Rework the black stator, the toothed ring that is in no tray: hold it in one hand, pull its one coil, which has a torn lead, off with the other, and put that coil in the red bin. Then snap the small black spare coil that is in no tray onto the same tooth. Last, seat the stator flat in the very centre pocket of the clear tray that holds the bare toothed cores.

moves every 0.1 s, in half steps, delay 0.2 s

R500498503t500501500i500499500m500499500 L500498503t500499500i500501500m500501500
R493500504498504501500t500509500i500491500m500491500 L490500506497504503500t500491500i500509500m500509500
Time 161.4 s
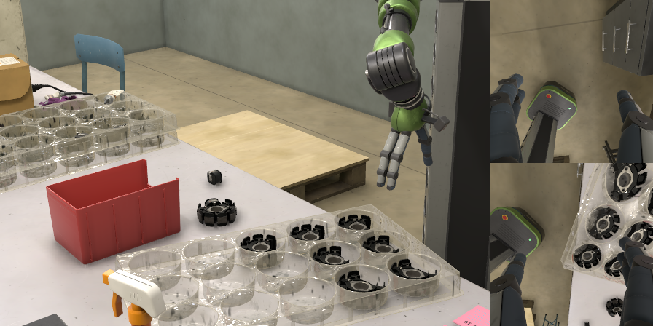C522 R575655609500600500430500429126t500425646i512574647m488574647e581572677 L685655593498600494408495461126t500575645i512426647m488426647e704591690

R480504507496512501500t500512500i500488500m500488500 L476502512494508505500t500488500i500512500m500512500
R459512511493524501500t500508500i500495500m500495500 L453504522487516509500t500489500i500511500m500511500
R439516515490534501500t500508502i500495501m500495501 L431504533482522513500t500489500i500511500m500511500
R426520519487540500500t500502500i500498500m500498500 L415504542476526515500t500489500i500511500m500511500
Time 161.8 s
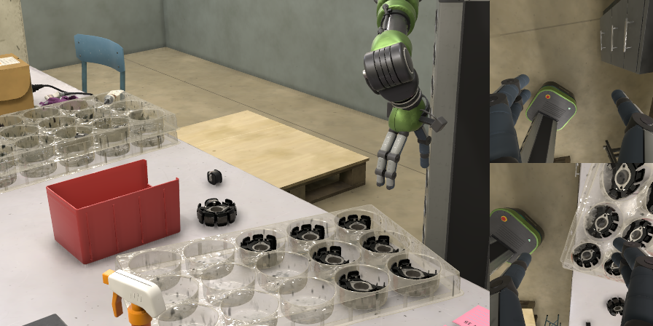C522 R572656609499600498426498433111t500436646i512563647m488563647e580573679 L681656595495599491407492465109t500564646i512437647m488437647e704591692

R420520521486544502500t500509501i500493501m500493501 L404504548473530518500t500489500i500511500m500511500
R420520524484546503500t500519501i500485502m500485502 L403504550472530519500t500489500i500511500m500511500
R420518524484548503500t500498499i500500499m500500499 L401504551472532519500t500489500i500511500m500511500
R422518525485548505500t500504500i500496500m500496500 L403504550473530521500t500489500i500511500m500511500
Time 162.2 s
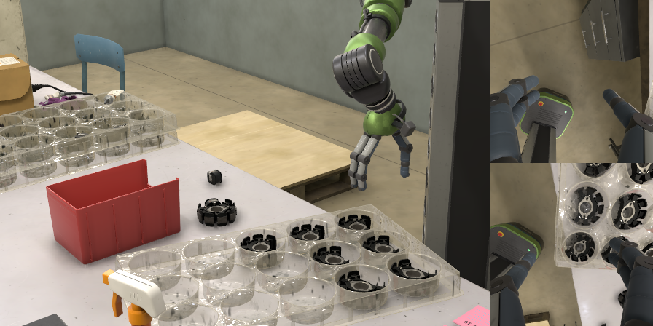C522 R559660612498600491412494453095t500445647i512557648m488557648e575578686 L666657601484596479404480483084t500551646i512450647m488450647e702594701

R423516524485546505500t500489498i500507498m500507498 L403504550473532521500t500489500i500511500m500511500
R424516526485546505500 L403504550471532522500t500489500i500512500m500512500
R424516528484546503500i500505499m500505499 L401504551470532521500t500488500i500512500m500512500
R424514528483546504500 L401502554470530521500t500496499i500503499m500503499
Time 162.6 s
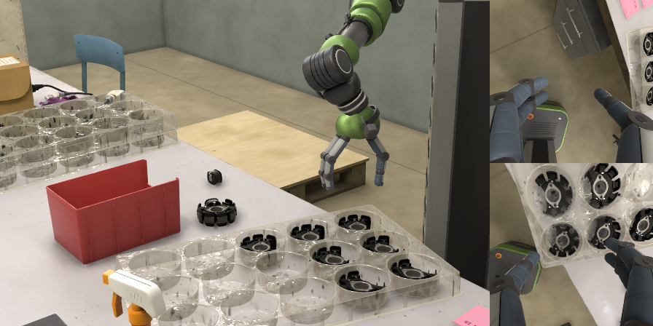C522 R546663616492598484403489479100t500441646i512558647m488558647e573582694 L649657609468590468405468504058t500538646i512463647m488463647e702595709

R424514528483546504500 L402500555472530519500t500486497i500510498m500510498
R425512530484546506500t500499500 L404500557472530519500t500496499i500503499m500503499
R424512531484546506500 L404498557470530521500t500487497i500510498m500510498
R427512534484546506500 L404498557470530521500t500502501i500499501m500499501
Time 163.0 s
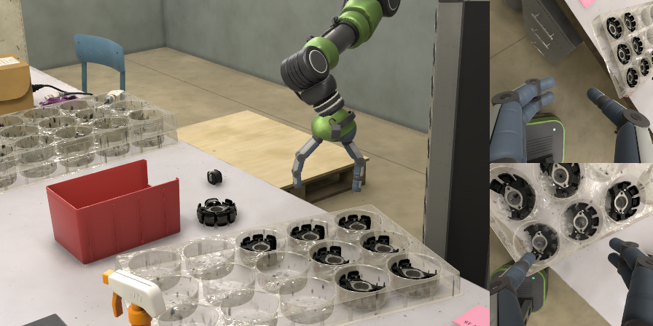C522 R535665620486597479401487503105t500439646i512560647m488560647e571585700 L634658617455581462411461524040t500528644i512471646m488471646e702595712

R425512533483548504500 L404498557470530521500t500493499i500505500m500505500
R428512536483546504500 L404496557470530518500t500506502i500497501m500497501
R428510536483546504500 L404496557470530518500
R429510537484546506500 L405494558469532519500
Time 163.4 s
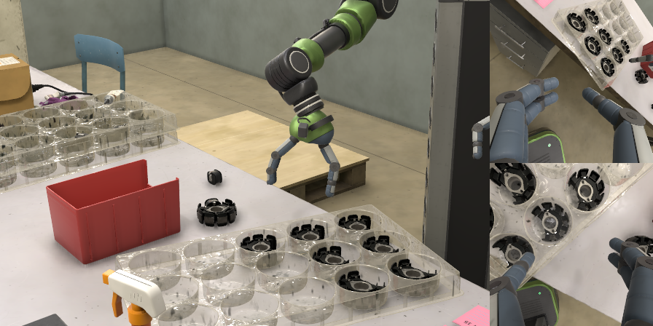C522 R520668625476594475407486534106t500438646i512561647m488561647e571587708 L615657627438566458423458547030t500523644i512475646m488475646e701595713

R429510537484546506500 L405494558469532519500
R429510537484546506500 L408494559469530519500
R432510538484546503500 L409494557470528518500
R432508538484546503500 L423494551476524515500
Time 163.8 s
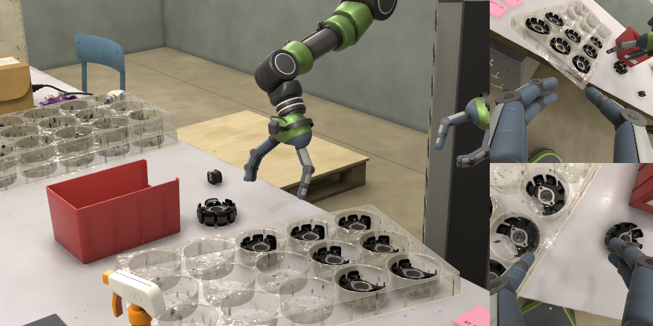C522 R508670631467591474420488559106t500438646i512561647m488561647e571589713 L599656636425552459437461567039t500529645i512473646m488473646e697595710

R432506538484548506500 L440492541482518513500
R432506538484548506500 L463494527488512508500
R433508539484548506500 L482496516
R435508541485546505500 L495498507497502503500
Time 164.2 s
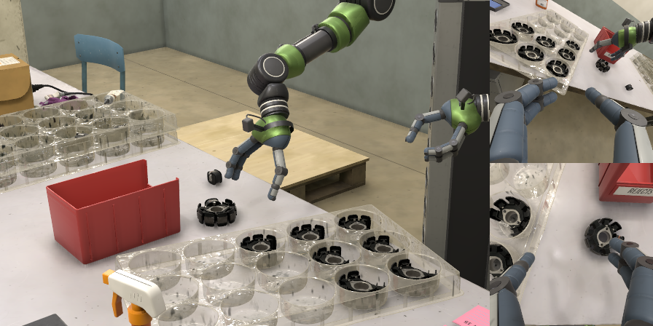C522 R496671637458588476439493579106t500438646i512561647m488561647e570590716 L587655643417541463448466578039t500529645i512473646m488473646e692594706

R439506540487544506500
R446504536488538505500
R458502528491530505500
R473502521494520502500
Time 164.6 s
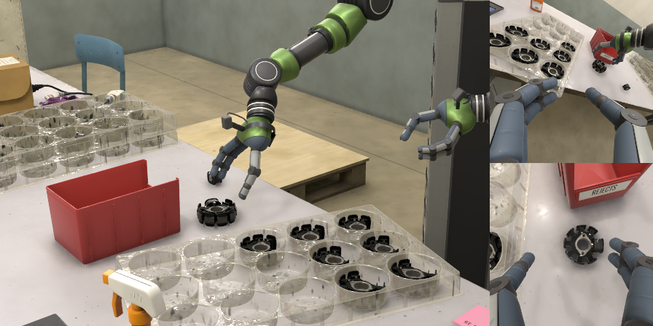C522 R485673643451585481461498592106t500438646i512561647m488561647e569590718 L586655644416540463449466579039t500529645i512473646m488473646e692594706

hold
hold
R501496502501502502500
hold
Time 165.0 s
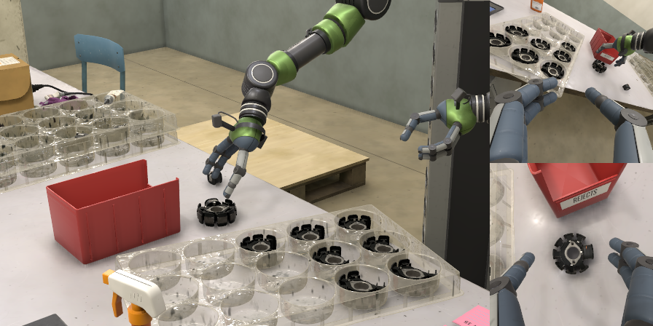C522 R481674646448584483469500595106t500438646i512561647m488561647e568589718 L586655644416540463449466579039t500529645i512473646m488473646e692594706

hold
hold
hold
hold
R504496502 L503498503
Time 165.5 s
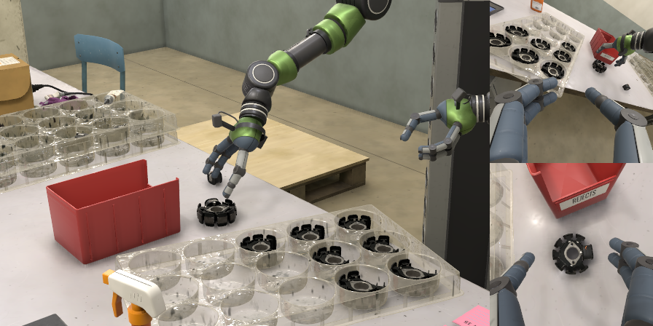C522 R481673646448584484470500595106t500438646i512561647m488561647e568589718 L586655644416540463449466579039t500529645i512473646m488473646e692594706

L504496505
hold
hold
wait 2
R501496502
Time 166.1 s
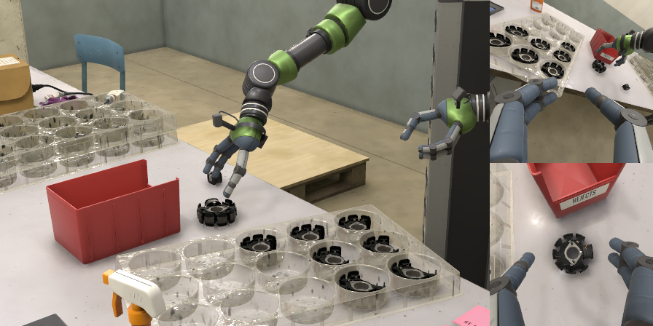C522 R481673646448584484470500595106t500438646i512561647m488561647e568590718 L586655644416540463449466579039t500529645i512472646m488472646e692594706

hold
Re501508502 Le500506500
R504496502
Re507520505 Le505518506
Re507522505 L503496500e507522508
Re508528506 Le508528509
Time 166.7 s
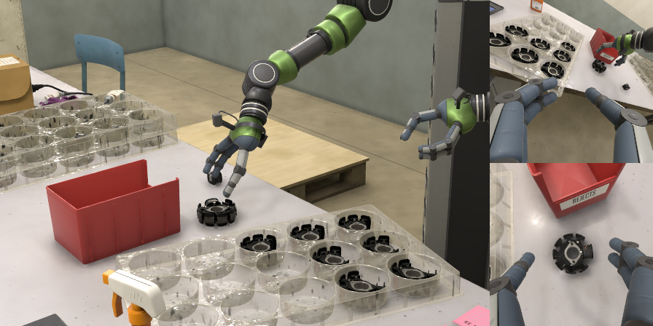C522 R481673646448584484470500595106t500438646i512561647m488561647e569591718 L586655644416540463449466579039t500529645i512472646m488473646e692595707

Re508530506 Le508528509
R501496502e508532506 Le509532511
Re508536506 Le509536511
Re509540508 Le510538512
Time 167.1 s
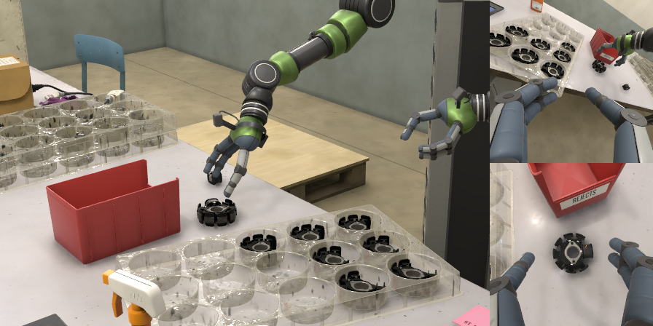C522 R481673646448584484470500595106t500438646i512561647m488561647e571596720 L586655644416540463449466579039t500529645i512472646m488472646e694600708

Re509544508 Le510542512
Re509546508 Le510544512
Re508548506 Le510548512
Re508550506 Le510550512
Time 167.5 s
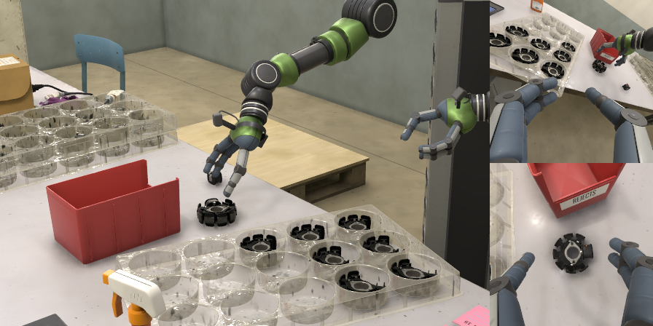C522 R481673646448584484470500595106t500438646i512561647m488561647e573603721 L586655644416540463449466579039t500529645i512472646m488472646e696606711

R501496502e508554506 Le509552511
Re507556505 L501496502e509554511
Re507556505 Le508556509
Re505556503 Le508556509
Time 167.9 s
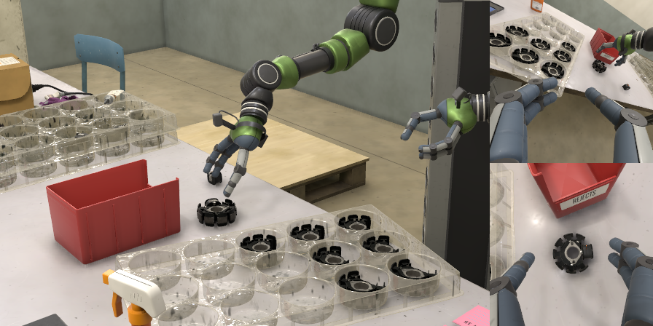C522 R481673646448584484470500595106t500438646i512561647m488561647e574612722 L586655644416540463449466579039t500529645i512472646m488472646e698615713

Re503556503 Le507556508
Re501556502 Le505556506
Re500556500 Le504556505
Re500556500 Le503556503
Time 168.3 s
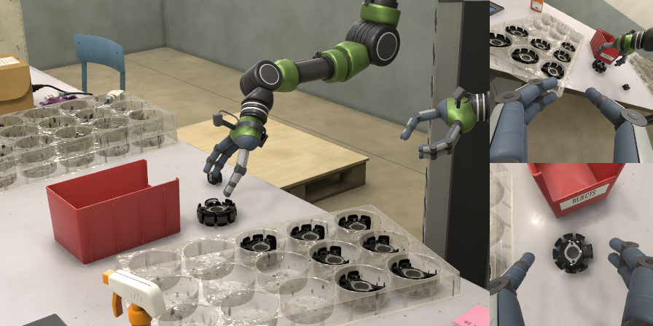C522 R481673646448584484470500595106t500438646i512561647m488561647e575621723 L586654644416540463449466579039t500529645i512472646m488472646e699624714

Re499554498 Le503556503
Re497554497 Le501554502
Re496552498 Le500554500
Re495552497 Le499554498
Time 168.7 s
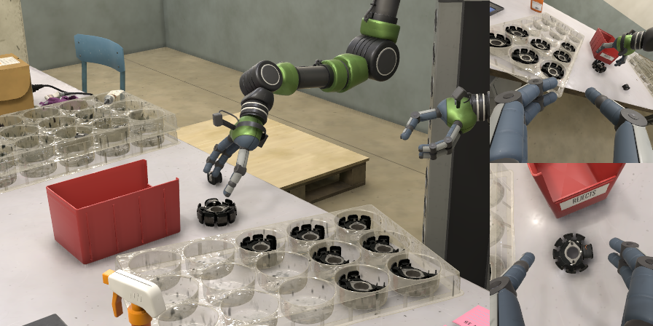C522 R481673646448584484470500595106t500438646i512561647m488561647e575630723 L586654644416540463449466579039t500529645i512472646m488472646e700633715

Re493552495 Le499554498
Re493552495 Le497554497
Re492552494 Le496554495
Re492552494 Le496554495
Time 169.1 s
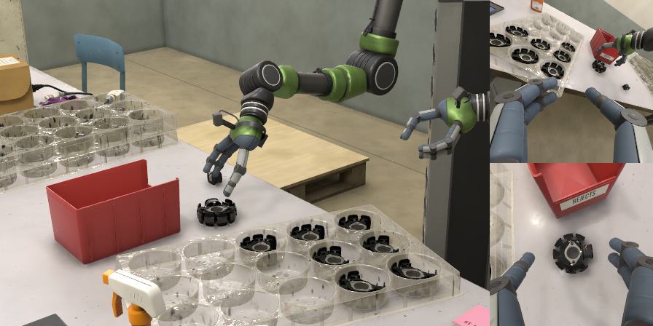C522 R481673646448584484470500595106t500438646i512561647m488561647e574639722 L586654644416540463449466579039t500529645i512472646m488472646e700642715

Re491552492 Le495554494
Re489550494 Le493554492
Re488550492 Le493554492
Re487550491 Le492554491
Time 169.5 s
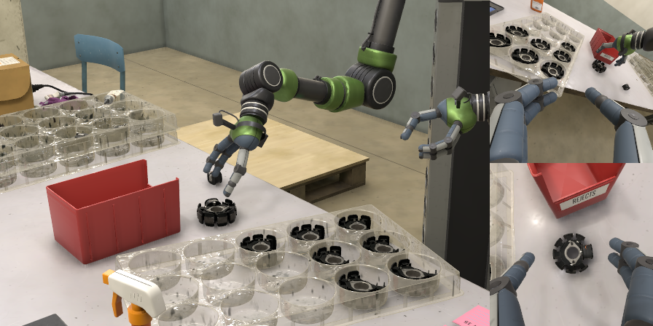C522 R481673646448584484470500595106t500438646i512561647m488561647e573647721 L586654644416540463449466579039t500529645i512472646m488472646e699651714

Re487550491 L503500503e491554489
Re485550489 Le490554488
Re485548489 Le490554488
R501498502e485544489 Le488548486
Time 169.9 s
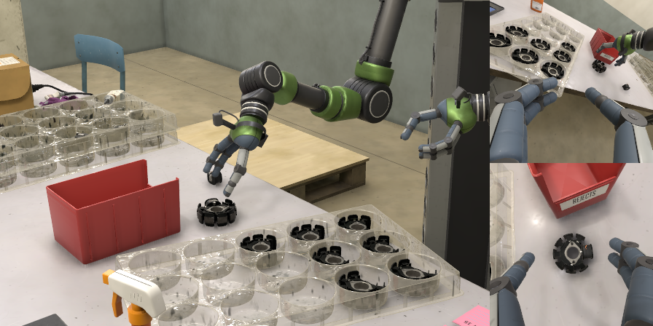C522 R481673646448584484470500595106t500438646i512561647m488561647e571656719 L586655644416540463449466579039t500529645i512472646m488472646e698660713

Re487538491 Le490542488
Re488532492 Le490536488
Re489528494 Le491532489
Re489524494 Le491528489
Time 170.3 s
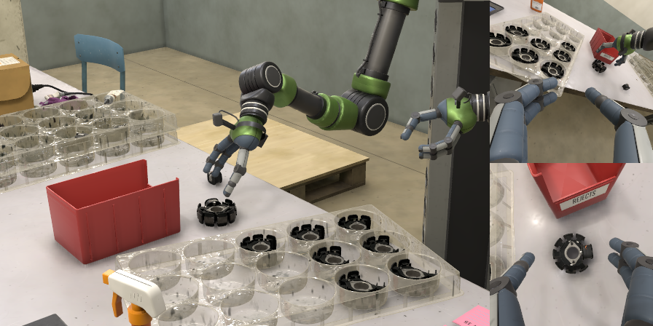C522 R481673646448584484470500595106t500438646i512561647m488561647e568663718 L586655644416540463449466579039t500529645i512472646m488472646e697668711

Re492522494 Le492524491
R503500500e492518494 Le493522492
Re493516495
L501500502
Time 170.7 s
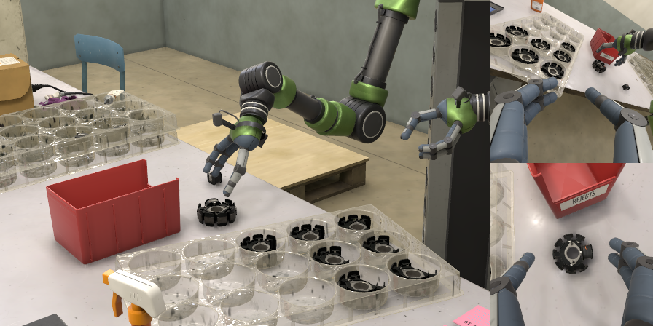C522 R481673646448584484470500595106t500438646i512561647m488561647e567666717 L586655644416540463449466579039t500529645i512472646m488472646e696672710

hold
Re497506500 Le496506495
hold
hold
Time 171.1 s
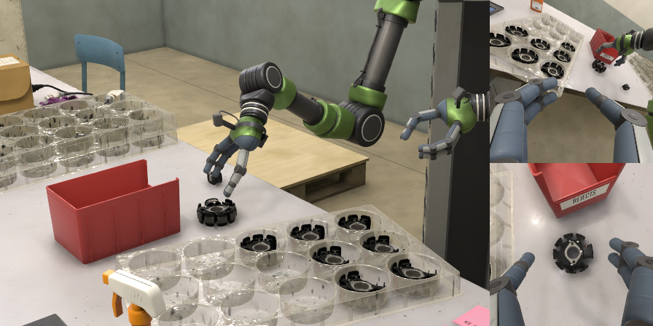C522 R481673646448584484470500595106t500438646i512561647m488561647e566668716 L586655644416540463449466579039t500529645i512472646m488472646e695674709

hold
hold
R500516503
R498534501
R496550501499500498500
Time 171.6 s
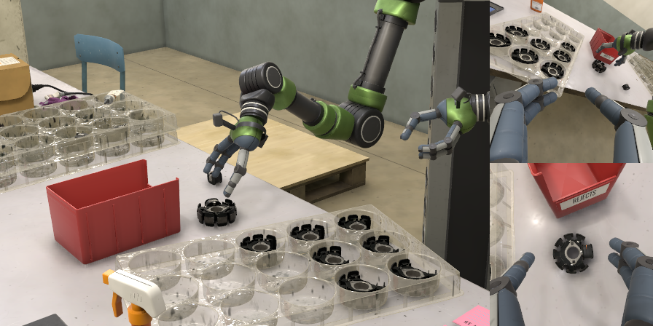C522 R481673646448584484470500595106t500438646i512561647m488561647e566668716 L586655644416540463449466579039t500529645i512472646m488472646e695675709

R497552500
R497548500
R498540501
R497536500
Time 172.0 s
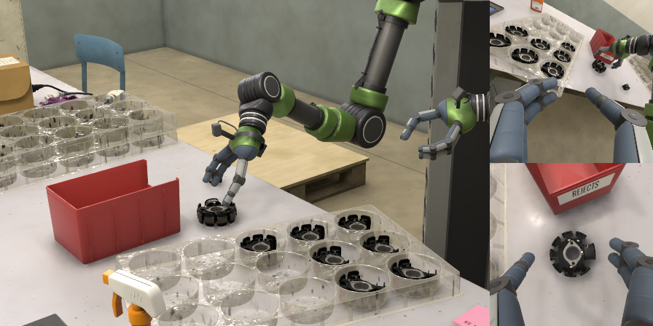C522 R480681646449584484470500595106t500438646i512561647m488561647e568669718 L586655644416540463449466579039t500529645i512472646m488472646e695675709

R498534501
R500532500
R500528500
R500518500
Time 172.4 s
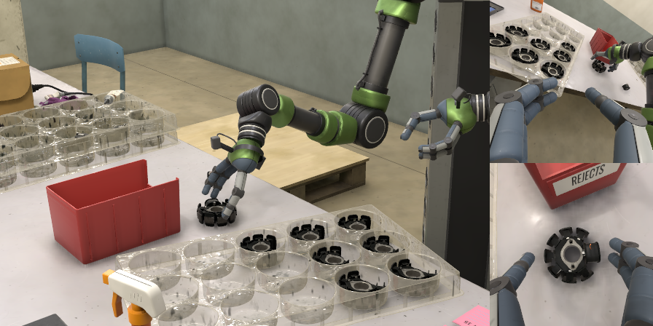C522 R480687646449584484470500595106t500438646i512561647m488561647e569670719 L586655644416540463449466579039t500529645i512472646m488472646e695675709

hold
hold
hold
Rt500504500i500497500m500497500
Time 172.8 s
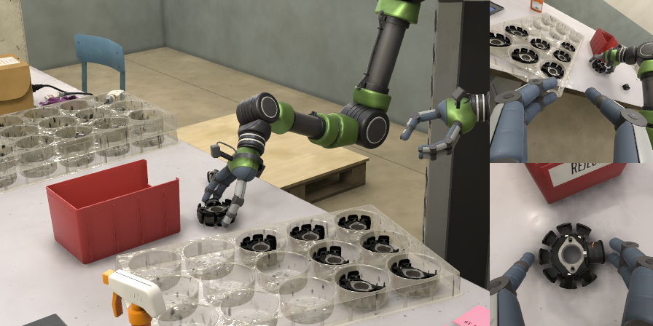C522 R479691645448584484470500595106t500438646i512561647m488561647e570670719 L586655644416540463449466579039t500529645i512472646m488472646e695675709

Rt500511500i500489500m500489500
Rt500511500i500489500m500489500
Rt500511500i500489500m500489500
Rt500511500i500489500m500489500
Rt500499500i500489500m500488500
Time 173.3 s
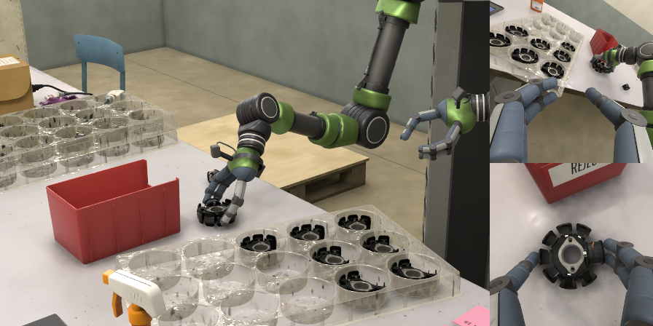C522 R479691645448584483470500595085t500448646i512550647m488550647e570670719 L586655644416540463449466579039t500529645i512472646m488472646e695675709

Rt500503500i500498500m500498500
Rt500513500i500492500m500492500
Rt500527497i500486499m500486499
Rt500533495i500479498m500479498
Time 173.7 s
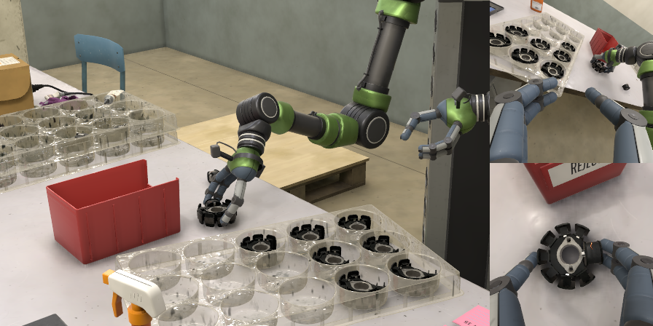C522 R479691645448584483470500595082t500448646i512547647m488547647e570670719 L586655644416540463449466579039t500529645i512472646m488472646e695675709

Ri500478498
Rt500532495i500475497m500475497
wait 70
R504484502498504501500
R503472500500508500500
R506466498500520500500
R509472495500532500500 L504498502
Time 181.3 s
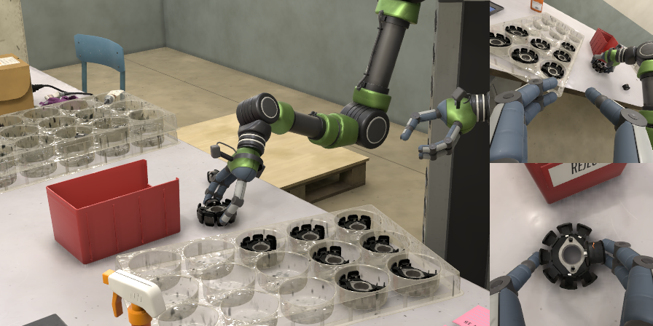C522 R480690645448584484471500596080t500451645i512548647m488548647e570670719 L586655644416540463449466579039t500529645i512472646m488472646e695675709

R513482494500542500500
R513486494500546500500
R513488494500546500500
R513492494500546500500
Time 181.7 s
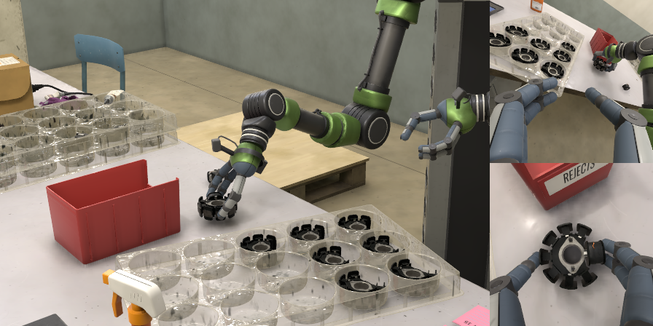C522 R480687645447584494489500599080t500451645i512548647m488548647e571670717 L586655644416540463449466579039t500529645i512472646m488472646e695675709

R513494494500546500500
R515496495500548500500
R515496495498548501500
R517500496498546501500
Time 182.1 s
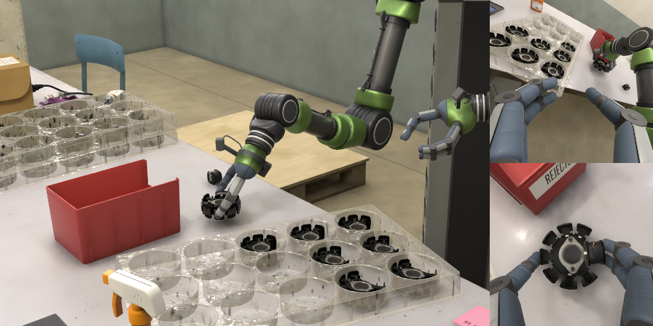C522 R482686644447585509515499599080t500451645i512548647m488548647e572669713 L586655644416540463449466579039t500529645i512472646m488472646e695675709

R519502497498544501500
R517504498500542500500
R514508498501536502500
R511512498500528503500
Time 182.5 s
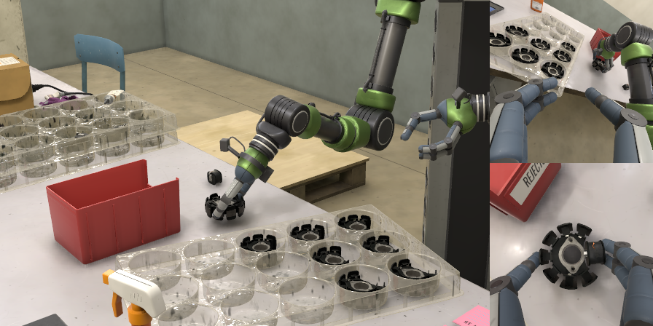C522 R485687643451585522541500591080t500451645i512548647m488548647e572668709 L586655644416540463449466579039t500529645i512472646m488472646e695675709

R508518501
R506520500500508500500
R504514502
hold
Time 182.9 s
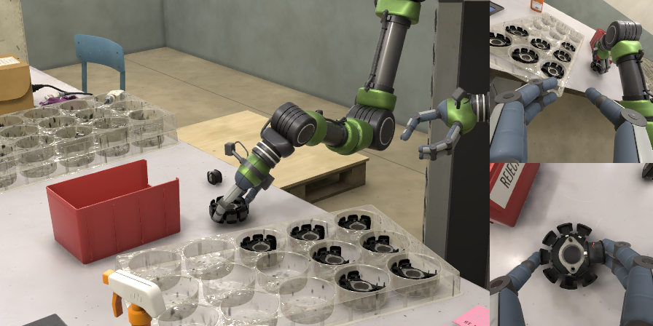C522 R486690643454584529554500584080t500451645i512548647m488548647e572668707 L586655644416540463449466579039t500529645i512472646m488472646e695675709

hold
hold
hold
hold
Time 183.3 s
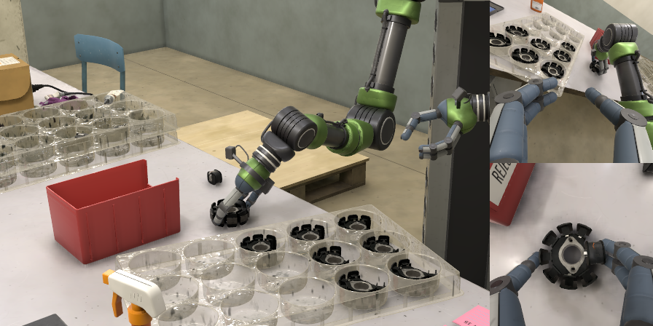C522 R486691643455584530555500584080t500451645i512548647m488548646e572667707 L586655644416540463449466579039t500529645i512472646m488472646e695675709

hold
Rt500518499i500486499m500486499
Rt500502500i500499500m500499500
Rt500499500i500501500m500501500
Rt500497500i500502500m500502500
Rt500497500i500503500m500503500
Rt500493500i500507500m500507500
Rt500490500i500509500m500512500
Rt500493500i500506500m500513500
Ri500503500m500510500
Rm500506500
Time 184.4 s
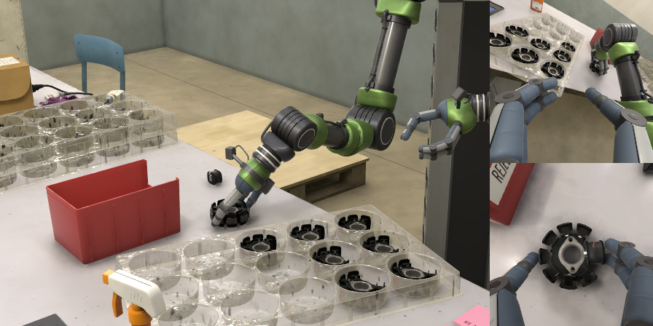C522 R486691643455584530555500584095t500443645i512556647m488555646e572667707 L586655644416540463449466579039t500529645i512472646m488472646e695675709

hold
Rm500501500
R501492502m500499500
R501478502m500498500
R501458502498498501500m500497500
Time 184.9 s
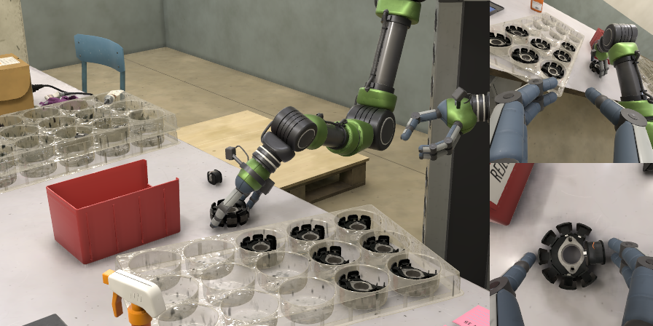C522 R486691643455584530555499584105t500440645i512559647m488564646e572667707 L586655644416540463449466579039t500529645i512472646m488472646e695675709

R501442502498494501500m500496500
R503438503499488498500
R503448503500480497500m500497500
R502460506502476496500
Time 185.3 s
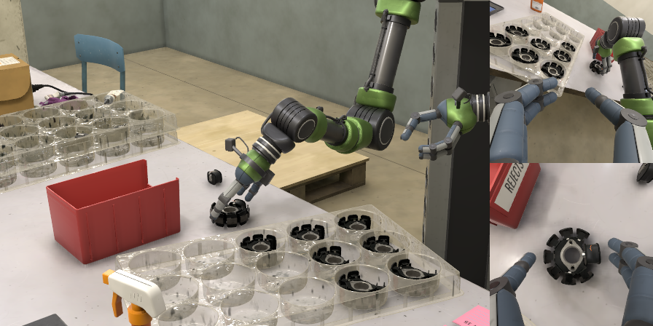C522 R486684643454584528553500585103t500440645i512559647m488561646e571667706 L586655644416540463449466579039t500529645i512472646m488472646e695675709

R501474504500478497500m500499500
R501482504500484497500
hold
hold
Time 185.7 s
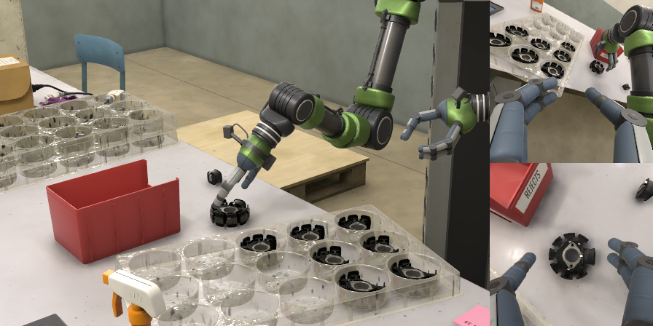C522 R486678644453585523542499591102t500440645i512559647m488559646e570667707 L586655644416540463449466579039t500529645i512472646m488472646e695675709

hold
hold
R503498503500494500500t500509500i500493500m500492500
R501498504500486497500t500513500i500488500m500487500
R498498507500476497500t500513500i500488500m500487500
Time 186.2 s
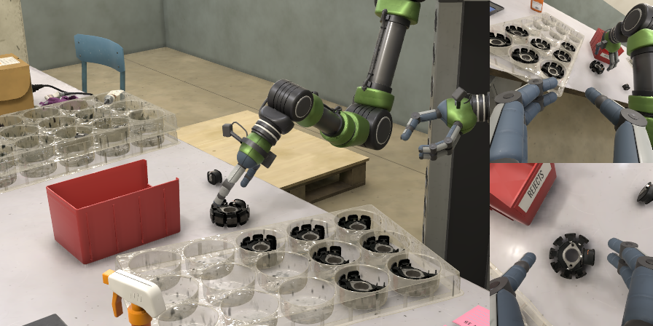C522 R486678644453586522540499592100t500441645i512558647m488558646e570667707 L586655644416540463449466579039t500529645i512472646m488472646e695675709

R497498508500468494500t500513500i500488500m500487500
R496498511500462494500t500513500i500488500m500488500
R496498511499460493500t500513500i500488500m500488500
R496498511499458493500t500512500i500488500m500488500
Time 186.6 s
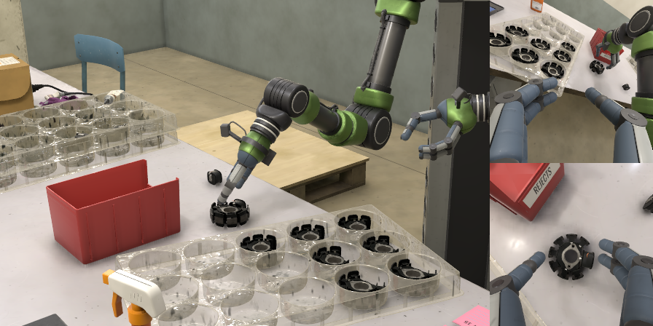C522 R486678644452587514524497597067t500458645i512543647m488542646e570668710 L586655644416540463449466579039t500529645i512472646m488472646e695675709

R496498511501458492500t500510500i500488500m500488500
R495496510501456492500t500504500i500497500m500497500
R494496511501456492500t500513497i500490498m500491498
R494496511499456493500t500502500i500498500m500499500
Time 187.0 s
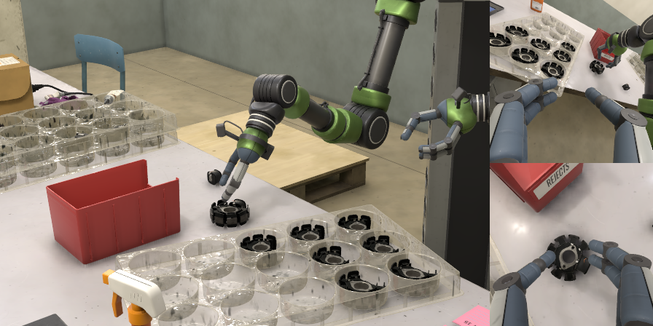C522 R485678646454589503500496600043t500470645i512530647m488529647e568668713 L586655644416540463449466579039t500529645i512472646m488472646e695675709

R495498512500458494500t500510497i500490498m500491498
R495498512502458493500t500496502i500500501m500500501
R495498512501458492500
R494496511501456492500t500495502
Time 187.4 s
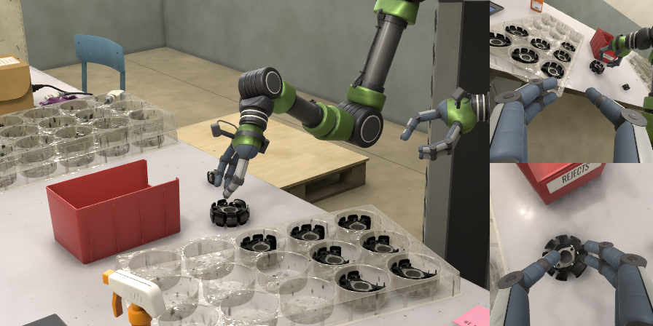C522 R484678647457590494478497598030t500477644i512524646m488525645e565667714 L586655644416540463449466579039t500529645i512472646m488472646e695675709

R495496510501456492500
R494496511501456492500
R494498511501458492500
R494498511500460494500
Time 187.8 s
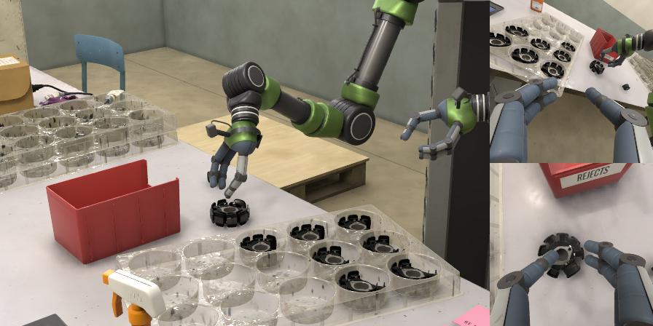C522 R483678648466592483452498588036t500473646i512526647m488526646e559665714 L586655644416540463449466579039t500529645i512472646m488472646e695675709

R495498510500462494500
R497498508500470494500
R497498505500478494500
R500498503500486497500
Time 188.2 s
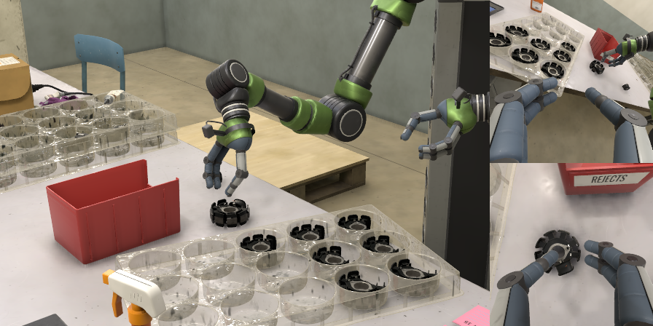C522 R482678650473594477434500575036t500473646i512526647m488526647e553662714 L586655644416540463449466579039t500529645i512472646m488472646e695675709

R501496502
hold
hold
hold
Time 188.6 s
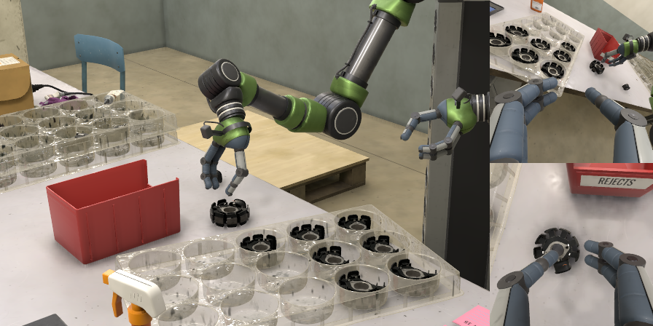C522 R481678650476594475429500570036t500473646i512526647m488526647e551661714 L586655644416540463449466579039t500529645i512472646m488472646e695675709

R503512500500502500500
R503526497
R503536497
R502536499
R502536499
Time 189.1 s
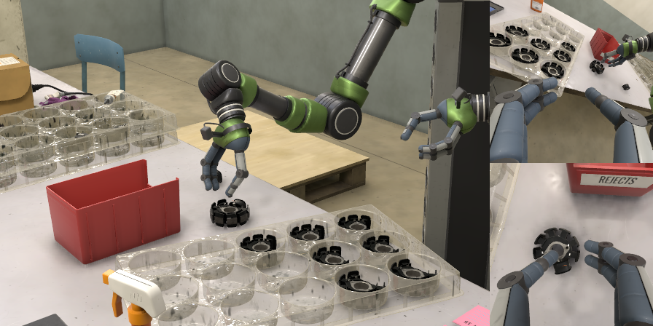C522 R481680650476594475430501571036t500473646i512526647m488526647e552662714 L586655644416540463449466579039t500529645i512472646m488472646e695675709

R503536500
R503534500
R501528502
R501518502
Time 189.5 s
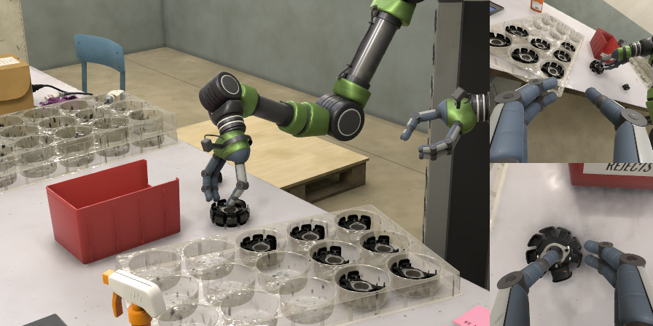C522 R481687649476594476430501571036t500473646i512526647m488526647e554663715 L586655644416540463449466579039t500529645i512472646m488472646e695675709

hold
Rt500499500
hold
R503500500t500498500
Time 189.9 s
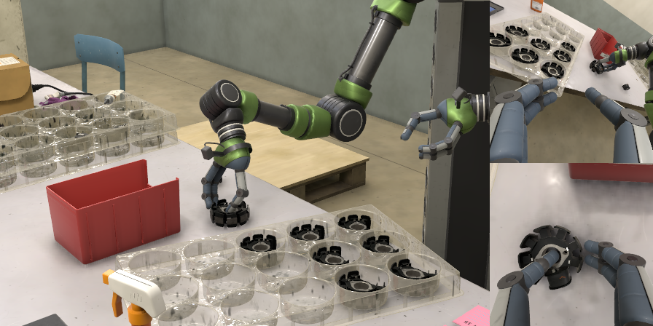C522 R481690649476594475430501571036t500474645i512526647m488526647e555663715 L586655644416540463449466579039t500529645i512472646m488472646e695675709

hold
Rt500508500i500491500m500492500
Rt500511500i500488500m500488500
Rt500503500i500498500m500498500
Rt500506498i500495498m500495498
Rt500516492i500487494m500487494
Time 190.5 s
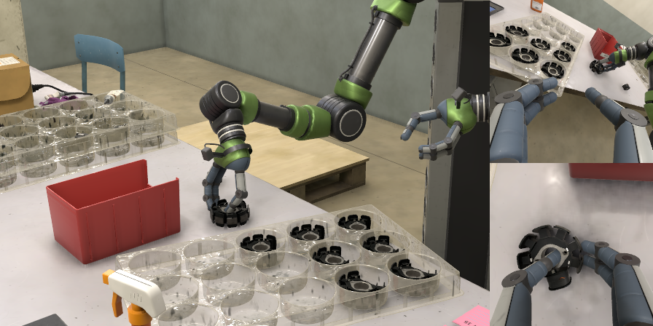C522 R481690649476594476430501571026t500479646i512521648m488521647e555663715 L586655644416540463449466579039t500529645i512472646m488472646e695675709

Rt500525487i500479491m500479491
Rt500524488i500480492m500481492
Rt500524489i500479492m500480493
hold
hold
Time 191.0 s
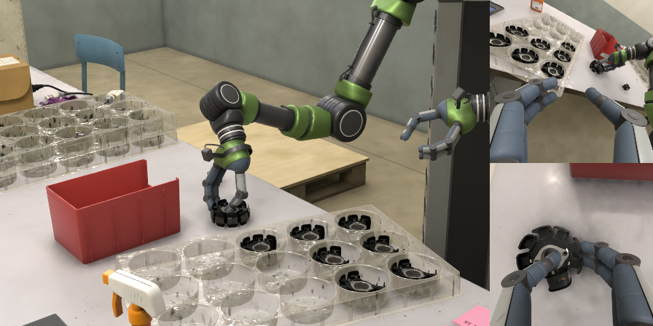C522 R481691649476594476430500571023t500481644i512520646m488520646e555663715 L586655644416540463449466579039t500529645i512472646m488472646e695675709

hold
hold
R500492503
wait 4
R504474502
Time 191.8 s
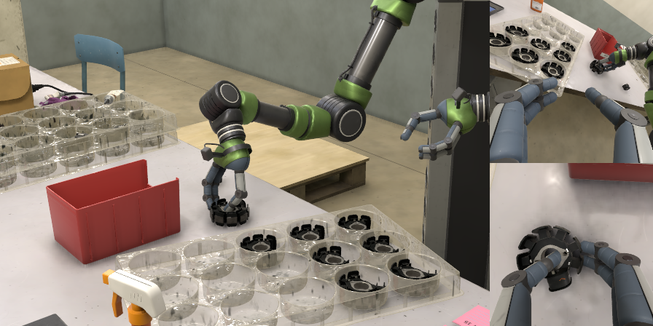C522 R481690649476594476430500571023t500481644i512520646m488520646e555663715 L586655644416540463449466579039t500529645i512472646m488472646e695675709

R507454505500502500500 L500500503
R516436518500510500500 L488510513498504501500
R529434536500520500500 L470522526495508504500
R547440557498530501500 L447540546492512507500
R561448574497538500500 L429552561491514508500
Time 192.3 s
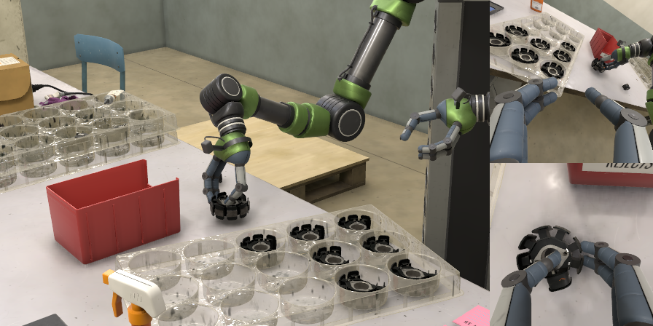C522 R482685650475594476431500572023t500481644i512520646m488520646e554663715 L586655644416540463449466579039t500529645i512472646m488472646e695675709

R569460583497544500500 L418562571489514509500
R572472586499546498500 L412566576488516510500
R572486586500548500500 L408568577488516510500
R572498586500548500500 L408568577488516510500
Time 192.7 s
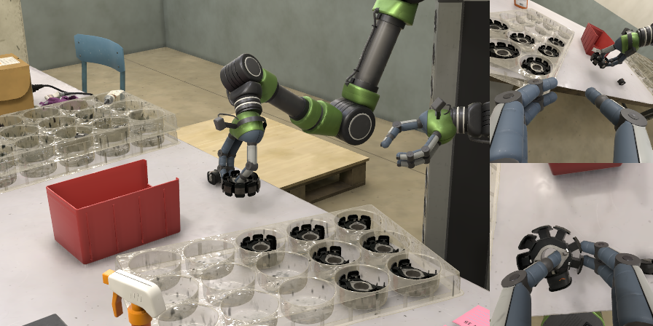C522 R491676662470594482449500586023t500481644i512520646m488520646e566670722 L573664655412534468457469585039t500529645i512472646m488472646e693675711

R573512585500548500500 L409568578487514509500
R573524585499546498500 L411568580487514509500
R572536583500544497500 L409566581485514507500
R564546577500540497500 L409566581485512507500
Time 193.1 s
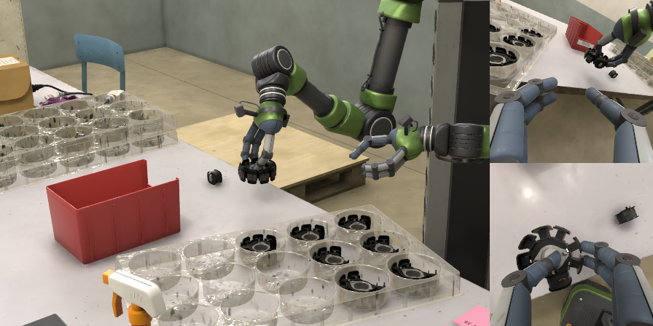C522 R503677676466594491474500597023t500481644i512520646m488520646e583675731 L557676667407527474467473590039t500529645i512472646m488472646e688674710

R544552554502530499500 L412564579487510506500
R526552530 L417560572487510506500
R512546511 L428546551490508504500
R505536503 L441530530
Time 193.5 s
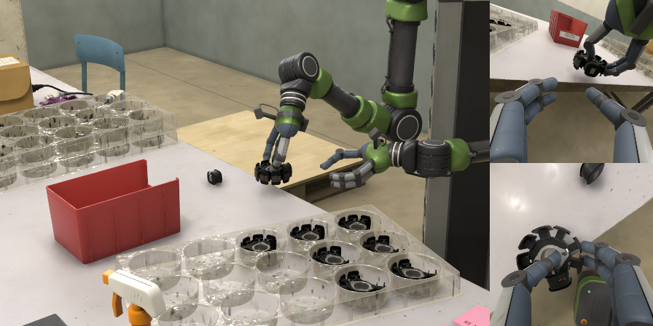C522 R512685688466594498496500600023t500481644i512520646m488520646e599676739 L542687681405520478474479594039t500529645i512472646m488472646e678671709

R503520500498500501500 L464514510
L483504504
hold
hold
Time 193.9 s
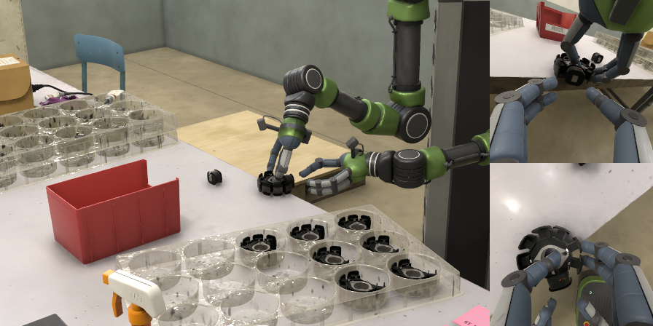C522 R513691689466594499497500600023t500481644i512520646m488520646e602675741 L532692686404519480477483596039t500529645i512472646m488472646e670668708

Rm500479492
hold
R501498502 L494498500
L482500500500498500500
R501500502 L470502499500496500500
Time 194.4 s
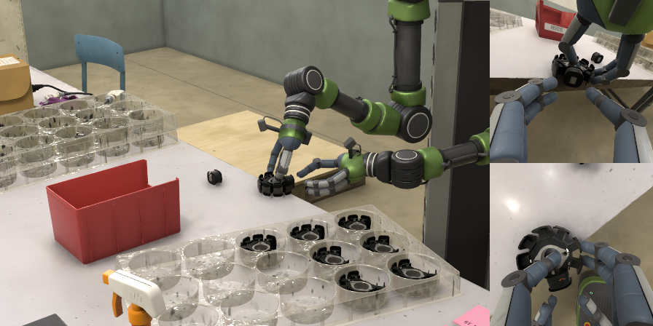C522 R513691688466594499497500600023t500481644i512520646m488520646e602675741 L532692686404519480477482596039t500529645i512472646m488472646e670668708

R501502502 L466504498
L468504496
L471502494
R503502503 L478502496
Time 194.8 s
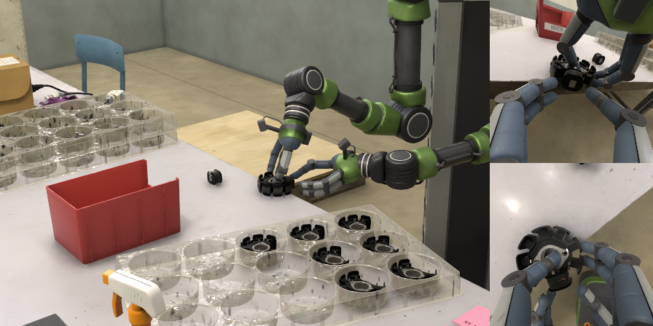C522 R513691688466594499497500600023t500481644i512520646m488520646e602675741 L527693685404519478475482595039t500529645i512472646m488472646e664665707

hold
hold
L498498501i500499501
hold
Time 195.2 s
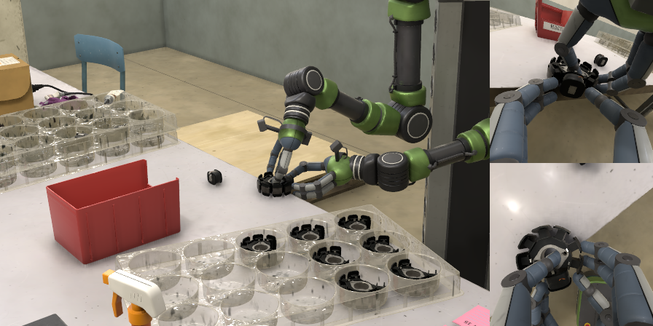C522 R513691688466594499497500600023t500480644i512520646m488520646e602675741 L524693684404519478475482595037t500528645i512474646m488472646e661664706

hold
Lt500497500i500502501m500503500
Lt500489501i500511501m500511501
Lt500489500
Lt500499500i500503500m500511500
Lt500491496i500508497m500503498
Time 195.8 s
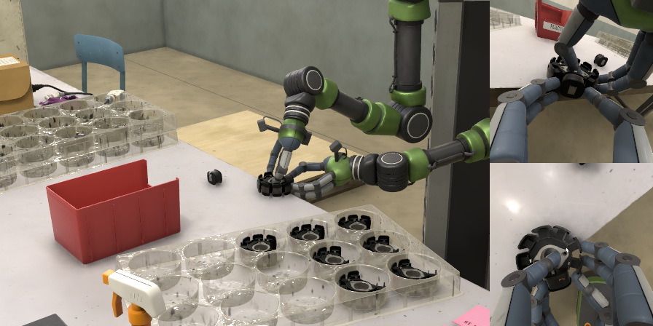C522 R513691688466594499497500600023t500480644i512520646m488520646e602675741 L523693684404519478475482595029t500524646i512478647m488478647e660663706

Lt500480491i500516493m500509495
Lt500472486i500522490m500514492
Li500522491m500514494
Lt500473488i500524491m500515494
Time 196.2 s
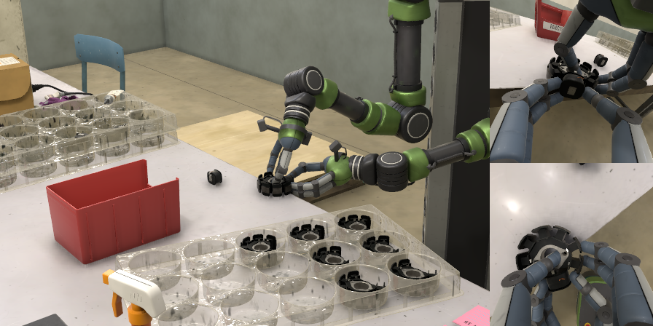C522 R513691688466594499497500600023t500480644i512520646m488520646e602675741 L523693684404519478475482595025t500523645i512478647m488482646e660663706

Li500525491
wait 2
R503508503
R503514503
R503520503 L503492500
R503524503 L503488500
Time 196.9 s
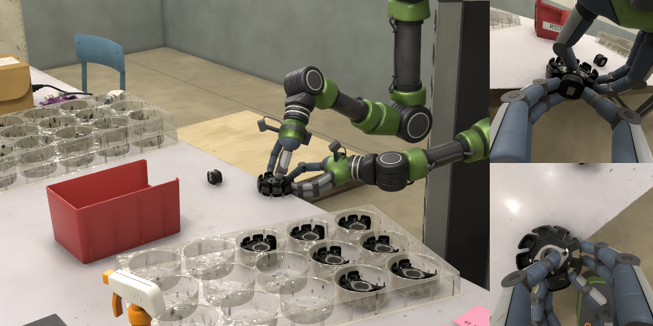C522 R513691688465594499497501600023t500480644i512520646m488520646e602675741 L523693684404519478475482595023t500521644i512478646m488483645e660663706

R503526503 L503482500
R503528503 L502478499
L502472499
R503528503 L502468499
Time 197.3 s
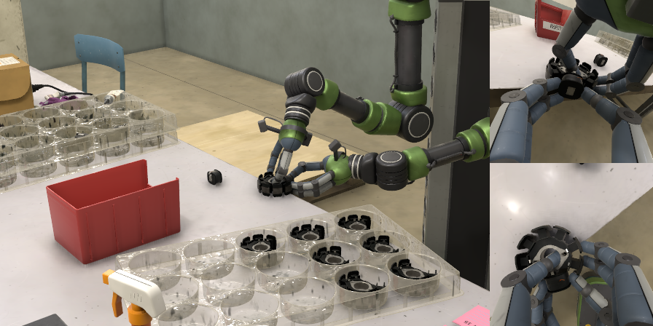C522 R513691688465594498497501600022t500481643i512520646m488520645e602675741 L523693684404520478474482595024t500521644i512478647m488482645e660663706

R503530503 L502464499i500524491m500517493
R503532503 L502462499
R503534503 L502460499
L500458500
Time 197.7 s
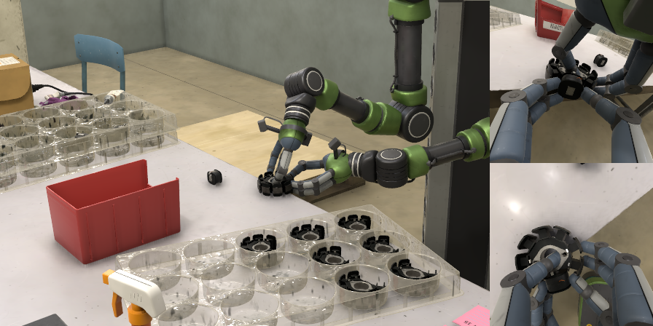C522 R513691688465594496497503600022t500481643i512520646m488521645e603675741 L523692684405521478474482595024t500520644i512477647m488482646e661664706

L500458500
L504482502
Lt500480492i500520493m500512496
R503530503 Lt500482493i500518494m500510497
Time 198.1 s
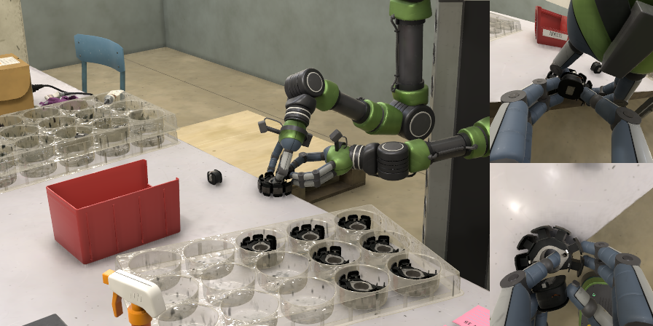C522 R513692688465594496497503600022t500481642i512520646m488521646e603675741 L524686684404519478475482595023t500520644i512477647m488482645e662664706

hold
hold
hold
L499500498
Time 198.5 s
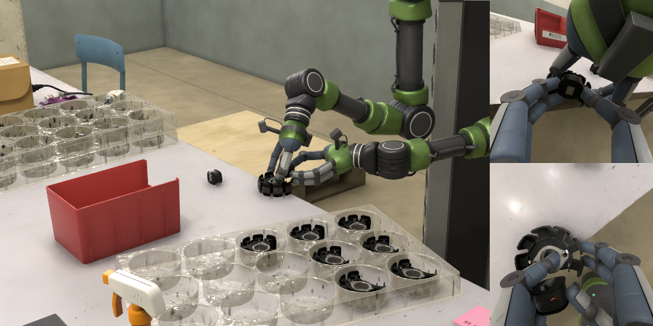C522 R513692688465593496497503600022t500481642i512520646m488521646e603675741 L524686684404519478475482595024t500520644i512477647m488482646e662664706

L496500498
hold
L496502498
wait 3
R501518504 L521498503
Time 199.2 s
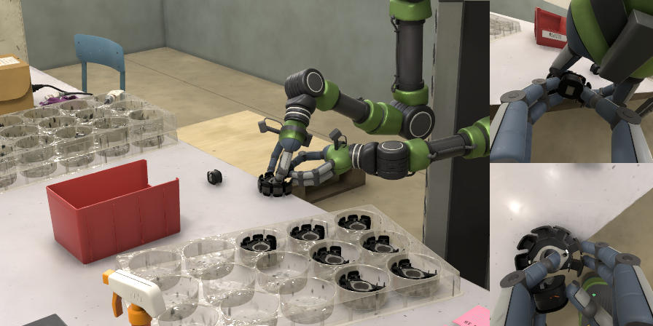C522 R513692688465593496497503600022t500481642i512520646m488521646e603675741 L523686684404519478475482595024t500520644i512477647m488482646e661664706

R501506504 L540496500497500497500
R503500503 L546494468491502489500
R503494503 L538492428480502480500
R503492503 L518490389474502473500t500481492i500520493m500512495
R503490503 L499492374471500467500t500478491i500522492m500514494
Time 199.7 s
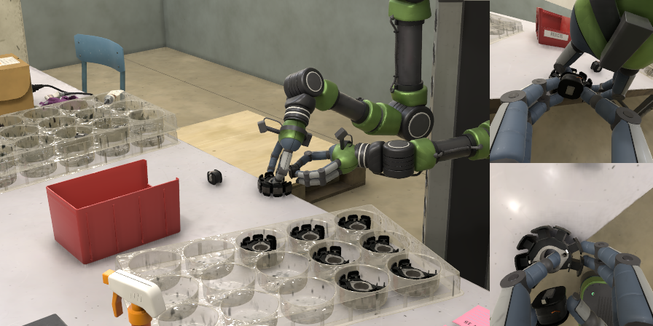C522 R513692688466594497497502600022t500481643i512520646m488520646e602676741 L529686682405521478475486596024t500520644i512477647m488482646e667667706

L484498374473500465500t500476489i500524491m500516493
R501494502500500500500 L476504386476498466500t500475489i500525491m500517494
L479514415482498473500
L486522444489498481500
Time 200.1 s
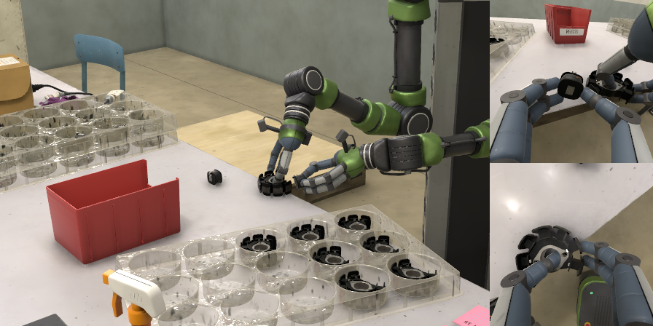C522 R513691689466594499497500600023t500481643i512520646m488521646e602675741 L528686662410534475475506597023t500520644i512477647m488482645e659660696

L495530473
L498530489496500495500
L502520499
L501510502
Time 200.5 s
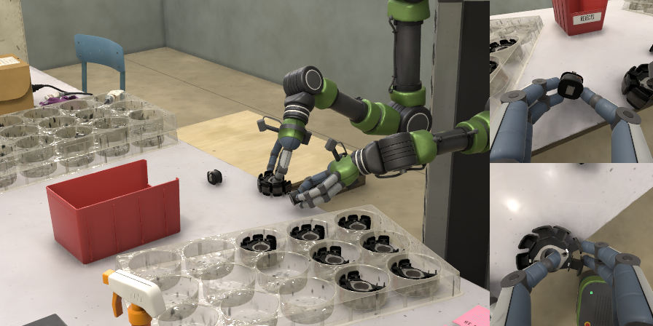C522 R513691689466594498497501600023t500481643i512520646m488521646e602675741 L526690652414542471475515596023t500520644i512477647m488482645e654656692

hold
hold
hold
hold
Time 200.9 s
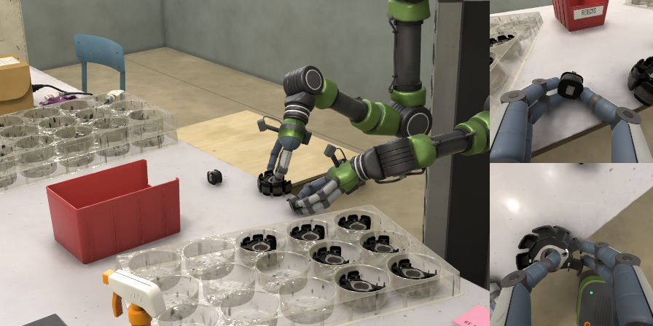C522 R513691689466594498497501600023t500481643i512520646m488521646e602675741 L525692652414542471475516596023t500520644i512477647m488482645e653655692

hold
R503500500
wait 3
R501502502t500519492i500483494m500483494 Lt500480492i500521493m500514495
Rt500507497i500493498m500493498 Lt500492497i500508498m500505498
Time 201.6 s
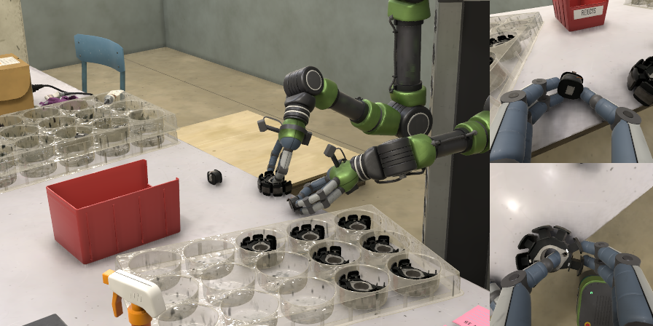C522 R513691688466594498497501600023t500481643i512520646m488521646e602675741 L525692652414542471475516596023t500520644i512477647m488482646e653655692

R501500502t500499500i500501500m500501500 Lt500501500i500499500m500499500
Rt500498500i500502500m500502500 Lt500502500i500498500m500498500
Rt500497500i500503500m500503500 L503500500t500503500i500497500m500497500
Rt500497500i500503500m500503500 Lt500503500i500496500m500496500
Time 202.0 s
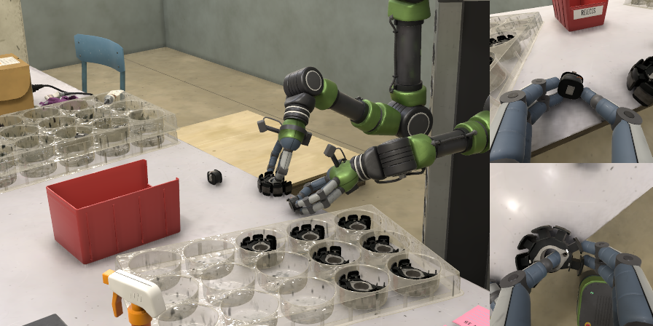C522 R513691689466594498497501600025t500480643i512522646m488522647e602675741 L525692652414542471476516596026t500522644i512475647m488481646e653655692

Rt500497500 Lt500510501i500493500m500488501
Lt500508501i500495500m500486501
Rt500498501 Lm500486501
Lt500503500i500499499m500491500
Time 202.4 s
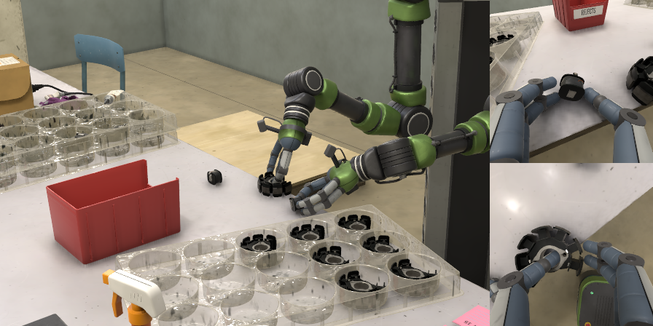C522 R513691689466594498497501600032t500477643i512525647m488525647e602675741 L526692652414542471476516596042t500530645i512469647m488472646e653655692

Lm500499500
Rt500499500 Lt500502500m500503500
hold
hold
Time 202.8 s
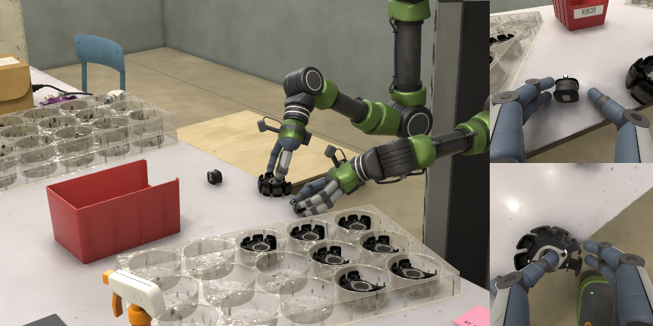C522 R513691688466594498497501600033t500475644i512525647m488526647e602675741 L526692652414542471475516596048t500532645i512468646m488466646e653655692

L501496502
L508484503
R501498502 L518470506
R504482502t500501500 L533456511
R506460500 L547448512
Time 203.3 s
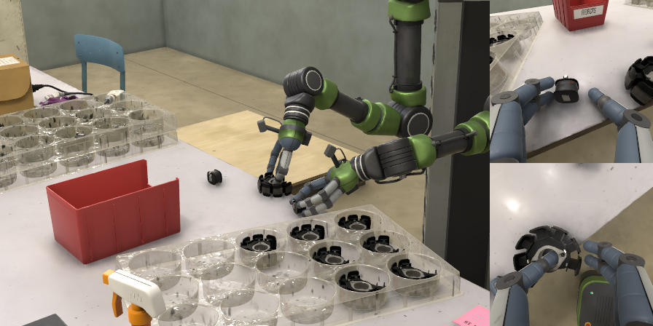C522 R513691688466594498497501600034t500475644i512525647m488526647e602675741 L526691652414542471475516596047t500533645i512468646m488468646e653656692

R508440493501498502500t500502499 L569448506497500503500
R511432480501496504500 L591452495497500505500
R522444449502488511500t500500501i500502500m500501500 L612462480492500507500
R533460416502482517500t500497502 L623470468489500509500
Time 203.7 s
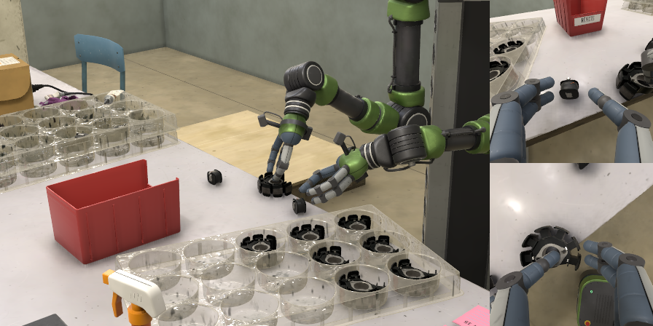C522 R513685688466594498497501600033t500476643i512525647m488526647e599676739 L534683653414541471475516596047t500533645i512468646m488468646e663663696

R541478391502476524500t500496502 L626478462488498510500
R544488380501474526500i500501500m500501500 L620484462488498510500
R544496377502474527500 L602490468491496508500
R544498383501474526500t500499500 L577492476
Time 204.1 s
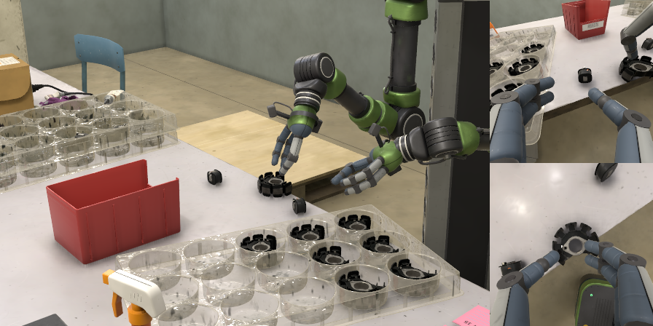C522 R517679677459591497489499599036t500474645i512527647m488526647e597676738 L551678649412536469475519595047t500533645i512468646m488468646e674668699

R537498402500478521500 L546496486497498503500
R529498427500484516500
R519498457499490508500
hold
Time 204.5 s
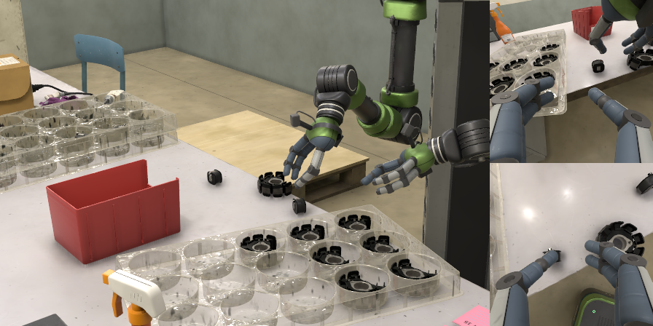C522 R524678655446583490474494596038t500472645i512527647m488527647e594676736 L566677644412532466472522593047t500533645i512468646m488468646e684672702

hold
hold
hold
hold
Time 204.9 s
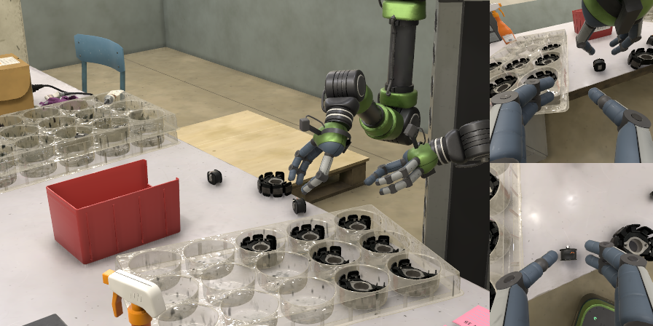C522 R526678651444582489471493595038t500472645i512527647m488527647e594676735 L566677644412532466472522593047t500533645i512468646m488468646e684672702

hold
L504498502
L505496503
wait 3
R502512496498502501500t500496500i500503500m500503500
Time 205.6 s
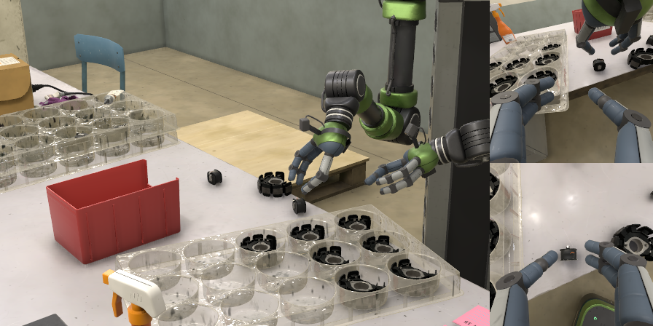C522 R526678651444582489471493595038t500472645i512527647m488527647e594676736 L567677644412532466472522593047t500533645i512468646m488468646e685672702

R502524493498506501500
R502534493i500503500m500503500
R502536496500504500500
R500536497
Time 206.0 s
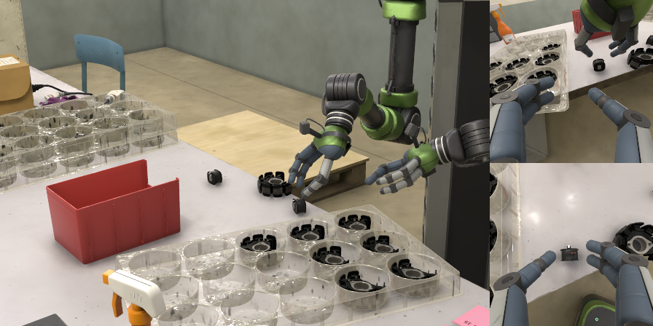C522 R526682650443582489473494596044t500469645i512530647m488530647e595676736 L567677644412532466472522593047t500533645i512468646m488468646e685672702

R500534500
R500532500
R498528501
R498520501
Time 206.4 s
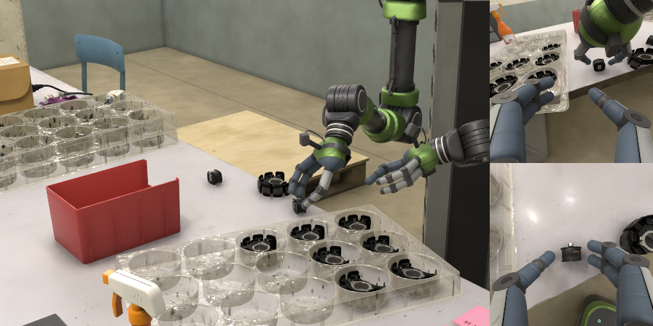C522 R526688650443582490474494596045t500468645i512530647m488530647e596676738 L567677644412532466472522593047t500533645i512468646m488468646e685672702

hold
R501502502
hold
hold
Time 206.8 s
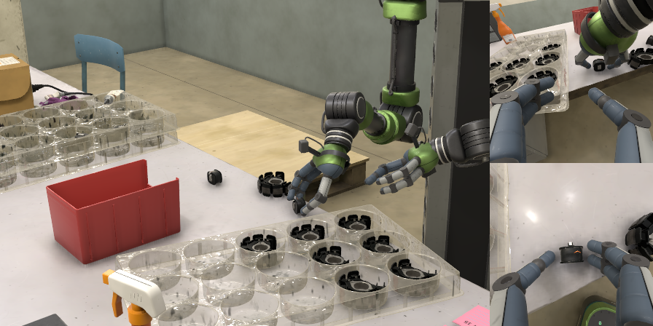C522 R525690650443582490474494596045t500468645i512530647m488530647e597676739 L567677644412532466472522593047t500533645i512468646m488468646e685672702

Rt500508500i500492500m500491500
Rt500511500i500488500m500488500
Rt500511500i500488500m500488500
Rt500511500i500489500
Rt500508497i500494497m500493497
Rt500518492i500486494m500485494
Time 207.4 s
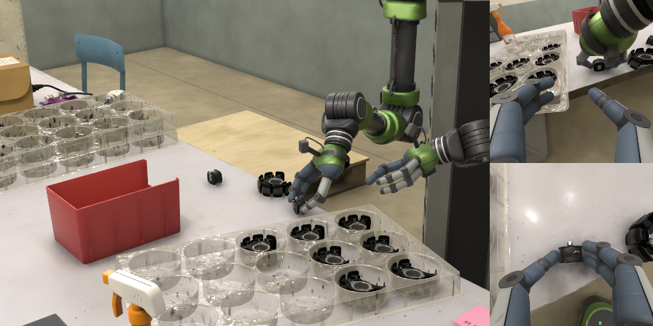C522 R525690650443582490474494596030t500476646i512522647m488522648e597676739 L567677644412532466472522593047t500533645i512468646m488468646e685672702

Rt500526487i500480491m500479491
hold
Rt500526489i500478492m500477492
Rm500477491
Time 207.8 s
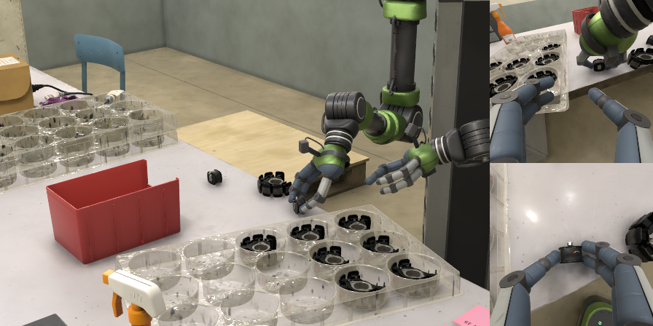C522 R525691650443582490474494596027t500478644i512522646m488522647e597676739 L567677644412532466472522593047t500533645i512468646m488468646e685672702

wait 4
R503496500
hold
hold
R501474502
R493452501500502500500
R462434501497508500500
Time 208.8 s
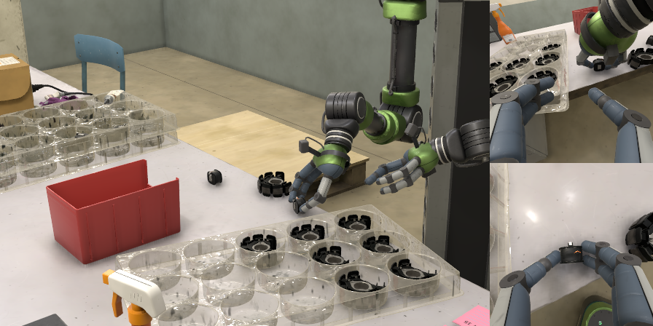C522 R525690650443582490474494596027t500478644i512522647m488522647e596676739 L567677644412532466472522593047t500533645i512468646m488468646e685672702

R425432499495514497500
R392438501492518494500
R375442499491518492500
R367446502489518494500
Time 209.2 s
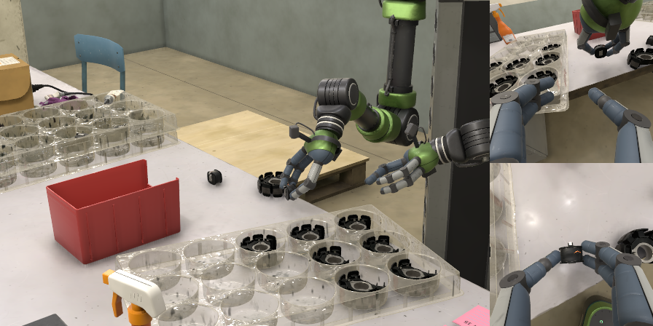C522 R516680649444583491479496598027t500478644i512522647m488522647e590675730 L567677644412532466472522593047t500533645i512468646m488468646e685672702

R365448503488518492500
R365448503488516492500
R365448500487516491500
R364448496487516491500
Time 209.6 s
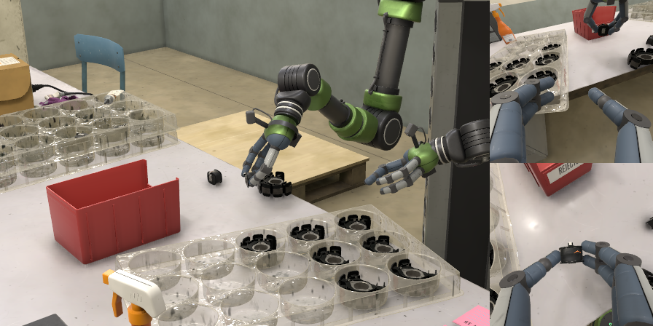C522 R493671649448585492490503599027t500478644i512522647m488522647e575672719 L567677644412532466472522593047t500533645i512468646m488468646e685672702

R364450493487516491500
R363454486488516489500
R364462477488516489500
R366474465487516488500
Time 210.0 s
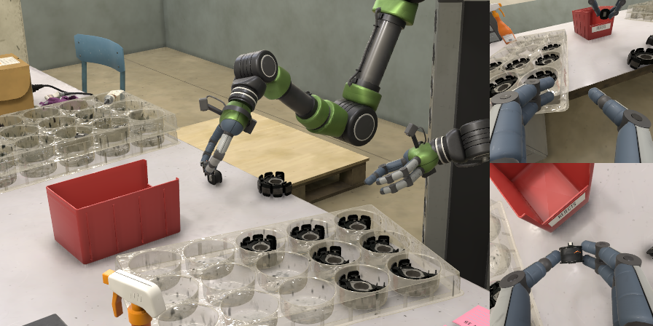C522 R473665648452587490498510599027t500478644i512522647m488522647e561666713 L567677644412532466472522593047t500533645i512468646m488468646e685672702

R369488452487514488500
R375504441487512488500
R384520436488510489500
R406544444489508491500
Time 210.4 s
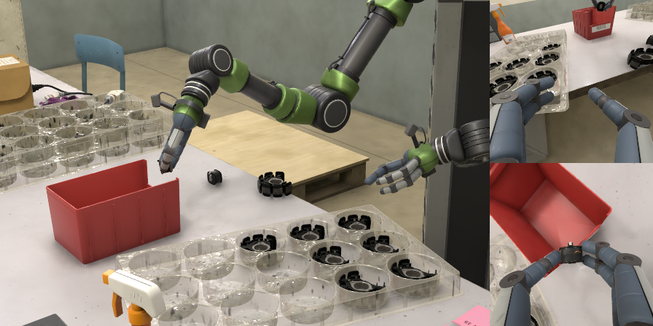C522 R447661641459590488509517598027t500478644i512522647m488522647e540650705 L567677644412532466472522593047t500533645i512468646m488468646e685672703

R430566455490506495500
R457586471
R474596483
R485590492498500501500
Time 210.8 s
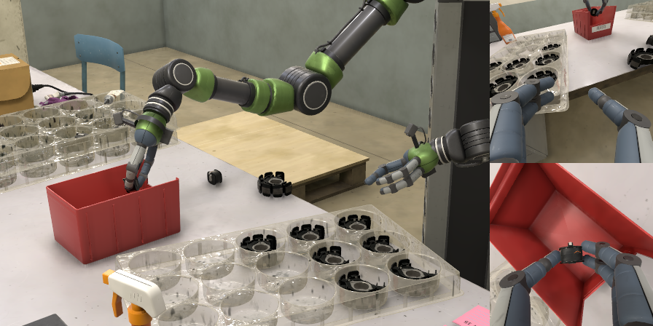C522 R433671633463591485514522597027t500478644i512522647m488522647e531639701 L567677644412532466472522593047t500533645i512468646m488468646e685672703

R490576495
R495558497
R496544498
R499528498
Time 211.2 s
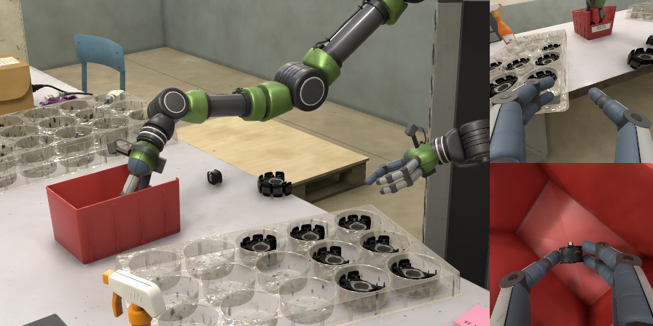C522 R431685631462591484514522597027t500478644i512522647m488522647e529637700 L567677644412532466472522593047t500533645i512468646m488468646e685672703

hold
hold
hold
hold
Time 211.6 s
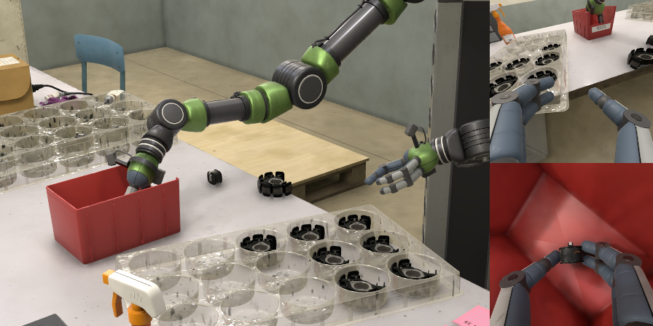C522 R430689631462591484514523596027t500478644i512522647m488522647e529636700 L567677644412532466472522593047t500533645i512468646m488468646e685672703

hold
Rt500519493i500483494m500482493
Rt500507498i500494498m500494498
Rt500499500i500501500m500501500
Rt500498500i500502500m500502500
Rt500497500i500503500m500503500
Rt500497500i500504500m500504500
Rt500493500i500506500m500506500
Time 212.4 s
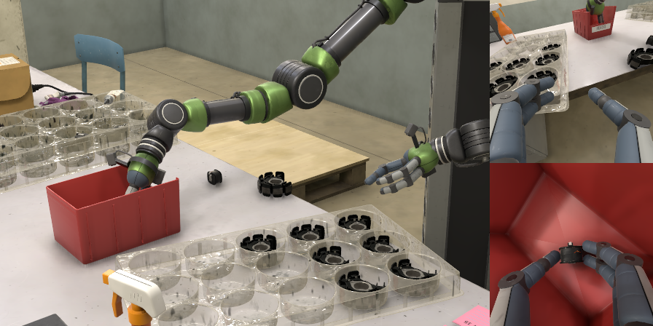C522 R430689631462591484514523596031t500476645i512524647m488524647e529636700 L567677644412532466472522593047t500533645i512468646m488468646e685672703

Rt500495501
Ri500503500m500505500
Rm500504500
Rm500504500
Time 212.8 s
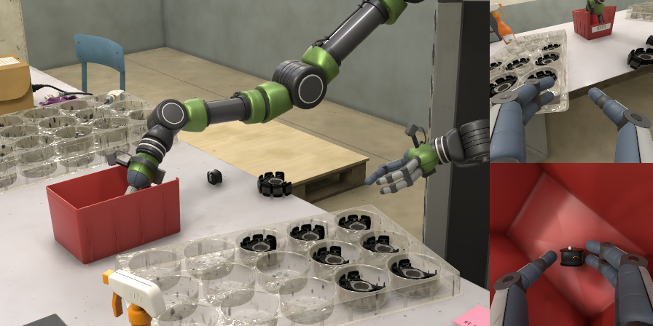C522 R430688631462591484514523596043t500469645i512530647m488528647e529636700 L567677644412532466472522593047t500533645i512468646m488468646e685672703

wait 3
R504494502
R507476505
R511450506
R514422507m500499500
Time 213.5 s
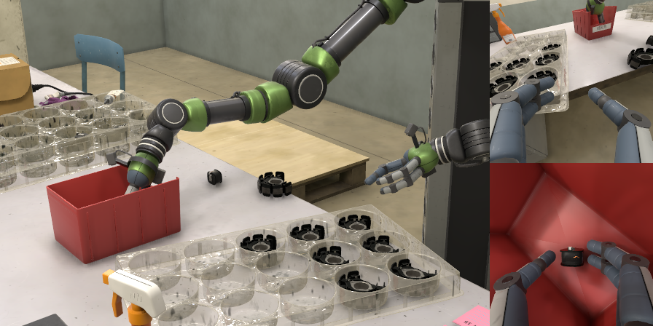C522 R430688631462591484514522597045t500469646i512530647m488532646e529636700 L567677644412532466472522593047t500533645i512468646m488468646e685672703

R518404508
R525396510500498500500m500498500
R533396517501494504500
R553404531505484509500
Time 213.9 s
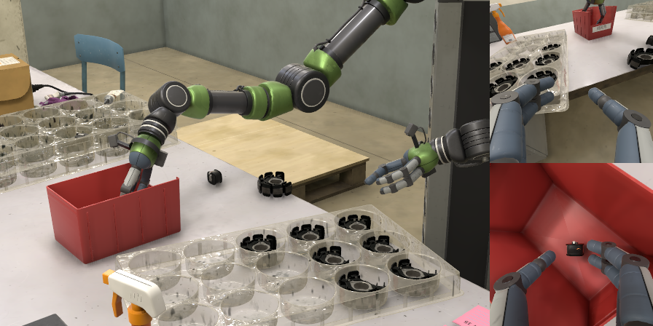C522 R433674632462591484513523596045t500469646i512530647m488531647e531639701 L567677644412532466472522593047t500533645i512468646m488468646e685672703

R573416545506474516500
R589438563509464519500
R595460576510460523500
R594486591511458525500
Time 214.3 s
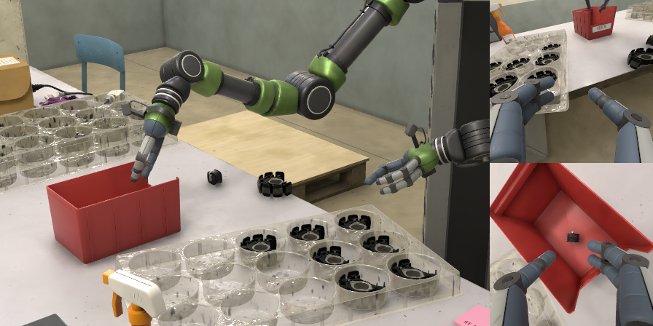C522 R443660638457589481500521598044t500469646i512530647m488530647e536647705 L567677644412532466472522593047t500533645i512468646m488468646e685672703

R589508597511458525500
R583526605511458525500
R577538611510458523500
R572548617510458523500
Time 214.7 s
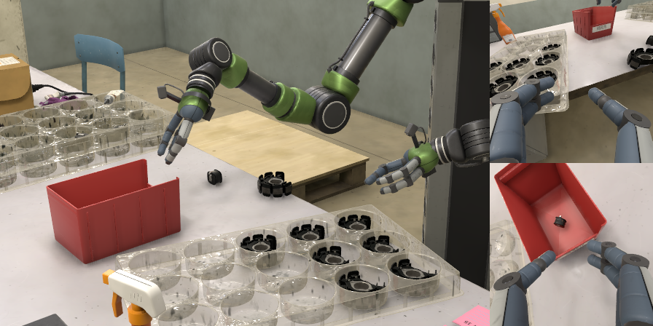C522 R457659653450583476474513596044t500469646i512530647m488530647e548659715 L567677644412532466472522593047t500533645i512468646m488468646e685672703

R566552620510458523500
R563554622511458525500
R561556622509458526500
R561556619511458525500
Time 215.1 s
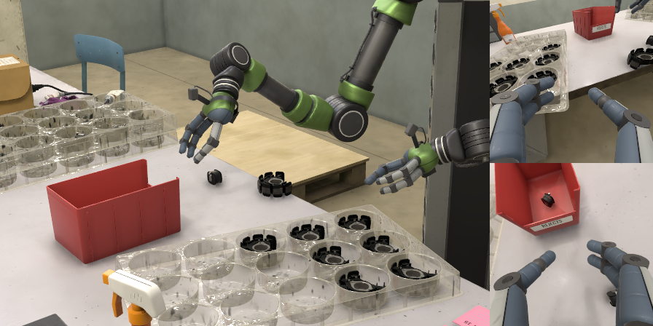C522 R468667672445577468451502587044t500469646i512530647m488530647e561669727 L567677644412532466472522593047t500533645i512468646m488468646e685672702

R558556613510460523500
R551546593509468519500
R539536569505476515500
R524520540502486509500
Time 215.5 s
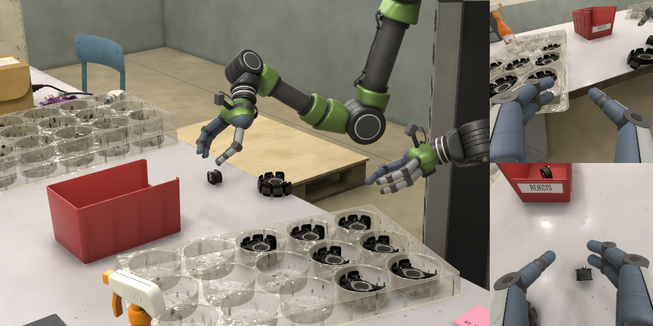C522 R477675689443572460435491575044t500469646i512530647m488530647e571672734 L567677644412532466472522593047t500533645i512468646m488468646e685672702

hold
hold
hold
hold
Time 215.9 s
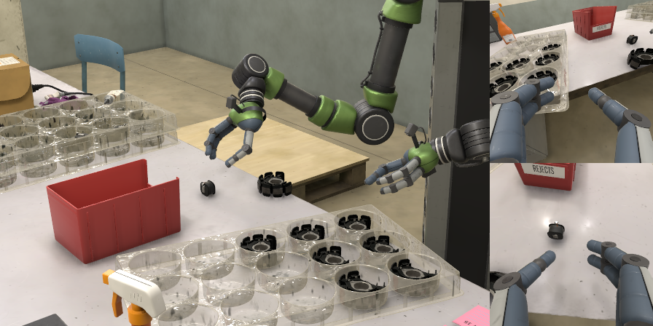C522 R481679695443570456429487570044t500469646i512530647m488530647e578674737 L567677644412532466472522593047t500533645i512468646m488468646e685672702

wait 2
R496498483500506500500
R489500462500512500500
R481502435500520500500
R477502422500524500500
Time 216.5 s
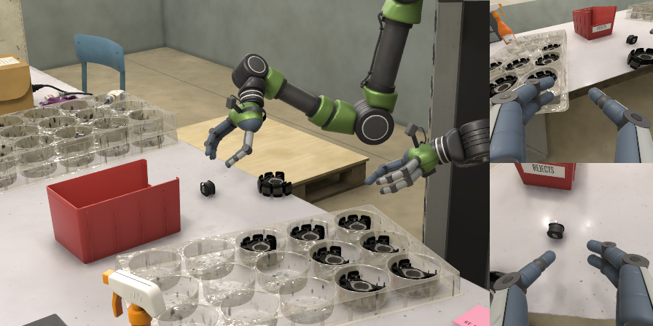C522 R480679694443570457430487571044t500469646i512530647m488530647e578674736 L567677644412532466472522593047t500533645i512468646m488468646e685672702

R477502425500522500500
R482500439500518500500
R490498464
R497498484498506501500
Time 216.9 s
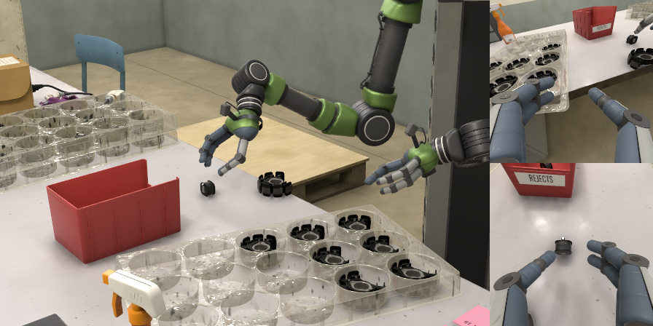C522 R476680682438570465440486579044t500469646i512530647m488530647e576674733 L567677644412532466472522593047t500533645i512468646m488468646e685672702

hold
hold
hold
R500508503
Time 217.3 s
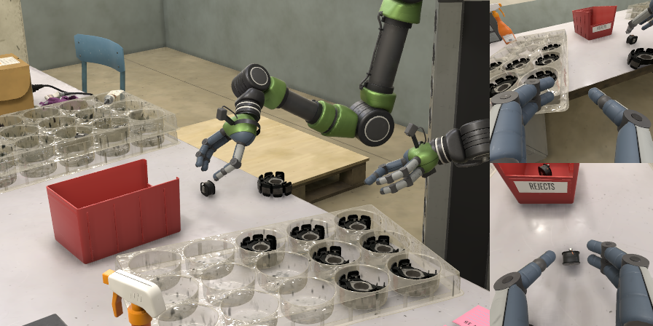C522 R475680679437570467443487581044t500469646i512530647m488530647e576673732 L567677644412532466472522593047t500533645i512468646m488468646e685672702

R498518501500498500500
R497526503
R498530501
R498532501
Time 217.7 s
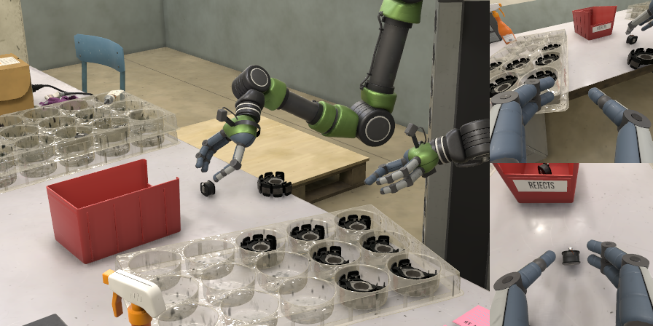C522 R475682679437570467442487581044t500469646i512530647m488530647e577674732 L567677644412532466472522593047t500533645i512468646m488468646e685672702

R500532500
R499528498
R499526498
R500518500
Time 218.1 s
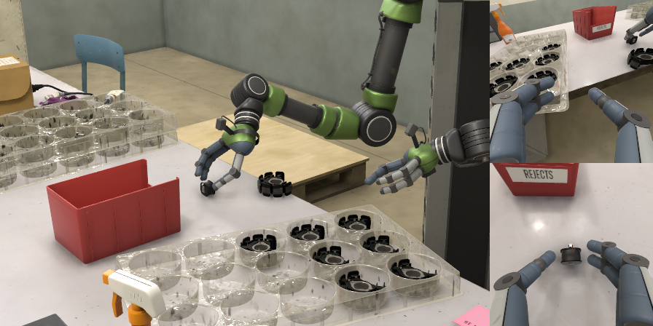C522 R474687679437570466442487580044t500469646i512530647m488530647e578674733 L567677644412532466472522593047t500533645i512468646m488468646e685672702

hold
hold
hold
hold
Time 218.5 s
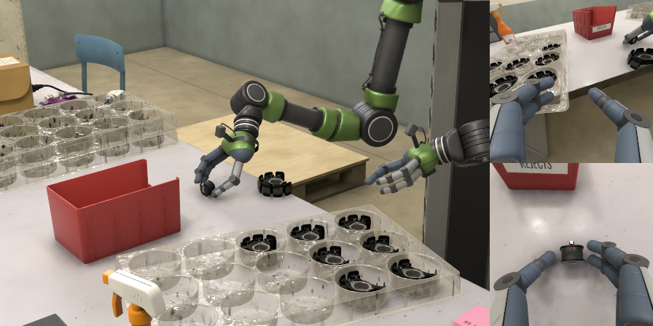C522 R474691678437570466442487580044t500469646i512530647m488530647e578674733 L567677644412532466472522593047t500533645i512468646m488468646e685672702

Rt500509500i500491500m500492500
Rt500512500i500488500m500488500
Rt500512500i500488500m500488500
Rt500505500i500496500m500495500
Rt500510496i500492497m500494498
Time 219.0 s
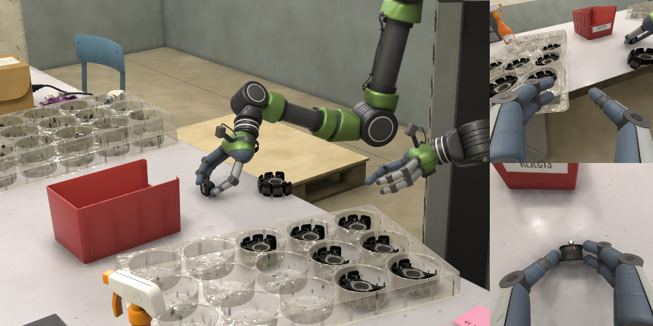C522 R474691678437570466442487580030t500476646i512523648m488523647e578674733 L567677644412532466472522593047t500533645i512468646m488468646e685672702

Rt500520490i500484493m500486494
Rt500527486i500478491m500480491
Rt500526488
Rt500526489i500477491m500478492
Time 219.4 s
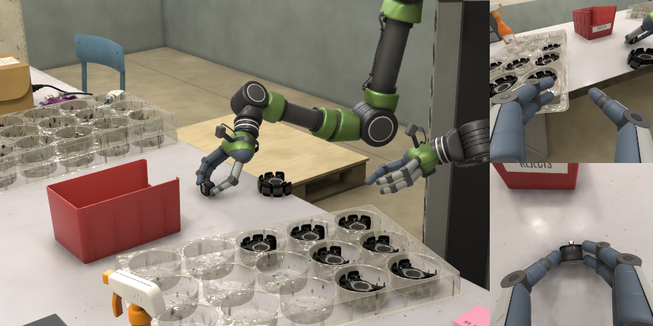C522 R474691678437570466442487580027t500478644i512523647m488523646e578674733 L567677644412532466472522593047t500533645i512468646m488468646e685672702

Rt500525489
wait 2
R501476502
R506458498
R527448482500506500500
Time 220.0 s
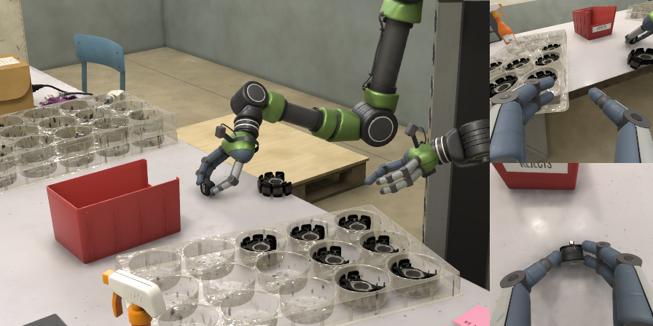C522 R474690678437570466442487580027t500479644i512523647m488523646e578674733 L567677644412532466472522593047t500533645i512468646m488468646e685672702

R555458463503512500500
R582470442503518500500
R601478431503522500500
R612486425502522499500
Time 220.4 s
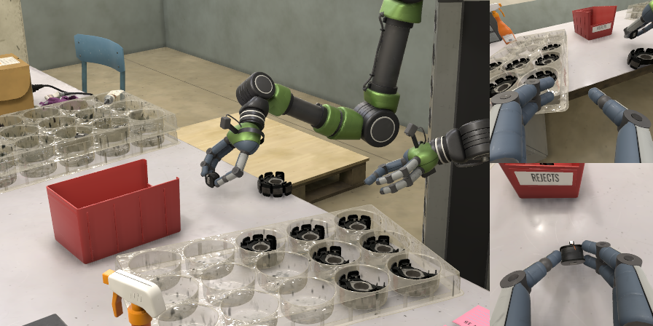C522 R478684675436570470445486583027t500479644i512523647m488523646e579674732 L567677644412532466472522593047t500533645i512468646m488468646e685672702

R616490426500524500500
R619494429498524501500
R620498434498524501500
R622504442497522500500
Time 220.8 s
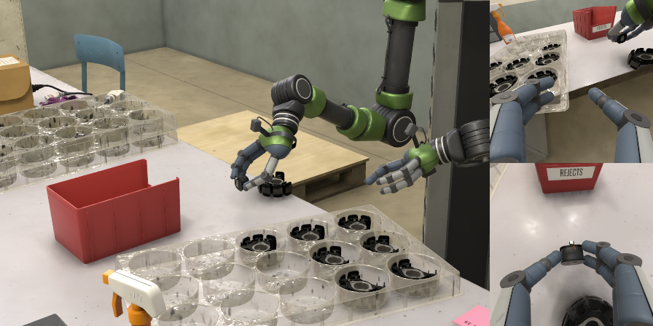C522 R496682663433571479457485589027t500479644i512523647m488523646e590675734 L567677644412532466472522593047t500533645i512468646m488468646e685672702

R618512453496520501500
R603516466496516501500
R581518478496514501500
R553522488
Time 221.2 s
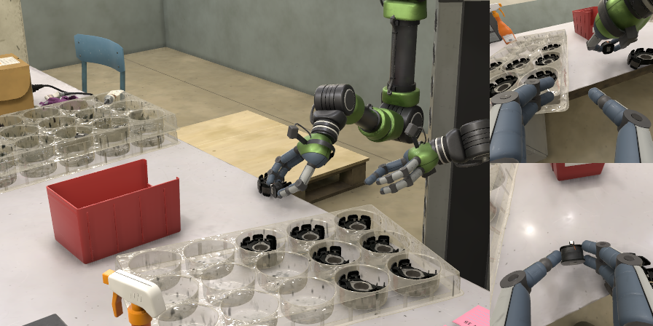C522 R518683652430570488470486594027t500479644i512523647m488523646e598676741 L567677644412532466472522593047t500533645i512468646m488468646e685672702

R532526494
R517532498
R507530499
R504522502
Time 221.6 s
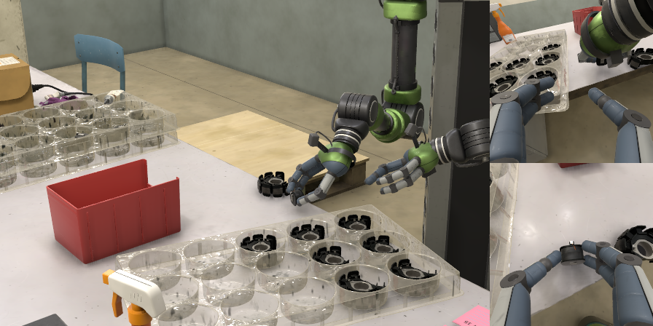C522 R525688651429570490474487596027t500479644i512523647m488523646e599675744 L567677644412532466472522593047t500533645i512468646m488468646e685672702

hold
hold
hold
hold
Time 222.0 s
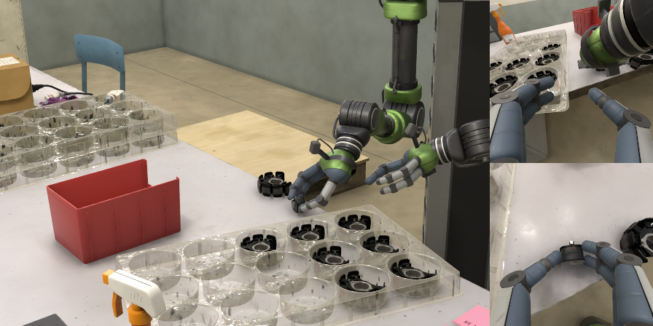C522 R525691651429570490474487596027t500479644i512523647m488523646e600675745 L567677644412532466472522593047t500533645i512468646m488468646e685672702

R501498502500502500500t500513496i500488496m500488496 Lt500498500i500501500m500502500
Rt500501500i500499500m500499500 Lt500492498i500506499m500506499
Rt500499500i500501500m500501500 Lt500497500i500502500m500502500
Rt500498500i500503500m500503500 Lt500491498i500507499m500507499
Rt500497500i500503500m500503500 Lt500503501i500499500m500498500
Li500498501
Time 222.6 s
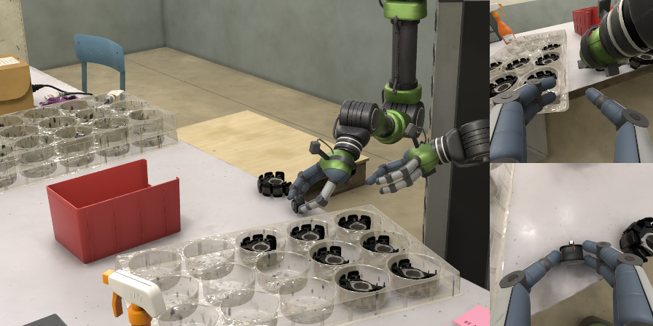C522 R525691651429570491474487596031t500476645i512524647m488524647e600675745 L567677644412532466472522593040t500528645i512471646m488471646e685672702

Ri500502500 Lm500497501
Rt500498500
Rm500501500
hold
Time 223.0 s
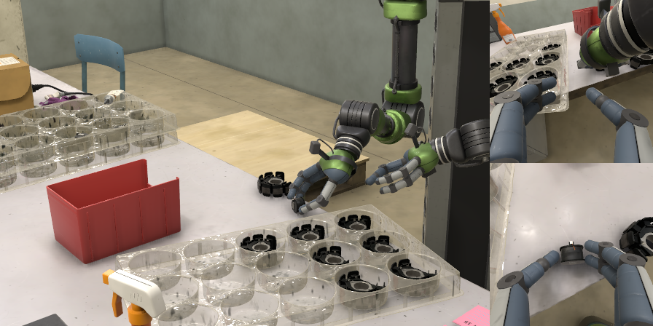C522 R525691651429570491474487596037t500473645i512527647m488527647e600675745 L567677644412532466472522593043t500531645i512470647m488470647e685672702

R503486500t500499501
R506466500
R505446509500500497500
R500436524499504493500t500499500
R488440550497508484500 L493498504498500501500
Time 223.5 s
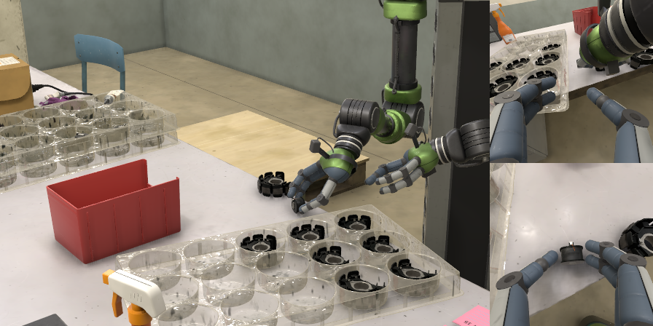C522 R525688651429570491474487596039t500472646i512528647m488527647e599675744 L567677644412532466472522593043t500531645i512470647m488470647e685672702

R476454579496514474500 L478500511
R464472605496518464500 L455504518497502503500
R457486619496522459500 L431510528
R457492622495522457500 L412516533
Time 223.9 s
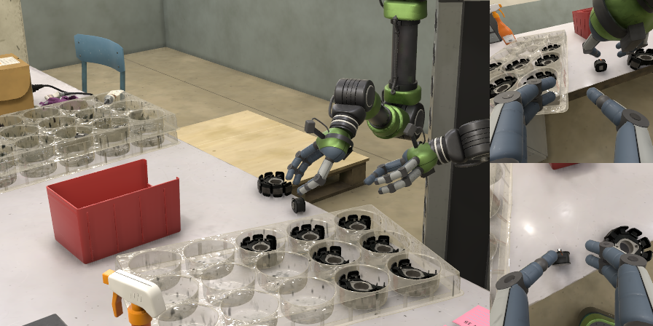C522 R523679659436577493478491597039t500471646i512528647m488527647e599675742 L565677645411531466472523593043t500531645i512470647m488470647e683671702

R459496620496522459500 L402524537
R464496608496520464500 L401530538502500499500
R472496587496516471500 L407532536
R483496560497512481500 L420526532502498499500
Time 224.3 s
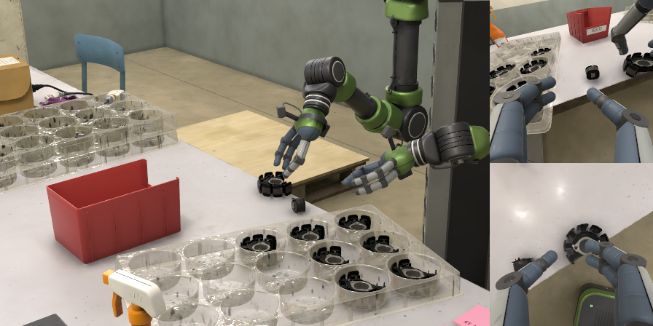C522 R516678679456590497489498599039t500471646i512528647m488527647e598676739 L550680650411530466473523593043t500531645i512470647m488470647e674668700

L439520524
L460512518
R503498503 L481506509
hold
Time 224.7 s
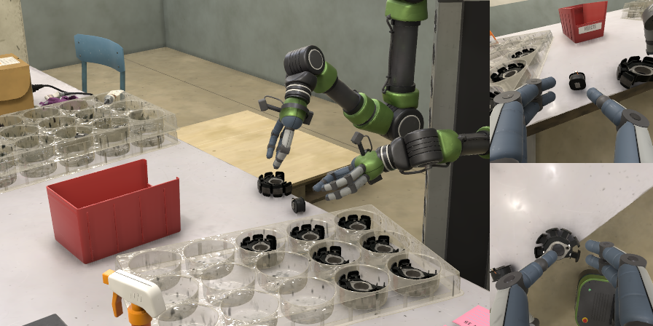C522 R513678689466594497495501600039t500471646i512528647m488527647e595676737 L537685654411531466472523593043t500531645i512470647m488470647e666665699

hold
hold
R502512499 L493504498
R500526497 L485510495500502500500
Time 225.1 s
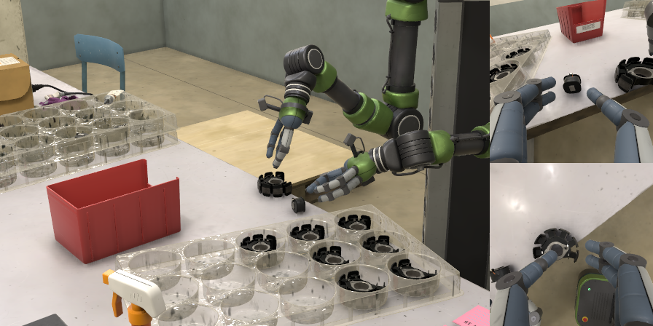C522 R513678689466594498495501600039t500471646i512528647m488527647e595676737 L535686655411531466472523593043t500531645i512470647m488470647e666665699

R500536497500502500500 L477516491
R500536497 L477516491
R500536500 L477518491
R501534502 L477516491
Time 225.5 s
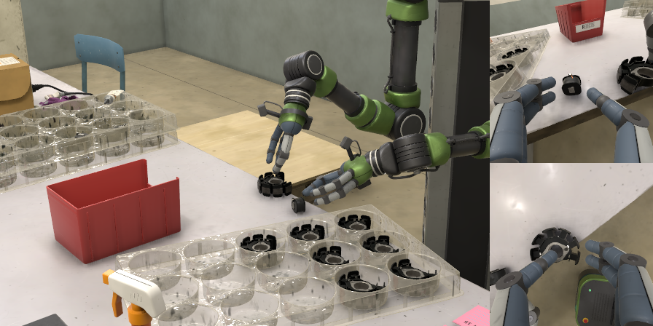C522 R513683688466594498496501600039t500471646i512528647m488527647e598676739 L532688654411532467473523594043t500531645i512470647m488470647e662662697

R498532501500500500500 L478516493
R498530501 L481512493
R500520500 L486508496
hold
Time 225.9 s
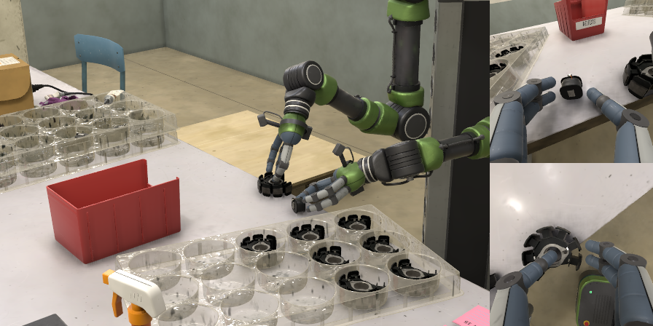C522 R513689688466594498496500600039t500471646i512528647m488527647e600675740 L528691652411531467473523594043t500531645i512470647m488470647e658659695

hold
R504500502
hold
hold
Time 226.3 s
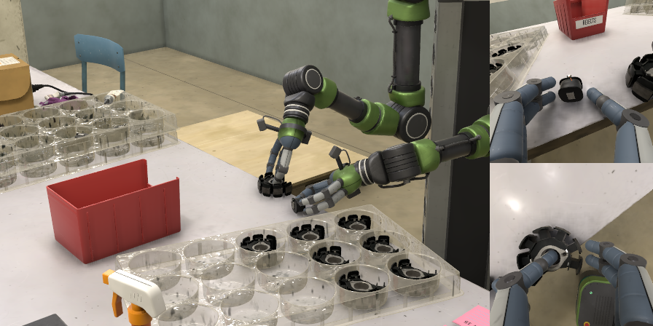C522 R513690688466594498496501600039t500472645i512528647m488527647e601675740 L527692652411531467473523594043t500531645i512470647m488470647e657658694

R501498502
Rt500508500i500491500m500491500 Lt500492500i500509500m500509500
Rt500512500i500487500m500488500 Lt500488500i500513500m500512500
Rt500512500i500488500m500488500 Lt500488500i500513500m500513500
Rt500504498i500497498m500497498 Lt500497500i500501499m500501499
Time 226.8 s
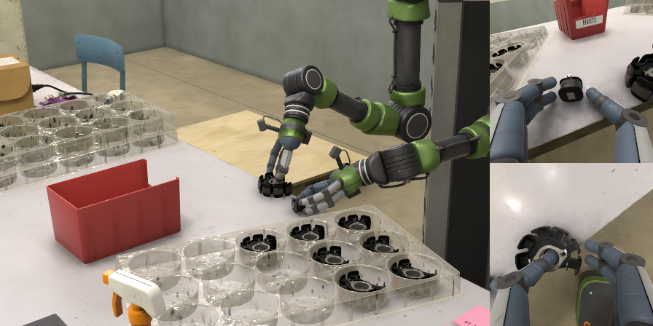C522 R513690688466594498496501600032t500475646i512524647m488524647e601675740 L527692652411532467473523594036t500527645i512474647m488474647e657658694

Rt500514493i500491495m500491495 Lt500491496i500508496m500506497
Rt500523488i500483492m500483492 Lt500481491i500516493m500514494
Rt500524488i500482492m500482492 Lt500474487i500522491m500520492
Rt500525489i500480492m500479492 Lt500476489
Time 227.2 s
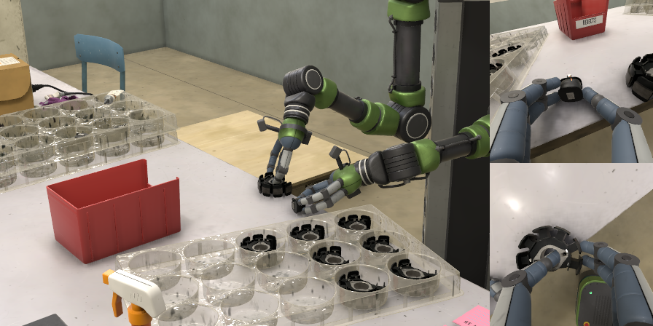C522 R513691688466594498496500600024t500479645i512520646m488520646e601675740 L527692652411532467473523594028t500523645i512477647m488478646e657658694

Rt500524489 Lt500476489i500523491m500521492
Lt500477490
Rt500518493i500484495m500484495 Li500523492
Rt500516494i500486495m500486495
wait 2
R501500502 L503478503
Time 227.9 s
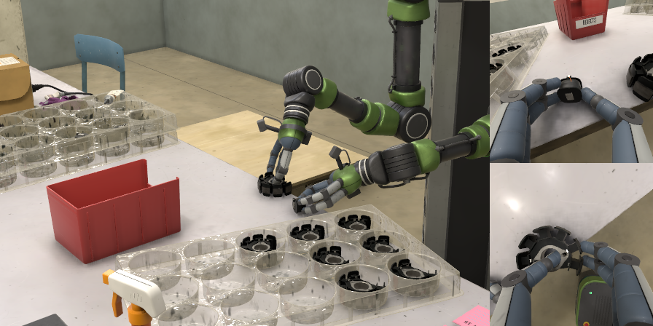C522 R513691688466594498496500600023t500480644i512520646m488520646e601675740 L527692652411532467473523594026t500521644i512477646m488478646e657658694

R501504502 L505460506
L512448529
R504504502 L521454558498502501500
Rt500519492i500484494m500484494 L530470590
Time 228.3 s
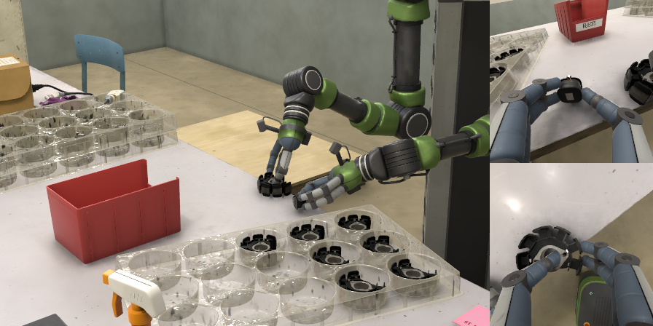C522 R513691688466594498496500600023t500480644i512520646m488520646e601675740 L527687653411532467473523594026t500521644i512477646m488478646e658659695

R503504503t500522491i500482494m500482494 L536486612496502501500
R503504503t500524489i500480492m500480493 L536500625
L528508627494502500500
L509514611
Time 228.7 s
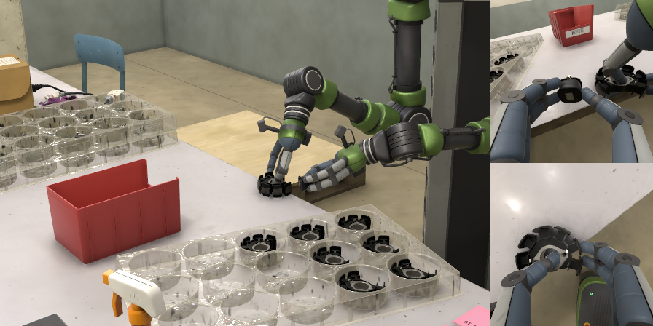C522 R513691688466594498496501600023t500480644i512519646m488520645e601675740 L532684669411531467474524593026t500521644i512477646m488478646e666666704

L491516587
L474518549499502498500
L465518520
L473512502
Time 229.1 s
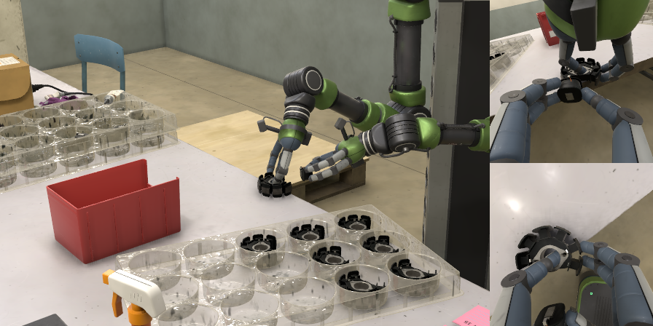C522 R513691688466594498496501600023t500480644i512519646m488520645e601675740 L532686685411531467474526593026t500521644i512477646m488478646e669668710

hold
L497500500
hold
hold
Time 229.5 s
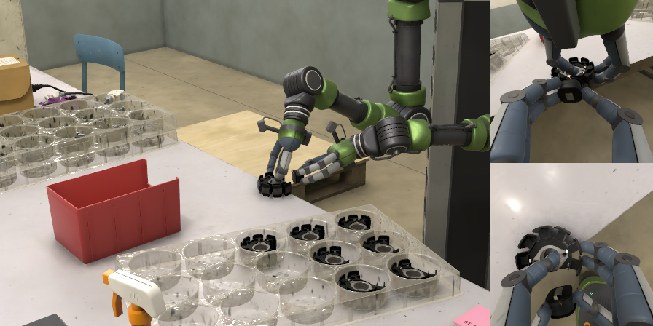C522 R513691688466594498496501600023t500480644i512519646m488520646e601675740 L528688685411531467475526593026t500521644i512477646m488478646e666667710

hold
L490500498500500503500
L478504496
R503506503 L471506494498502504500
R503508503 L472508492498502504500
R503510503 L482510494
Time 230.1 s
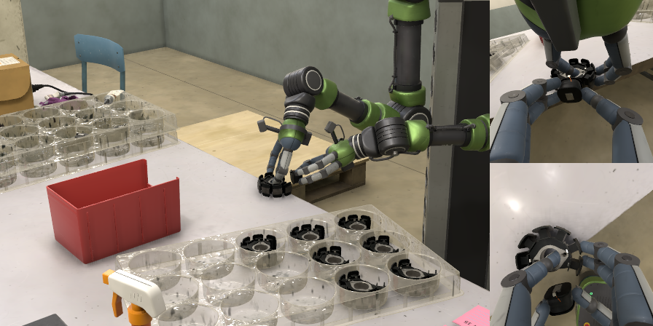C522 R513691688466594498496501600023t500480644i512519646m488520646e601675740 L526689685410530468475526593026t500521644i512477646m488478646e663665709

L489516496
R503512503 L494518500
L498522501
R503514503 L498524501
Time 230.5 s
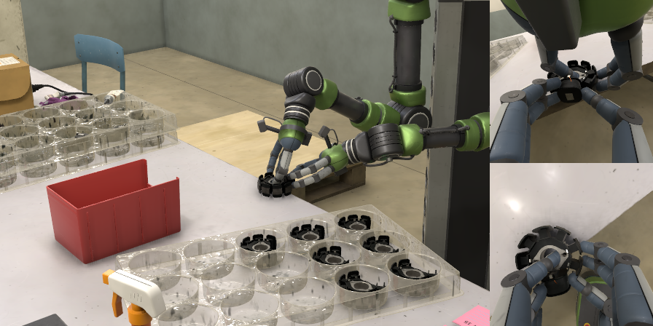C522 R513691688466594498496501600023t500480644i512519646m488520645e602675740 L523691683410529468475526593026t500521644i512477646m488478646e660664708

L500526503
L498526501t500478491i500524491m500522492
hold
Lt500477490i500523492m500521492
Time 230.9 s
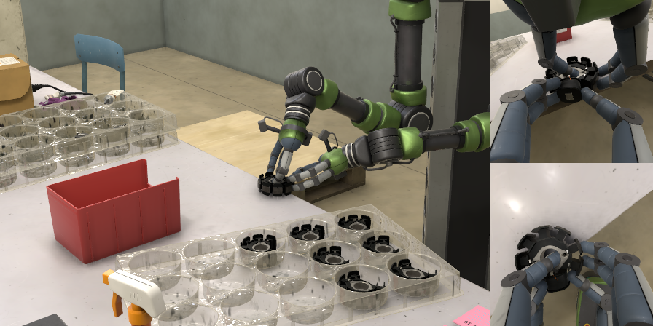C522 R513691688465594498496501600022t500480644i512520646m488520646e602675741 L523692684409527468475527593026t500521644i512477646m488478646e660663708

hold
hold
L500512500
L500502500
L500496500
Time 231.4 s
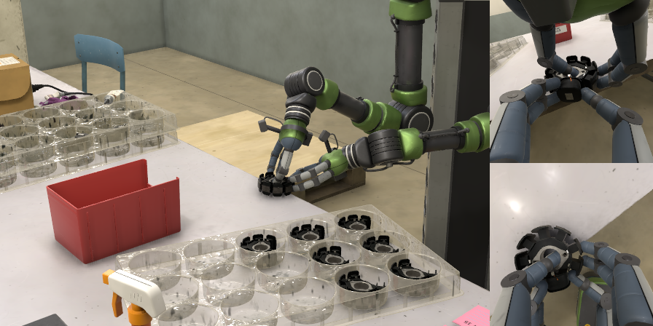C522 R513691688465594497496501600022t500480644i512519646m488520646e602675741 L523692684409527468475527593026t500521643i512477646m488478646e660664708

L500490500
hold
hold
L501494502
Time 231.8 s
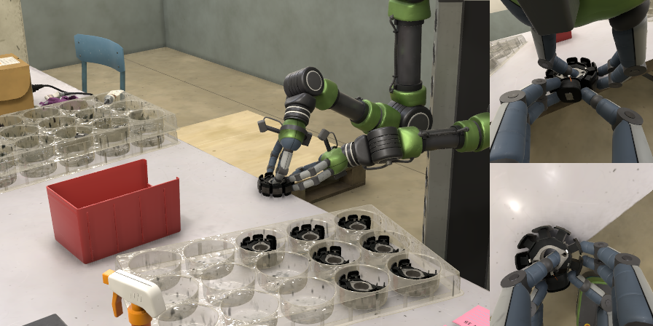C522 R513691688465594498496501600023t500480644i512519646m488520645e602675741 L523692684410529468476527593026t500521644i512477646m488478646e660664708

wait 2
R503508503 L501498502t500488496i500511497m500511497
R503502503 L501500502t500499500i500500501m500501500
R503500503 L501502502t500501500i500499500m500499500
R503498503 L504500502t500503500i500497500m500497500
L518498506t500504500i500497499m500497500
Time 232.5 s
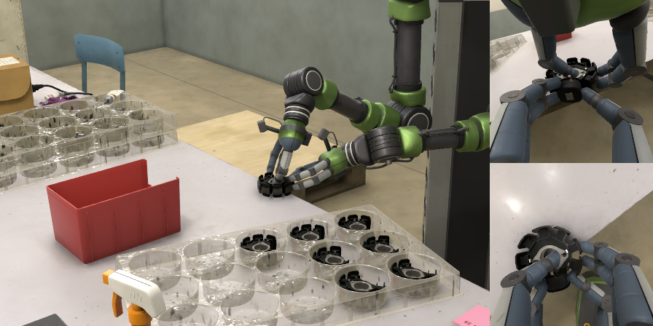C522 R513691688466594498496500600023t500480644i512519646m488520646e601675740 L523692684410529468476526593028t500521644i512476647m488477647e660664708

L538496507
L561490497502502499500
Rt500518493i500484494m500484494 L578484480503504500500i500499500m500498500
Rt500516495i500486496m500485495 L591476456503506500500t500502501
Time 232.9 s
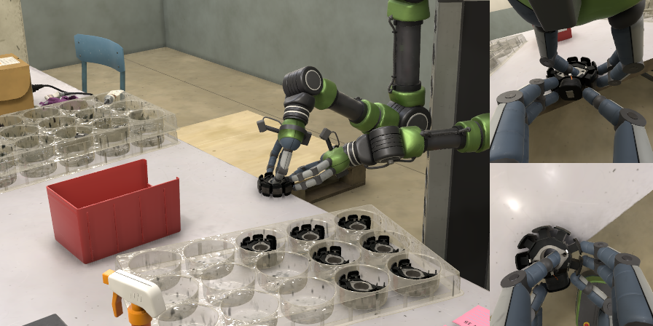C522 R513691688466594498496500600023t500480644i512519646m488520646e601675740 L526691684410529468476526593034t500525644i512473646m488474647e665666709

R503494500 L598474439503506500500t500503501m500498500
R503476500 L602472428
R502456499 L602472425500500500500t500502501
R500436487498496501500t500518493i500485495 L602472425498498501500
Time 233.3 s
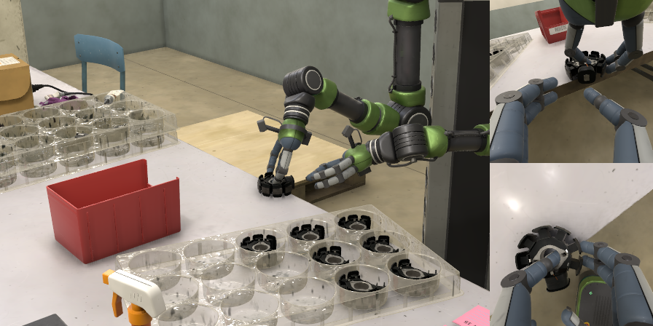C522 R513691688466594498496500600023t500479644i512519646m488520646e601675740 L538688678409529471478525594037t500527644i512473646m488473647e674670708

R498428470498492501500t500522491i500484494m500483494 L603472427498496501500
R493428437498484501500t500524489i500482493m500481493 L600474429498496501500
R491436407497476500500t500525488i500481492m500480492 L594476435497496500500
R490446382497470500500 L578480446497496500500
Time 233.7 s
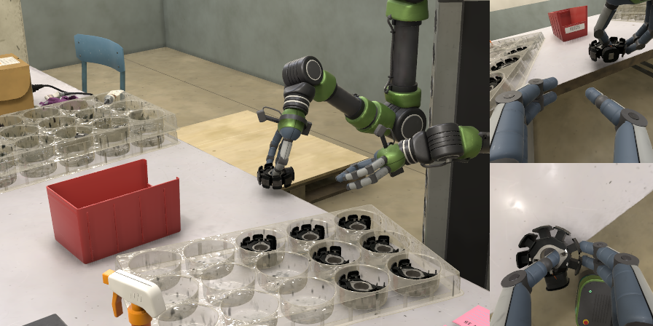C522 R512681685466594497493500600023t500479645i512519646m488519646e593676736 L557683664409529471478525594039t500529645i512473646m488472647e686673708

R490454372497466500500t500525489 L558484460498496501500
R491460367497466500500 L534490478
R490464366497466500500
R491466365497466500500
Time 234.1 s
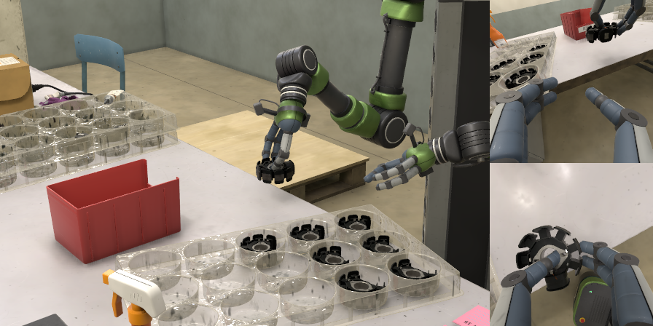C522 R510673666467594491477501597023t500479645i512519646m488519646e579673725 L570680655410529469476526594039t500529645i512473646m488472647e691674709

R490468363498466501500
R490470363500466500500
R490474363500468500500
R493474363499468498500
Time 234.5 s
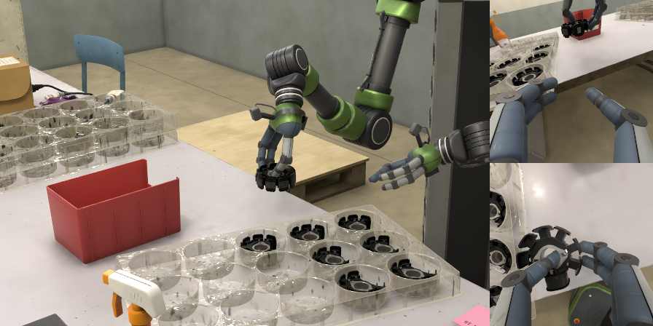C522 R508668643469594485458501591023t500479645i512519646m488519646e568667711 L571680655410529468475526593039t500529645i512473646m488472647e692674709

R496476364499466498500
R496480364499466498500
R497484362499466498500
R496492361497468500500
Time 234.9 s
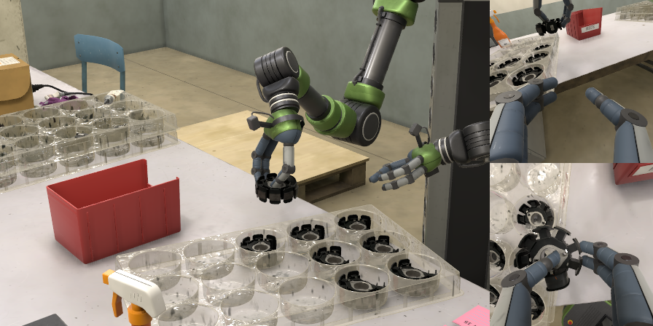C522 R507665622473594481444501583023t500479645i512519646m488519646e561661700 L570680654410529468475526593039t500529645i512473646m488472647e692674709

R497498362497468500500
R498508367496468501500
R501514375496470501500
R502516401495476504500
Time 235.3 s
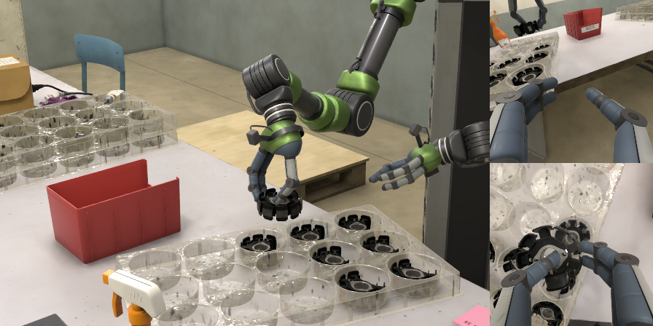C522 R506665596478595476428501569023t500479645i512519646m488519646e553645682 L570680655410529468475526593039t500529645i512473646m488472647e692674710

R503512426495482504500
R504508459
hold
R503498497497498500500
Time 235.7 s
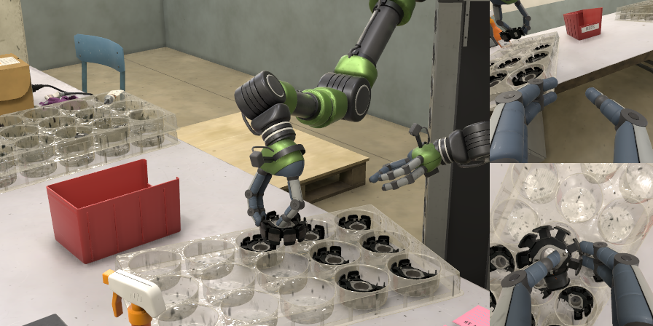C522 R506668579480594472419500559023t500479645i512519646m488519646e551635674 L570680654410529468475526593039t500529645i512473646m488472647e692674710

hold
hold
hold
R500514503
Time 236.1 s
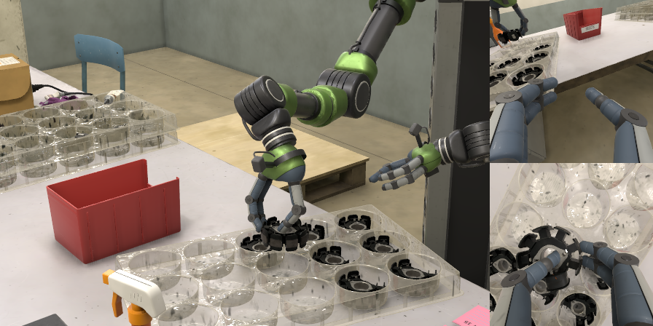C522 R506668578481594471418501557023t500479645i512519646m488519646e551634674 L570680655410529468475526593039t500529645i512473646m488472647e692674710

R498534501
R498548501
R500548500
R501540502
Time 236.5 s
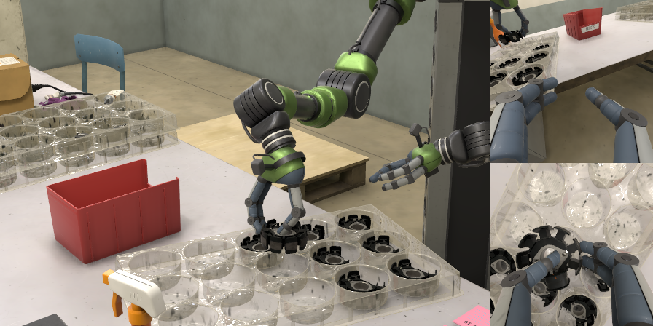C522 R506672577481594471418501557023t500479645i512519646m488519646e551635674 L571680655410529468475526593039t500529645i512473646m488472647e692674710

R501532502501500504500
R504522502506500510500
R506514500510500515500
R507508499514500522500
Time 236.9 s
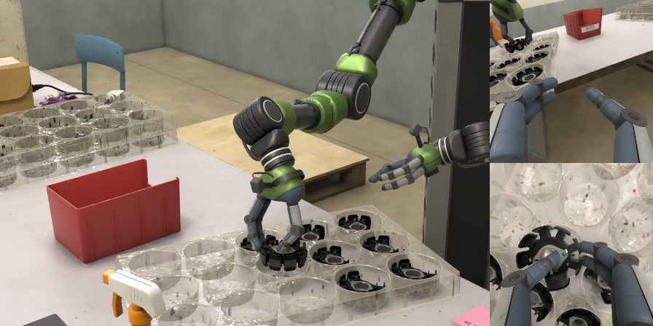C522 R505679577480594471418500558023t500479645i512519646m488519646e552636674 L570680655410529468475526593039t500529645i512473646m488472647e692674710

R507506499517500525500
R509504498519500528500
R509502498521500530500
R509502498521500530500
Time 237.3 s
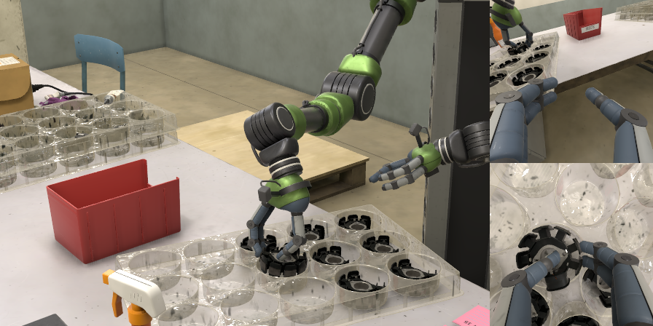C522 R506682577468593479419485557023t500479645i512519646m488519646e555635672 L571680655410529468475526593039t500529645i512473646m488472647e692674710

R509502498519500528500
R509500498515500524500
R507500499512500516500
hold
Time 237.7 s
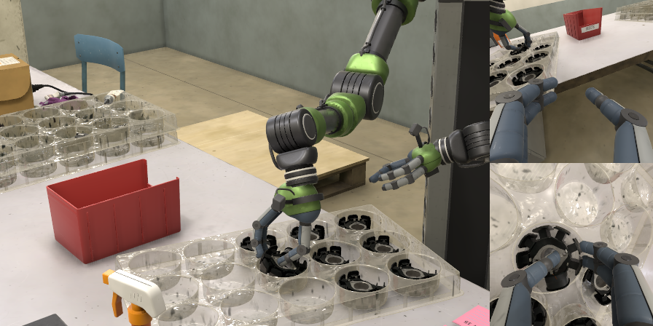C522 R506683577453588490423465554023t500479645i512519646m488519646e560634668 L570680655410529468475526593039t500529645i512473646m488472647e692674710

hold
R503496503
hold
hold
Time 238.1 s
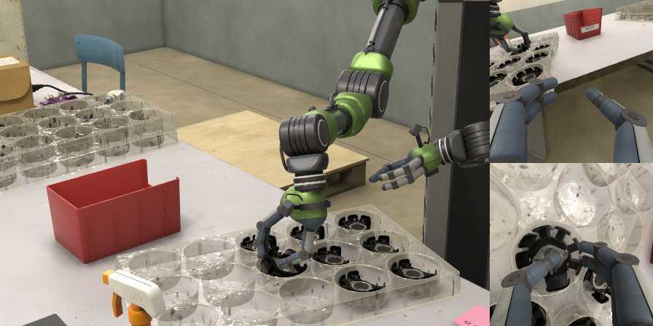C522 R507683576448585493425459552023t500479645i512519646m488519646e561633667 L570680655410529468475526593039t500529645i512473646m488472647e692674710

R503498503501500502500t500513496i500490497m500490497
Rt500501500i500499500m500499500
Rt500498500i500501500m500501500
Rt500497500i500502500m500502500
Rt500497499i500503499m500503499
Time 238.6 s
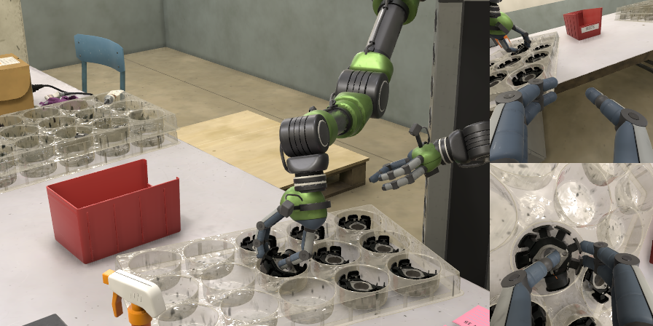C522 R507684576448585494426458552025t500478645i512520647m488520646e561633667 L571680655410529468475526593039t500529645i512473646m488472647e692674710

Rt500498500i500504500m500503500
Rt500498500i500504500m500503500
Rt500498501m500503501
hold
hold
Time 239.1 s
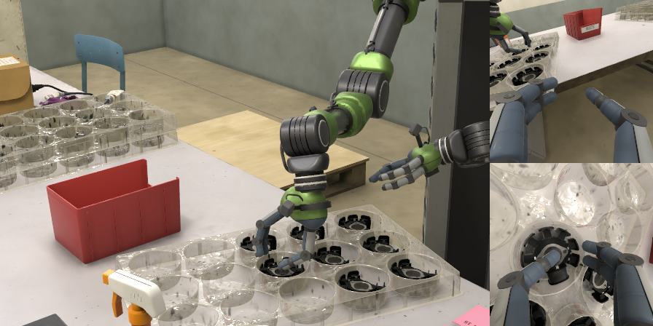C522 R507683576448585494426458552034t500474645i512525646m488524646e561633667 L571680655410529468475526593039t500529645i512473646m488472647e692674710

Ri500501500
Rm500503500
Rm500503501
hold
R505490503m500503501
R508476503m500504501
R517462507498500501500m500501500
R522454513497500500500
R531450526492500499500
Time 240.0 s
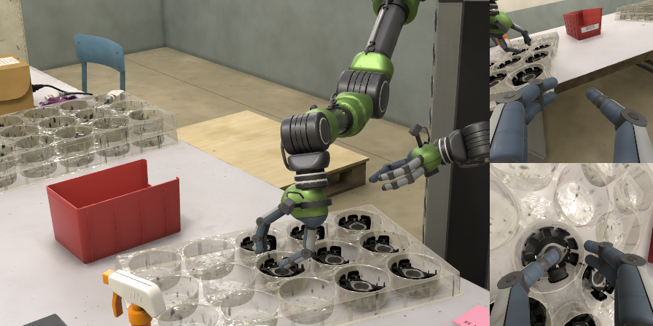C522 R507682577448585494426458552036t500473645i512526646m488527647e561633667 L570680655410529468475526593039t500529645i512473646m488472647e692674710

R538444547485498497500m500499500
R548440567476498497500
R553436586469496495500
R557436593468496493500
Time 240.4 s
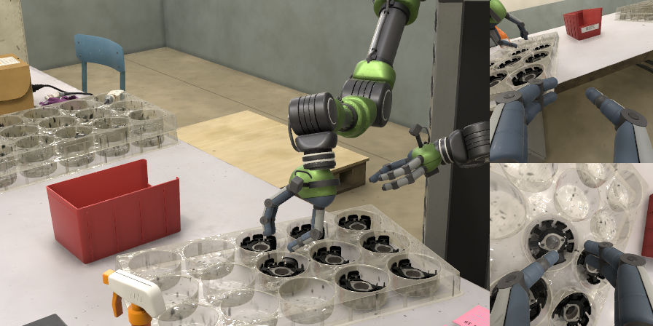C522 R513672582449585487425463554036t500473645i512526646m488526647e565643674 L571680655410529468475526594039t500529645i512473646m488472647e692674710

R557438596468496493500
R551446583472498495500
R542458567479498497500
R528470545486498499500
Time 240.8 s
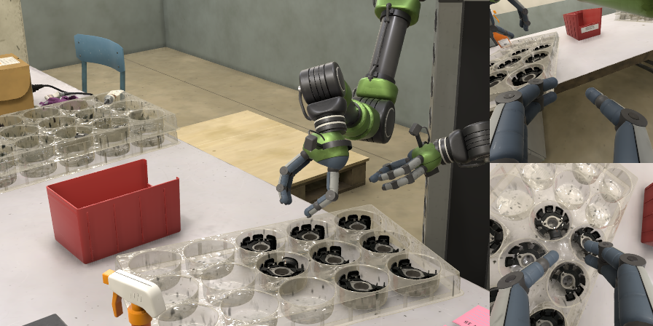C522 R522662597452583470422476558036t500473645i512526646m488526647e570658689 L571680655410529468475526593039t500529645i512473646m488472647e692674709

R515484524493500498500
hold
hold
hold
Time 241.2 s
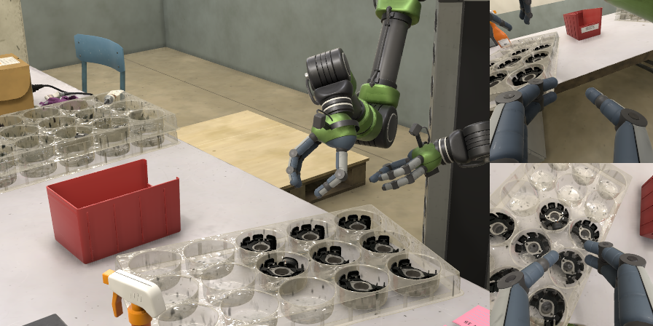C522 R525659602453581465422481559036t500473645i512526646m488526647e571661693 L571680655410529468475526593039t500529645i512473646m488472647e691674709

hold
hold
hold
hold
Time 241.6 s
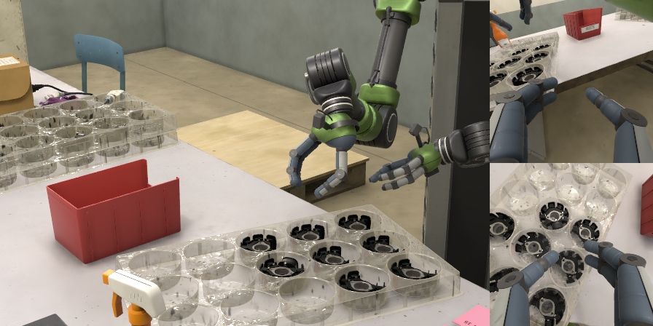C522 R525659602453581465422481560036t500473645i512526646m488526647e571661693 L571680655410529468475526593039t500529645i512473646m488472647e692674709

hold
hold
hold
hold
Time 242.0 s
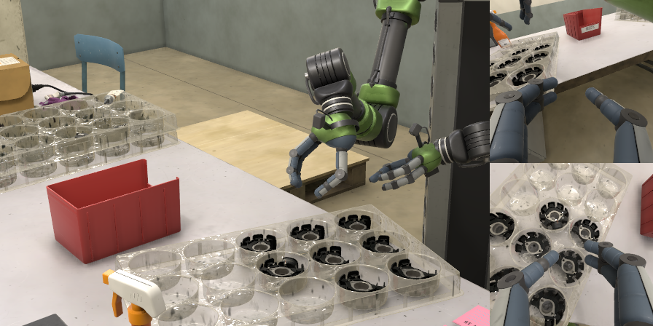C522 R525659602453581465422481560036t500473645i512526646m488526647e571661693 L571680655410529468475526593039t500529645i512473646m488472647e692674709

done
